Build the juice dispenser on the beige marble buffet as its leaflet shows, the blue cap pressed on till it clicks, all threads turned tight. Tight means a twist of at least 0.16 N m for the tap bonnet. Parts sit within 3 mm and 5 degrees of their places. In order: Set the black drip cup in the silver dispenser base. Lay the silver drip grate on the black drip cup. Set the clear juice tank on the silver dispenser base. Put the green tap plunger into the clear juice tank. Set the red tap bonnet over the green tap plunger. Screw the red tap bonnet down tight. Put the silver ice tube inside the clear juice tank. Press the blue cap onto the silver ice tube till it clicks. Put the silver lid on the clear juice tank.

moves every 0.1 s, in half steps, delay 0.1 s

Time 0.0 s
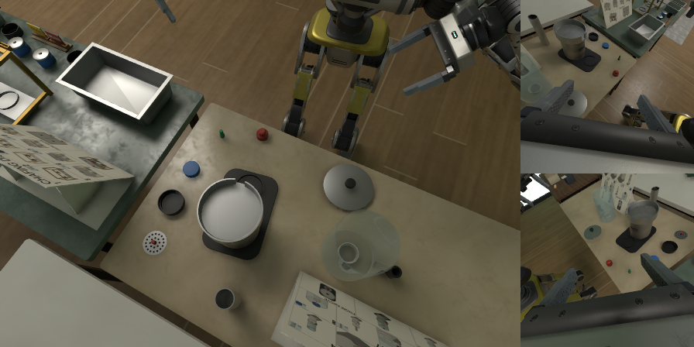C566 R456628415551559438421504438110e443649495 L573634370422562493491501600110e667651381

hold
R494512496502504495500
R486530493503510488500
R480550485504516480500
R476564478509522476500
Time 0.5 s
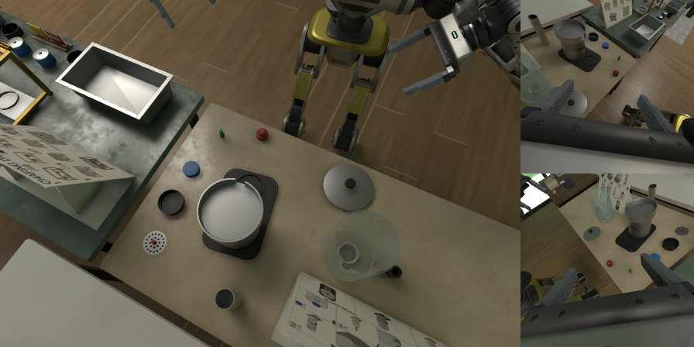C566 R455632414552557436419509442110e444652495 L573634370422562493491501600110e667651381

R480572472512524474500
R485578467514524474500
R493582461515524475500
R501586455516524477500
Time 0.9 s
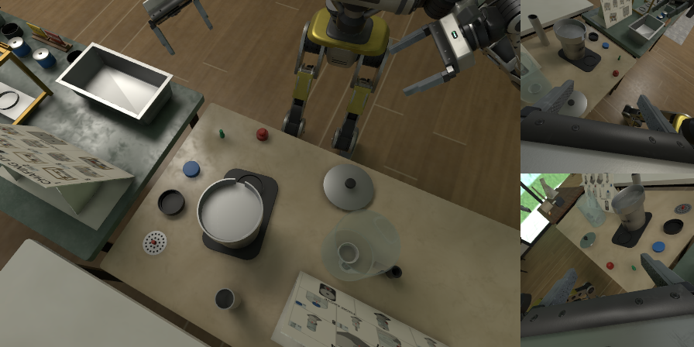C566 R451649407551553432414531459110e447662497 L573634370422562493491501600110e667651381

R510588451518522476500e506508508
R519590447518520476500e501496506
R532588445518516476500e496494497
R547582445515514475500e493492490
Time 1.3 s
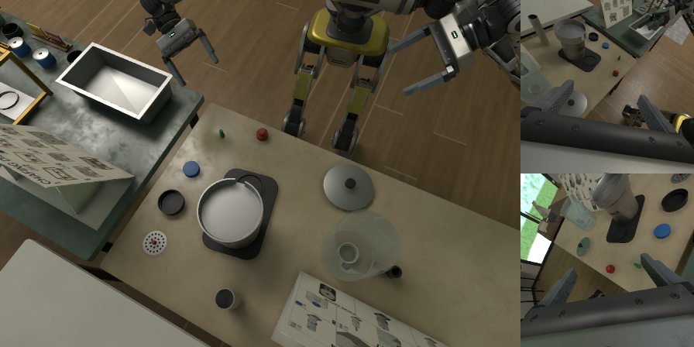C566 R454668396550553432416550478110e448664498 L573634370422562493491501600110e667651381

R562564444509508476500
R575546447505500478500
R579524447502492486500e490512450
R577504448501486497500e497540433
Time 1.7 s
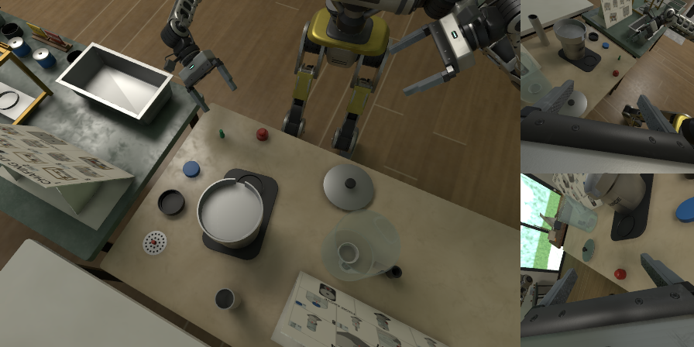C566 R468681385556549434426565485110e446662494 L573634370422562493491501600110e667651381

R574490450500482504500e501542422
R564478448501484517500e499524412
R551468448503488530500
R528460452504496536500
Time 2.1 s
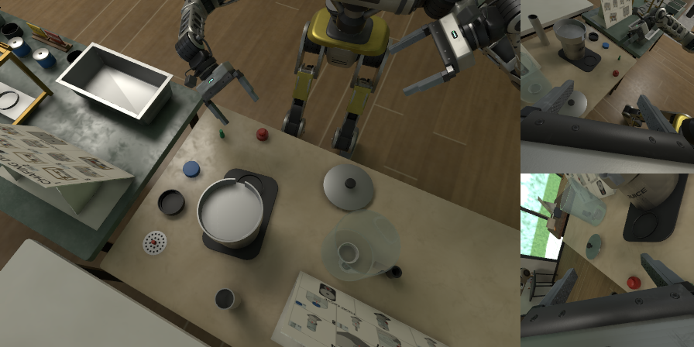C566 R483679374560555441423559477110e445669478 L573634370422562493491501600110e667651381

R509458458504502536500
R492454464502508537500
R483452468499512536500
R477446471496516533500
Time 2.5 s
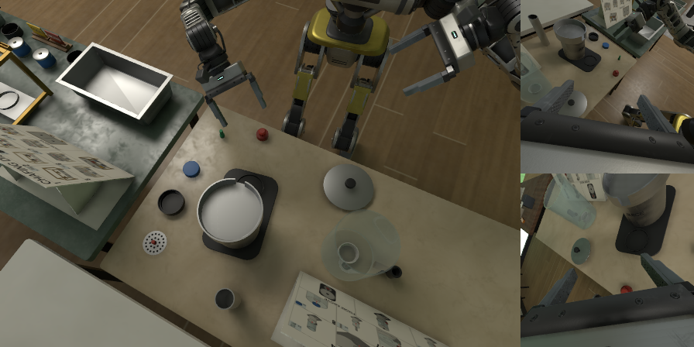C566 R484669365541570441409536480110e445665460 L573634370422562493491501600110e667651381

R473442475495520531500
R470438479495522531500
R471436480493522528500
R475444485492520521500
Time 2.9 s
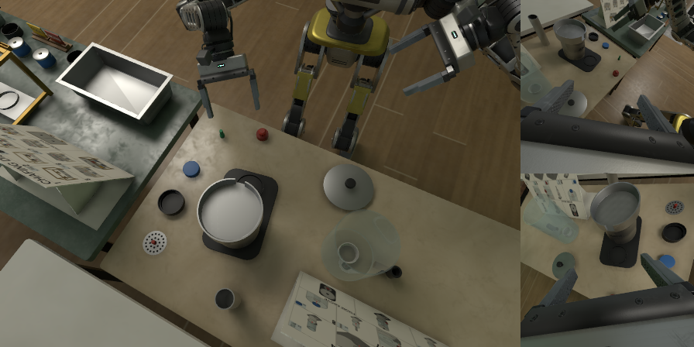C566 R479657360514574434401513494110e445658450 L573634370422562493491501600110e667651381

R482456491494516516500
R489476496495508509500
hold
hold
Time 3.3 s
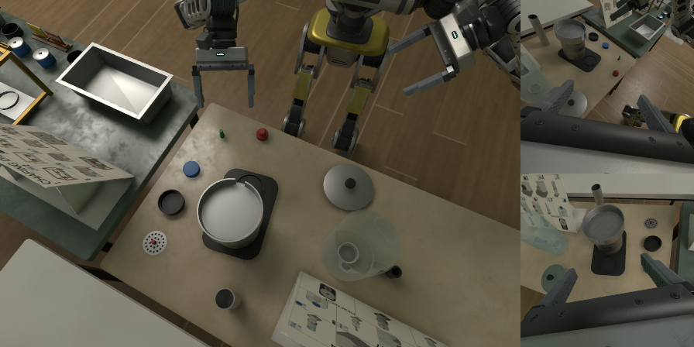C566 R475649358501572431400503503110e446653445 L573634370422562493491501600110e667651381

R500500500500500500500
B500500499
B500500492
B500500480
B500500465
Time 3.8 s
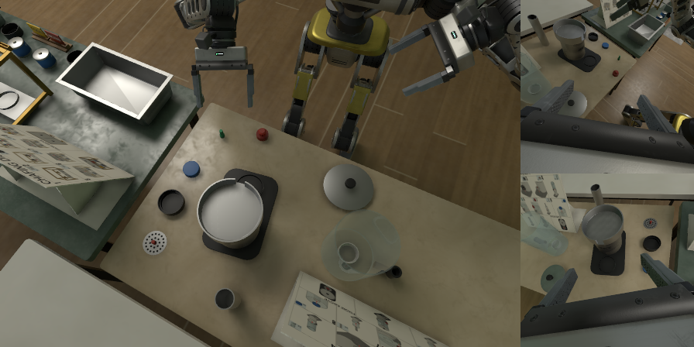C566 R474649359500572430400503504110e446653447 L572634370422562493492501600110e666651381

R498500501 L498500501 B500500452
B500500441
R498500501 L498500501 B500500433
R499500503 B500500429
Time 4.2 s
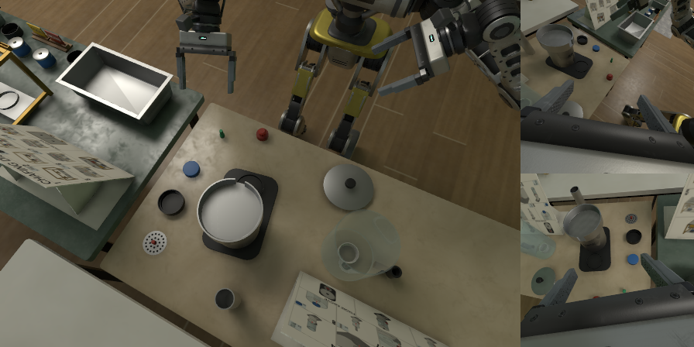C566 R460649373490572431402503517110e444653464 L559634371421562504506501600110e653651368

L498500501 B500500428
B500500429
B500500433
B500500441
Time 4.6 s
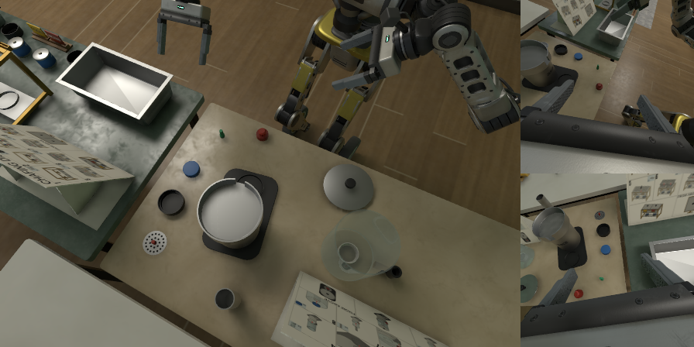C566 R443649399476572435407503538110e446653491 L538634376424562521527501596110e630651353

B500500452
R501500497 B500500465
L502500499 B500500479
B502500494
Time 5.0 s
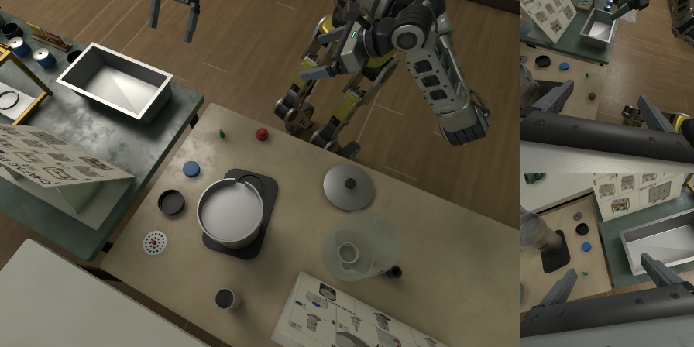C566 R434649419466572439414503551110e451653510 L525634382428562532541501591110e612651345

R501500497 L503500496 B509500509
L501500497 B521500522
B535501534
R497502495 L498502496 B547502544
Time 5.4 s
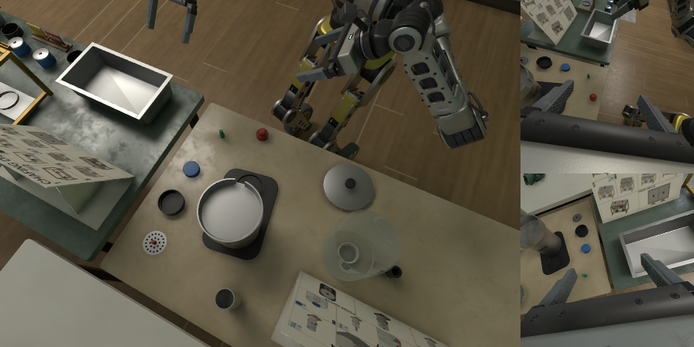C566 R432649414467572438413503550110e448653505 L524634378427562531540501592110e611651343

B555503553
B560503558
B562503560
B560503559
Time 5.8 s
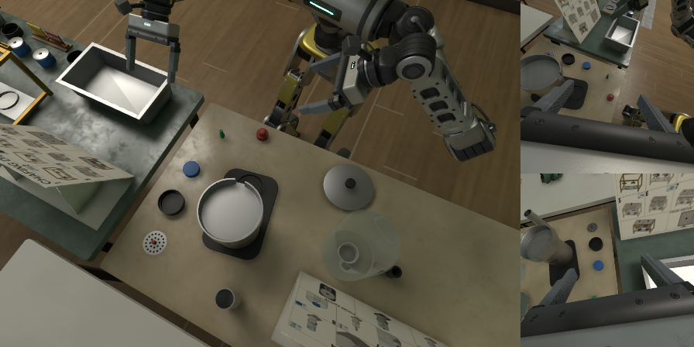C566 R426649377477572434407503536110e427653469 L522634356424562519525501597110e614651335

R502500499 B555503554
B548503547
B538502537
R499498503 B526501526
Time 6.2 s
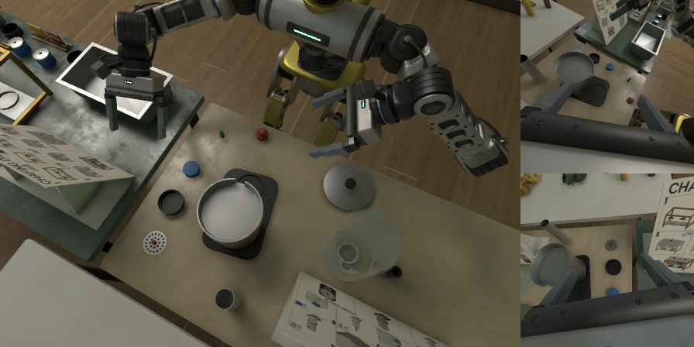C566 R426649336488572432402503520110e412653428 L524634331422562507509501600110e618651326

L500498504 B512500512
R498498505
hold
hold
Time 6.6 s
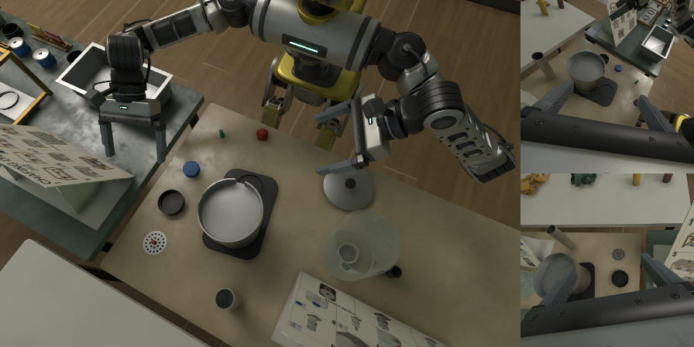C566 R427649325491572431401503516110e409653415 L525634325421562503504501600110e619651324

hold
R500500500 L499500498
hold
hold
hold
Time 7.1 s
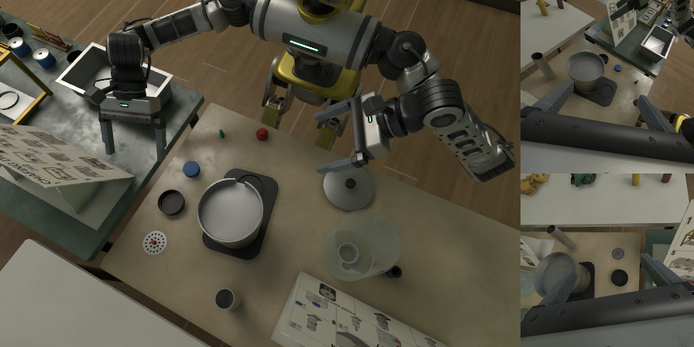C566 R427649325491572431401503516110e409653416 L525634325421562503504501600110e619651324

R508506521504506500500 L509506482500500496495
R518514543506514499500 L519512460500498491486
R540532552511520499500 L530518437499496489500
R559552550513524499500 L537522423500496487490
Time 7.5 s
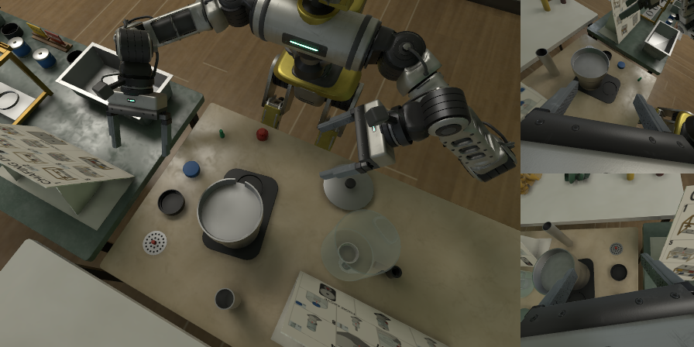C566 R429651331487574434403503523110e409653418 L528636319424565502504501600096e620651324

R566572533514526498500 L542528414500494482500
R558584515514528496500e515522462 L543528412499494483492
R532596498514526496500e515526471 L544526411500496485500
R505604487512522497497 L544526411500496485493
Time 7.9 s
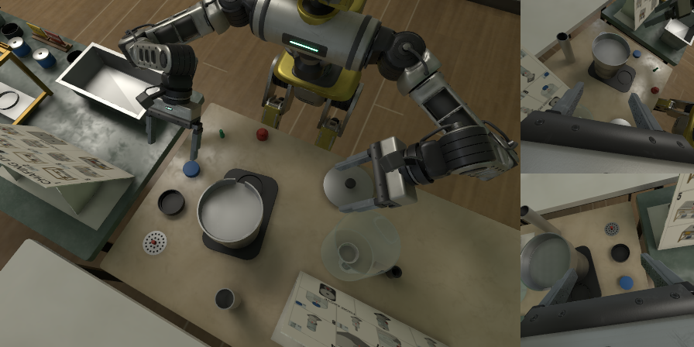C566 R442667337476580445409502541110e410657414 L537642301432573500500500600078e621651325

R482606480509518496500 L541526412499496487500
R467602476507514497500 L541528412499496487491
R457600474507514497500 L543530412500496485500
R457598474507512497500 L542534414500494482485
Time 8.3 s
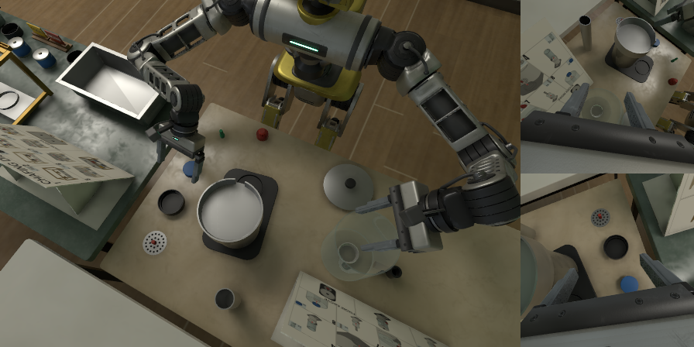C566 R437690332472584455415500553107e413665413 L547647281439580499498500600062e618650323

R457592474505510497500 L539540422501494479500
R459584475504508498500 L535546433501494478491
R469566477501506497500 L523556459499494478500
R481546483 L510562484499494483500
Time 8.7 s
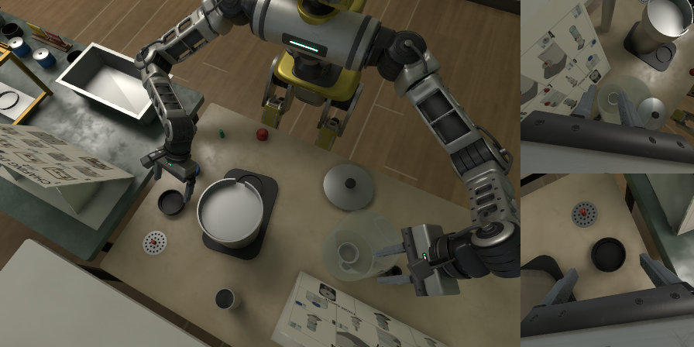C566 R428709327470587460420499560107e415671414 L555657266452588498494499600038e612648319

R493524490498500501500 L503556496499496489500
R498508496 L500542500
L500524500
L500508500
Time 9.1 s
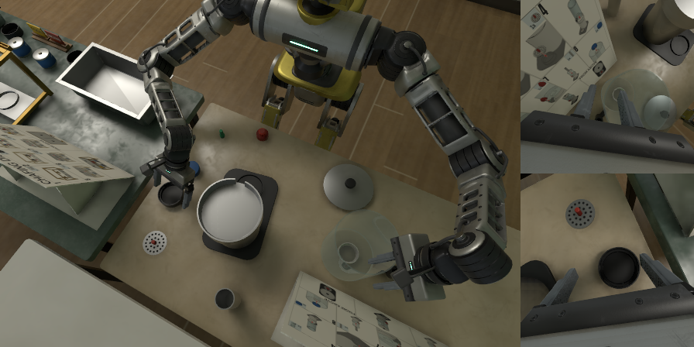C566 R427714325470587460420500560107e417673414 L555668265458591497492500600038e613651320

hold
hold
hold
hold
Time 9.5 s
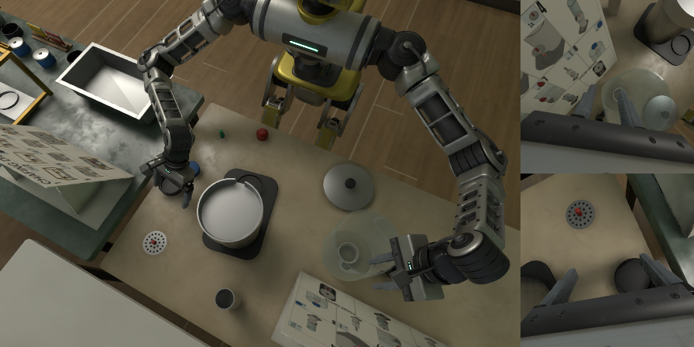C566 R427714325470587460420500560107e417673414 L555668265458591496492500600038e614651320

R499492522500498500500
R498482547500494500500
R497474570500488500500
R497474579500484500500
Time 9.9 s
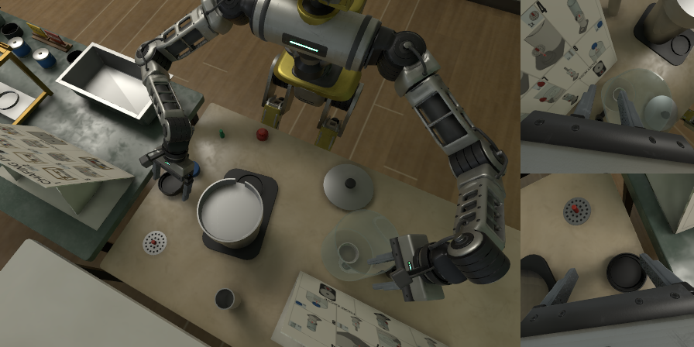C566 R426711332471586459418500557107e415672418 L555668265458591496492500600038e614651320

R495486564502480499500
R495504537502480499500
R492522506500488500500
R490534489
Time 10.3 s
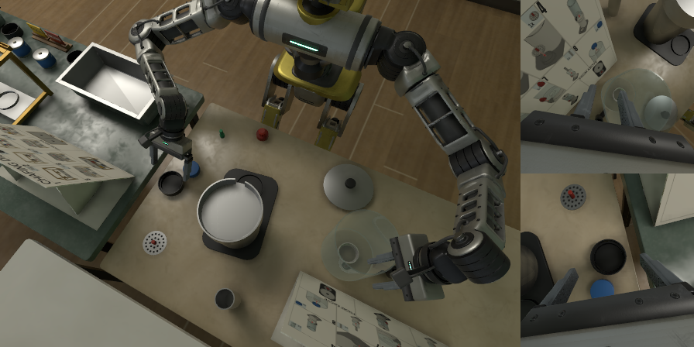C566 R425709343477587455411500546107e410666433 L555668265458591496492500600038e614651320

R494524487
R498510496
hold
hold
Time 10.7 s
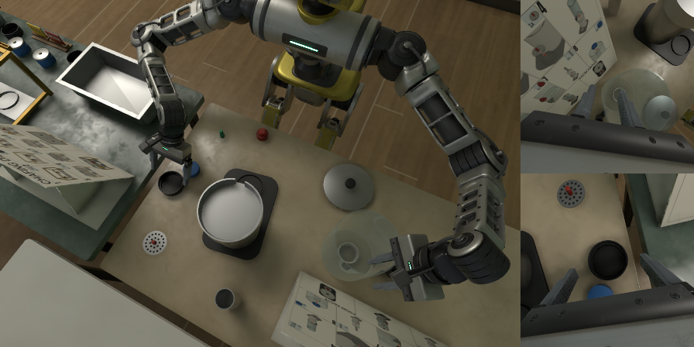C566 R424714341477587455411500545107e411667433 L555668265458591496492500600038e614651320

R496516491
R492532482
R491540480
R492534482
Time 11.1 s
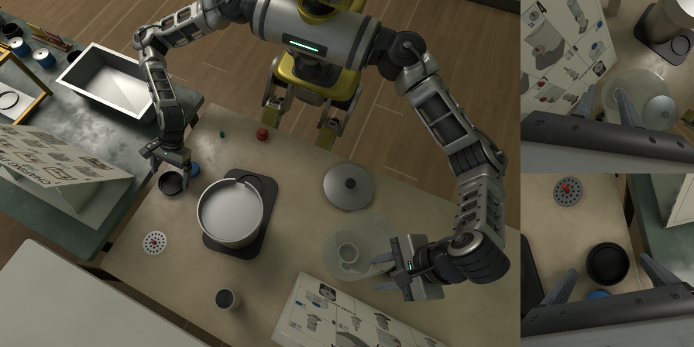C566 R423718339477587455411500545107e411669432 L555668265458591496492500600038e614651320

R493520490
hold
hold
hold
R500500500502500499460
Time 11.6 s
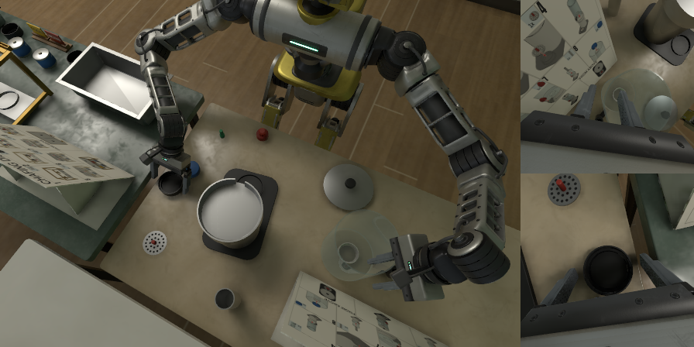C566 R422722337477587455411500545107e413671430 L555668265458591496492500600038e614651320

R500500500502500499460
R500500500500500500476
hold
R500488500
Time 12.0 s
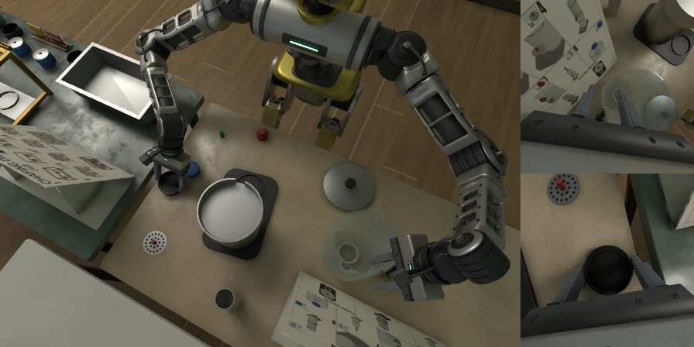C566 R422722337478587456411500545079e413671430 L555668265458591496492500600038e614651320

R502468499
R514446498e491480491
R533432495
R551426496
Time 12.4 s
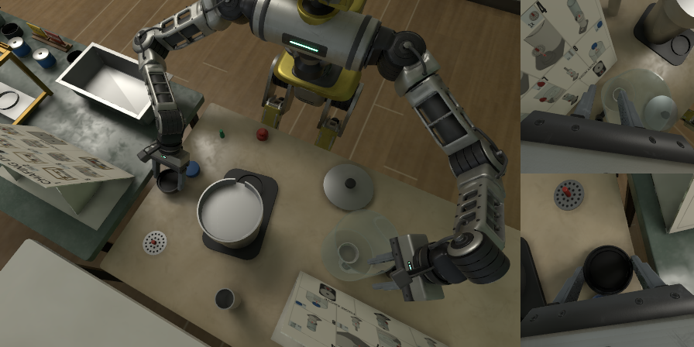C566 R423716337478587456411500545079e412669429 L555668265458591496492500600038e614651320

R565426498
R574434507
R582446519
R588460532
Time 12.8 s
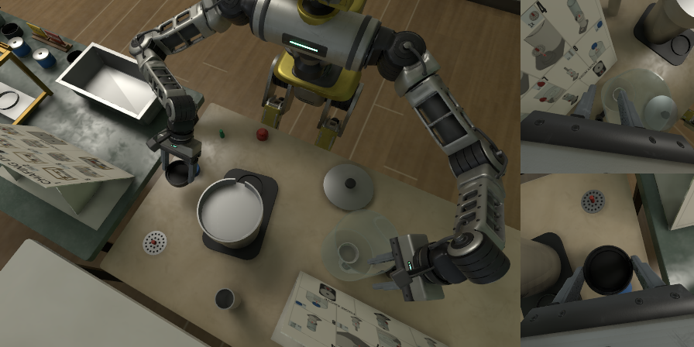C566 R437700337477587456411500545079e412667422 L555668265458591496492500600038e614651320

R591472539
R594486536e517502448
R598502529e519488436
R593524514e521484431
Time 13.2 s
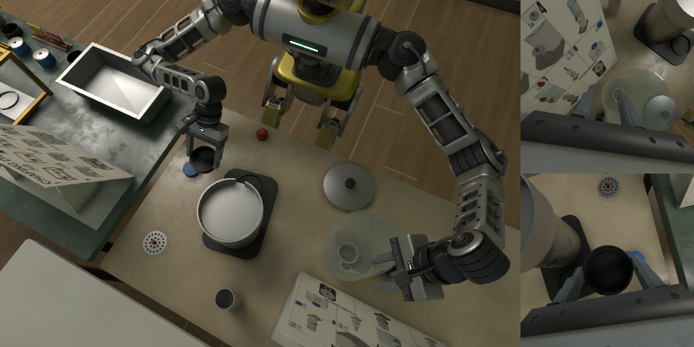C566 R456693345477587455411500545079e415668412 L555668265458591496492500600038e614651320

R583548492e528484427
R570564476e530480431
R558568468e534496445
R545560468e532512461
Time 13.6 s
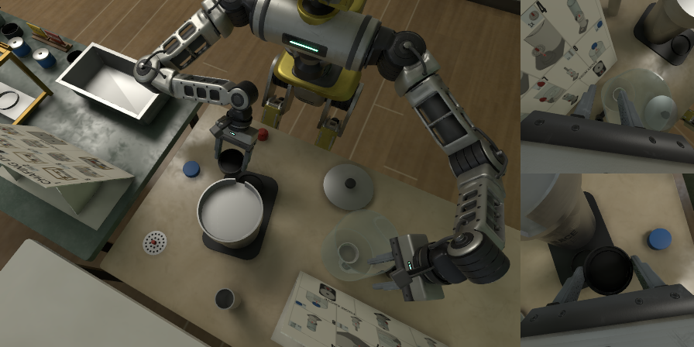C566 R474703344477587456411499545079e421665396 L555668265458591496492500600038e614651320

R528546471
R517528479500498500500
hold
hold
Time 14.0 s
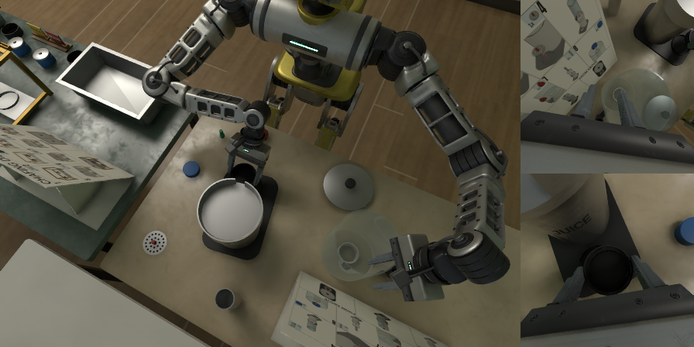C566 R481713338477587456411500545079e427667390 L555668265458591496492500600038e614651320

hold
hold
R507506490
R512510479
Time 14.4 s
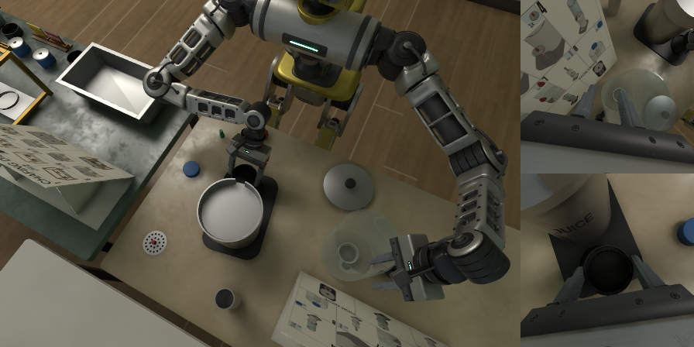C566 R482713338477587456411500545079e427667390 L555668265458591496492500600038e614651320

R514512478
R513512481
R509516487
R504520494
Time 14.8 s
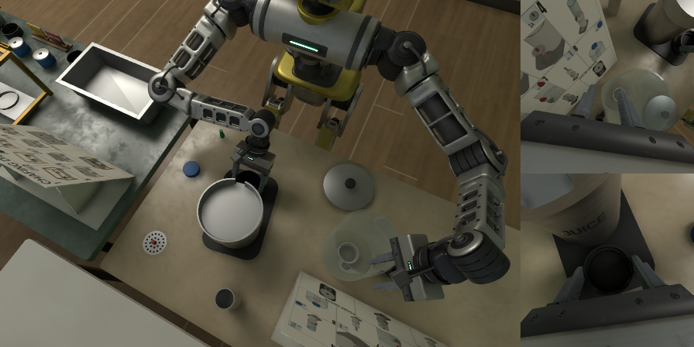C566 R485716334477587456411499545079e431669387 L555668265458591496492500600038e614651320

R500522500
R500520500
R500512500
hold
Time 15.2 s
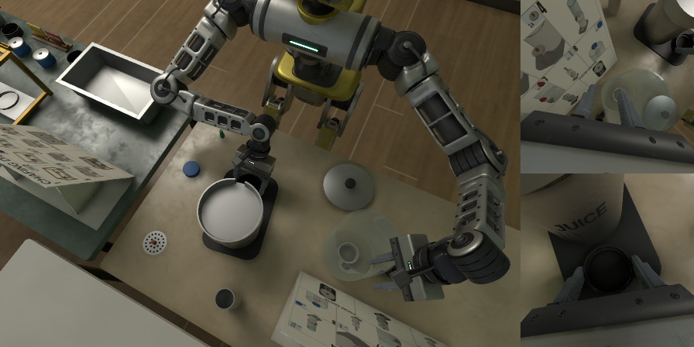C566 R485720333478587455411500545079e431671387 L555668265458591496492500600038e614651320

hold
R500504500500500500517
hold
hold
hold
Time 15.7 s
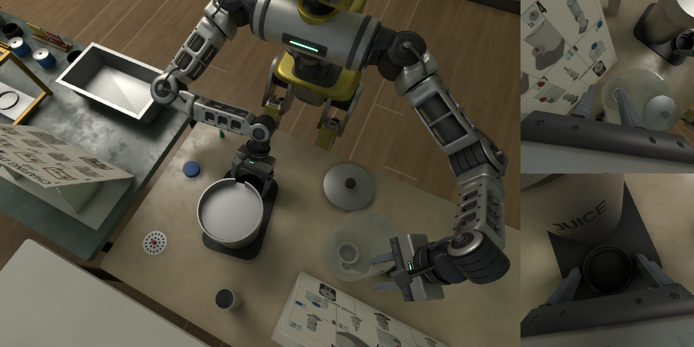C566 R485720333478587455411500545096e431671388 L555668265458591496492500600038e614651320

R503488507
R508468516
R493458528500500500495
R464466537500498500500
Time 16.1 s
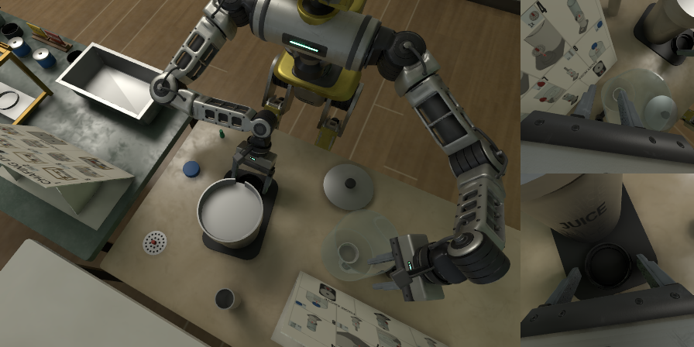C566 R486716336478587455410500545096e431670387 L555668265458591496492500600038e614651320

R430478535500496500488
R408488525502496499500
R398488508502496499494
R396482489500496500500e446454578
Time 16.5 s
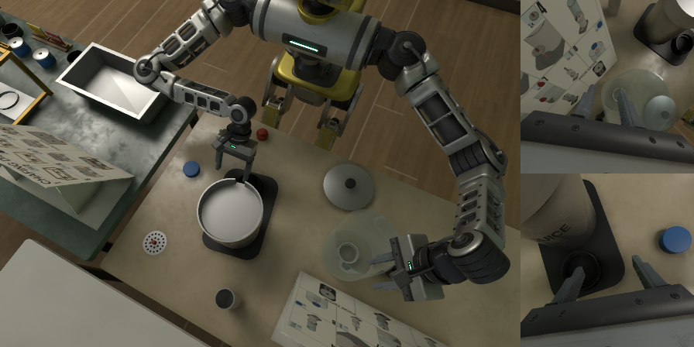C566 R469712342479587455409500542076e420665399 L555668265458591496492500600038e614651320

R400476470498494501493
R405474456500494500500
R408478446500494500492
R414486434500494500500
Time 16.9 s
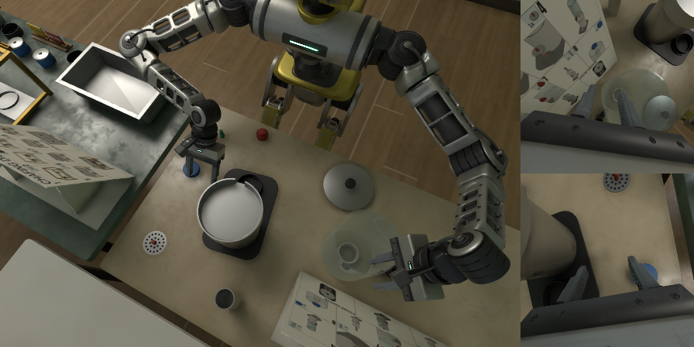C566 R448707334481587454408500538061e411656413 L555668265458591496492500600038e614651320

R420496427500494500494
R427504419500494500500
R432510415498494501493e514496458
R437514412498494501500
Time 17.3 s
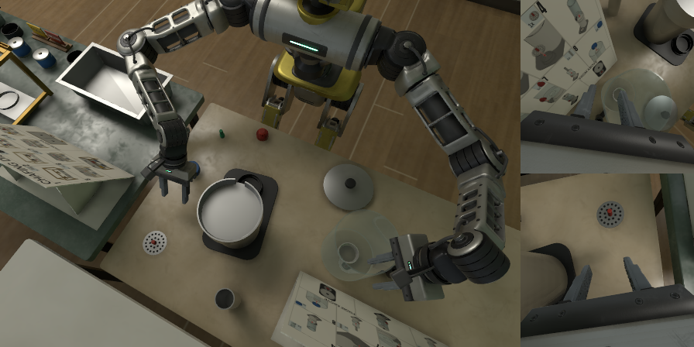C566 R431706318484587454406501534048e411654411 L555668265458591496492500600038e614651320

R442518414501492502494
R446522417501492502500
R459526431
R476534454498498501500
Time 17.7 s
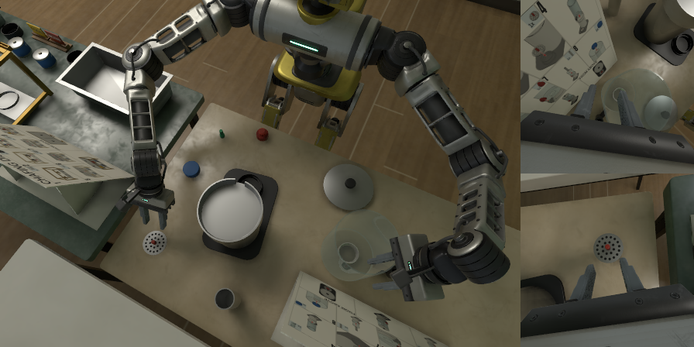C566 R418710300486587453404500529042e417655399 L555668265458591496492500600038e614651320

R493532475
hold
hold
hold
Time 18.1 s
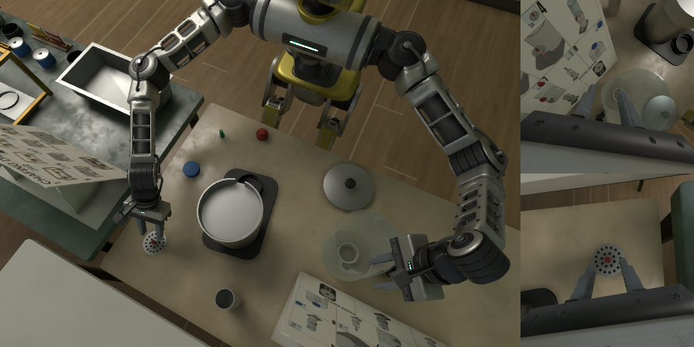C566 R416715295486587452404500529042e421658393 L555668265458591496492500600038e614651320

hold
R496518491
R493534481
R494540478
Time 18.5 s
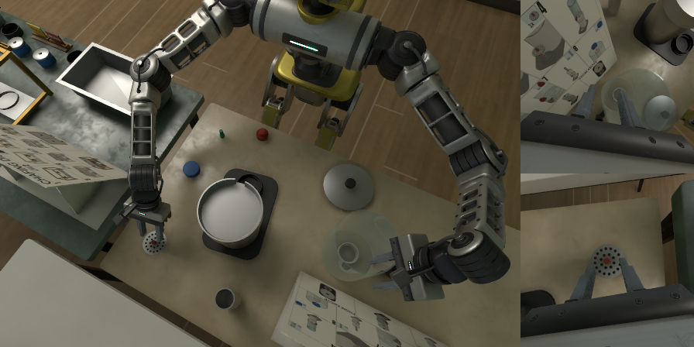C566 R416718294486587452404500529042e422658392 L555668265458591496492500600038e614651320

R495534480
R497520488
R500506496
R500500500
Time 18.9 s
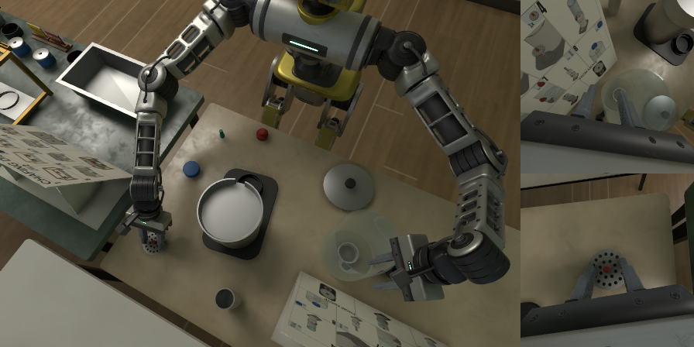C566 R415723290486587452404500529042e427661387 L555668265458591496492500600038e614651320

hold
R500500500500500500460
R500500500500500500460
R500500500500500500475
hold
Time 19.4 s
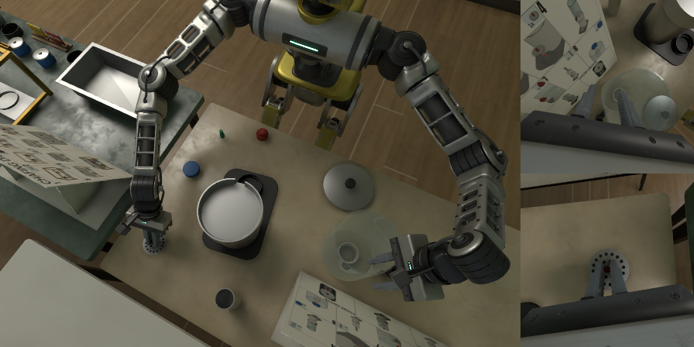C566 R415723290486587452404500529011e427661387 L555668265458591496492500600038e614651320

R500496500
R504478503
R509460509
R527466534500496500500
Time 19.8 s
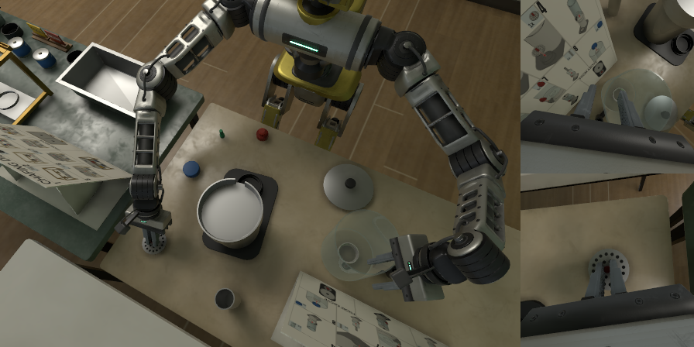C566 R416720291486587452404500529010e426660388 L555668265458591496492500600038e614651320

R549484561500490500500
R562494577500486500500
R569496582502486499500
R573496581502486499500
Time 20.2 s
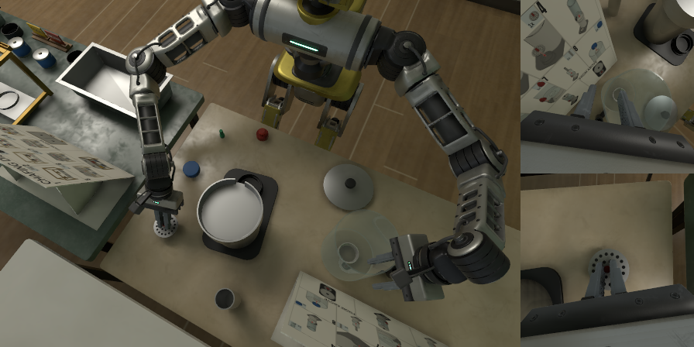C566 R426716304489586451402500522010e417659399 L555668265458591497492500600038e614651320

R575494580502486499500e475492551
R578490576502488499500e481494544
R580488573500488500500e487496535
R583486569500488500500e491496524
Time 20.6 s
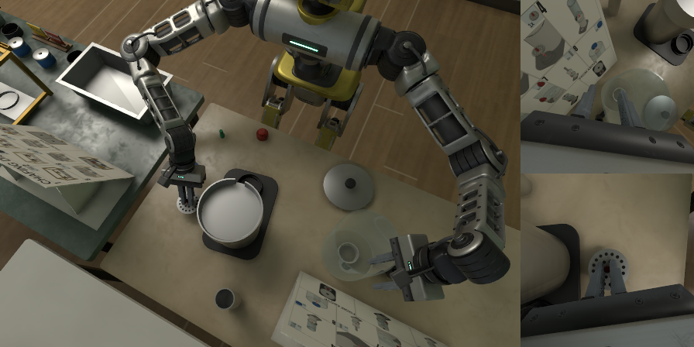C566 R442714321493587450401500512010e412658410 L555668265458591497492500600038e614651320

R586484566502486499500
R591482557502486499500
R595482546502486499500
R597480528500486500500
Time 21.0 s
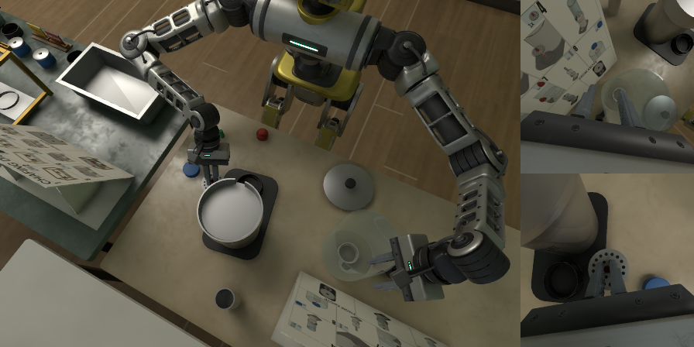C566 R461710335498587450400500503010e411658413 L555668265458591496492500600038e614651320

R593484510500488500500
R572500497502492499500
R544514490
R521514492499498498500
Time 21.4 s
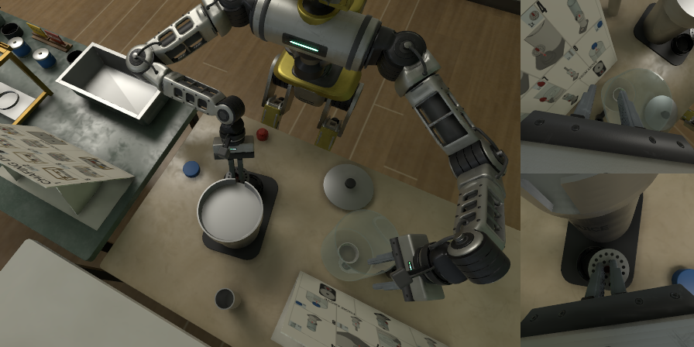C566 R478709337502587451400500495010e416661403 L555668265458591496492500600038e614651320

hold
hold
hold
R511504495e507500488
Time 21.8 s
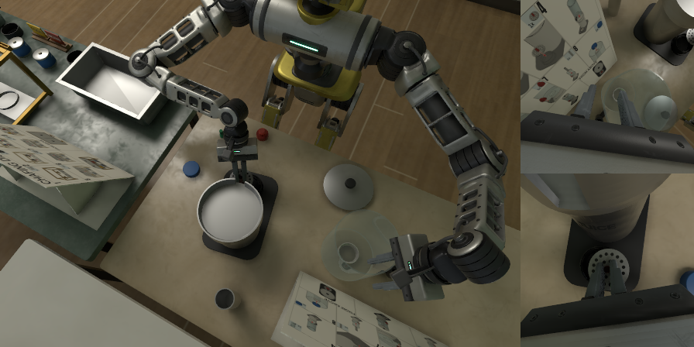C566 R480710336503587450400500495010e417662402 L555668265458591496492500600038e614651320

R522510490e515502475
R525512488
R522514490
R513516494
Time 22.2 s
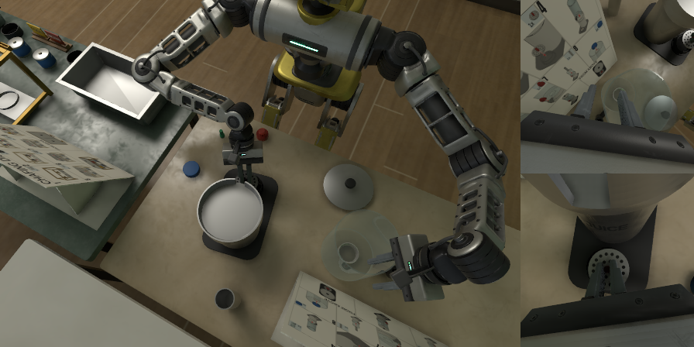C566 R484712334503587450400500494010e420663398 L555668265458591496492500600038e614651320

R505520497
R502524499
R500524500
R500514500
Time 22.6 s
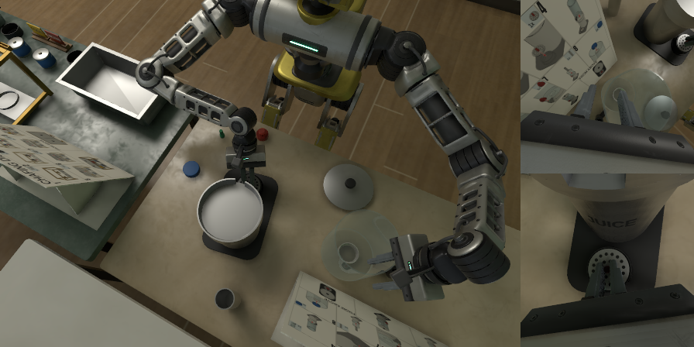C566 R486717333503587450400500494010e421666397 L555668265458591496492500600038e614651320

R500504500
hold
hold
R500502500500500500519
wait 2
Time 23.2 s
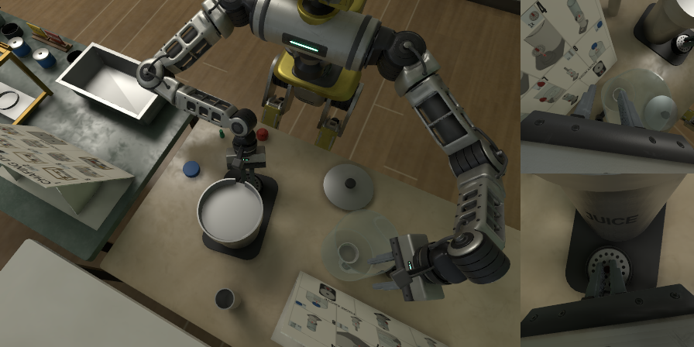C566 R486718333503587450400500494012e422667397 L555668265458591496492500600038e614651320

hold
R498492505 L500510500
R499474516 L500526500
R499462521 L501540502
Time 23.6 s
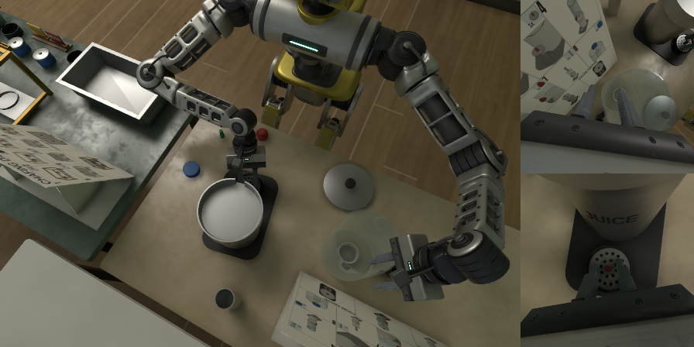C566 R485717334503587450400500494029e421666397 L555669265458591496492500600038e614652321

R499462521 L501546502
R499472516 L500548500
L500548500
R501498502 L500544500
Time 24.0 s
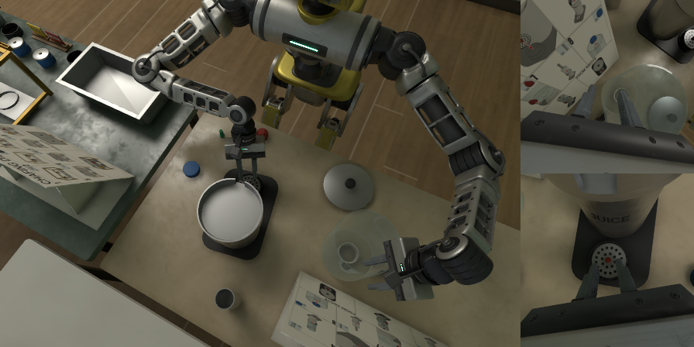C566 R485710338503586450400500494029e419663398 L555678265458591497492500600038e616655322

R500500500 L500540500
L501530502
L500514500
hold
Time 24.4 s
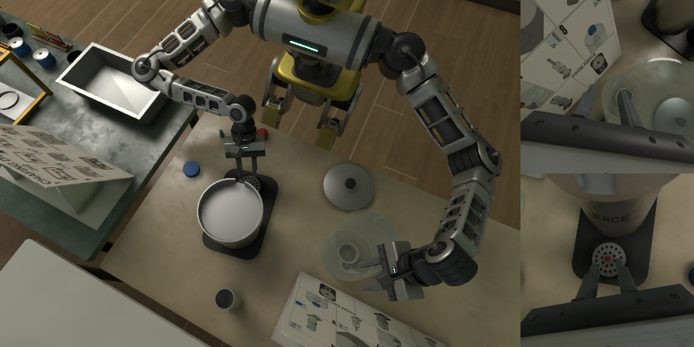C566 R485709338503587450400500494029e419663398 L555687265458591497492500600038e617658324

hold
hold
L500500500501500502462
hold
hold
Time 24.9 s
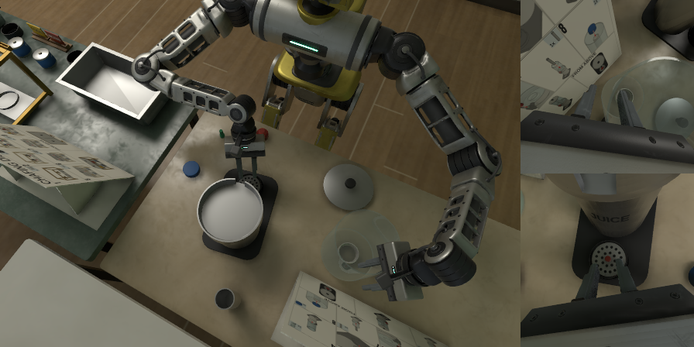C566 R485709338503587450400500494029e419663398 L555687265458591497492500600024e617658324

hold
R491494500 L500488500
R471484500500502500500 L500466500
R449472500500506500500 L494442505500494500500
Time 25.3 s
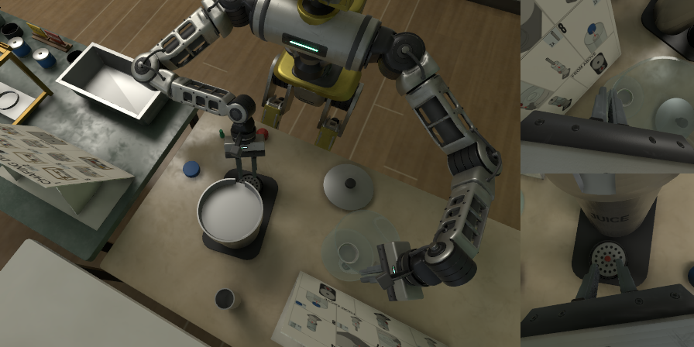C566 R485709338503587450400500494029e419663399 L556687265458591497492500600006e617658324

R430462502500506500500e467462547 L486426513502486499500
R418456503500506500500e466454555 L475420518503476501500
R413454503500508500500 L467418524503468501500
R410454502500508500500 L464420528503466501500
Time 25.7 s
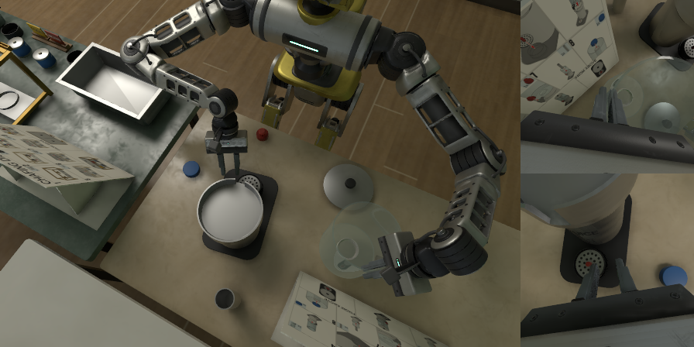C566 R470701338501587450400500499029e412656409 L553673267459591492482501598006e616654322

R410452500500508500500 L464420528503464501500
R410452502500508500500 L464422528503464501500
R410452502501508502500 L463424530503464501500
R412454501501508502500 L463428530503464501500e478452486
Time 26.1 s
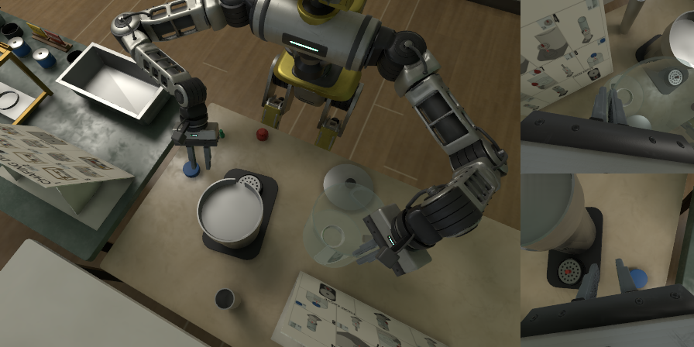C566 R451691338498587450400500505029e407649422 L545656273462591481456500590006e612649319

R417456501500506500500 L461432529501464502500e481438487
R430462502498506501500 L460440532501464502500e476436491
R448474502 L458448533504464503500e474444492
R468482502500502500500 L458456533504464503500e469440495
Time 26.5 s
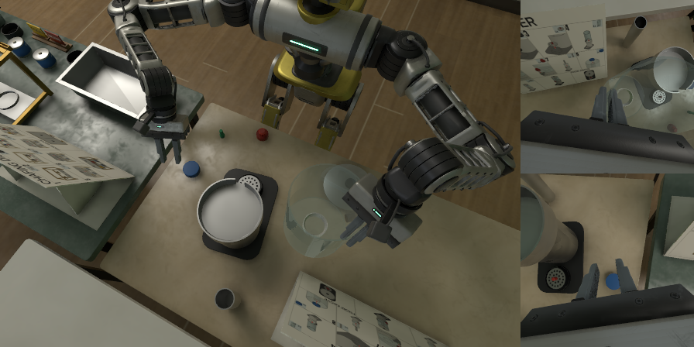C566 R433682339495587450400500510029e406644431 L536643279469591471433501574006e606637316

R487492500500502500500 L456462534502464504500e471440498
L454472535501464502500e465442501
R500500500 L452476538504464503500e461440503
L452484538504464503500e459442506
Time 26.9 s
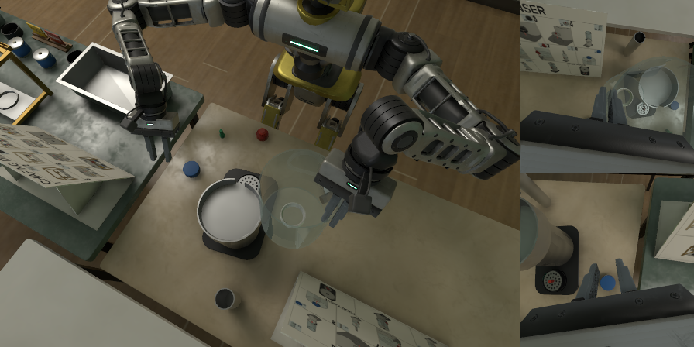C566 R429680338494587450401500511029e405643432 L527635286477590464415500553006e599624315

L450490539502464504500e456442510
L444496542501464502500e451442514
L436500548501468502500e440442517
L432504552502468504500e430450520
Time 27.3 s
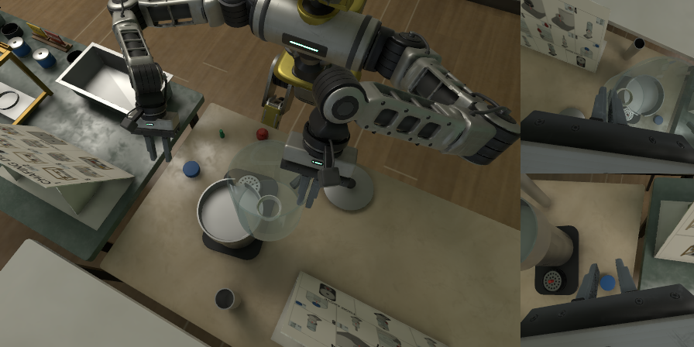C566 R429680339494587450401500511029e405643432 L515634294488591459404500528006e589611317

L431504550502466504500e425454524
L438502542502466504500e427458528
L452498534502466504500e436466528
L467494520500464504500e449470528
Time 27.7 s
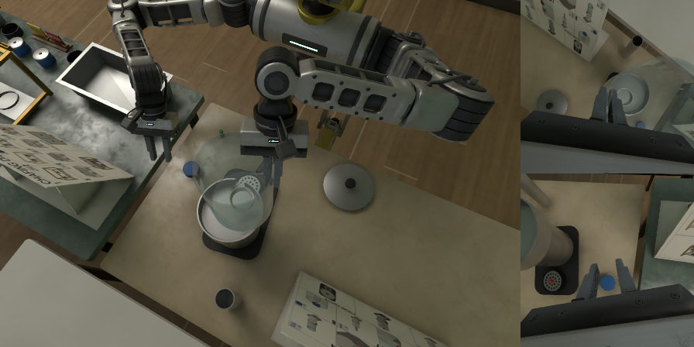C566 R429680339494587450401500511029e405643432 L501635304499591458400500503006e572601322

L478490504499464503500e457476527
L486498498499474503500e472490515
L492518497500488504500e488506499
L496524497e501510493
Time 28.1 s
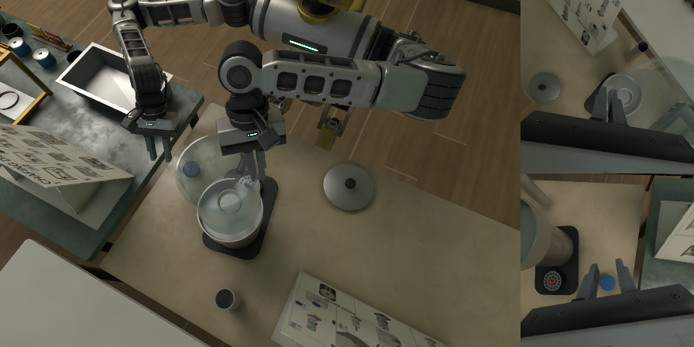C566 R429680339494587450401500511029e405643432 L495635306509591459402500478006e562596328

R500498500 L499512498
hold
hold
hold
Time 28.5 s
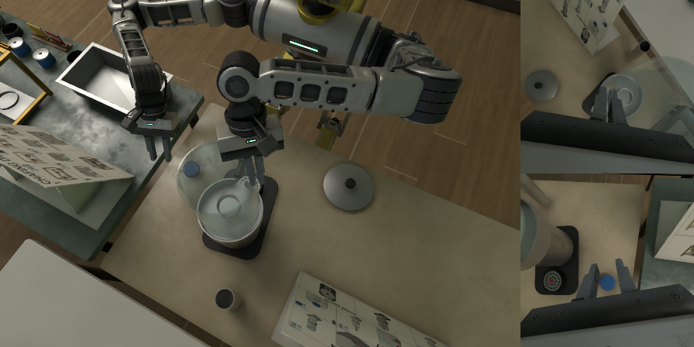C566 R429680339494587450401500511029e405643432 L495639306509591459403499477006e562598327

L501502502
L499510503
L499512503
L498512501
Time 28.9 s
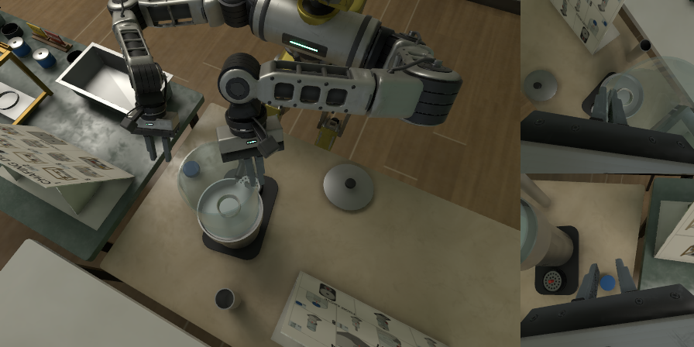C566 R429680339494587450401500511029e405643432 L495641306509591459403499477006e562598326

L500516500500500504500
L501522502
L501524502
L498522501
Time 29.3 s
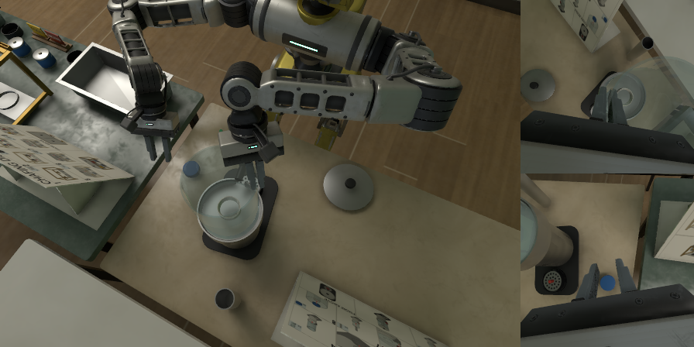C566 R429680339494587450401500511029e405643432 L495645306508591459403498477006e562600325

L498520501
L499514503
L499506503
hold
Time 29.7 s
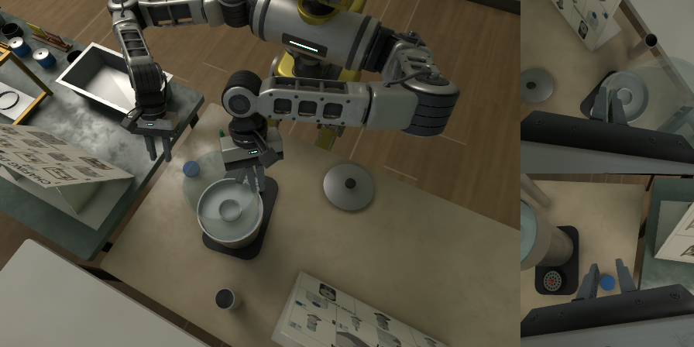C566 R429680339494587450401500511029e405643432 L495650306508591459403498477006e562602324

hold
L500504500500500500527
hold
hold
hold
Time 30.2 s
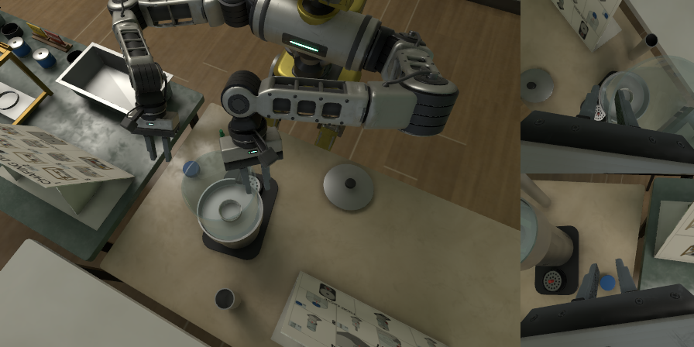C566 R429680339494587450401500511029e405643432 L495650306509591458403499477033e562602324

L500496500
L500478500
L500454500
L496438506
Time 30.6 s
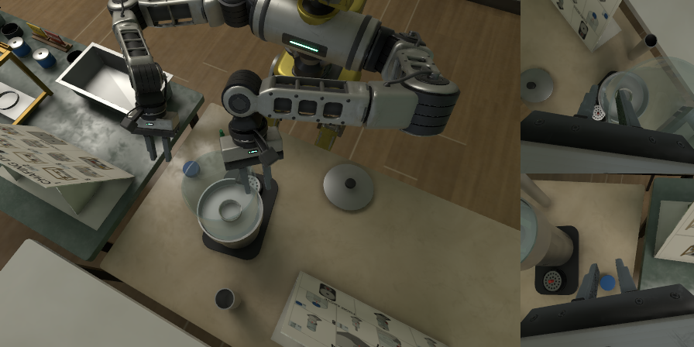C566 R429680339494587450401500511029e405643432 L495648306508591458403498477033e562601324

L493432512500502500500
L480438529500512500500
L470450545500526500500
L468466550499532498500
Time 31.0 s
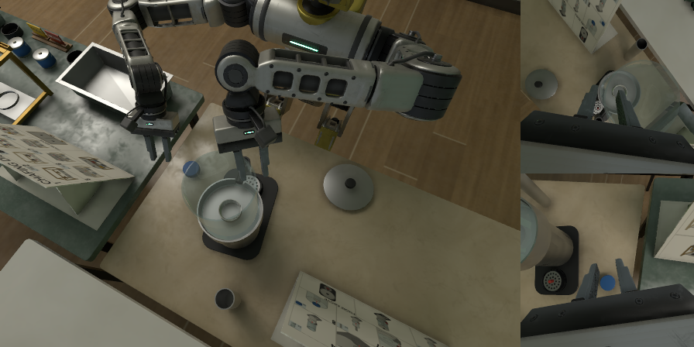C566 R429680339494587450401500511029e405643432 L493635309506591458402498481033e560596328

L470482549499534498500
L471500551500536500500
L472512557500536500500
L472526564500536500500
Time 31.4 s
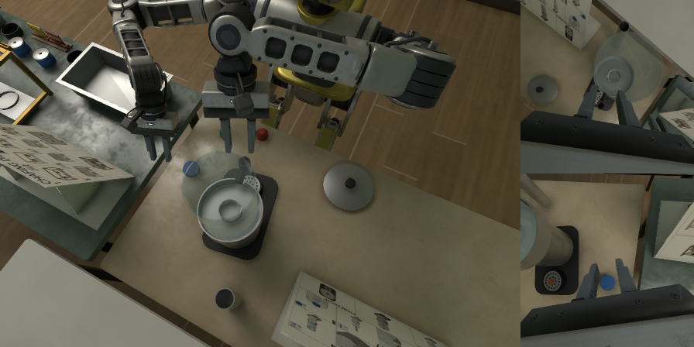C566 R429680339494587450401500511029e405643432 L486630320496590458400499507033e558594331

L473538570500536500503
L474552576500536500500
L476562580502534499500
L477568579502534499500
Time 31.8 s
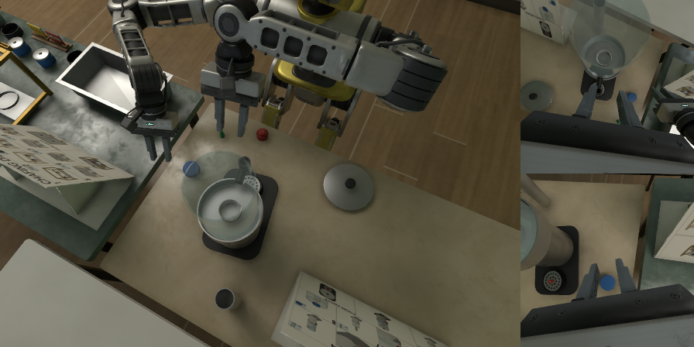C566 R429680339494587450401500511029e405643432 L480638335485590460406499533036e555595331

L478568576500534500500
L479570574500536500500e469518504
L479570569500536500500
L483570563502536499500
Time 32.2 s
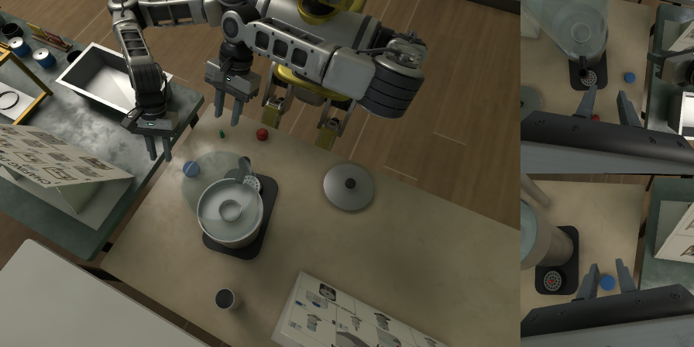C566 R429680339494587450401500511029e405643432 L475653352476590465418500557036e548600331

L483570559502536499500
L485568553500536500500
L485568549500536500500
L485568544500538500500
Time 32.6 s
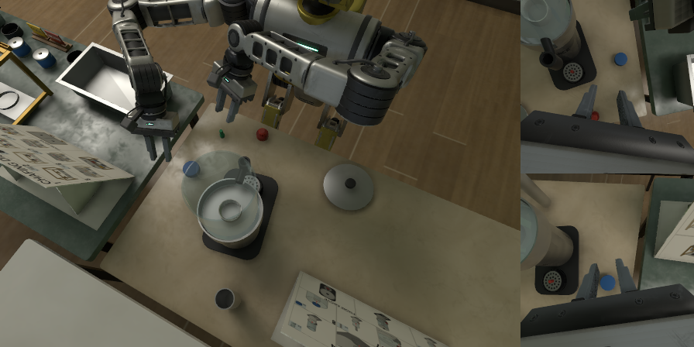C566 R429680339494587450401500511029e405643432 L471668365468591473436500577036e541606332

L487568539501538502503
L489568534501536502500
L490570531500536500500
L488576532500536500500
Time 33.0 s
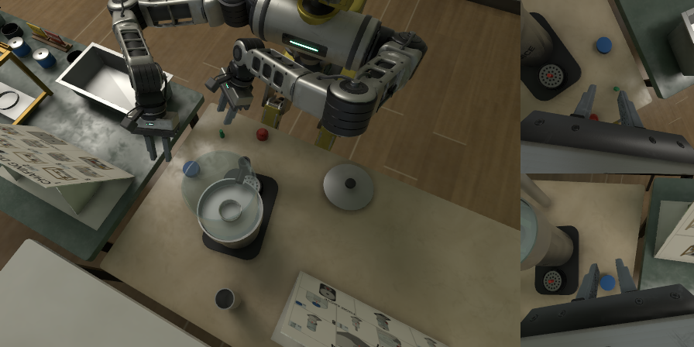C566 R429680339494587450401500511029e405643432 L468683374461590483460500591039e536614331

L488578532500536500500e478542504
L489576529500534500500e478540506
L488572526500532500500e479542508
L484562514500520500500e480540509
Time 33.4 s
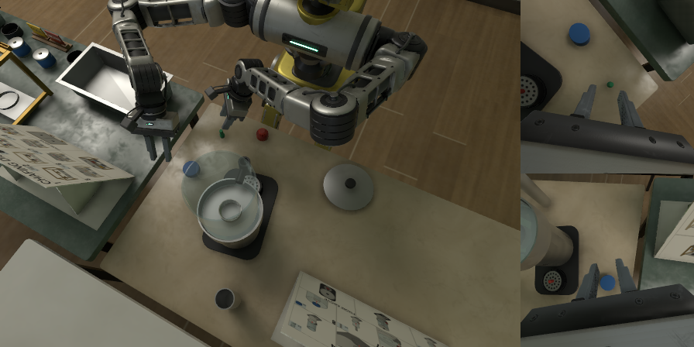C566 R429680339494587450401500511029e405643432 L466700381458591494485500599039e531624332

L485546505e483532510
L489524501e490518507
Le498506501
hold
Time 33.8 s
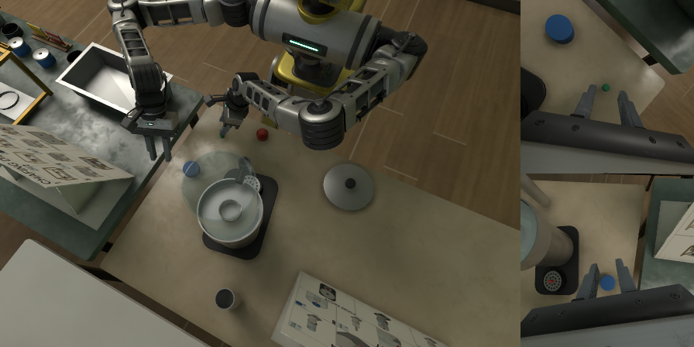C566 R429680339494587450401500511029e405643432 L463710383458591497494500600039e527630333

hold
L495512498
L488526499
L487532500e493532503
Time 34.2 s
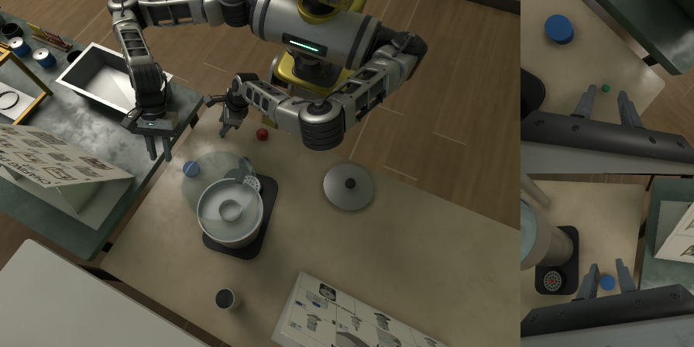C566 R429680339494587450401500511029e405643432 L462711383458591497494500600039e527631333

L487528500e497542499
L493516499e501532497
L498506501
hold
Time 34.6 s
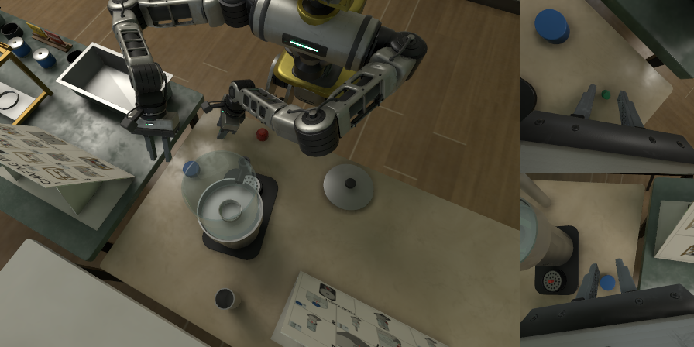C566 R429680339494587450401500511029e405644432 L460717382458591497494500600039e526638334

hold
L500500500500500500462
hold
hold
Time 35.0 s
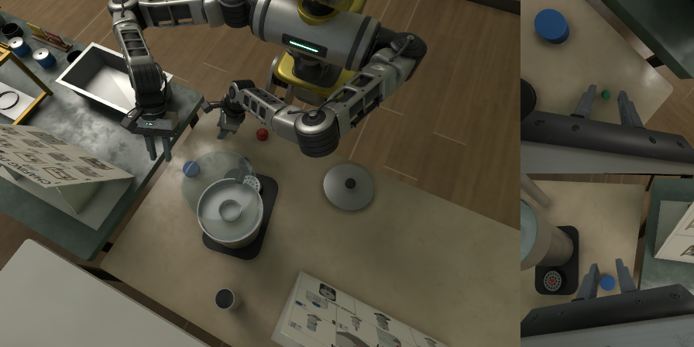C566 R429680339494587450401500511029e405644432 L460717382458591497494500600034e526639334

hold
L500496500
L500478500
L501456497
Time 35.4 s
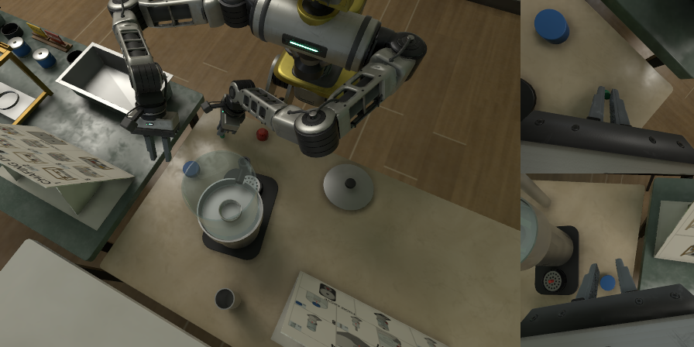C566 R429680339494587450401500511029e405644432 L460717383458591497494500600011e526638334

L507434490500496500500
L514420482502492499500
L525416468500492500500
L534418455500494500500e555444466
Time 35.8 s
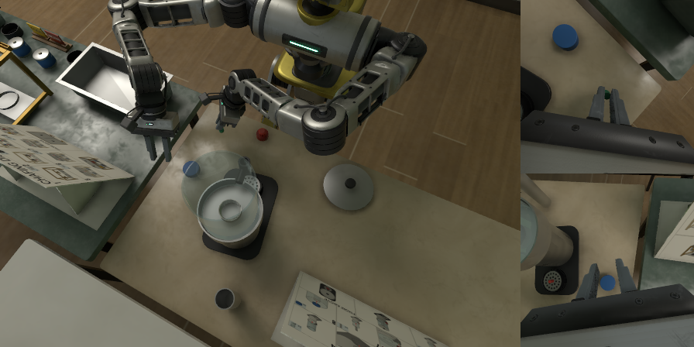C566 R429680339494587450401500511029e405644432 L461703381458591497491500600011e530631331

L540418448500494500500
L542418447500494500500
L542420447
L543422447499496498500
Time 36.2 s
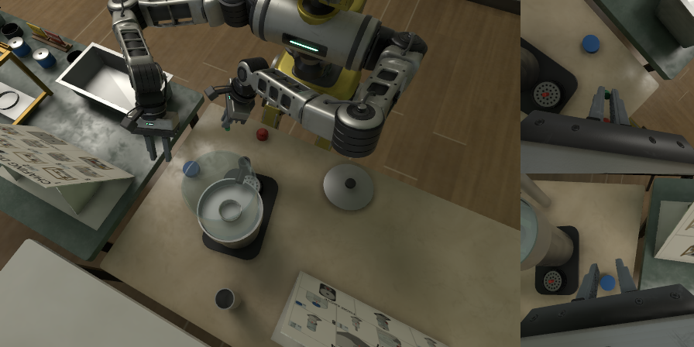C566 R429680339494587450401500511029e405643432 L470685370457590494487500599011e543620324

L543422447499496498500
L543422445500496500500
L543424440500494500500
L540430439500494500500
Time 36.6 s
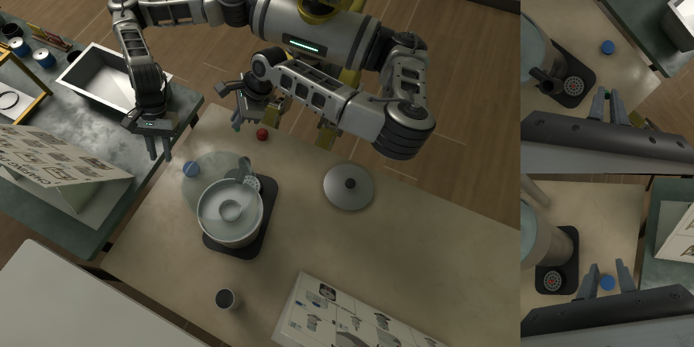C566 R429680339494587450401500511029e405643432 L479668359458590493484500599011e560613319

L530454437502492499500
L517480437500490500500
L504508447499494498500e522508494
L496524462e506512495
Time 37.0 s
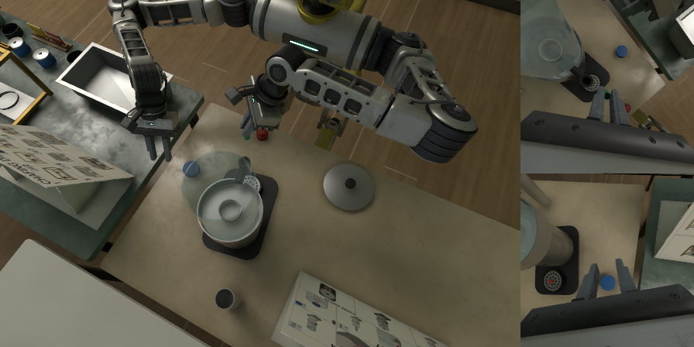C566 R429680339494587450401500511029e405643432 L486658345458590491478499598011e573612317

L493518481e501508497
hold
L500500500
hold
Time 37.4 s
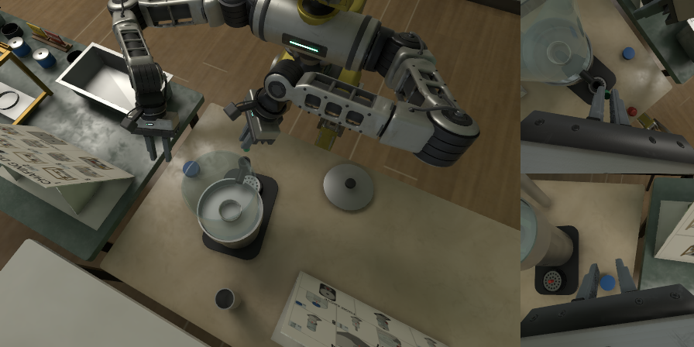C566 R429680339494587450401500511029e405643432 L486661340459591491478500597011e574613316

L499502498
L495506489
L492510479
L493514475
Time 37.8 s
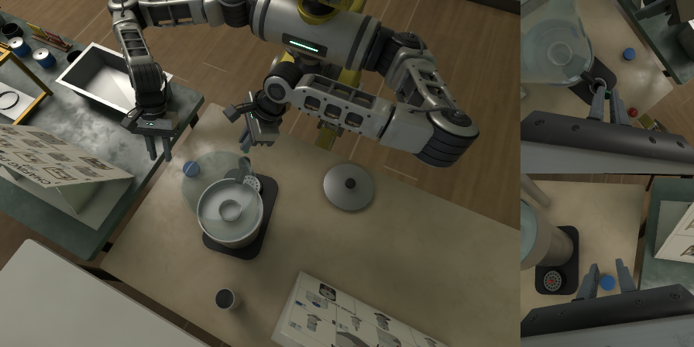C566 R429680339494587450401500511029e405643432 L485662338459591491477500597011e574614316

L493514477
L495516485
L497520495
L500522500
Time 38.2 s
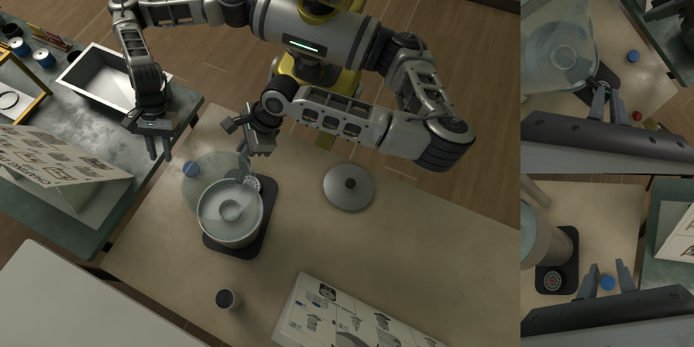C566 R429680339494587450401500511029e405643432 L484665334459591491478500597011e574616315

L500524500
L500526500
L500526500
L500520500
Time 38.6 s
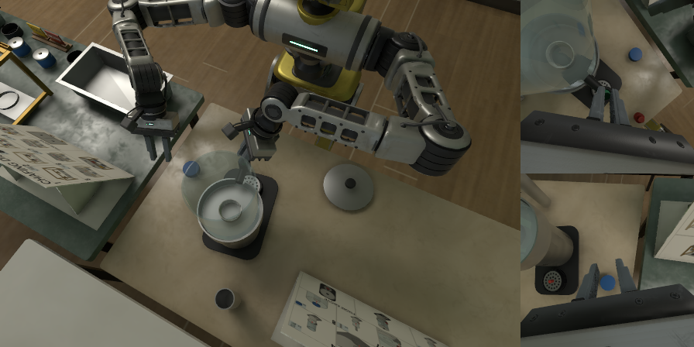C566 R429680339494587450401500511029e405643432 L484670334459591491478500597011e574619314

L500516500
L500510500
hold
hold
L500504500500500500518
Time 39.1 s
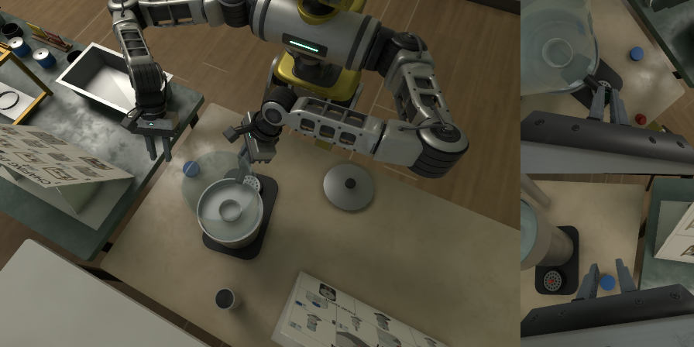C566 R429680339494587450401500511029e405643432 L484673334459591490477500597011e574620314

hold
hold
hold
R502502499500492500503 L505488502
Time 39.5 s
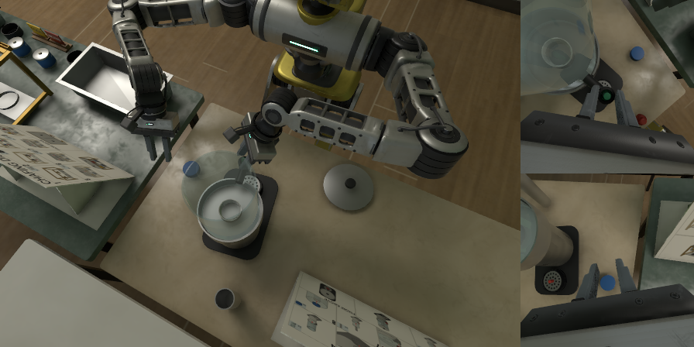C566 R429680339494587450401500511029e405643432 L484674334459591490477500597029e574621314

R504504500500480500500 L514470502
R508506503500470500503 L529462491500498500503
R514508507500464500500 L546470470
R520512510500464500500 L560484450500500500506
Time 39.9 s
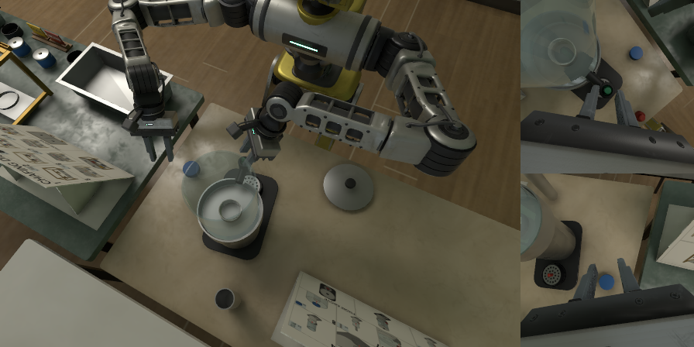C566 R430680339501587450400500498035e405644433 L487669334459591490477500597030e577619314

R526514514500464500500 L567496436
R532516521500464500505 L567502427501498502504e587518508
R538518524500464500500 L566504423
R545520530500464500503 L559502417499498503507
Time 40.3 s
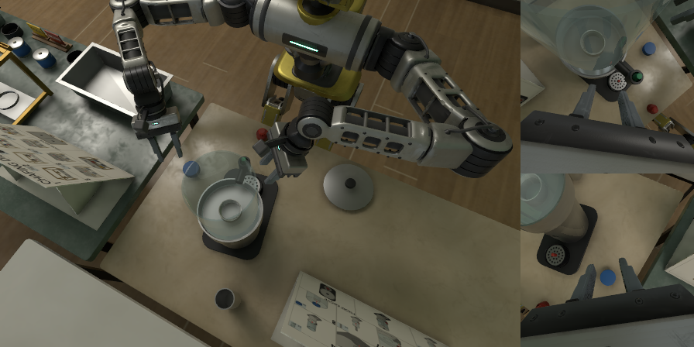C566 R435683342514587452404500471040e406645437 L501667321458590490476499597040e595622315

R550522536500464500500 L549500411499496503500
R554524541500464500500 L525500407498494505506
R561528545500464500500 L493502404496492506500
R563530545502466499505 L467506405496492506505
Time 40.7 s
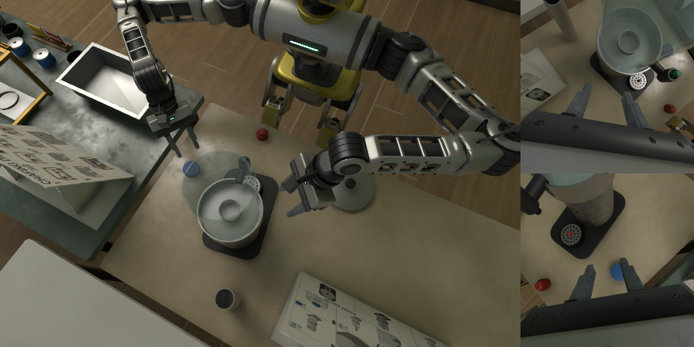C566 R446688350526587458416499446043e406646440 L511667302456589489474499596053e606627317

R564528547502466499500e500498509 L453508409498494505500e448504483
R559524545500466500500 L446512413498494505503e437504483
R549520539500466500500 L440512415496492506500e431510484
R545520534502464499505 L437514417496492506505e423510487
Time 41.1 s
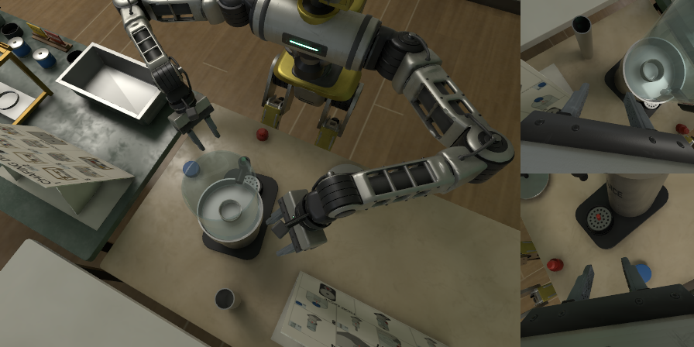C566 R460694360536587466432499426048e406646442 L502668282453587485469499595061e596628314

R544518532502464499500 L437514417497492508500
R543518535500464500503 L439516421495490509504
R543518535500464500500 L442516428495490509500
R543520535500464500500 L450520444496492506500
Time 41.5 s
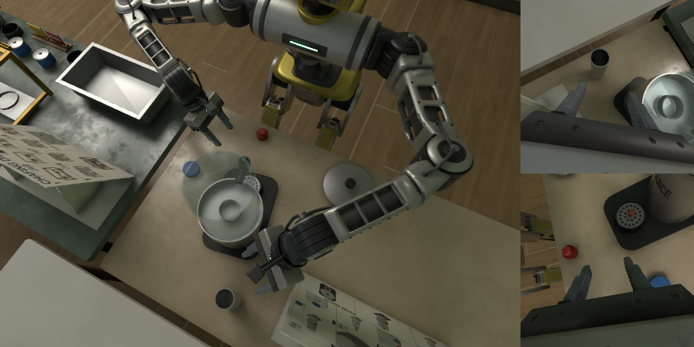C566 R469698367544587477455500411056e406648441 L490672264449584481463499593070e579631312

R543518535500464500500 L461528468
R543518535500464500505 L476524487
R540518534502464499500 L490512498
R540520534502464499503
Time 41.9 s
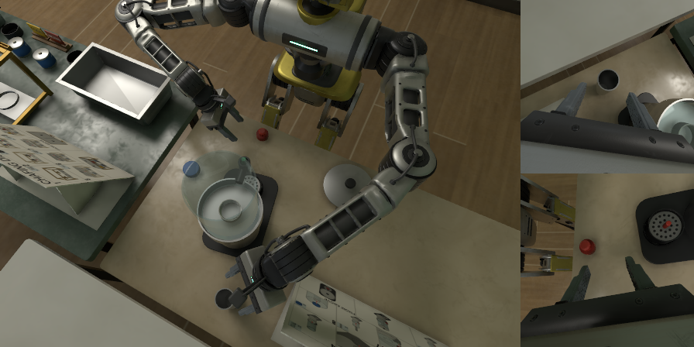C566 R478702375548587490480499402061e406651437 L482677255448582478460500592070e567635312

R539522532500466500500 L498500501
R536526525500474500500
R531532514
R520528506
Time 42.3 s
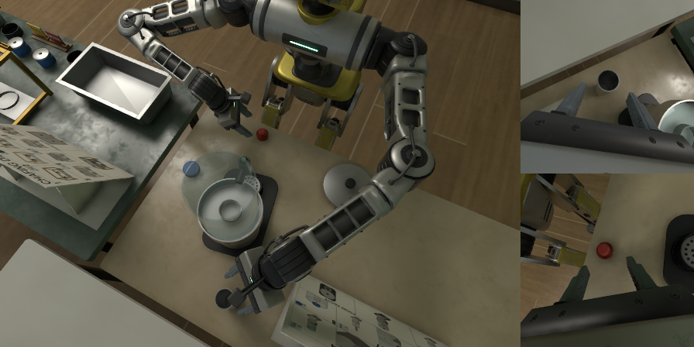C566 R487707382550587502505500400064e407656430 L482677255448582477460500592070e567635312

hold
R502502499500500500500
hold
hold
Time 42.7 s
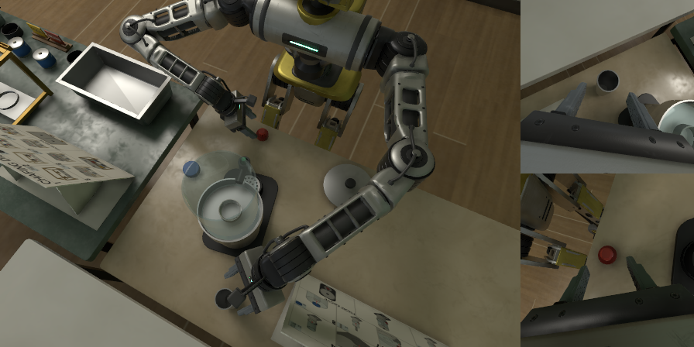C566 R490711383550587503506500400064e408658428 L481677255448582477460500592070e567635312

R509516500e499502494
R518534500
R524542500
R525542502
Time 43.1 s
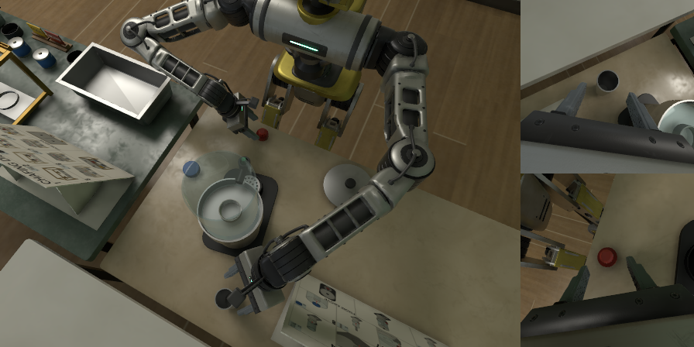C566 R492714383550587503506500400064e409659426 L481677255448582477460500592070e567635312

R523540502
R521534501
R513520499
hold
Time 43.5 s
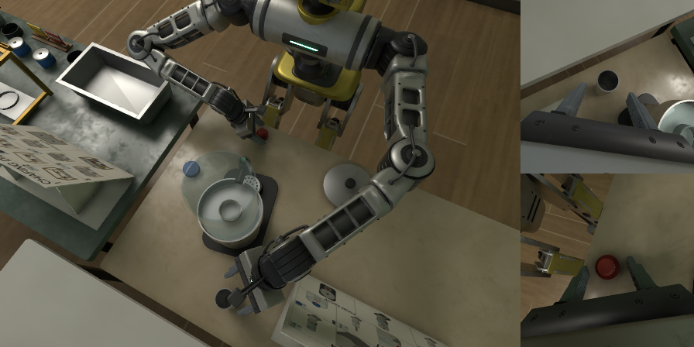C566 R497723383550587503506500400064e411665423 L481677255448582477460500592070e567635312

hold
hold
R498500501499500498465
hold
R500500500
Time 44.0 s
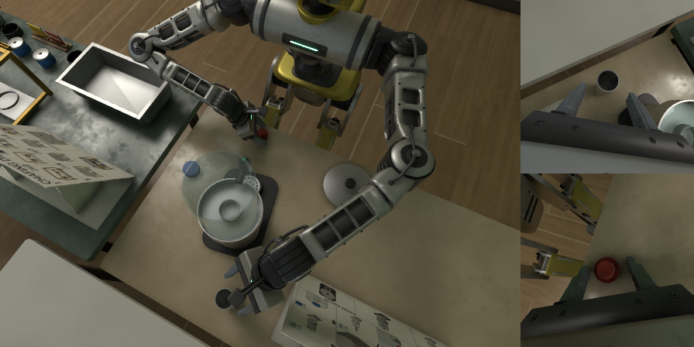C566 R497723383550586503506500400060e411666423 L481677255448582477460500592070e567635312

hold
R500486500
R499464498
R498444486500508500500
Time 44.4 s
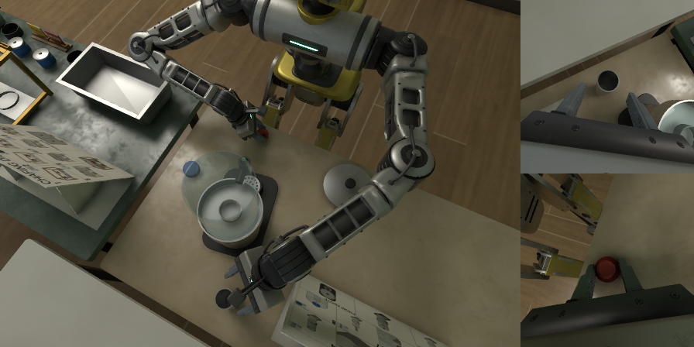C566 R497722383550586503506500400040e411666423 L481677255448582477460500592070e567635312

R493430466500522500500
R490422450500532500500
R488418442500536500500
R489416439500538500500e497460470
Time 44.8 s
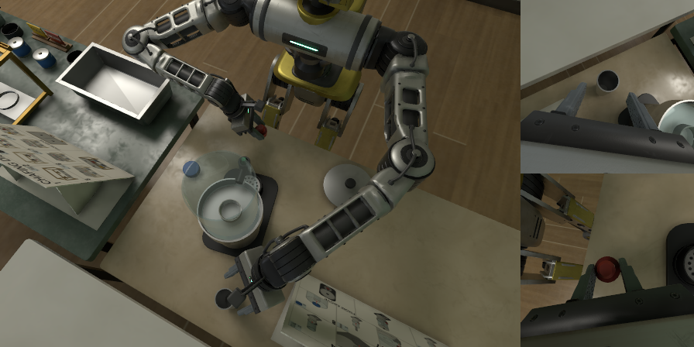C566 R496708376550586495491500400040e410660421 L481677255448582477460500592070e567635312

R487414440500538500500
R487414440500538500500
R487416440500538500500
R485416441500540500500
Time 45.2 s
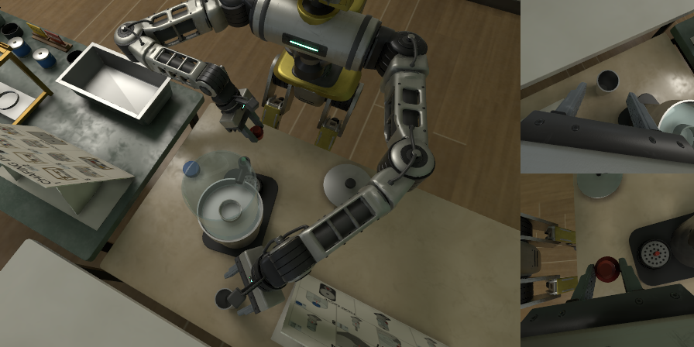C566 R493689363546587482464500407040e409652415 L481677255448582477460500592070e567635312

R485416439500540500500
R485416441500538500500
R486418442500536500500
R487442449499528498500e511460473 Le500502500
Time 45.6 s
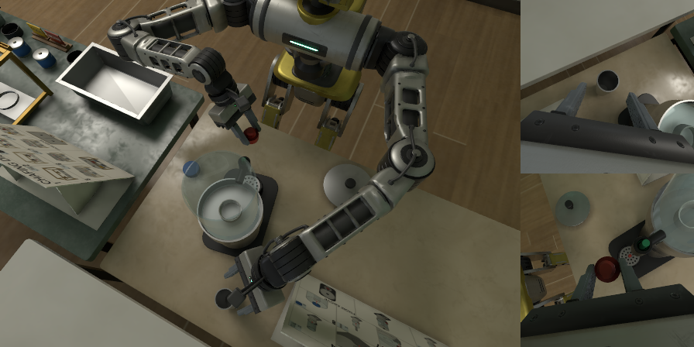C566 R490671350539587469438500421040e411642406 L481677255448582477460500592070e567635312

R489480457498518501500
R490502469498508501500
R495506485
hold
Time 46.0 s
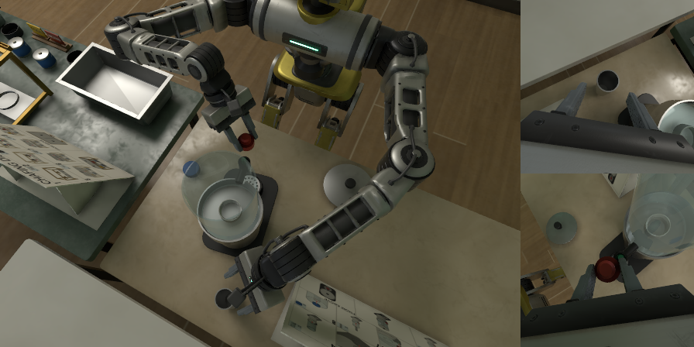C566 R487664341534587463427500432040e413637402 L481677255448582477460500592070e567636312

hold
R501500502
hold
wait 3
R497504488
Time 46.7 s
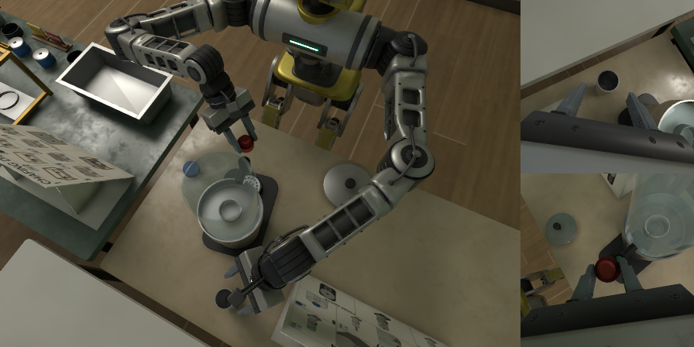C566 R487664340534586463427499431040e413638402 L481677255448582477460500592070e567636312

R494510474
R493514470
R492514473
R496516482
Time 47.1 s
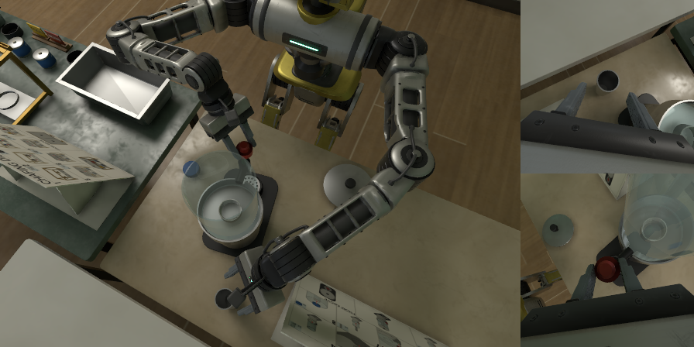C566 R486666336534587463427500431040e414639400 L481677255448582477460500592070e567636312

R499520494
R499524498
R500526500
R500524500
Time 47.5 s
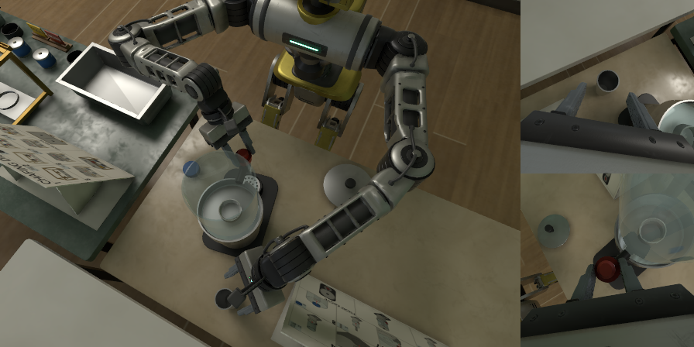C566 R486670334534587463427499431040e414641400 L481677255448582477460500592070e567636312

R500520500
hold
hold
hold
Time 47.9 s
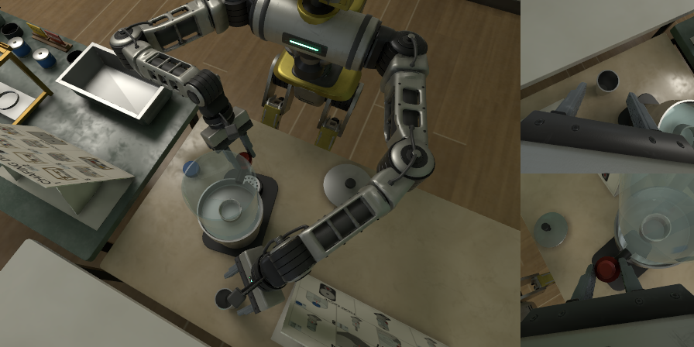C566 R486674334534586463427499431040e414643400 L481677255448582477460500592070e567636312

R502502499502524499500
R502502499502552499500
R502502499500574500500
R497502499502590499500
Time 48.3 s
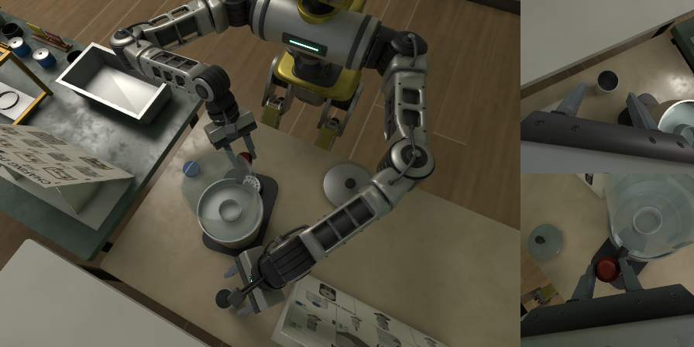C566 R486674334524586456412500452040e415642399 L481677255448582477460500592070e567636312

R497502499501598497500
R496502500499602498500
R496502502501604497500e564462428
R496502502501604497500e570428436
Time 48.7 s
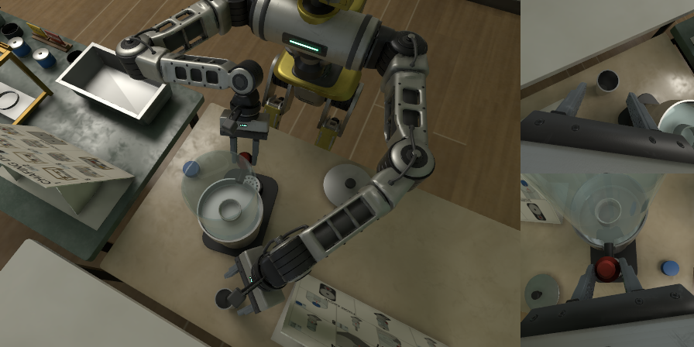C566 R485674333488586451403500523040e423638387 L481677255448582477460500592070e567636312

R497504504501604497500e576404449
R497504504500604500500e582390464
R495504504500604500500e588398476
R498502505500602500500e583422483
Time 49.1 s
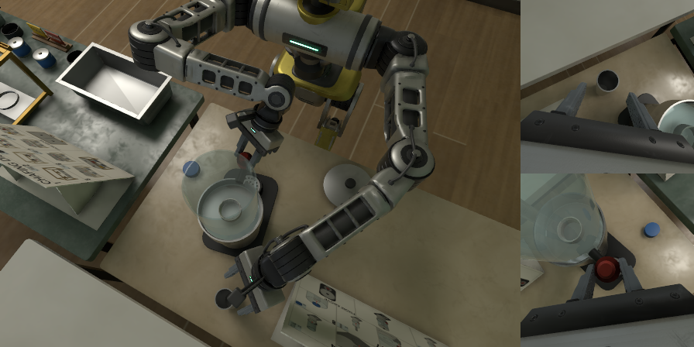C566 R484674334457586473446500584040e439619376 L481677256448582477460500592070e567636312

R498502505500586500500e567452487
R500502504500564500500e550464494
R499502503499536498500
R500502500499514498500
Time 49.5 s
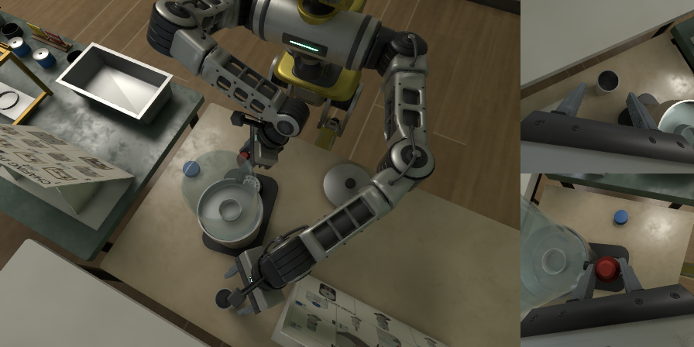C566 R484674335449586500501500600040e454606373 L481677255448582477460500592070e567636312

R500502500
hold
R500502500500496500512
R499500498500478500500
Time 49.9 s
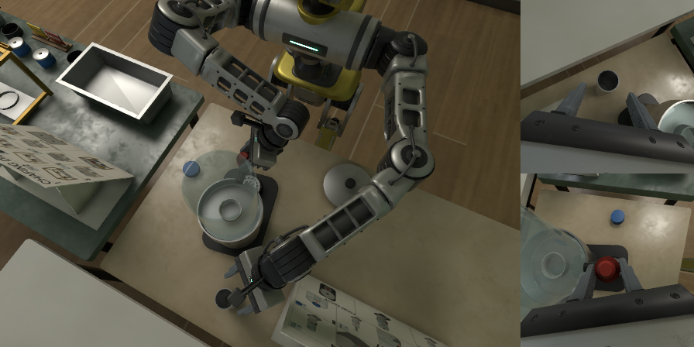C566 R484674335449586502504500600040e455606373 L481677255448582477460500592070e567636312

R501498497499454498500
R501496497499428498500e468482526
R502498495500408500500
R502498495498400501500
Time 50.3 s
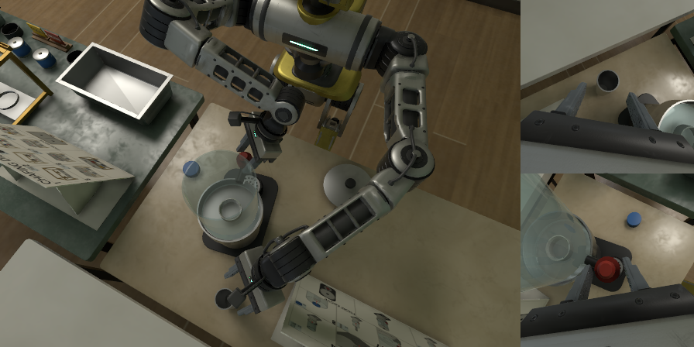C566 R484674334453586482464500593052e451604376 L481677255448582477460500592070e567636312

R503498496499400498500
R503500496500400500500
R505500497500398500500e422522559
R505500497500398500500
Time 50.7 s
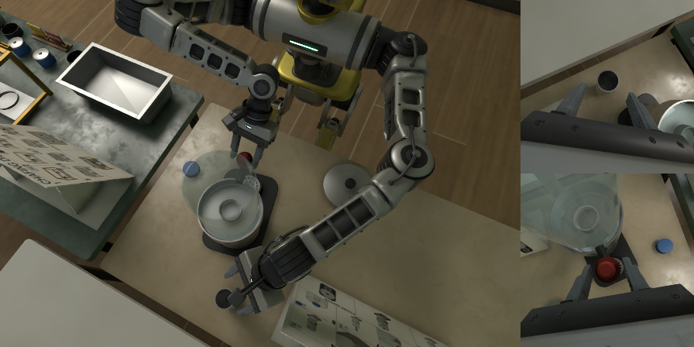C566 R485674334479586454410500543052e436604386 L481677255448582477460500592070e567636312

R504500500500400500500e429534566
R504500500500406500500
R504500500500412500500
R503500501500418500500
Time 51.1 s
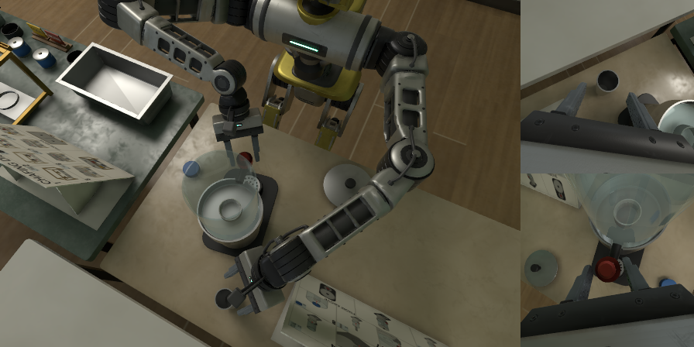C566 R486674334515586452404501472052e421611399 L481677255448582477460500592070e567636312

R503500501498418501500
R503500501498418501500e480566500
R503500501498428501500e488572488
R502500504500440500477
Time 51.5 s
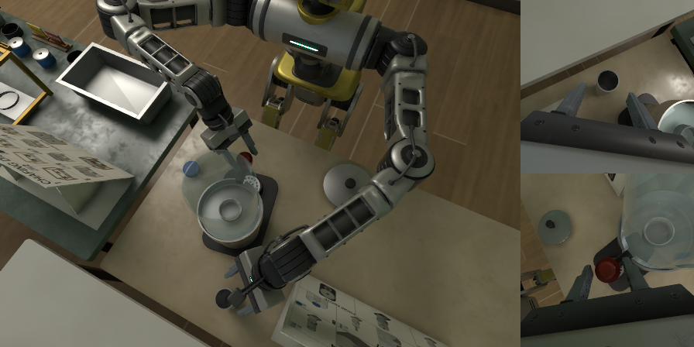C566 R486674334539586468436501423052e415623403 L481677255448582477460500592070e567636312

R502500504500462500500
hold
hold
R500502500498502501500
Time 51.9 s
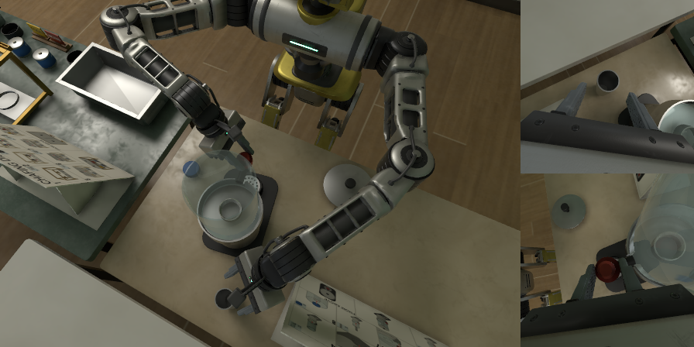C566 R487674334546586478455501411040e414629401 L481677255448582477460500592070e567636312

R499502498498520501500
R499504498501544502500
R496504497501566502500
R496504497500578500500
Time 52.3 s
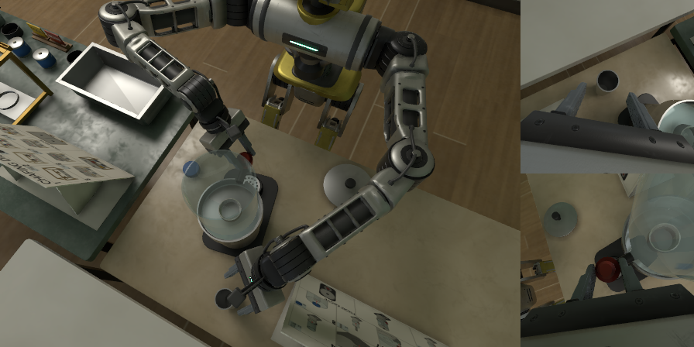C566 R487674334539586468436501423040e414627402 L481677255448582477460500592070e567636312

R496504497500584500500
R496504497501584502500
R496504500503586501500e533476453
R496504500502592499500
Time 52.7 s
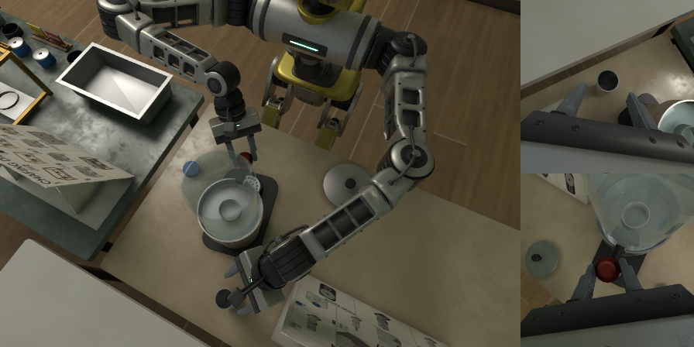C566 R486674333513586451403500474040e417620400 L481677256448582477460500592070e567636312

R496504500500600500500
R496504502500602500500e574468428
R496504502502602499500
R495504504502602499500
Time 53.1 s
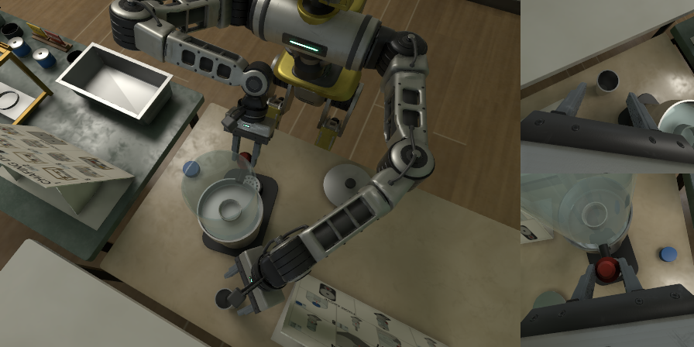C566 R485674333477586455411501546040e429614386 L481677255448582477460500592070e567636312

R495504504500602500500
R498504505502602499500e573488457
R500504504502598499500e573470472
R500504504500582500500e560470483
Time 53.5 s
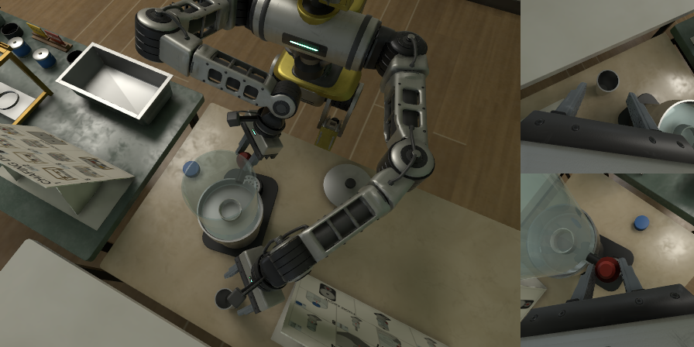C566 R484674334453586483467500594040e445611375 L481677255448582477460500592070e567636312

R502504504500560500500e544476490
R501504502500532500500
hold
hold
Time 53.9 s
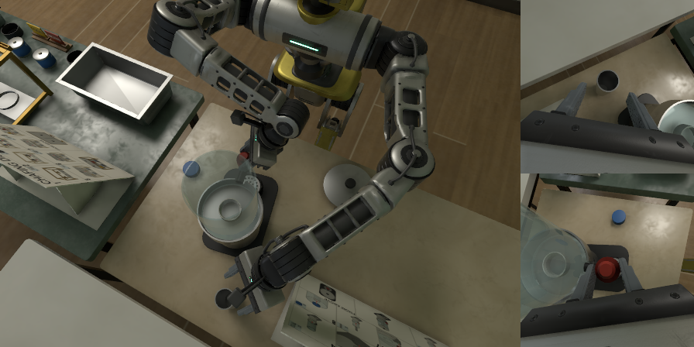C566 R484674335449586501503501600040e454606373 L481677255448582477460500592070e567636312

R502502499502476499512
R501502497502450499500
R500500496500426500500
R502498495500408500500
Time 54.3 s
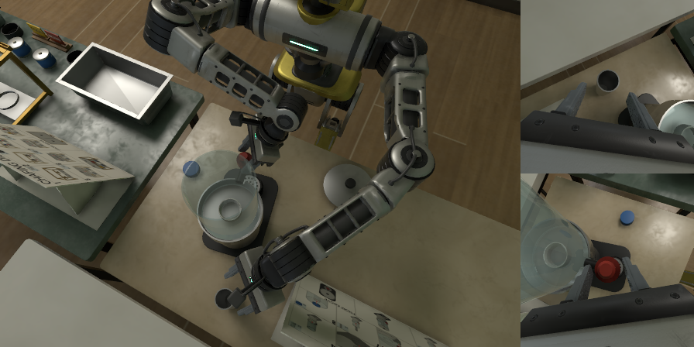C566 R484674334451586489479500598052e452606374 L481677255448582477460500592070e567636312

R503498496500400500500e439490544
R503500496500398500500
R504500498500398500500
R504500498500398500500e419522562
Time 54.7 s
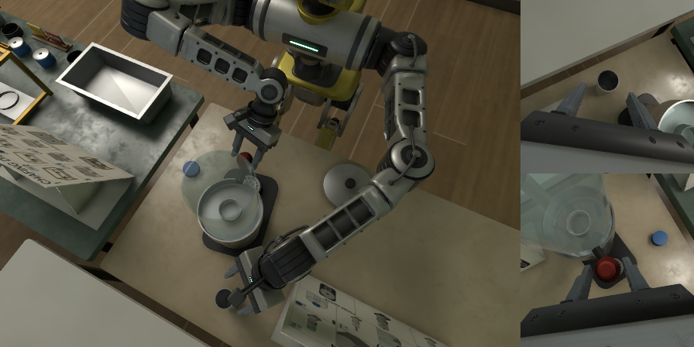C566 R485674334471586458418500557052e440604383 L481677255448582477460500592070e567636312

R505500497500400500500
R506500499500400500500
R504500500500406500500e443538558
R503500501500412500500
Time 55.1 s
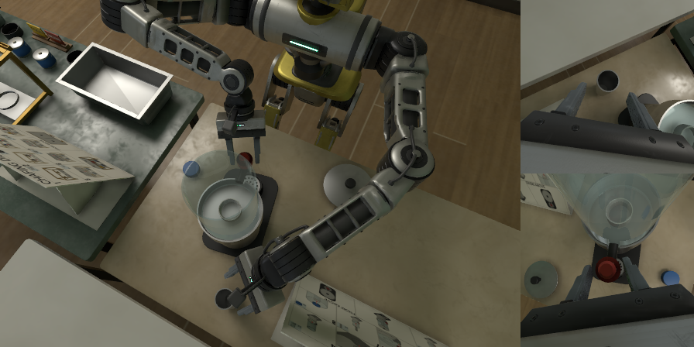C566 R486674334507586450401501486052e423611396 L481677255448582477460500592070e567636312

R503500501500414500500
R503500501500416500500
R503500501498420501500e483554501
R504500503498430501500
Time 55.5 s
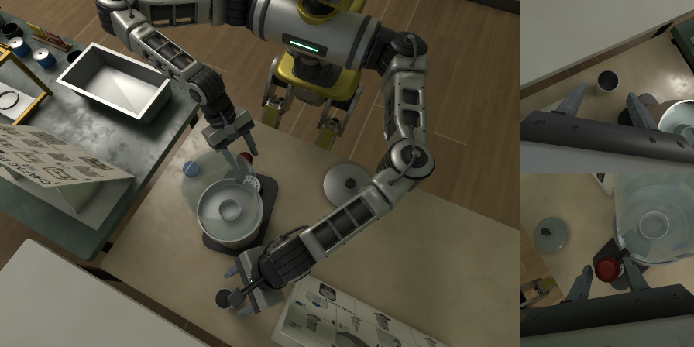C566 R486674334536586464428501431052e415620403 L481677255448582477460500592070e567636312

R502500504498444501477
R501500502498468501500 L500500500
R500502500501488502500
hold
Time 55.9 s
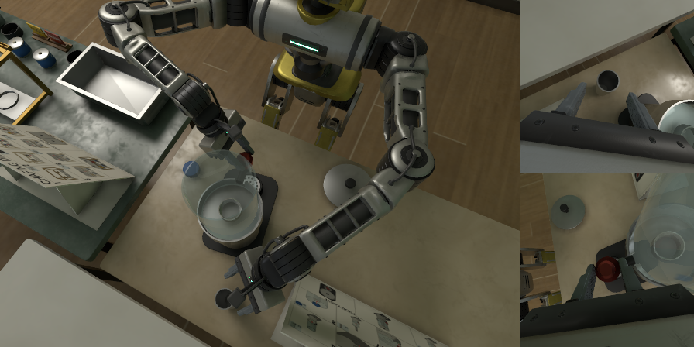C566 R487674334545586477455500411040e414627402 L481677255448582477460500592070e567636312

R500502500500506500500
R499502498500526500500
R499502498500548500500
R498502496500568500500
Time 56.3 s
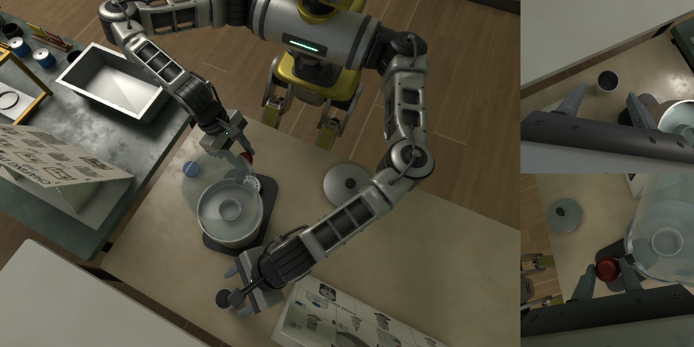C566 R487674334542586472444500417040e414626402 L481677255448582477460500592070e567636312

R496502497500580500500
R496502497502584499500
R496502500502584499500
R496502500502588499500e538472454
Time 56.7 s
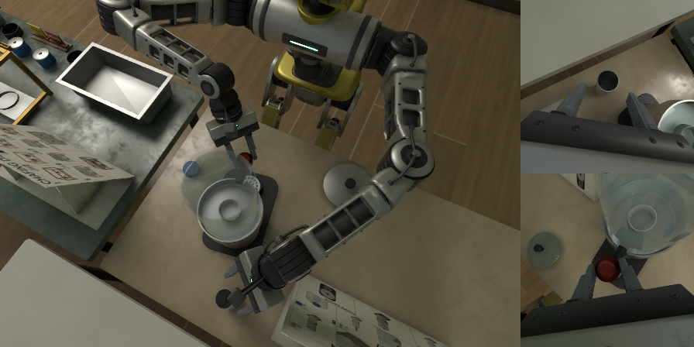C566 R486674333519586453407500462040e416618402 L481677255448582477460500592070e567636312

R496504500502594499500
R496504500502600499500
R496504502502604499500
R496504502502604499500e581476433
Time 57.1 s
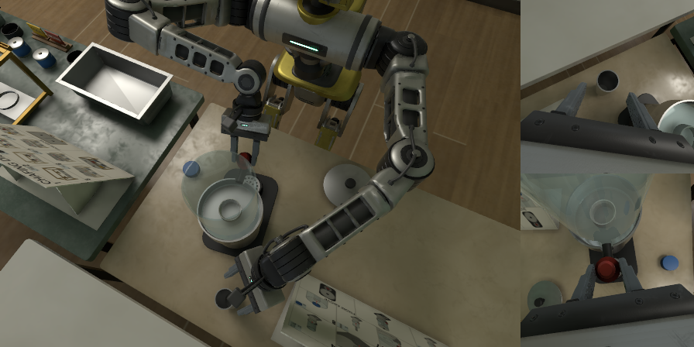C566 R485674333484586452405500532040e427612390 L481677255448582477460500592070e567636312

R497504504502602499500
R497504504502602499500
R497504504501604497500
R500504504499596498500e555500467
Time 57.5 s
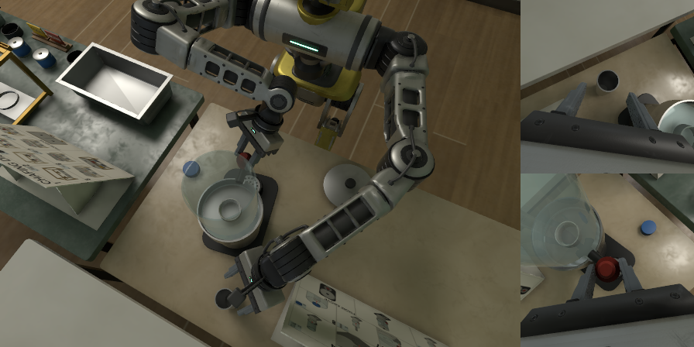C566 R484674334455586476453500588040e443609378 L481677255448582477460500592070e567636312

R500504504500578500500e551484483
R502502504500554500500e539478493
R501502502499528498500
hold
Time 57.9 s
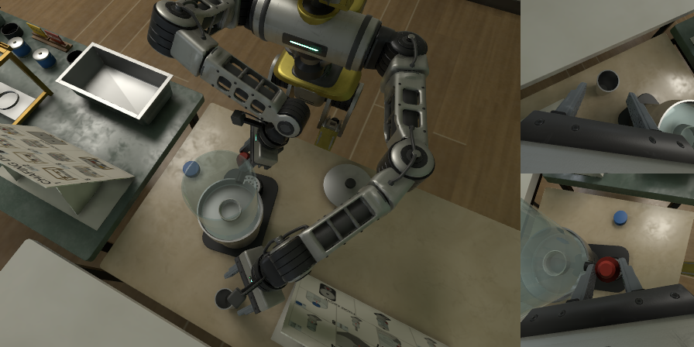C566 R484674335449586501502500600040e454606373 L481677255448582477460500592070e567636312

hold
R502502499501476497512
R501502497501450497500
R501502497499426498500
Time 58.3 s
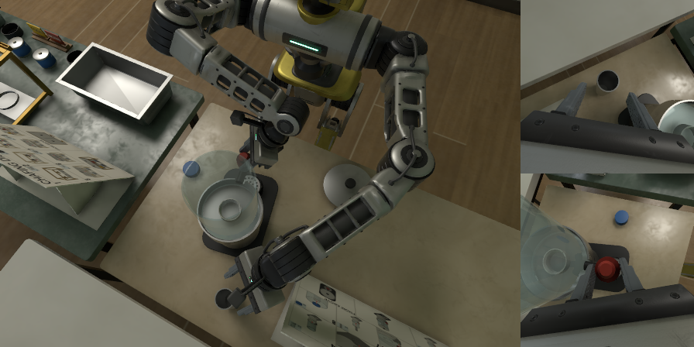C566 R484674335450586496491500600052e454606373 L481677255448582477460500592070e567636312

R502500495500408500500
R503498496500400500500e441490543
R503500496500398500500
R503500496500398500500
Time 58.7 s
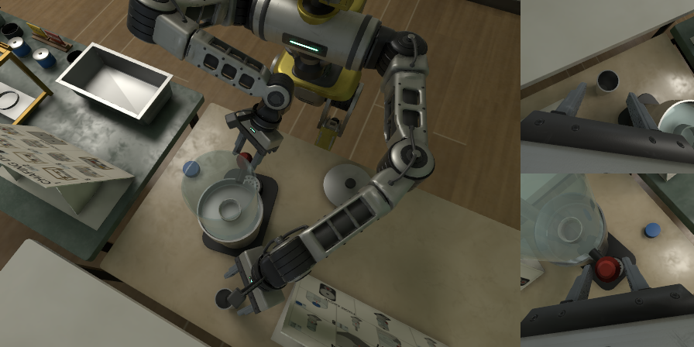C566 R484674334464586465430500572052e444604380 L481677255448582477460500592070e567636312

R505500497500398500500
R505500497500400500500e422528565
R504500500500400500500
R504500500500406500500
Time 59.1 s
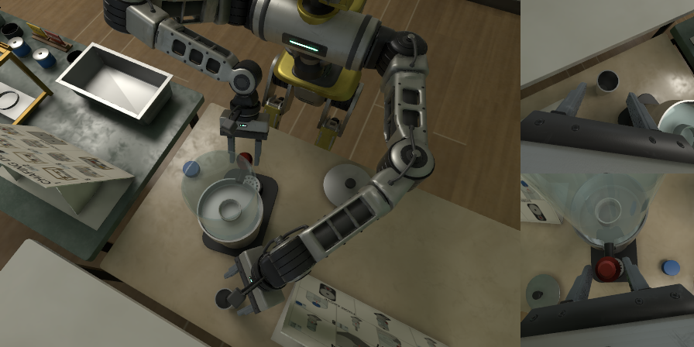C566 R485674333498586450400500504052e427608393 L481677255448582477460500592070e567636312

R504500500500412500500
R504498500500414500500
R503500501498416501500
R503500501498420501500e485554500
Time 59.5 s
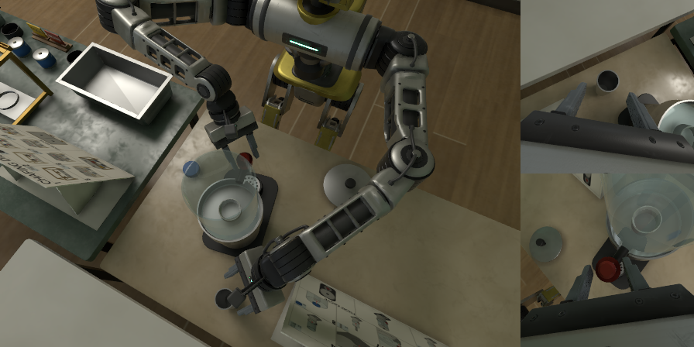C566 R486674334530586459418501442052e416617403 L481677255448582477460500592070e567636312

R502500504500430500500
R502500504500444500477
R501500502498468501500
hold
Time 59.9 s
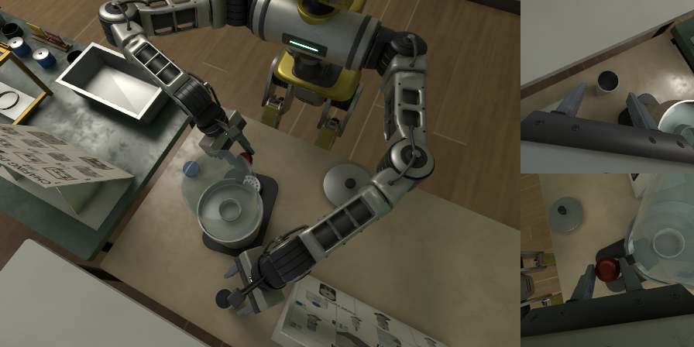C566 R487674334545586477453501412040e414627402 L481677255448582477460500592070e567636312

R500502500
R500502500499504503500
R499502498499524503500
R499502498500548500500
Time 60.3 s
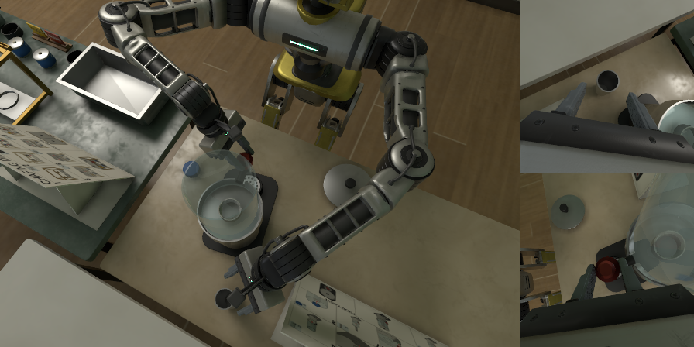C566 R487674334544586476452501413040e414627401 L481677255448582477460500592070e567636312

R498502496500566500500
R496502497500576500500
R496502497500582500500
R497502499501584502500
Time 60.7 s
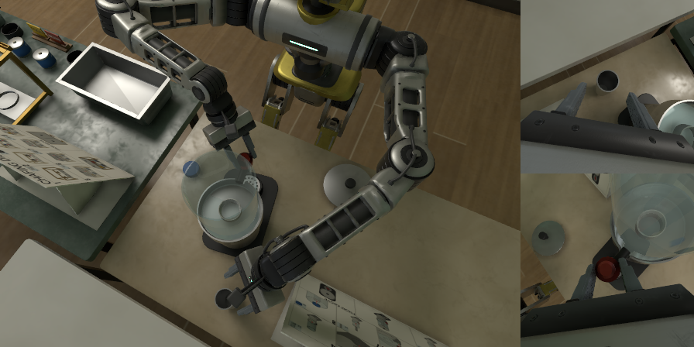C566 R486674334527586457415500447040e415621403 L481677255448582477460500592070e567636312

R496502500503588501500
R496502500502594499500
R496502500500600500500
R496502500502602499500
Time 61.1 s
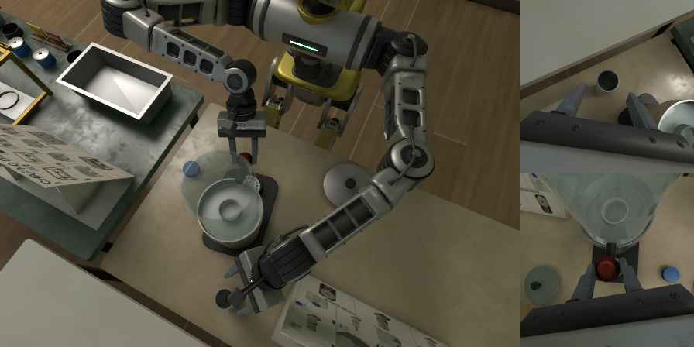C566 R485674333495586450401500511040e423613394 L481677255448582477460500592070e567636312

R496502502502602499500
R495502503500604500500
R497502504500604500500e575492447
R497502504500602500500
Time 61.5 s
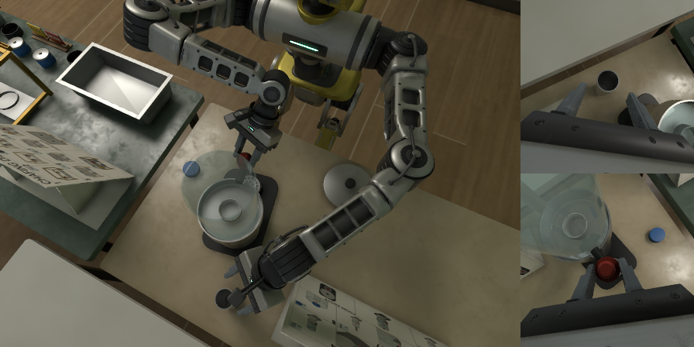C566 R484674334461586467436500577040e439609380 L481677255448582477460500592070e567636312

R500502504500596500500e557502467
R500502504500580500500e549488482
R502502504500556500500e540476495
R501502502499528498500
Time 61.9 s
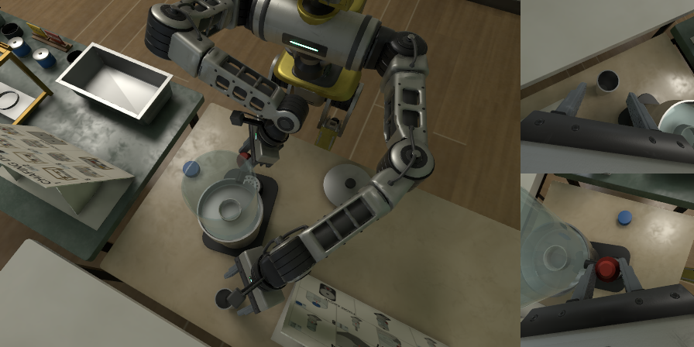C566 R484674335449586498496500600040e452608373 L481677255448582477460500592070e567636312

hold
hold
R500502500502476499512
R499502498502450499500
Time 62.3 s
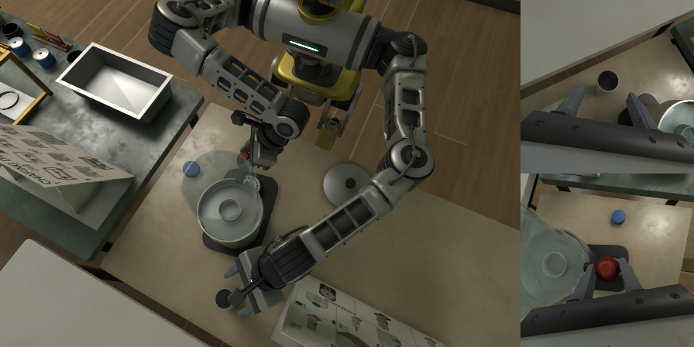C566 R484674335449586500502500600040e455606373 L481677255448582477460500592070e567636312

R500502496499424498500
R502500495499408498500
R503498496500400500500e438490542
R503498496500398500500
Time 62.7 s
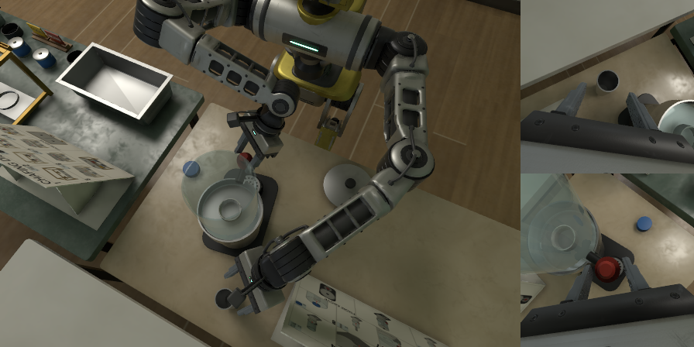C566 R484674334458586472445500584052e447604378 L481677255448582477460500592070e567636312

R505500496500398500500
R505502497500398500500e421522561
R504500498500400500500
R504498500500400500500
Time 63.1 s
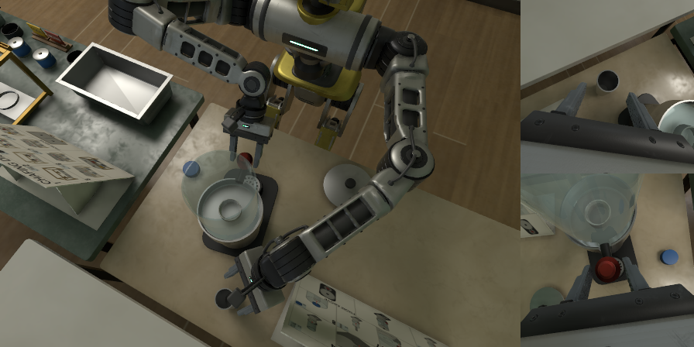C566 R485674333489586451403500522052e431606389 L481677255448582477460500592070e567636312

R504500500500406500500
R504500500500414500500e459534544
R503500501500418500500
R503500501498418501500
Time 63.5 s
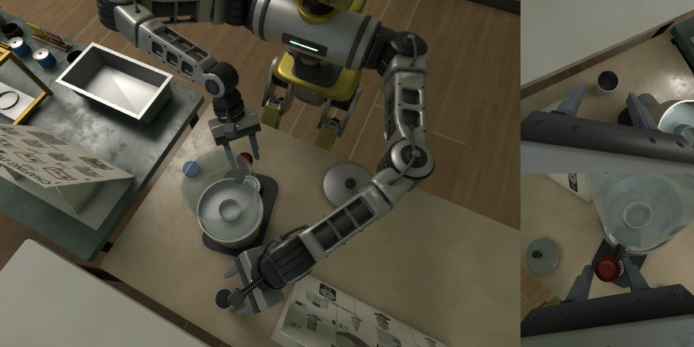C566 R486674334522587455410501457052e418615401 L481677255448582477460500592070e567636312

R503500501498420501500e483556501
R504500503498428501500
R502500504500442500477
R501500502500466500500
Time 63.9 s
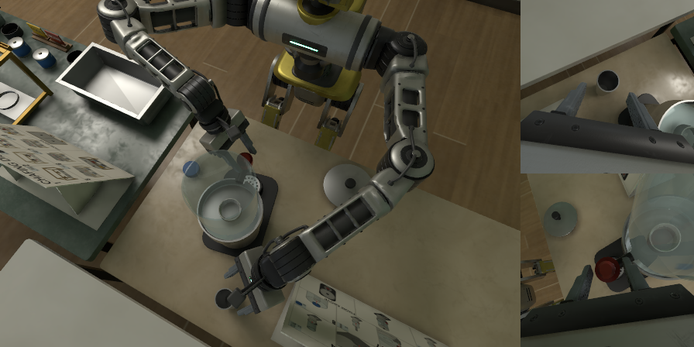C566 R487674334543586473446501416047e414625403 L481677255448582477460500592070e567636312

hold
hold
R500500500500502500500
R499500498500522500500
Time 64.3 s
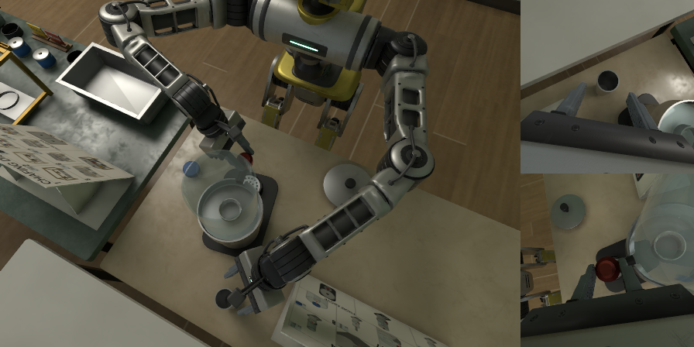C566 R487674334545586477454501411040e414627401 L481677255448582477460500592070e567636312

R499502498500546500500
R498502496501566502500
R496502497501576502500
R496502497500580500500
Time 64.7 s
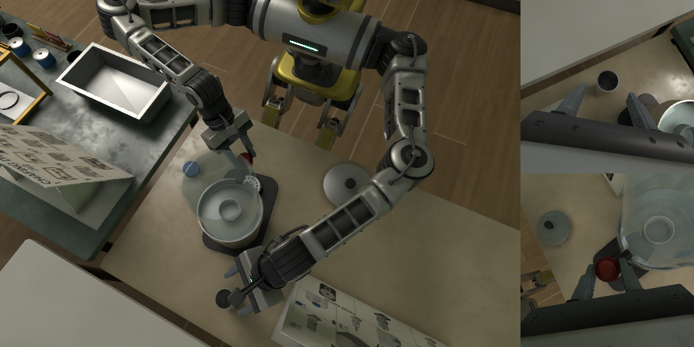C566 R486674334533586462425500434040e415623403 L481677255448582477460500592070e567636312

R496502500500584500500
R496502500502586499500e533474458
R496502500502594499500
R496502500500600500500
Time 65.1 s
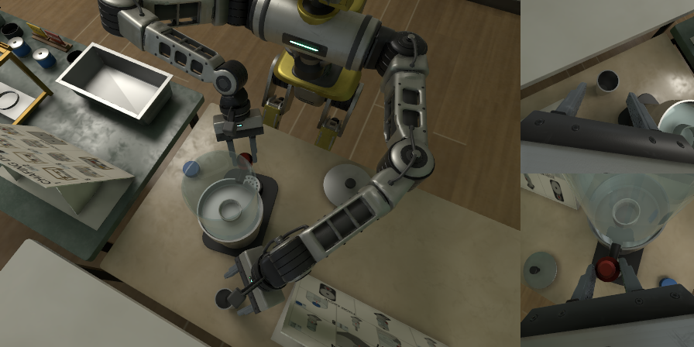C566 R485674333505586450400500491040e420615398 L481677255448582477460500592070e567636312

R496502502500602500500
R496502502502602499500e580474434
R496502502502604499500
R497502504500604500500
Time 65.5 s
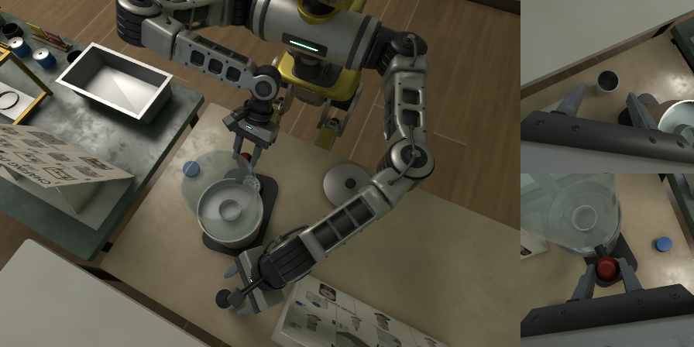C566 R484674334469586460421500562040e435609384 L481677255448582477460500592070e567636312

R497502504500602500500
R498502505500596500500e557502467
R498502505500580500500e551486481
R500502504500560500500e540478492
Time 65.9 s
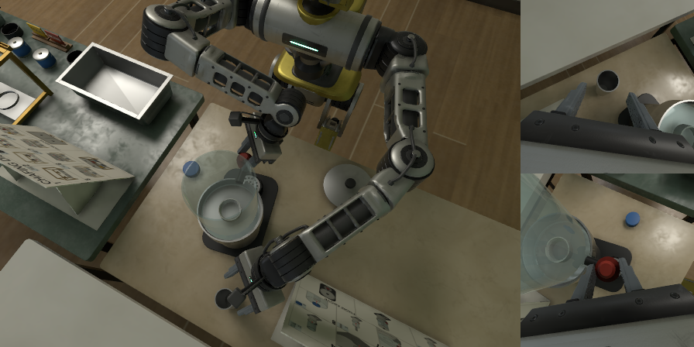C566 R484674335450586491483500599039e449609374 L481677255448582477460500592070e567636312

R501502502500532500500
hold
hold
R500502500499494498512
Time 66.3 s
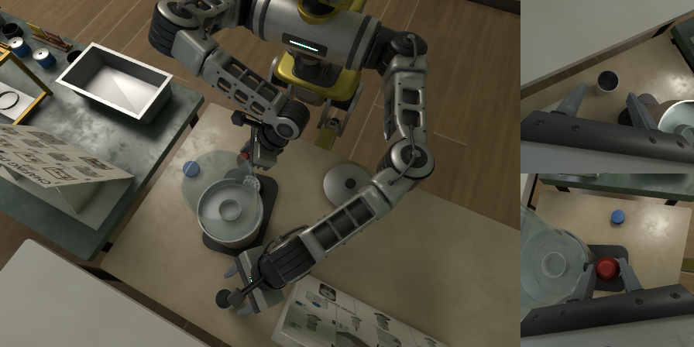C566 R484674335449586502504500600039e455606373 L481677255448582477460500592070e567636312

R500502500499476498500
R499500498500452500500
R500498496500426500500
R502498495500408500500e452486534
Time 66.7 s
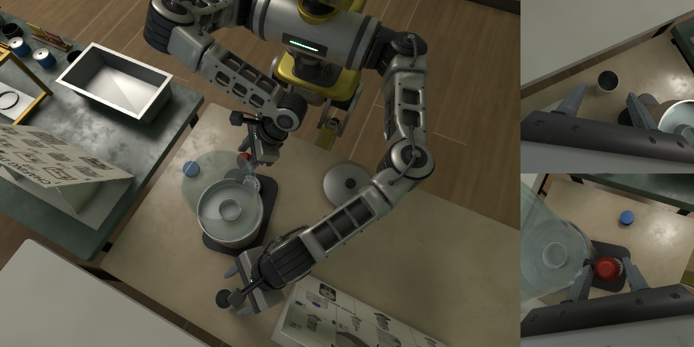C566 R484674335450586489479500598051e452605374 L481677255448582477460500592070e567636312

R502500495500400500500
R505500496500398500500
R505500496500398500500e422512556
R504500498500398500500
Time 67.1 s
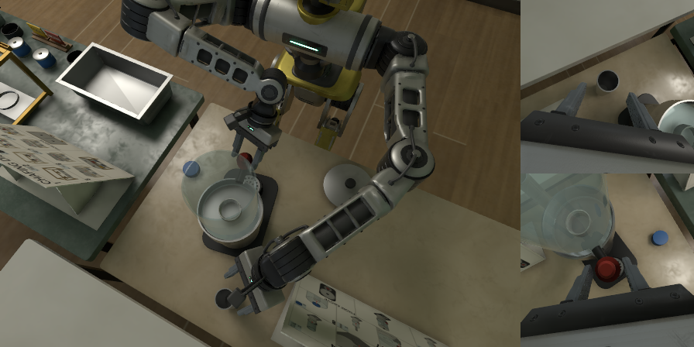C566 R485674334471586458418500557051e440604383 L481677255448582477460500592070e567636312

R504500498500400500500
R504500500500400500500e431532565
R504500500500406500500
R504500500500414500500
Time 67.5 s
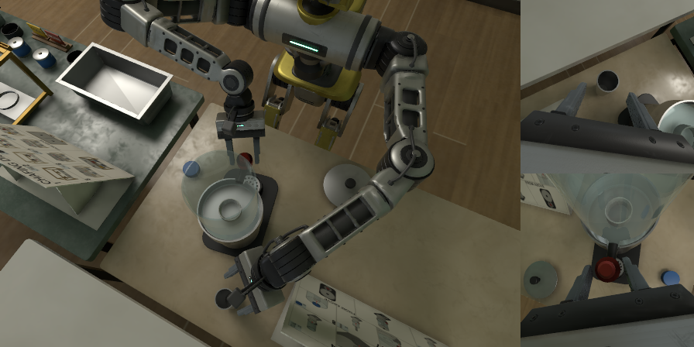C566 R486674334507586450401500486051e423610396 L481677255448582477460500592070e567636312

R503500501500418500500
R503498501500418500500
R503500501498420501500e483556501
R504500503498428501500
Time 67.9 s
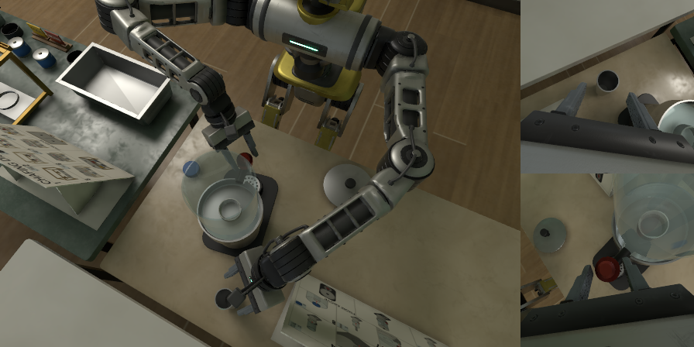C566 R486674334535586464427501432051e415619403 L481677255448582477460500592070e567636312

R502502504498442501477
R501500502498466501500
R500500500501486502500
hold
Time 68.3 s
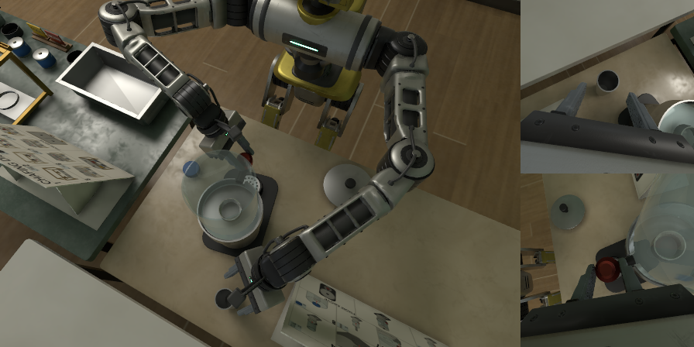C566 R487674334545586477454500411040e414627402 L481677255448582477460500592070e567636312

R500500500500504500500
R499500498500524500500
R499500498500546500500
R498500496500566500500
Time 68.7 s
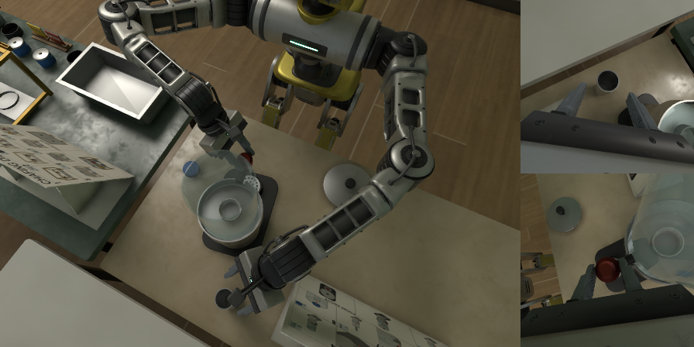C566 R487674334542586472445500417039e414626402 L481677255448582477460500592070e567636312

R496502497500576500500
R497502499500580500500
R496502500502584499500
R496502500502588499500e534476455
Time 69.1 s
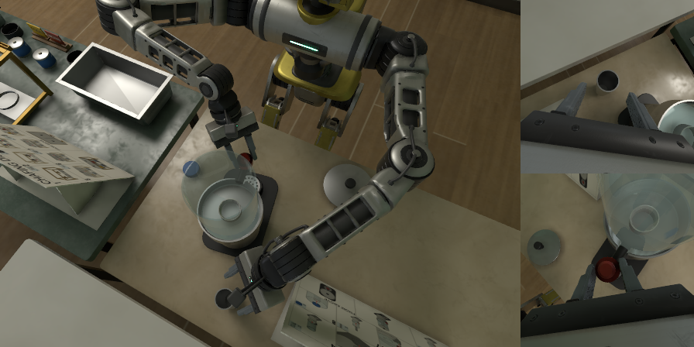C566 R486674333521586454409500459039e416618402 L481677255448582477460500592070e567636312

R496502500502594499500
R496502500502598499500
R496502502502602499500e576466431
R496502502502604499500
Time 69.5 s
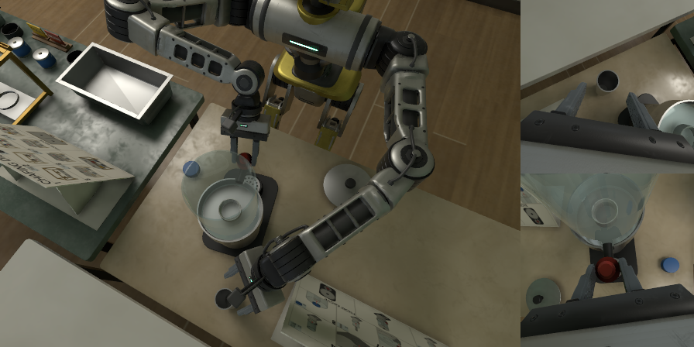C566 R485674333486586451404500528039e426612391 L481677255448582477460500592070e567636312

R497502504500604500500
R497502504500602500500
R497502504499602498500
R498502505500598500500e557500467
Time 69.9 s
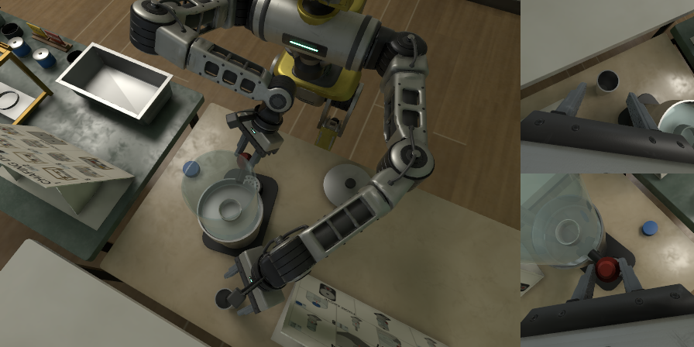C566 R484674334456586475450500587039e443609378 L481677255448582477460500592070e567636312

R500502504500580500500e552484480
R501502502500558500500e541474494
R501502502500530500500
R500502500499510498500
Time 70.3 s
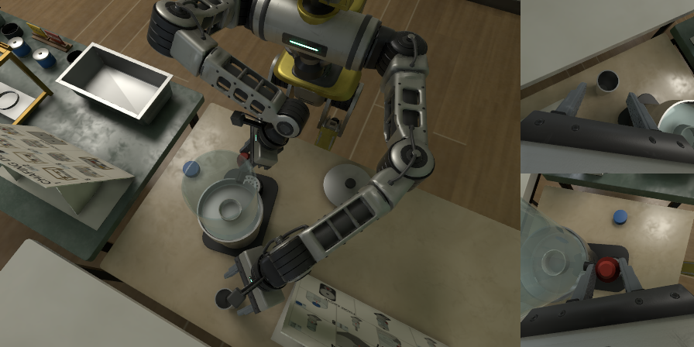C566 R484674335449586501502500600039e454606373 L481677255448582477460500592070e567636312

hold
hold
R499502498500476500512
R501502497500448500500
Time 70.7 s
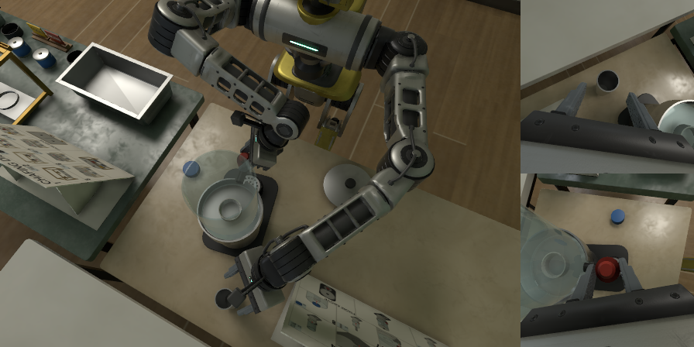C566 R484674335449586501502500600039e455606373 L481677255448582477460500592070e567636312

R500502496500424500500
R500498496499408498500
R502498495499400498500
R503498496500398500500e431498550
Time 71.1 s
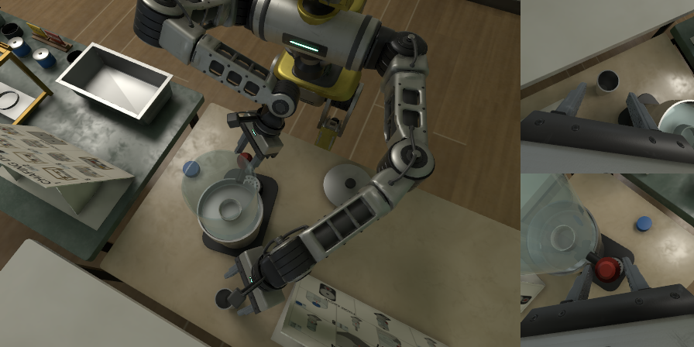C566 R484675334458587472446500584051e447604378 L481677255448582477460500592070e567636312

R505500497500398500500
R505500497500398500500
R504500498500398500500e422530565
R504500498500400500500
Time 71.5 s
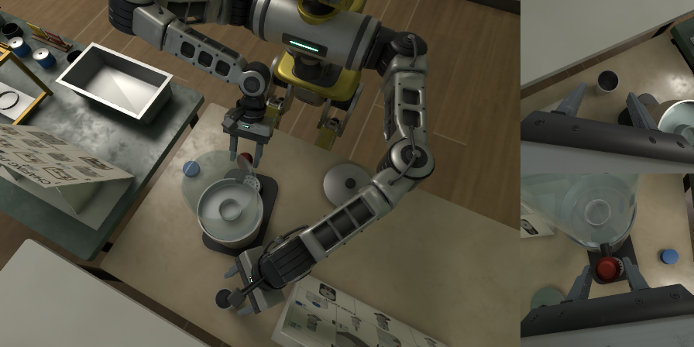C566 R485675333489587451403501523051e431607389 L481677255448582477460500592070e567636312

R504500500498406501500
R504500500498414501500
R503498501500418500500
R503500501500418500500
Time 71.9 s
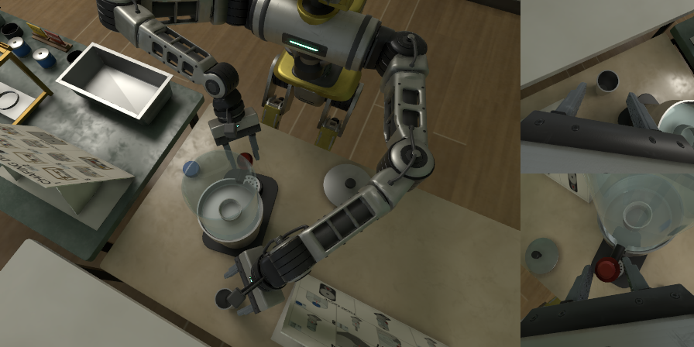C566 R486674334522586455410501457051e418615401 L481677255448582477460500592070e567636312

R504500503498420501500e485554500
R504500503498428501500
R501500502500442500477
R501500502500466500500
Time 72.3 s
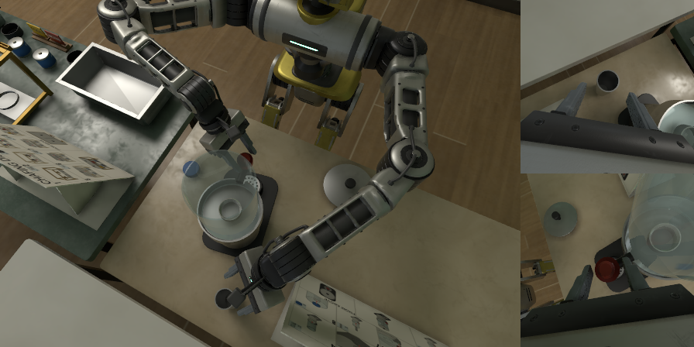C566 R487674334543586473446501416051e414625403 L481677255448582477460500592070e567636312

R501502502
R500502500499498503500
R500502500499502503500
R500502500500522500500
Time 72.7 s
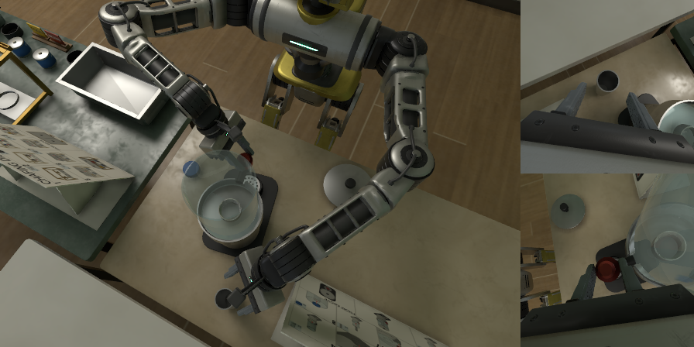C566 R487674334545586477454500411039e414627401 L481677255448582477460500592070e567636312

R499502498500546500500
R499502498500566500500
R496502497500576500500
R496502497501580502500
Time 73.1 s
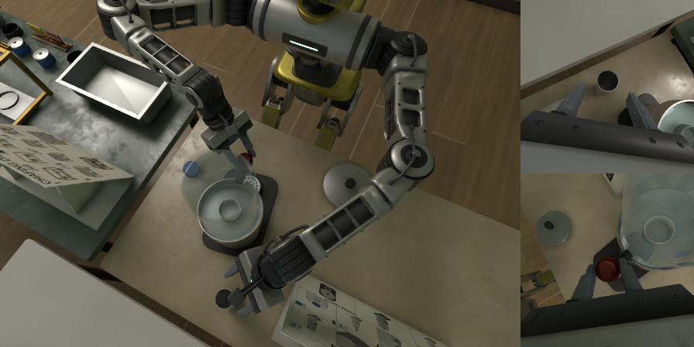C566 R486674334534586462425500434039e414623403 L481677255448582477460500592070e567636312

R497502499503584501500
R496502500502586499500
R496502500500592500500
R496504500500600500500
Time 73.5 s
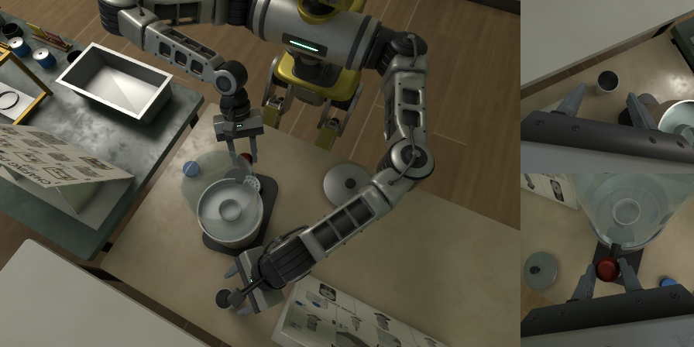C566 R485674333505586450400500491039e420615398 L481677255448582477460500592070e567636312

R496504500502604499500
R495504503502604499500
R495504503502602499500e578486439
R497504504502602499500
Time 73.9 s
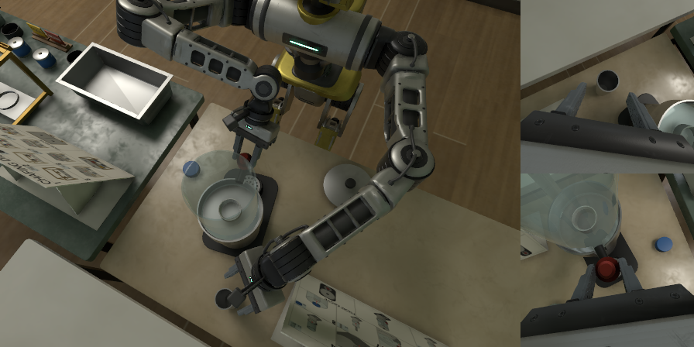C566 R484674334469586460421500562039e435609384 L481677255448582477460500592070e567636312

R497504504500604500500
R498504505500598500500e559502466
R500504504502582499500e551490481
R502504504501560497500e540480492
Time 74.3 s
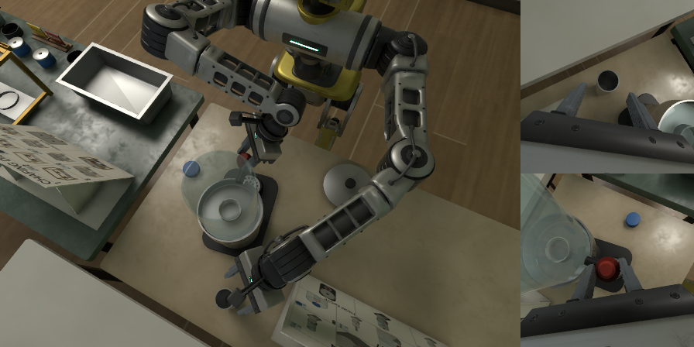C566 R484674334450586491483500598039e449608374 L481677255448582477460500592070e567636312

R501502502499532498500
hold
hold
R502502499501478497512
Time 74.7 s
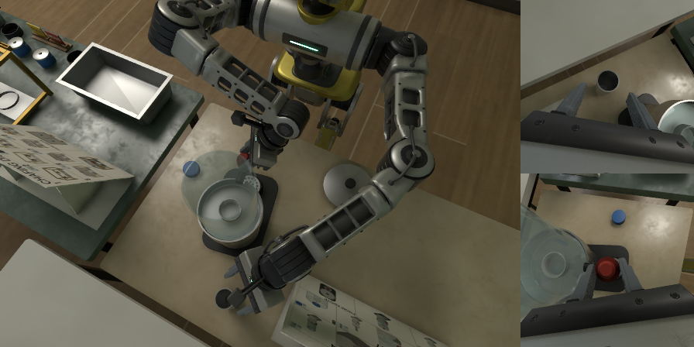C566 R484674335449586501503501600039e455606373 L481677255448582477460500592070e567636312

R501502497501454497500
R501502497500430500500
R501500497500412500500
R503500496500406500500
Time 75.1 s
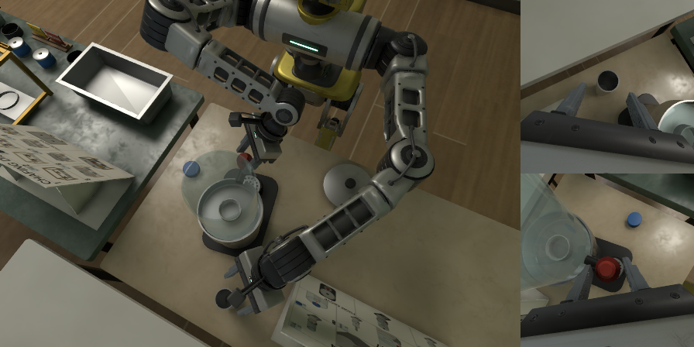C566 R484675334453586482464500593051e451604376 L481677255448582477460500592070e567636312

R502500495499404498500e435498546
R503500496500404500500
R504498498500404500500
R505500497500404500500
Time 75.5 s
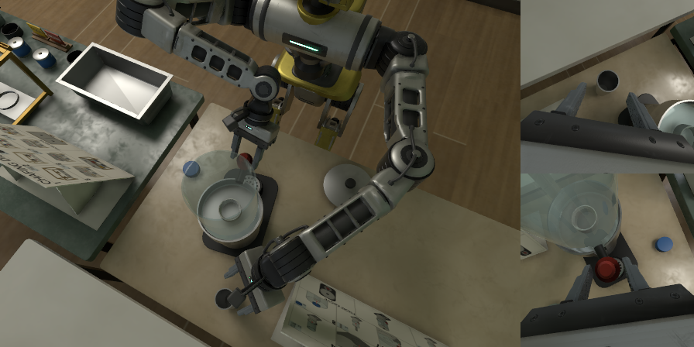C566 R485675334477586455411500546051e437604385 L481677255448582477460500592070e567636312

R504500498500406500500e431534561
R504500500500408500500
R505500502500412500500
R503500501500424500500
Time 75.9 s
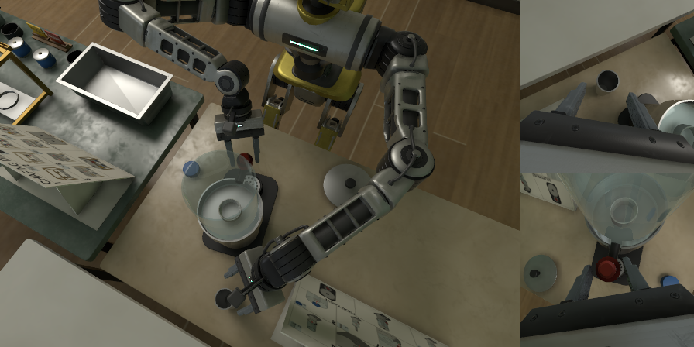C566 R486675334512586451402501479051e422611398 L481677255448582477460500592070e567636312

R502500499498438501477e480522523
R502500499498462501500
R500500500501486502500
hold
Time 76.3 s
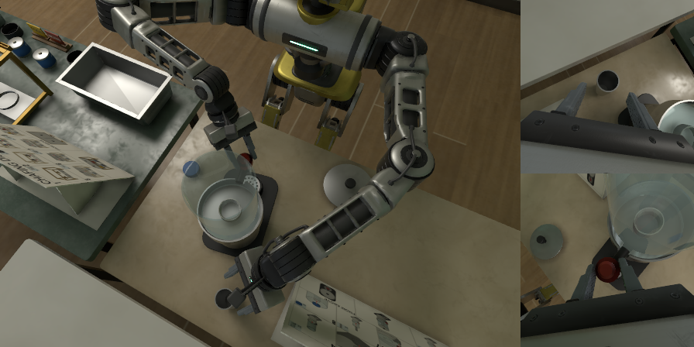C566 R486675334529586458417501444040e416617403 L481677255448582477460500592070e567636312

hold
R498500501500512500500
R496500502500530500500
R496500500500550500500
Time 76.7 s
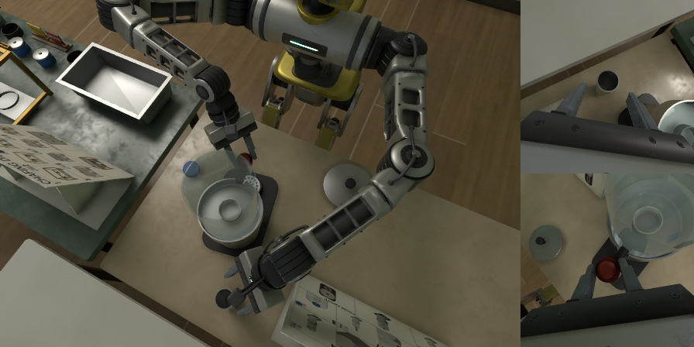C566 R486675334526586457414500449040e416616403 L481677255448582477460500592070e567636312

R496500500500564500500
R497502499500570500500
R497502499500572500500e546466456
R496502502500572500500
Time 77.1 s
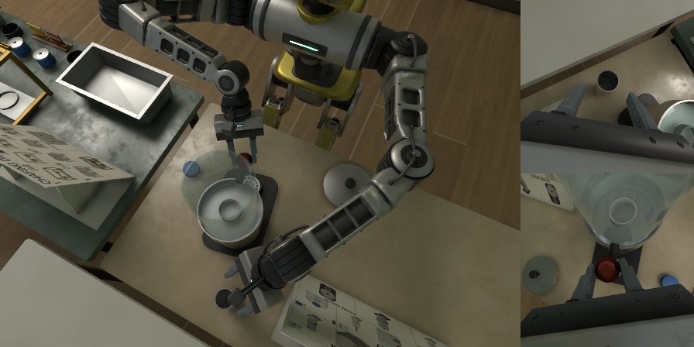C566 R485675333503586449400500494040e422611398 L481677255448582477460500592070e567636312

R496502502502574499500
R496502502502574499500
R496502502500574500500e560480454
R494502501500566500500
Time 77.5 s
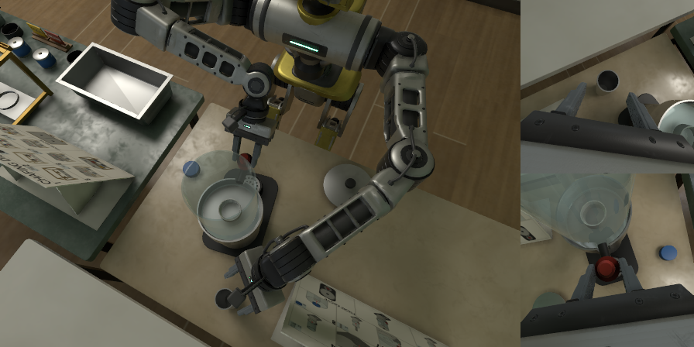C566 R485675334478586454410500544040e433605388 L482677255448582477460500592070e567636312

R491502500500554500500
R488502499500534500500
R492502497500516500500
R495502498
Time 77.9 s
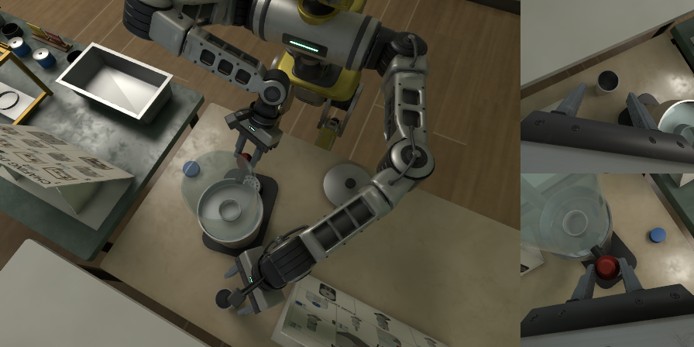C566 R485675334465586464428500569040e441603382 L481677255448582477460500592070e567636312

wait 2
R497500499
R500496500
hold
R501496502500500500514
hold
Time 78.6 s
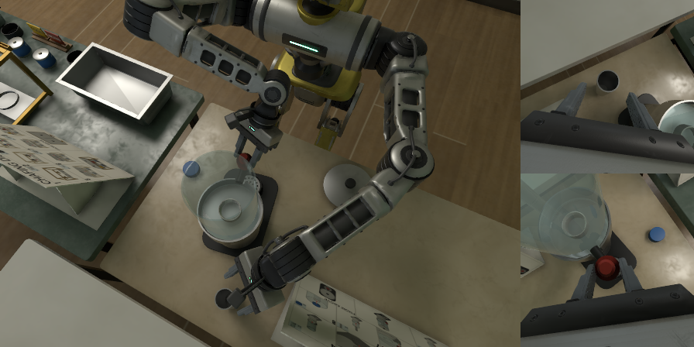C566 R485674334464586464429500570039e442603382 L481677255448582477460500592070e567636312

hold
hold
hold
hold
R507484506 L489514496
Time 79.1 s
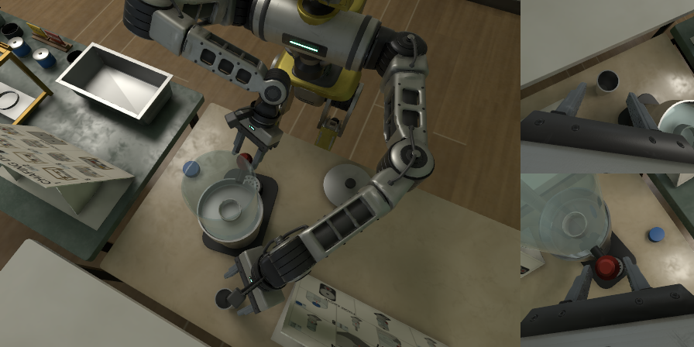C566 R485674334464586464429500570053e442603382 L481677255448582477460500592070e567636312

R515468513 L481528491
R519456517 L476534491
R520452519 L476534491499500503500
R517458518 L478532490
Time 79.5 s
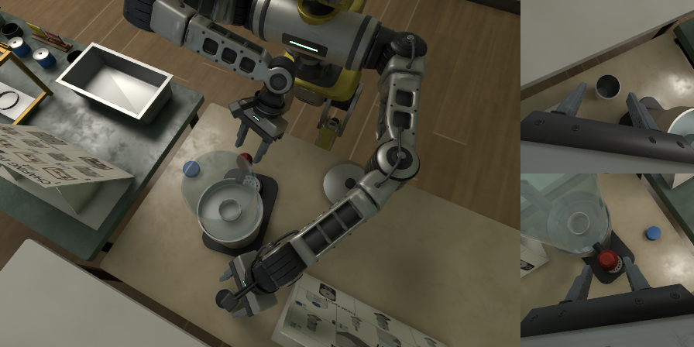C566 R488667337465586464429500570053e443600383 L477683254448582477460500592070e562638313

R513468514 L481530491
R506482508 L489518494
L497506499
hold
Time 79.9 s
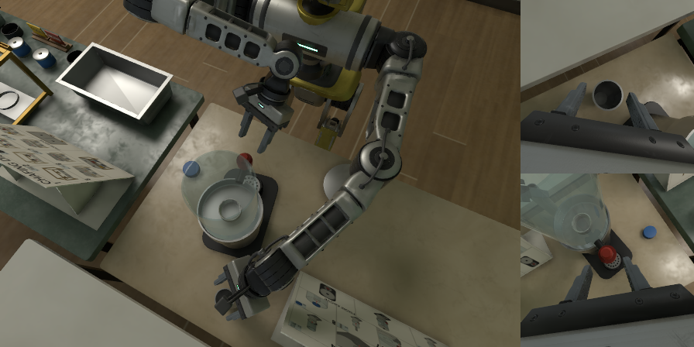C566 R490661340464586464429500570053e444596385 L474688252447582477460500592070e555642315

hold
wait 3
R499502498
hold
hold
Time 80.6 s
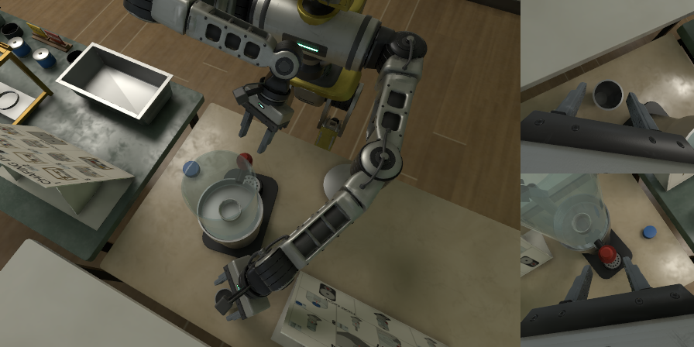C566 R490661340464586464429500570053e444597385 L474688252447582477460500592070e555642315

hold
L500500500500502500464
hold
hold
hold
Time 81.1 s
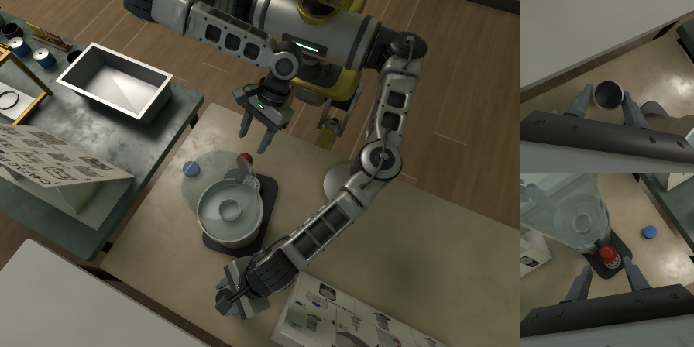C566 R490661340464586464429500570053e444597385 L474688252447582478461500592045e555642315

R497502508499498498503 L500488500
R490508527499494498500 L502466499
R472514544502490499500e460498532 L508438494
R449514552502486499500 L525418486500498500500
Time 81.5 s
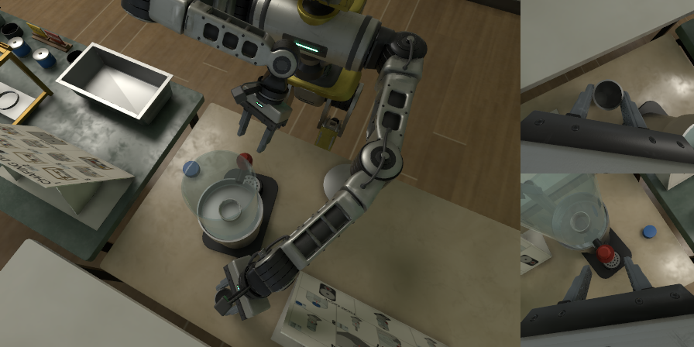C566 R489662342466586463427501569056e442597387 L474685252447582478461500592045e555640315

R430512553504484498504 L537406485
R416510548504486498500 L541400489500498500500
R410508540502486499503 L537398503498496501500
R408508534502486499500 L532398521
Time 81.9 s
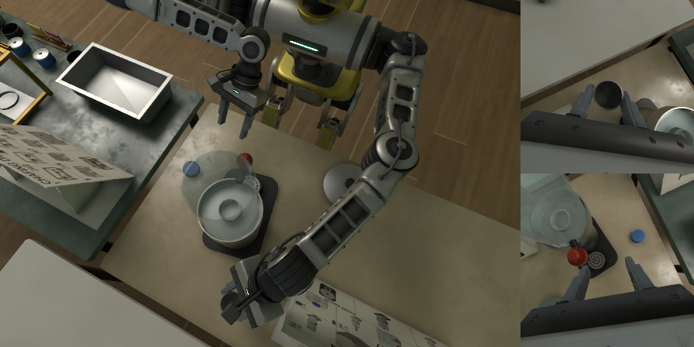C566 R475665353471587461420500561060e426601401 L481666250447582477460500592045e559631314

R409518527504484498503e436558609 L530400535500496500500
R414536520504484498500e449564603 L526402545
R424556513504482498503e463568586 L522404552500496500500
R437572507502482499500 L521406554500494500500
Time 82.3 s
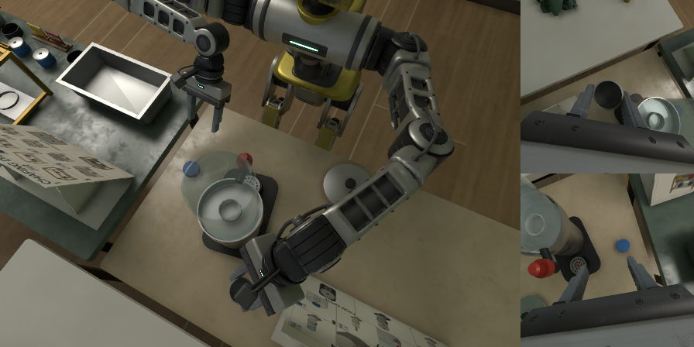C566 R455669359477589460414501551066e411613424 L488644256448582475457500590045e569620314

R451584499502484499500 L519408560
R465592492503486501500 L518410562501496502500
R473596490503488501505 L517410560501494502500
R477596489502488499500e496532497 L517410560500492500500e515448526
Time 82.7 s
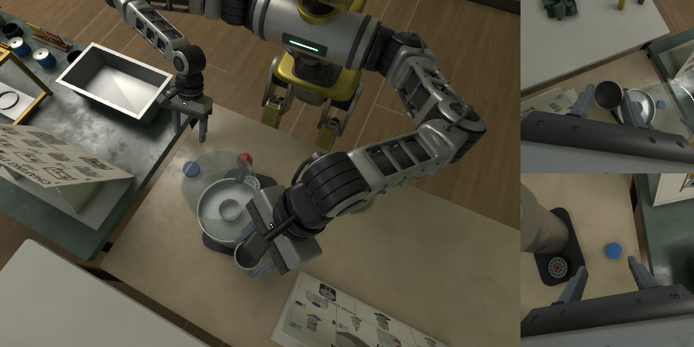C566 R444687358483590459408501539069e406627434 L492624269449582473454500589045e576610317

R479592488502488499500 L514410564500492500500e509446529
R483586488502488499500 L513412567500494500500
R487572486502492499500 L511412566500494500500
R491554485500496500500 L505414568500492500500
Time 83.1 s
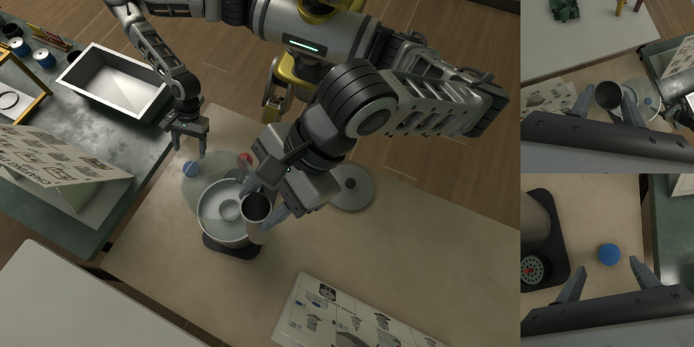C566 R440707356487591460405500531074e406633432 L495605283450582470449500586045e578599323

R494532487 L488426569500488500500
L464446570500482500500
L441484558500480500500
L428530536498480501500
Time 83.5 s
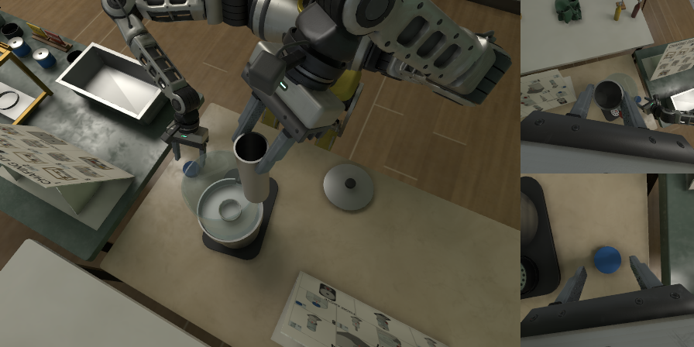C566 R439715353488591460404500529074e406636429 L493589298453582466441500581045e573589331

L432564516498486501500
L446580508500492500500
L463584506
L478588506500498500500
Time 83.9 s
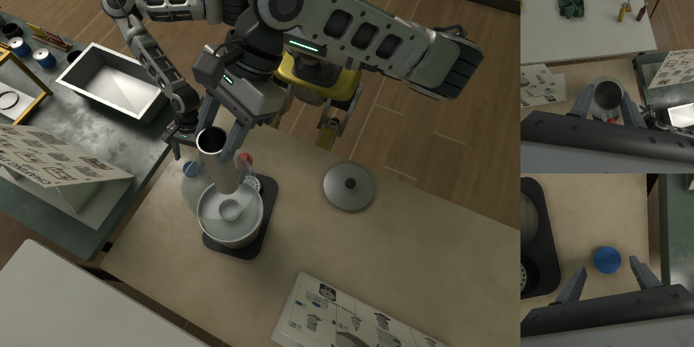C566 R438715353488591459404500529074e406636429 L479600303458582461432500574045e565590332

L488588503
L496588500e518526476
L500590500e518526478
L501590502e516530477
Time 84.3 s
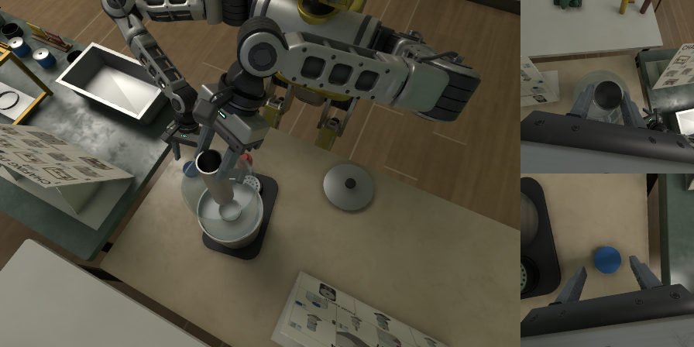C566 R438715354488591459404500529074e406636429 L475620304458581460432500573045e567596326

L501580502e510528480
L500562500e507520486
L500540500
L501516502
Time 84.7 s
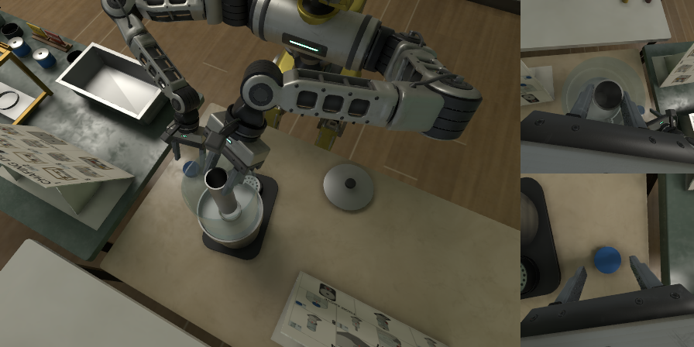C566 R438715354488591459404500529074e406636429 L475637304458581460432500573045e570602322

hold
hold
hold
hold
L502508499
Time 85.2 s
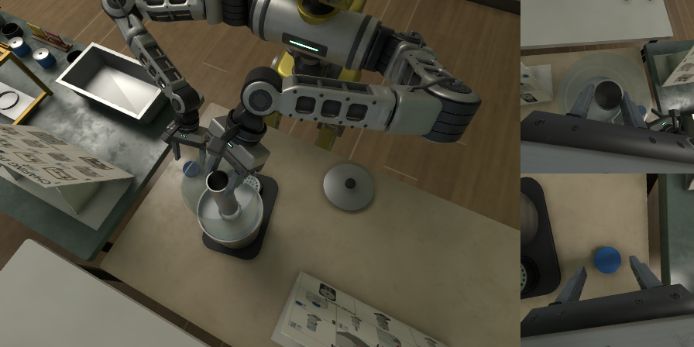C566 R438715354488591459404500529074e406636429 L475639304458582460432500573045e570603321

L502518499
L502522499
L500520500
L500524500
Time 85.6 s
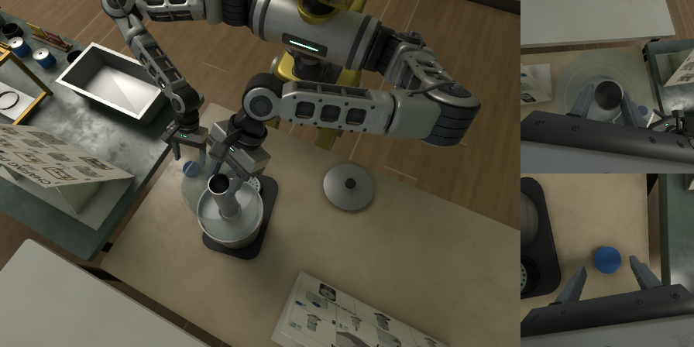C566 R438715354488591459404500529074e406636429 L475643304458582460432500573045e570604321

L500526500
L500524500
L500518500
L501510502
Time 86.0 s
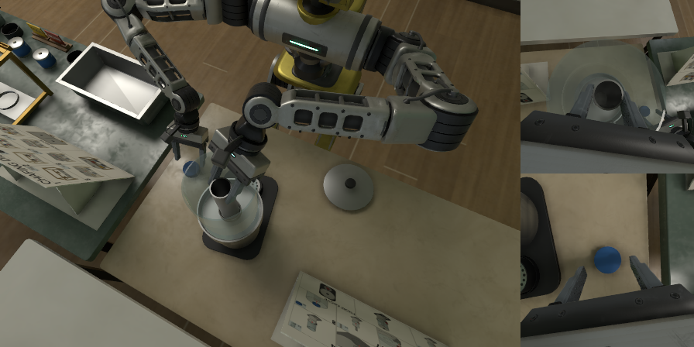C566 R438715354488591459404500529074e406636429 L475648304458582460432500573045e570606320

L501502502
hold
hold
L500502500502500499517
hold
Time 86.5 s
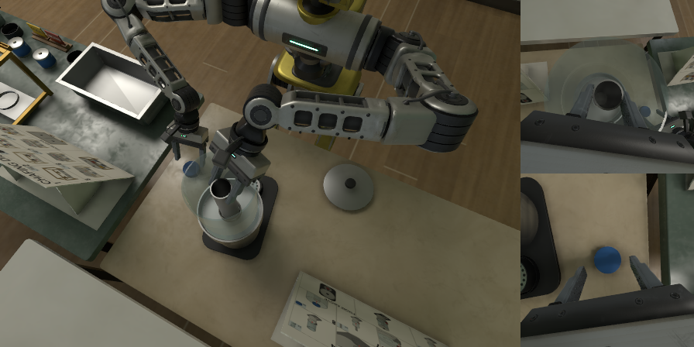C566 R438715354488591459404500529074e406636429 L475649304458581460432500573045e571606319

hold
hold
R500510496 L500490500
R497528488 L500472500
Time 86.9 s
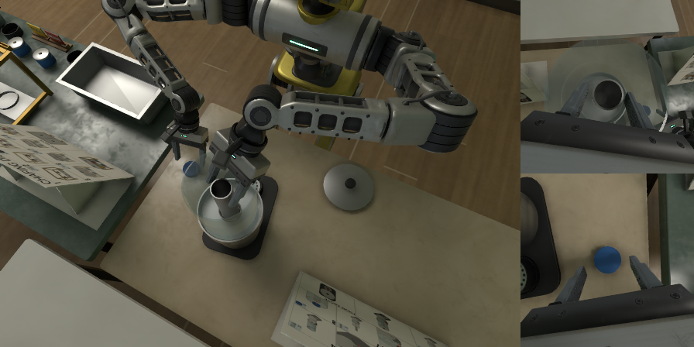C566 R438715354488591459404500529074e406636429 L475649304458582461432500573062e570607319

R494540483 L500454500
R494540483 L500444500
R496530486 L500444500
L500454500
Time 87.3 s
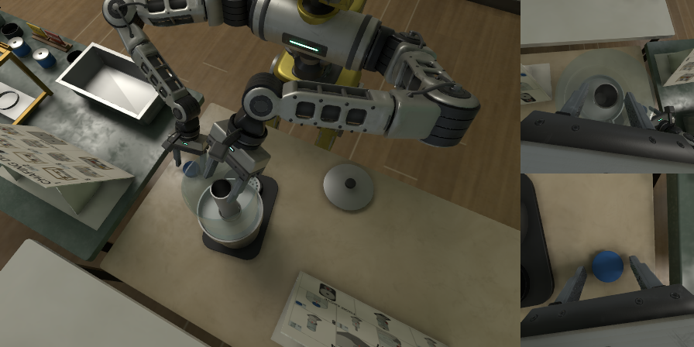C566 R438722350488591460404500529074e406639424 L475641304458582461432500573062e570604321

L500470500
L500488500
R500500500
hold
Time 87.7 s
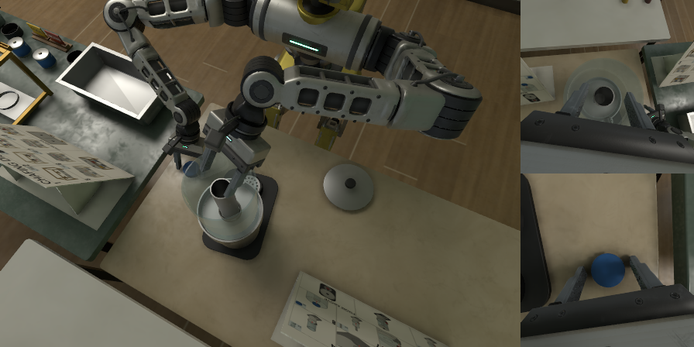C566 R437724350488591459404500529074e406640423 L475634304458582461432500573062e570601322

L500500500
R500500500501500502467
hold
hold
hold
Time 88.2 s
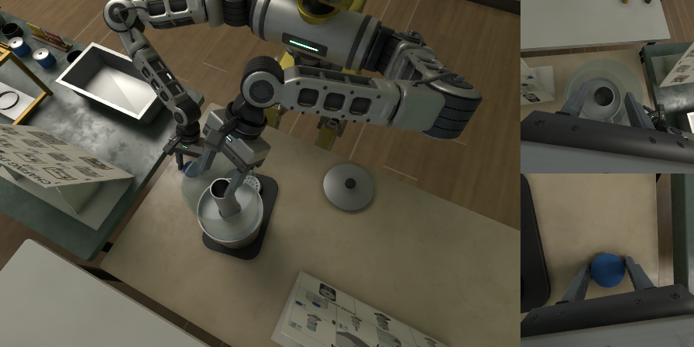C566 R437724350487591460404500529053e406640423 L475634304458582461432500573062e570601322

hold
hold
R500488500e501488502 L508498494500498500500e500500500
R500466500e499478507 L526492485500492500500e521492503
R503440492500498500500e500468509 L551488476500488500500
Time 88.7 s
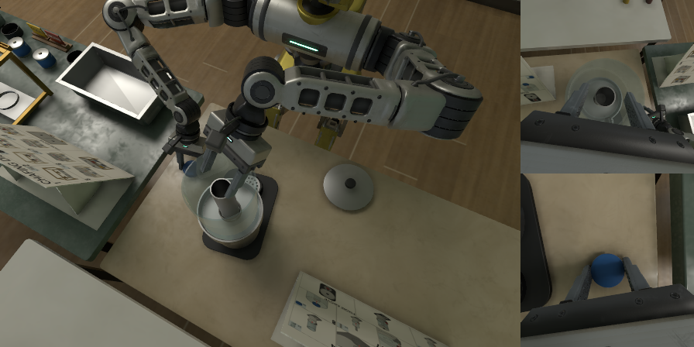C566 R437722350487591460404500529052e406639423 L477633303459582460431500572062e570601322

R509420481 L572488471500484500500
R511408471500496500500 L586490466500484500500
R513400465500494500500 L593492468500486500500
R514396465500492500500e508452489 L597492470500484500500
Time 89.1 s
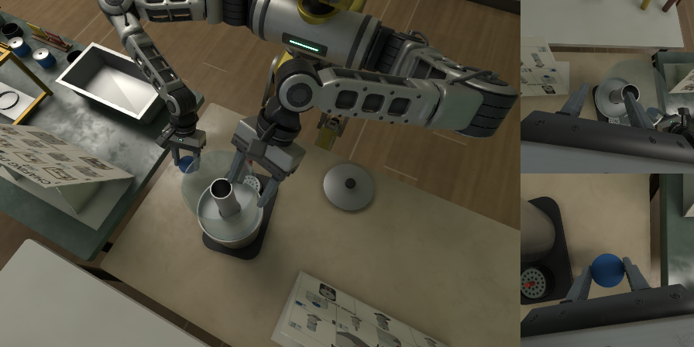C566 R439704345489591459404500527052e406632424 L493631297463582456423500564062e582600322

R514396465502492499500e511450486 L597494472500484500500
R513396463500492500500e514452482 L598494474502484499500
R514398465500490500500 L598492474502484499500
R514398465500490500500 L596490475499484498500
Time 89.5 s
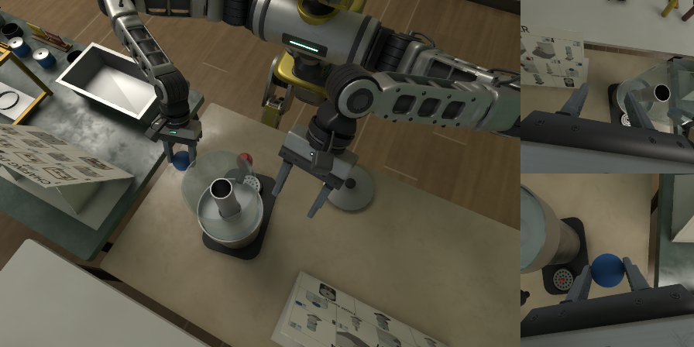C566 R442682337491591459402500521052e409622421 L514629291468582452416499554062e599603324

R515398466500492500500 L590490475499484498500
R516396468500492500500 L577490480500488500500
R517396470500490500500e523456478 L557492484500492500500
R522396472500488500500e527456477 L535496490
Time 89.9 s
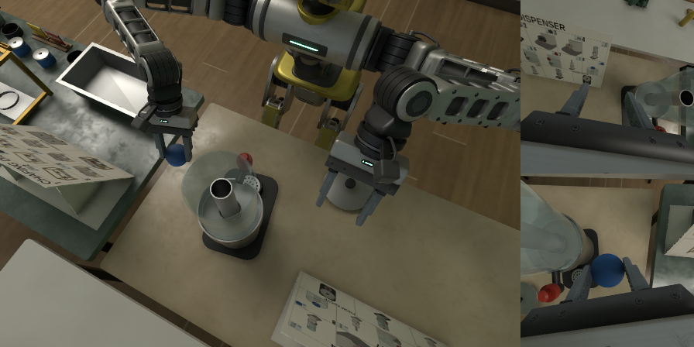C566 R446659330494591458401500514052e413613416 L532627286473581449411500546062e612607327

R526396475500486500500e527460477 L514498496
R534400482500482500500e527462478 L502498499500498500500
R543402493500478500500 L498498501
R557424484500474500500
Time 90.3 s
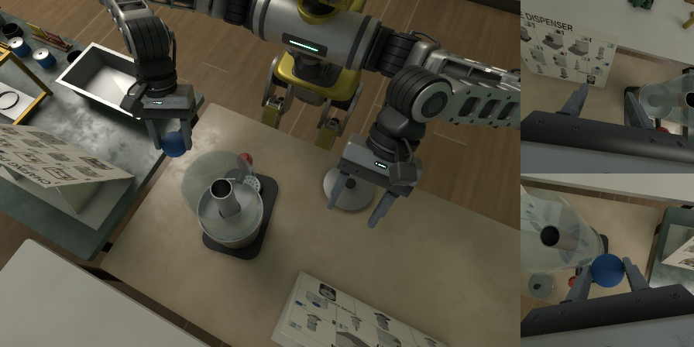C566 R452637326499591458400500502052e419604411 L535627285474581448410500544062e615609328

R569462459500474500500
R570502436500476500500
R559528428498478501500
R545538437497484499500
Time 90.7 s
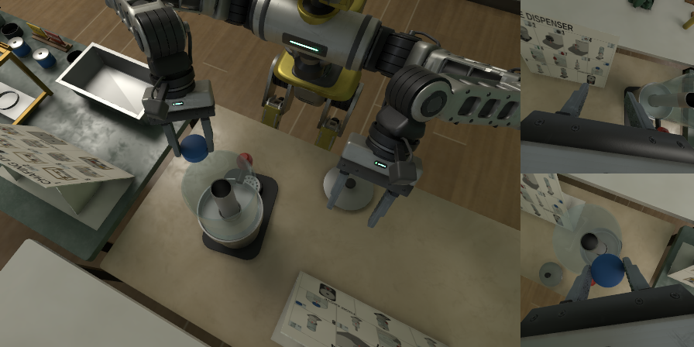C566 R466631316507591459402500483052e427600401 L535627285474581448410500544062e615608328

R532536456
R519526475500498500500
R507512490
hold
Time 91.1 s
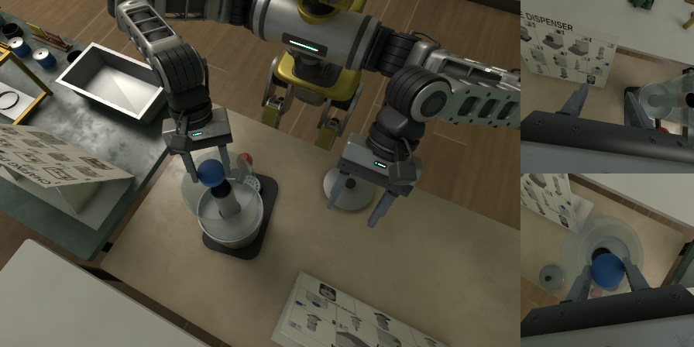C566 R473637308509591460403500477052e432603391 L535627286474581448410500544062e615608328

hold
R500500500
hold
R504502494497500499500
R511508486
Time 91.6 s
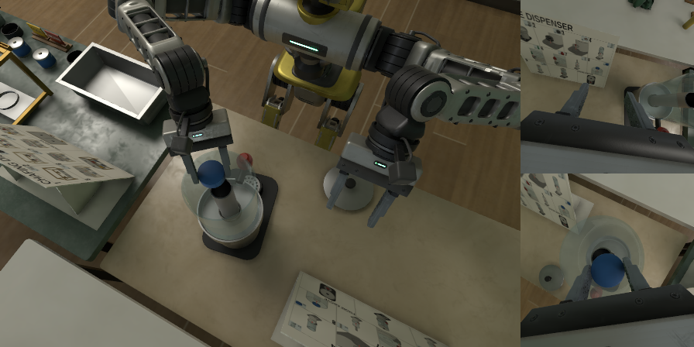C566 R473637308509591459403500477052e432603391 L535627286474581448410500544062e615608328

R516514482498500501500
R517514479498500501500
R512514483
R506518493
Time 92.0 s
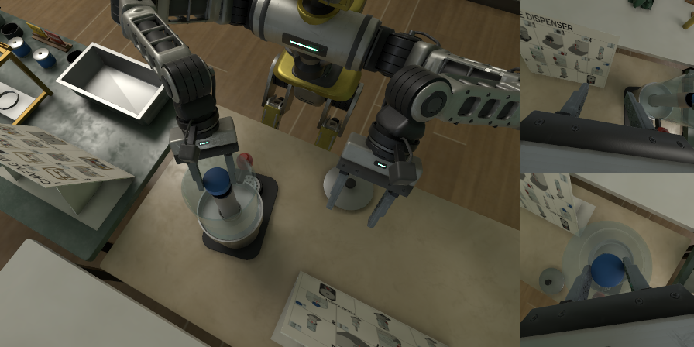C566 R476639304509590458403500477052e434604388 L535627286474581448410500544062e615608328

R504518498e499500503
R502514499
R500512500
R500516500
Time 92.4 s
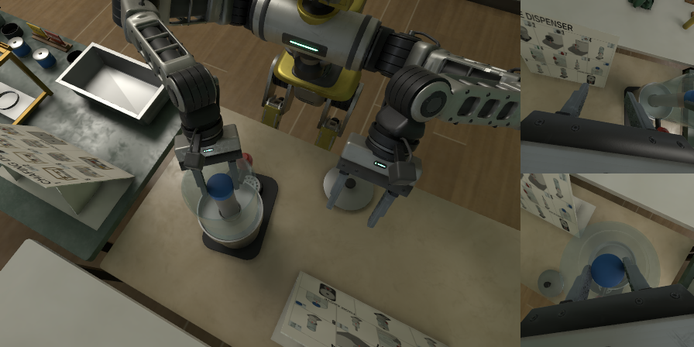C566 R477643303510590458403500477052e434604387 L535627286474581448410500544062e615608328

R500514500
hold
hold
R500506500500500500500
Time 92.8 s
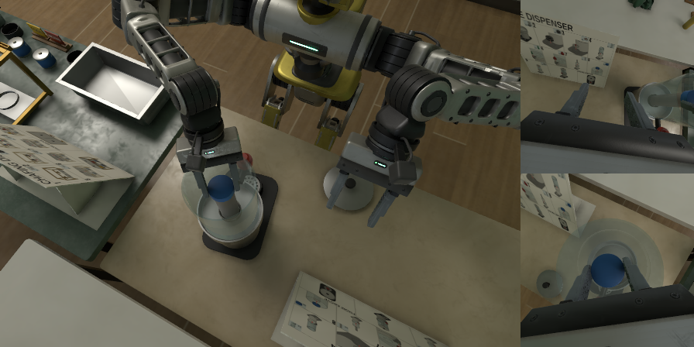C566 R477645303510590457403499477052e434605387 L535627286474581448410500544062e615608328

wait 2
R499508498
R499512498
R500516496
R500522496
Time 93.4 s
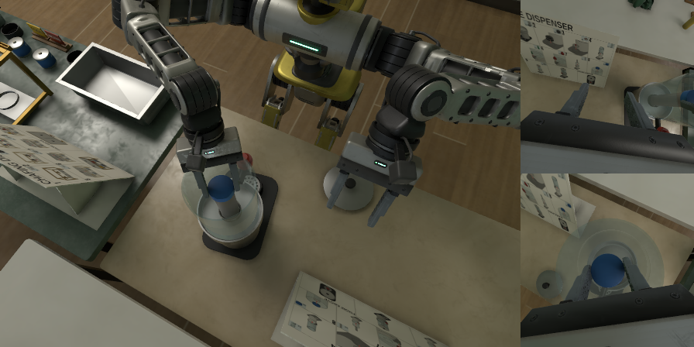C566 R477645303510590457403499477052e434605387 L535627286474581448410500544062e615608328

R500524496
R500526496
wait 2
R499520498
R500514500
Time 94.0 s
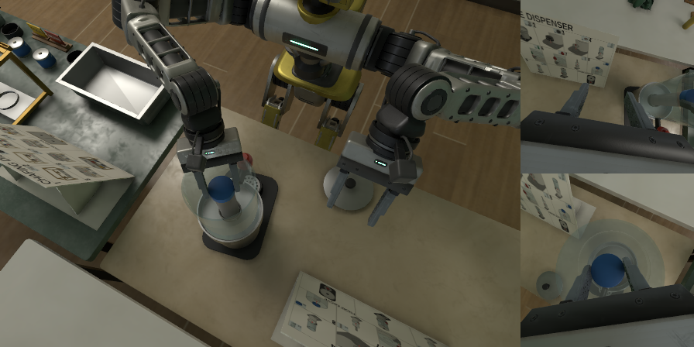C566 R477645303510589456403499477052e433605387 L535627286474581448410500544062e615608328

R498508501
R498502501
hold
L500500500
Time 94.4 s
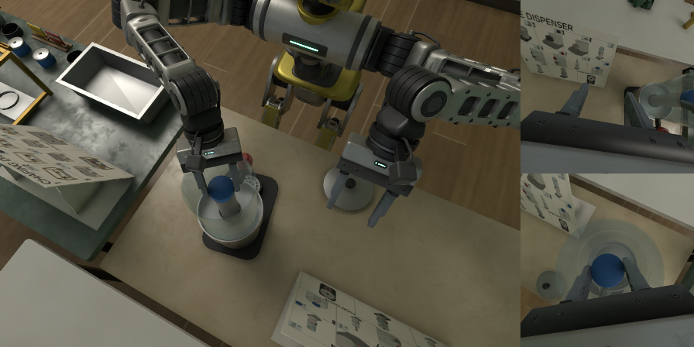C566 R477645303510590457403500477053e433605387 L535627286474581448410500544062e615609328

hold
hold
R501502502501500502515
hold
hold
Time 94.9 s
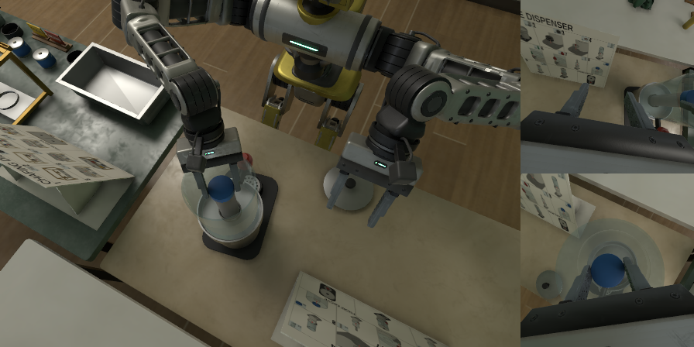C566 R477646303509590457403499477067e433605387 L535627286474581448410500544062e615608328

hold
R500486500
R500464500
R512446501500498500500
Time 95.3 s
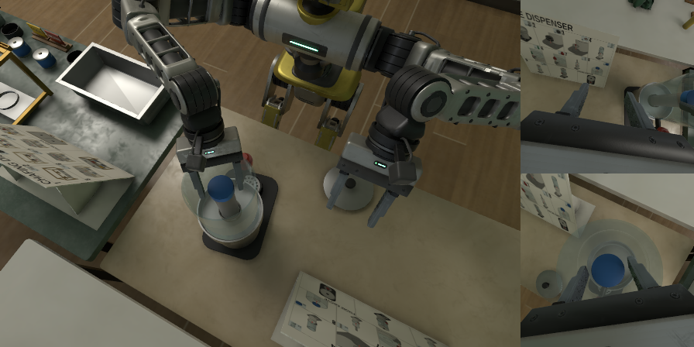C566 R477644303509590457403499477067e434605387 L535627286474581448410500544062e615608328

R532442503500494500500
R560452505499490498500
R587468512499484498500
R600484526497478499497
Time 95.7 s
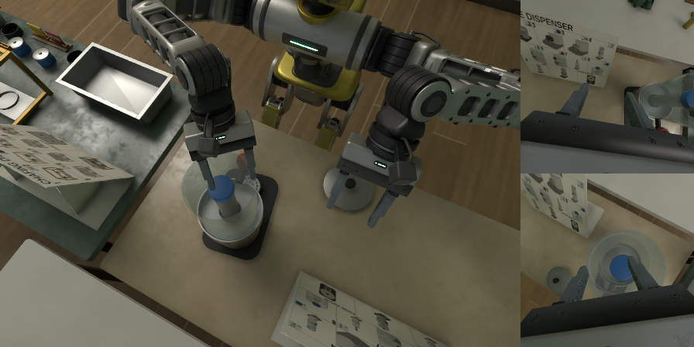C566 R486632304512590458404500472067e439601386 L535627286474581448410500544062e615608328

R598496545498478501500
R592502561499480498500
R588508569499482498500e510480511
R580514573499482498500
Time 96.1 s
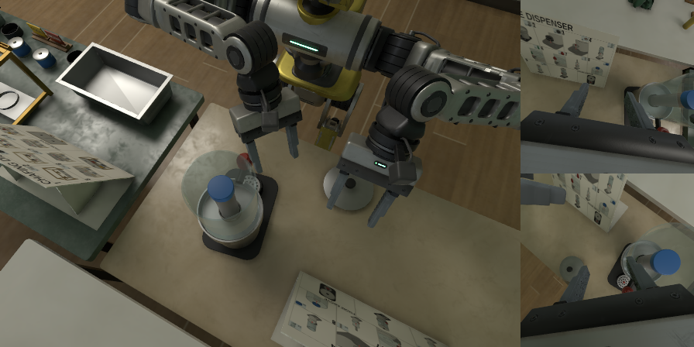C566 R507632315519589459410500457064e444597385 L535627286474582448410500544062e615608328

R577518574499482498500
R575530571499480498497
R576546564500476500500
R573562552499474498500
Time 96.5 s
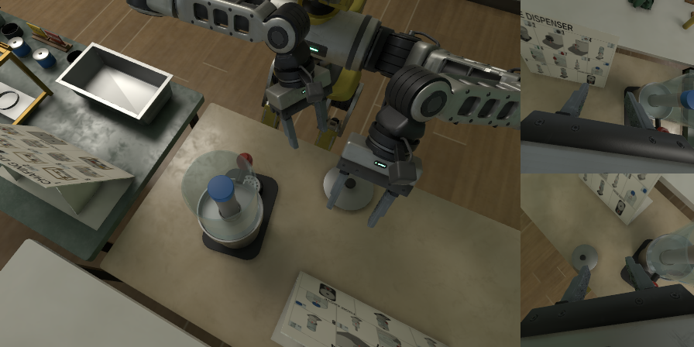C566 R523637330525589461417499444061e446594386 L535627286474581448410500544062e615609328

R565576540499476498500
R558588530499478498500
R555592518499480498500
R549596510499480498497e529532462
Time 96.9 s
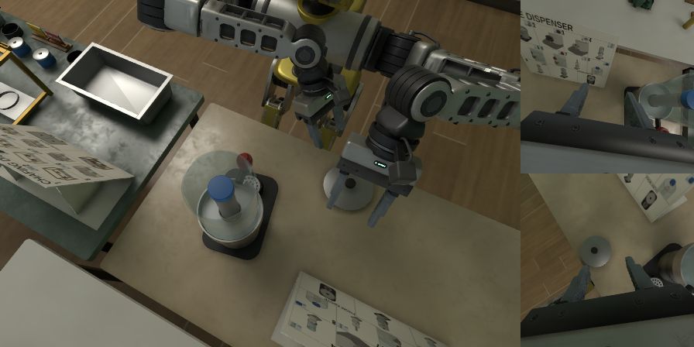C566 R537654339532588465428499431061e450598380 L535627286474581448410500544062e615609328

R542600505499480498500e531536463
R538602500499482498500
R536602496499482498500
R538602496499480498500
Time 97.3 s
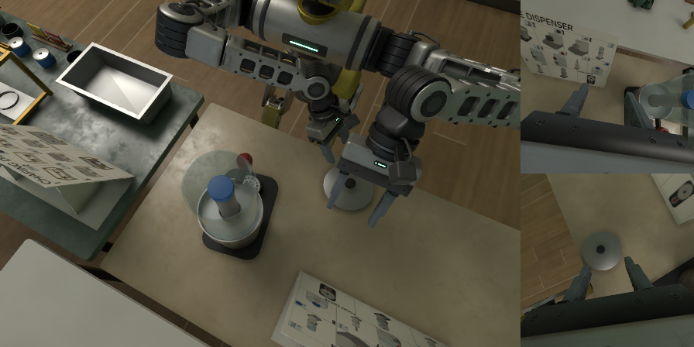C566 R547676340538588470439500421058e457606372 L535627286474581448410500544062e615609328

R538602496499480498500
R536598496499482498497
R533592495500482500500
R529578495498486501500e534548482
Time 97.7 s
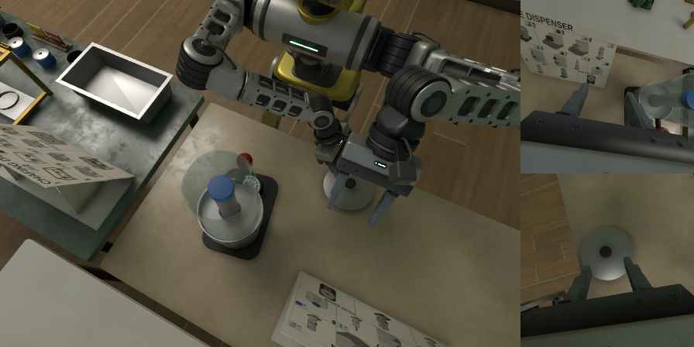C566 R555698339543587476451500413056e465620364 L535627286474581448410500544062e615609328

R523558493e530534488
R516534492e523520493
R506514495
hold
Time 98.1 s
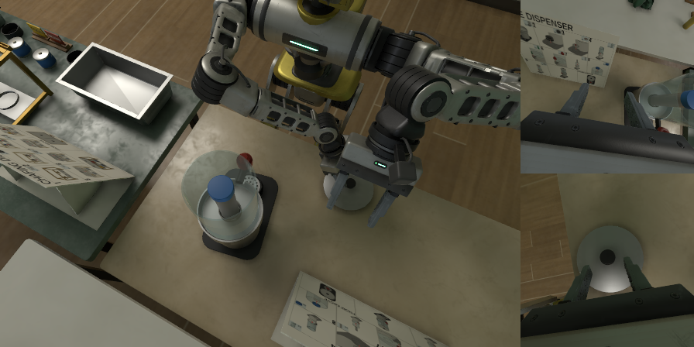C566 R559709337544587477455499411055e472628361 L535627286474582448410500544062e615609328

hold
hold
R507512497e496524497
R514526493501500497500e502546495
R518532492e505558496 Le499494503
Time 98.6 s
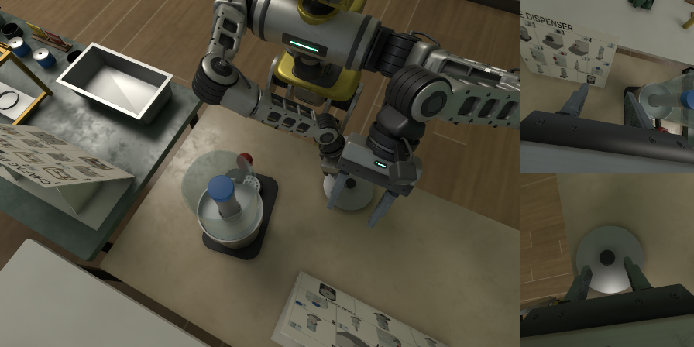C566 R560710337544587477455499411055e472630361 L535627286474581448410500544062e615609328

R515532491e504560498 Le502494504
R515530491e504558500
R514526491e505550502
R506514495e501528502
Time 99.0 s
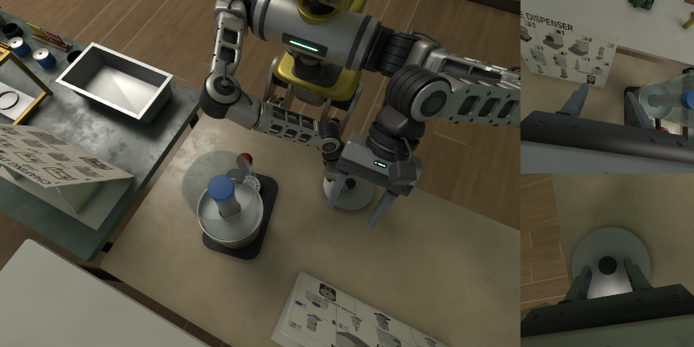C566 R564717335545587478455500411055e473643361 L535627286474581448410500544062e615608328

R502504499
hold
hold
R500500500500500500464
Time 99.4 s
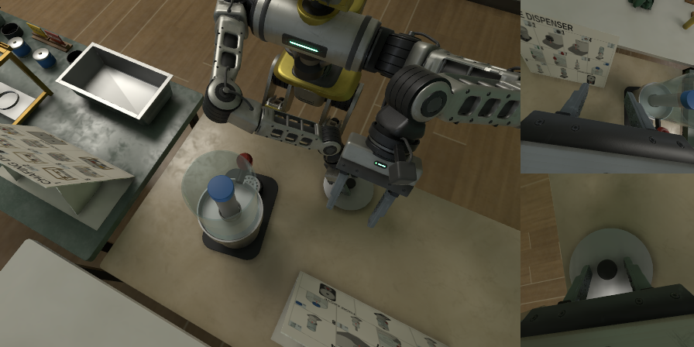C566 R564719335545587478455500411055e473647361 L535627286474581448410500544062e615608328

hold
hold
hold
R500496500
R498478501
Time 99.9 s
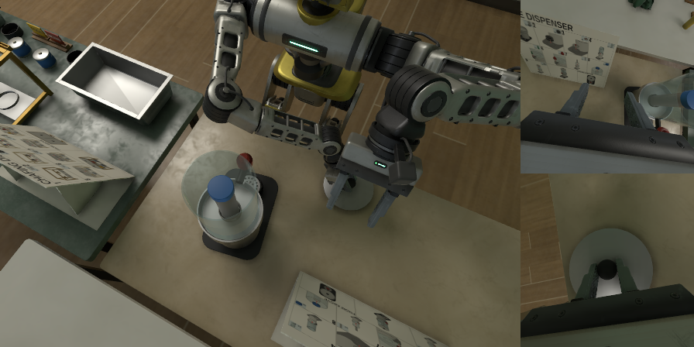C566 R564719335545587478455500411031e473647361 L535627286474581448410500544062e615608328

R495454503
R481434507500508500500
R466420512500518500500
R454412515500524500500
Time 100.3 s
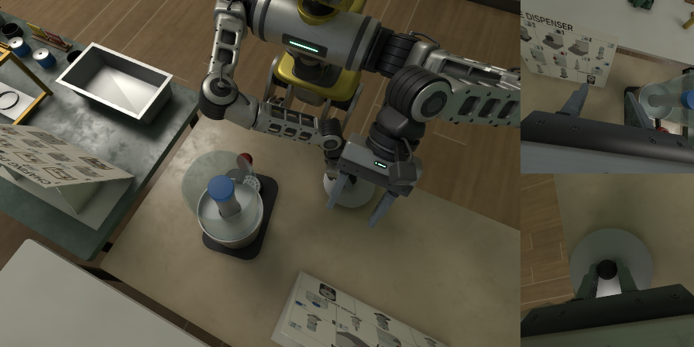C566 R563710335544587477453500412031e470642361 L535627286474581448410500544062e615608328

R447410514500528500500
R444408508500528500500
R445406501500528500500
R446406497500526500500e457438527
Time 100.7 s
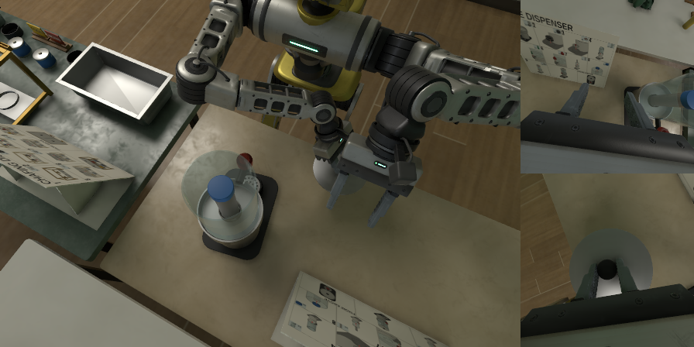C566 R552691338539587468437500423031e460629364 L535627286474581448410500544062e615608328

R446406492500524500500e459438530
R444406489500522500500
R445406486500520500500
R444406484500518500500
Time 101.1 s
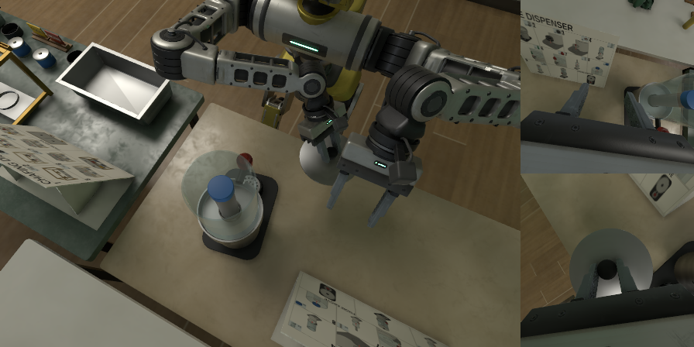C566 R540671337532586462424500436031e451617370 L535627286474581448410500544062e615608328

R446406483500518500500
R446406483500518500500
R445408482500520500500
R445408482500520500500
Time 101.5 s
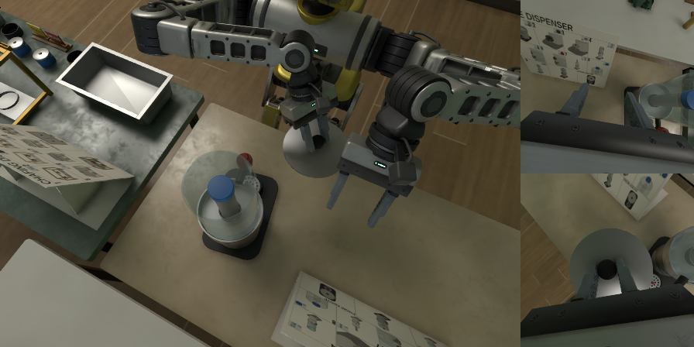C566 R528650333527587458415500447031e444608377 L535627286474581448410500544062e615608328

R444408480500518500500
R441412477500518500500
R435416475500520500500
R430424469500524500500
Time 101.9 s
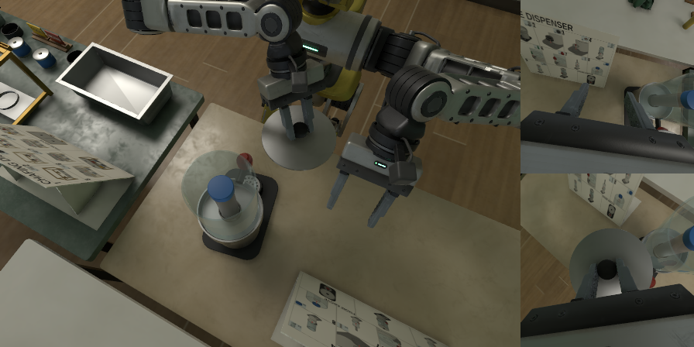C566 R515631329521587455409500459031e441602384 L535627286474581448410500544062e615608328

R424436460500528500500
R420466451498530501500
R416496444498532501500
R422520442500528500500
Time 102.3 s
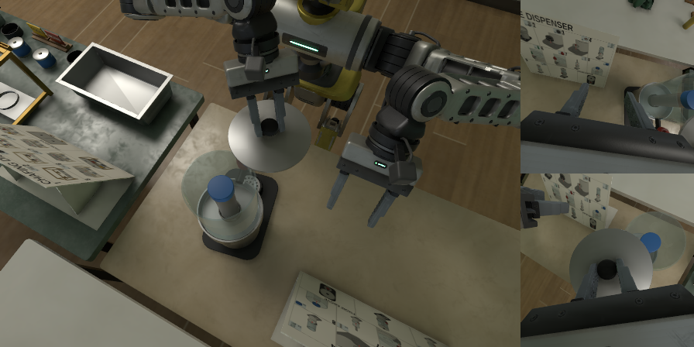C566 R499618320511587451402500478031e440598387 L535627286474581448410500544062e615608328

R430532444500520500500
R447534458498512501500
R466528474
R484518490
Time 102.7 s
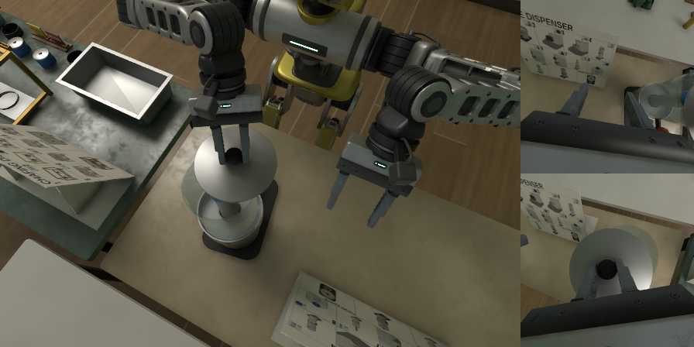C566 R484624309503587450400500494031e437602386 L535627285474582448410500544062e615608328

hold
hold
R502498499
hold
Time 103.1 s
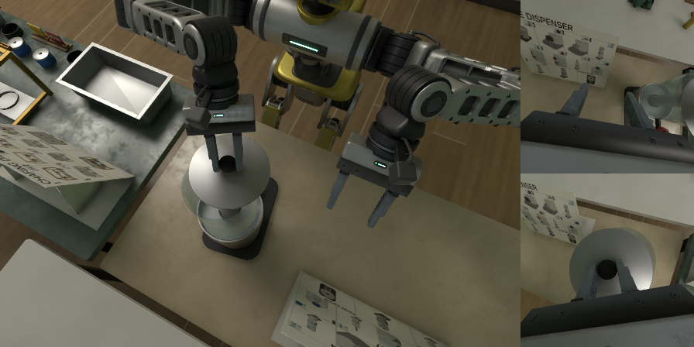C566 R482626307503586450400500494031e436604386 L535627286474581448410500544062e615608328

R499498498
R489504494
R478508486
R474512483
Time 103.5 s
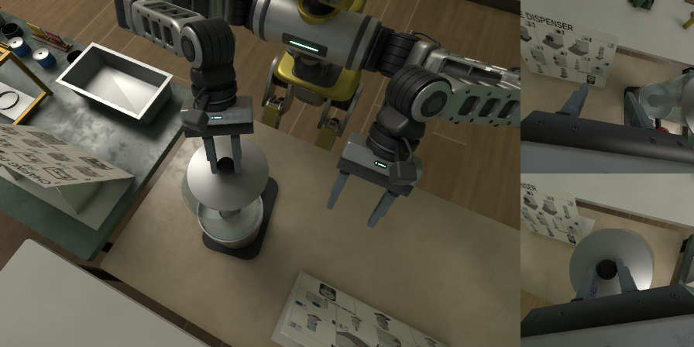C566 R481627306503587450400500494031e436604386 L535627286474581448410500544062e615608328

R477512484
R485514492e495502503
R494518496
R500522500
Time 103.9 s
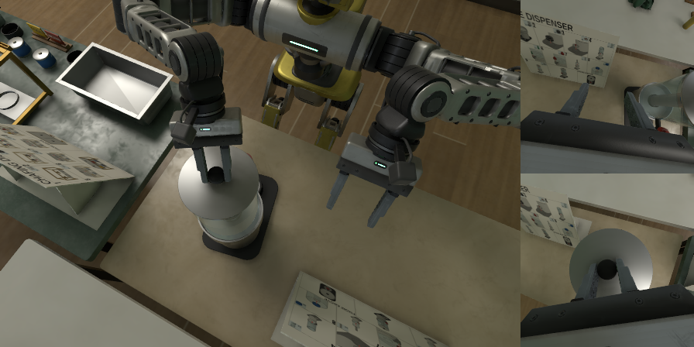C566 R476630303503587450400500494031e435606386 L535627286474581448410500544062e615608328

R498526501
R498516501
hold
hold
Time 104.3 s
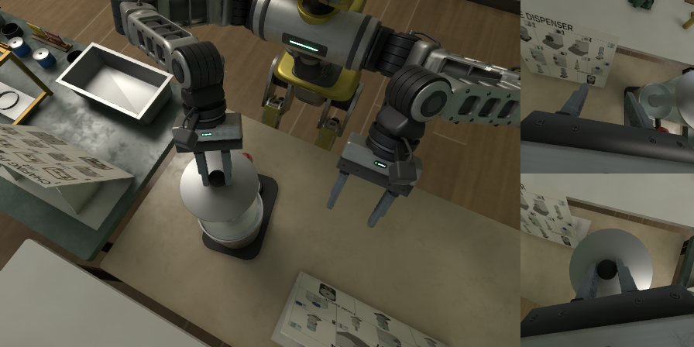C566 R476633303503586449400500494031e433607386 L535627286474581448410500544062e615608328

R502504499502500499519
hold
hold
hold
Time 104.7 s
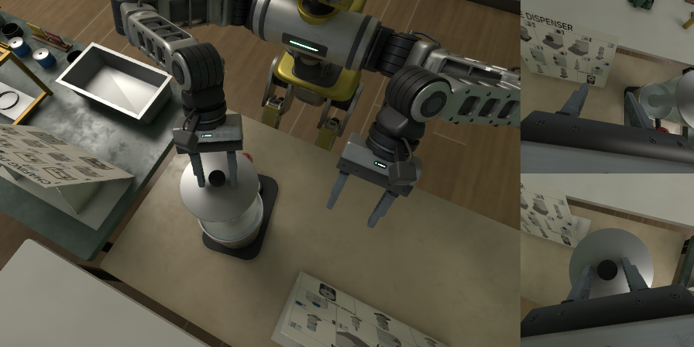C566 R476634303503587450400500494050e433608386 L535627286474582448410500544062e615608328

R499496503
R499480512
R499462522
R499448531
R494444534500504500500
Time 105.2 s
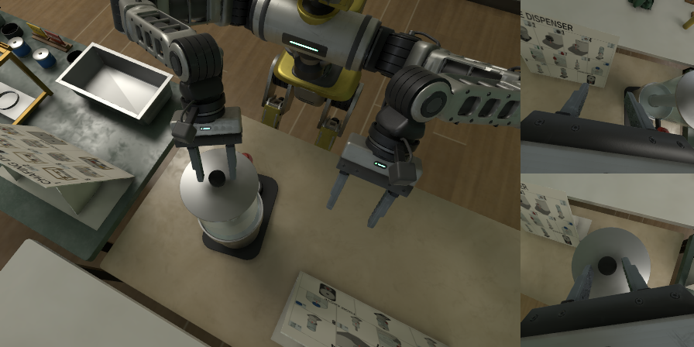C566 R476630306503587450400501494050e433606387 L535627286474581448410500544062e615608328

R478448539500512500500
R460454543500518500500
R448454549500518500500
R443454549500516500500
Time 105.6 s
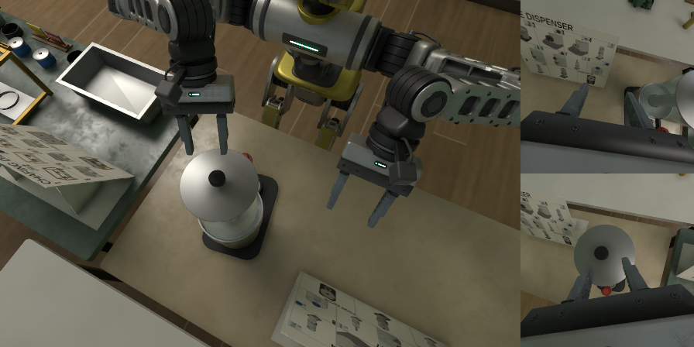C566 R472619314499586450400500502050e431601393 L535627286474581448410500544062e615608328

R452464540500510500500
R467476529501506502500
R483488515
R494496505
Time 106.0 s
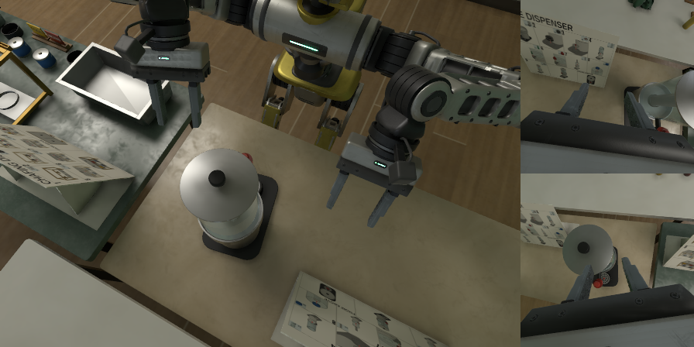C566 R462611323495586450401500510050e427599401 L535627286474581448410500544062e615608328

hold
hold
hold
hold
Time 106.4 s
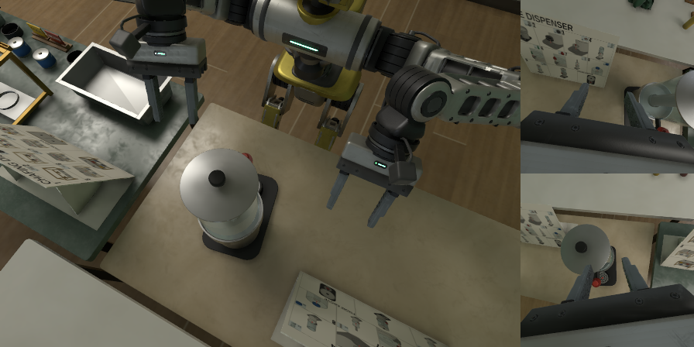C566 R461610323494586450401500511050e427599402 L535627286474581448410500544062e615608328

hold
hold
hold
hold
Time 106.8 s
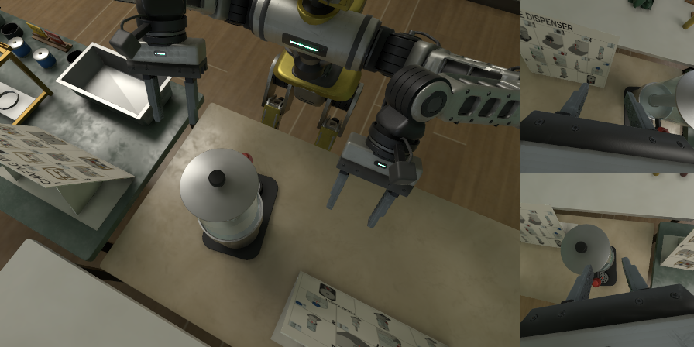C566 R461610323494586450401500511050e427599402 L535627286474581448410500544062e615608328

hold
hold
hold
hold
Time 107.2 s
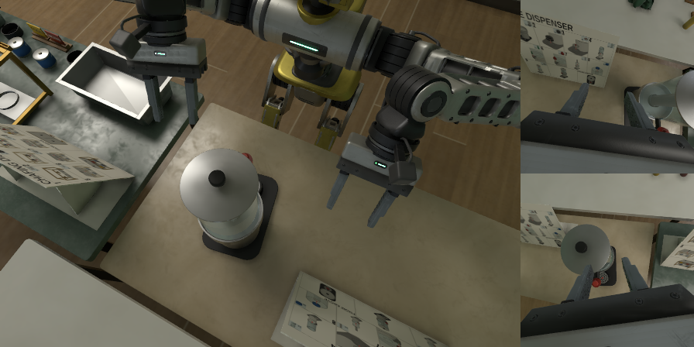C566 R461610323494586450401500511050e427599401 L535627286474581448410500544062e615608328

done
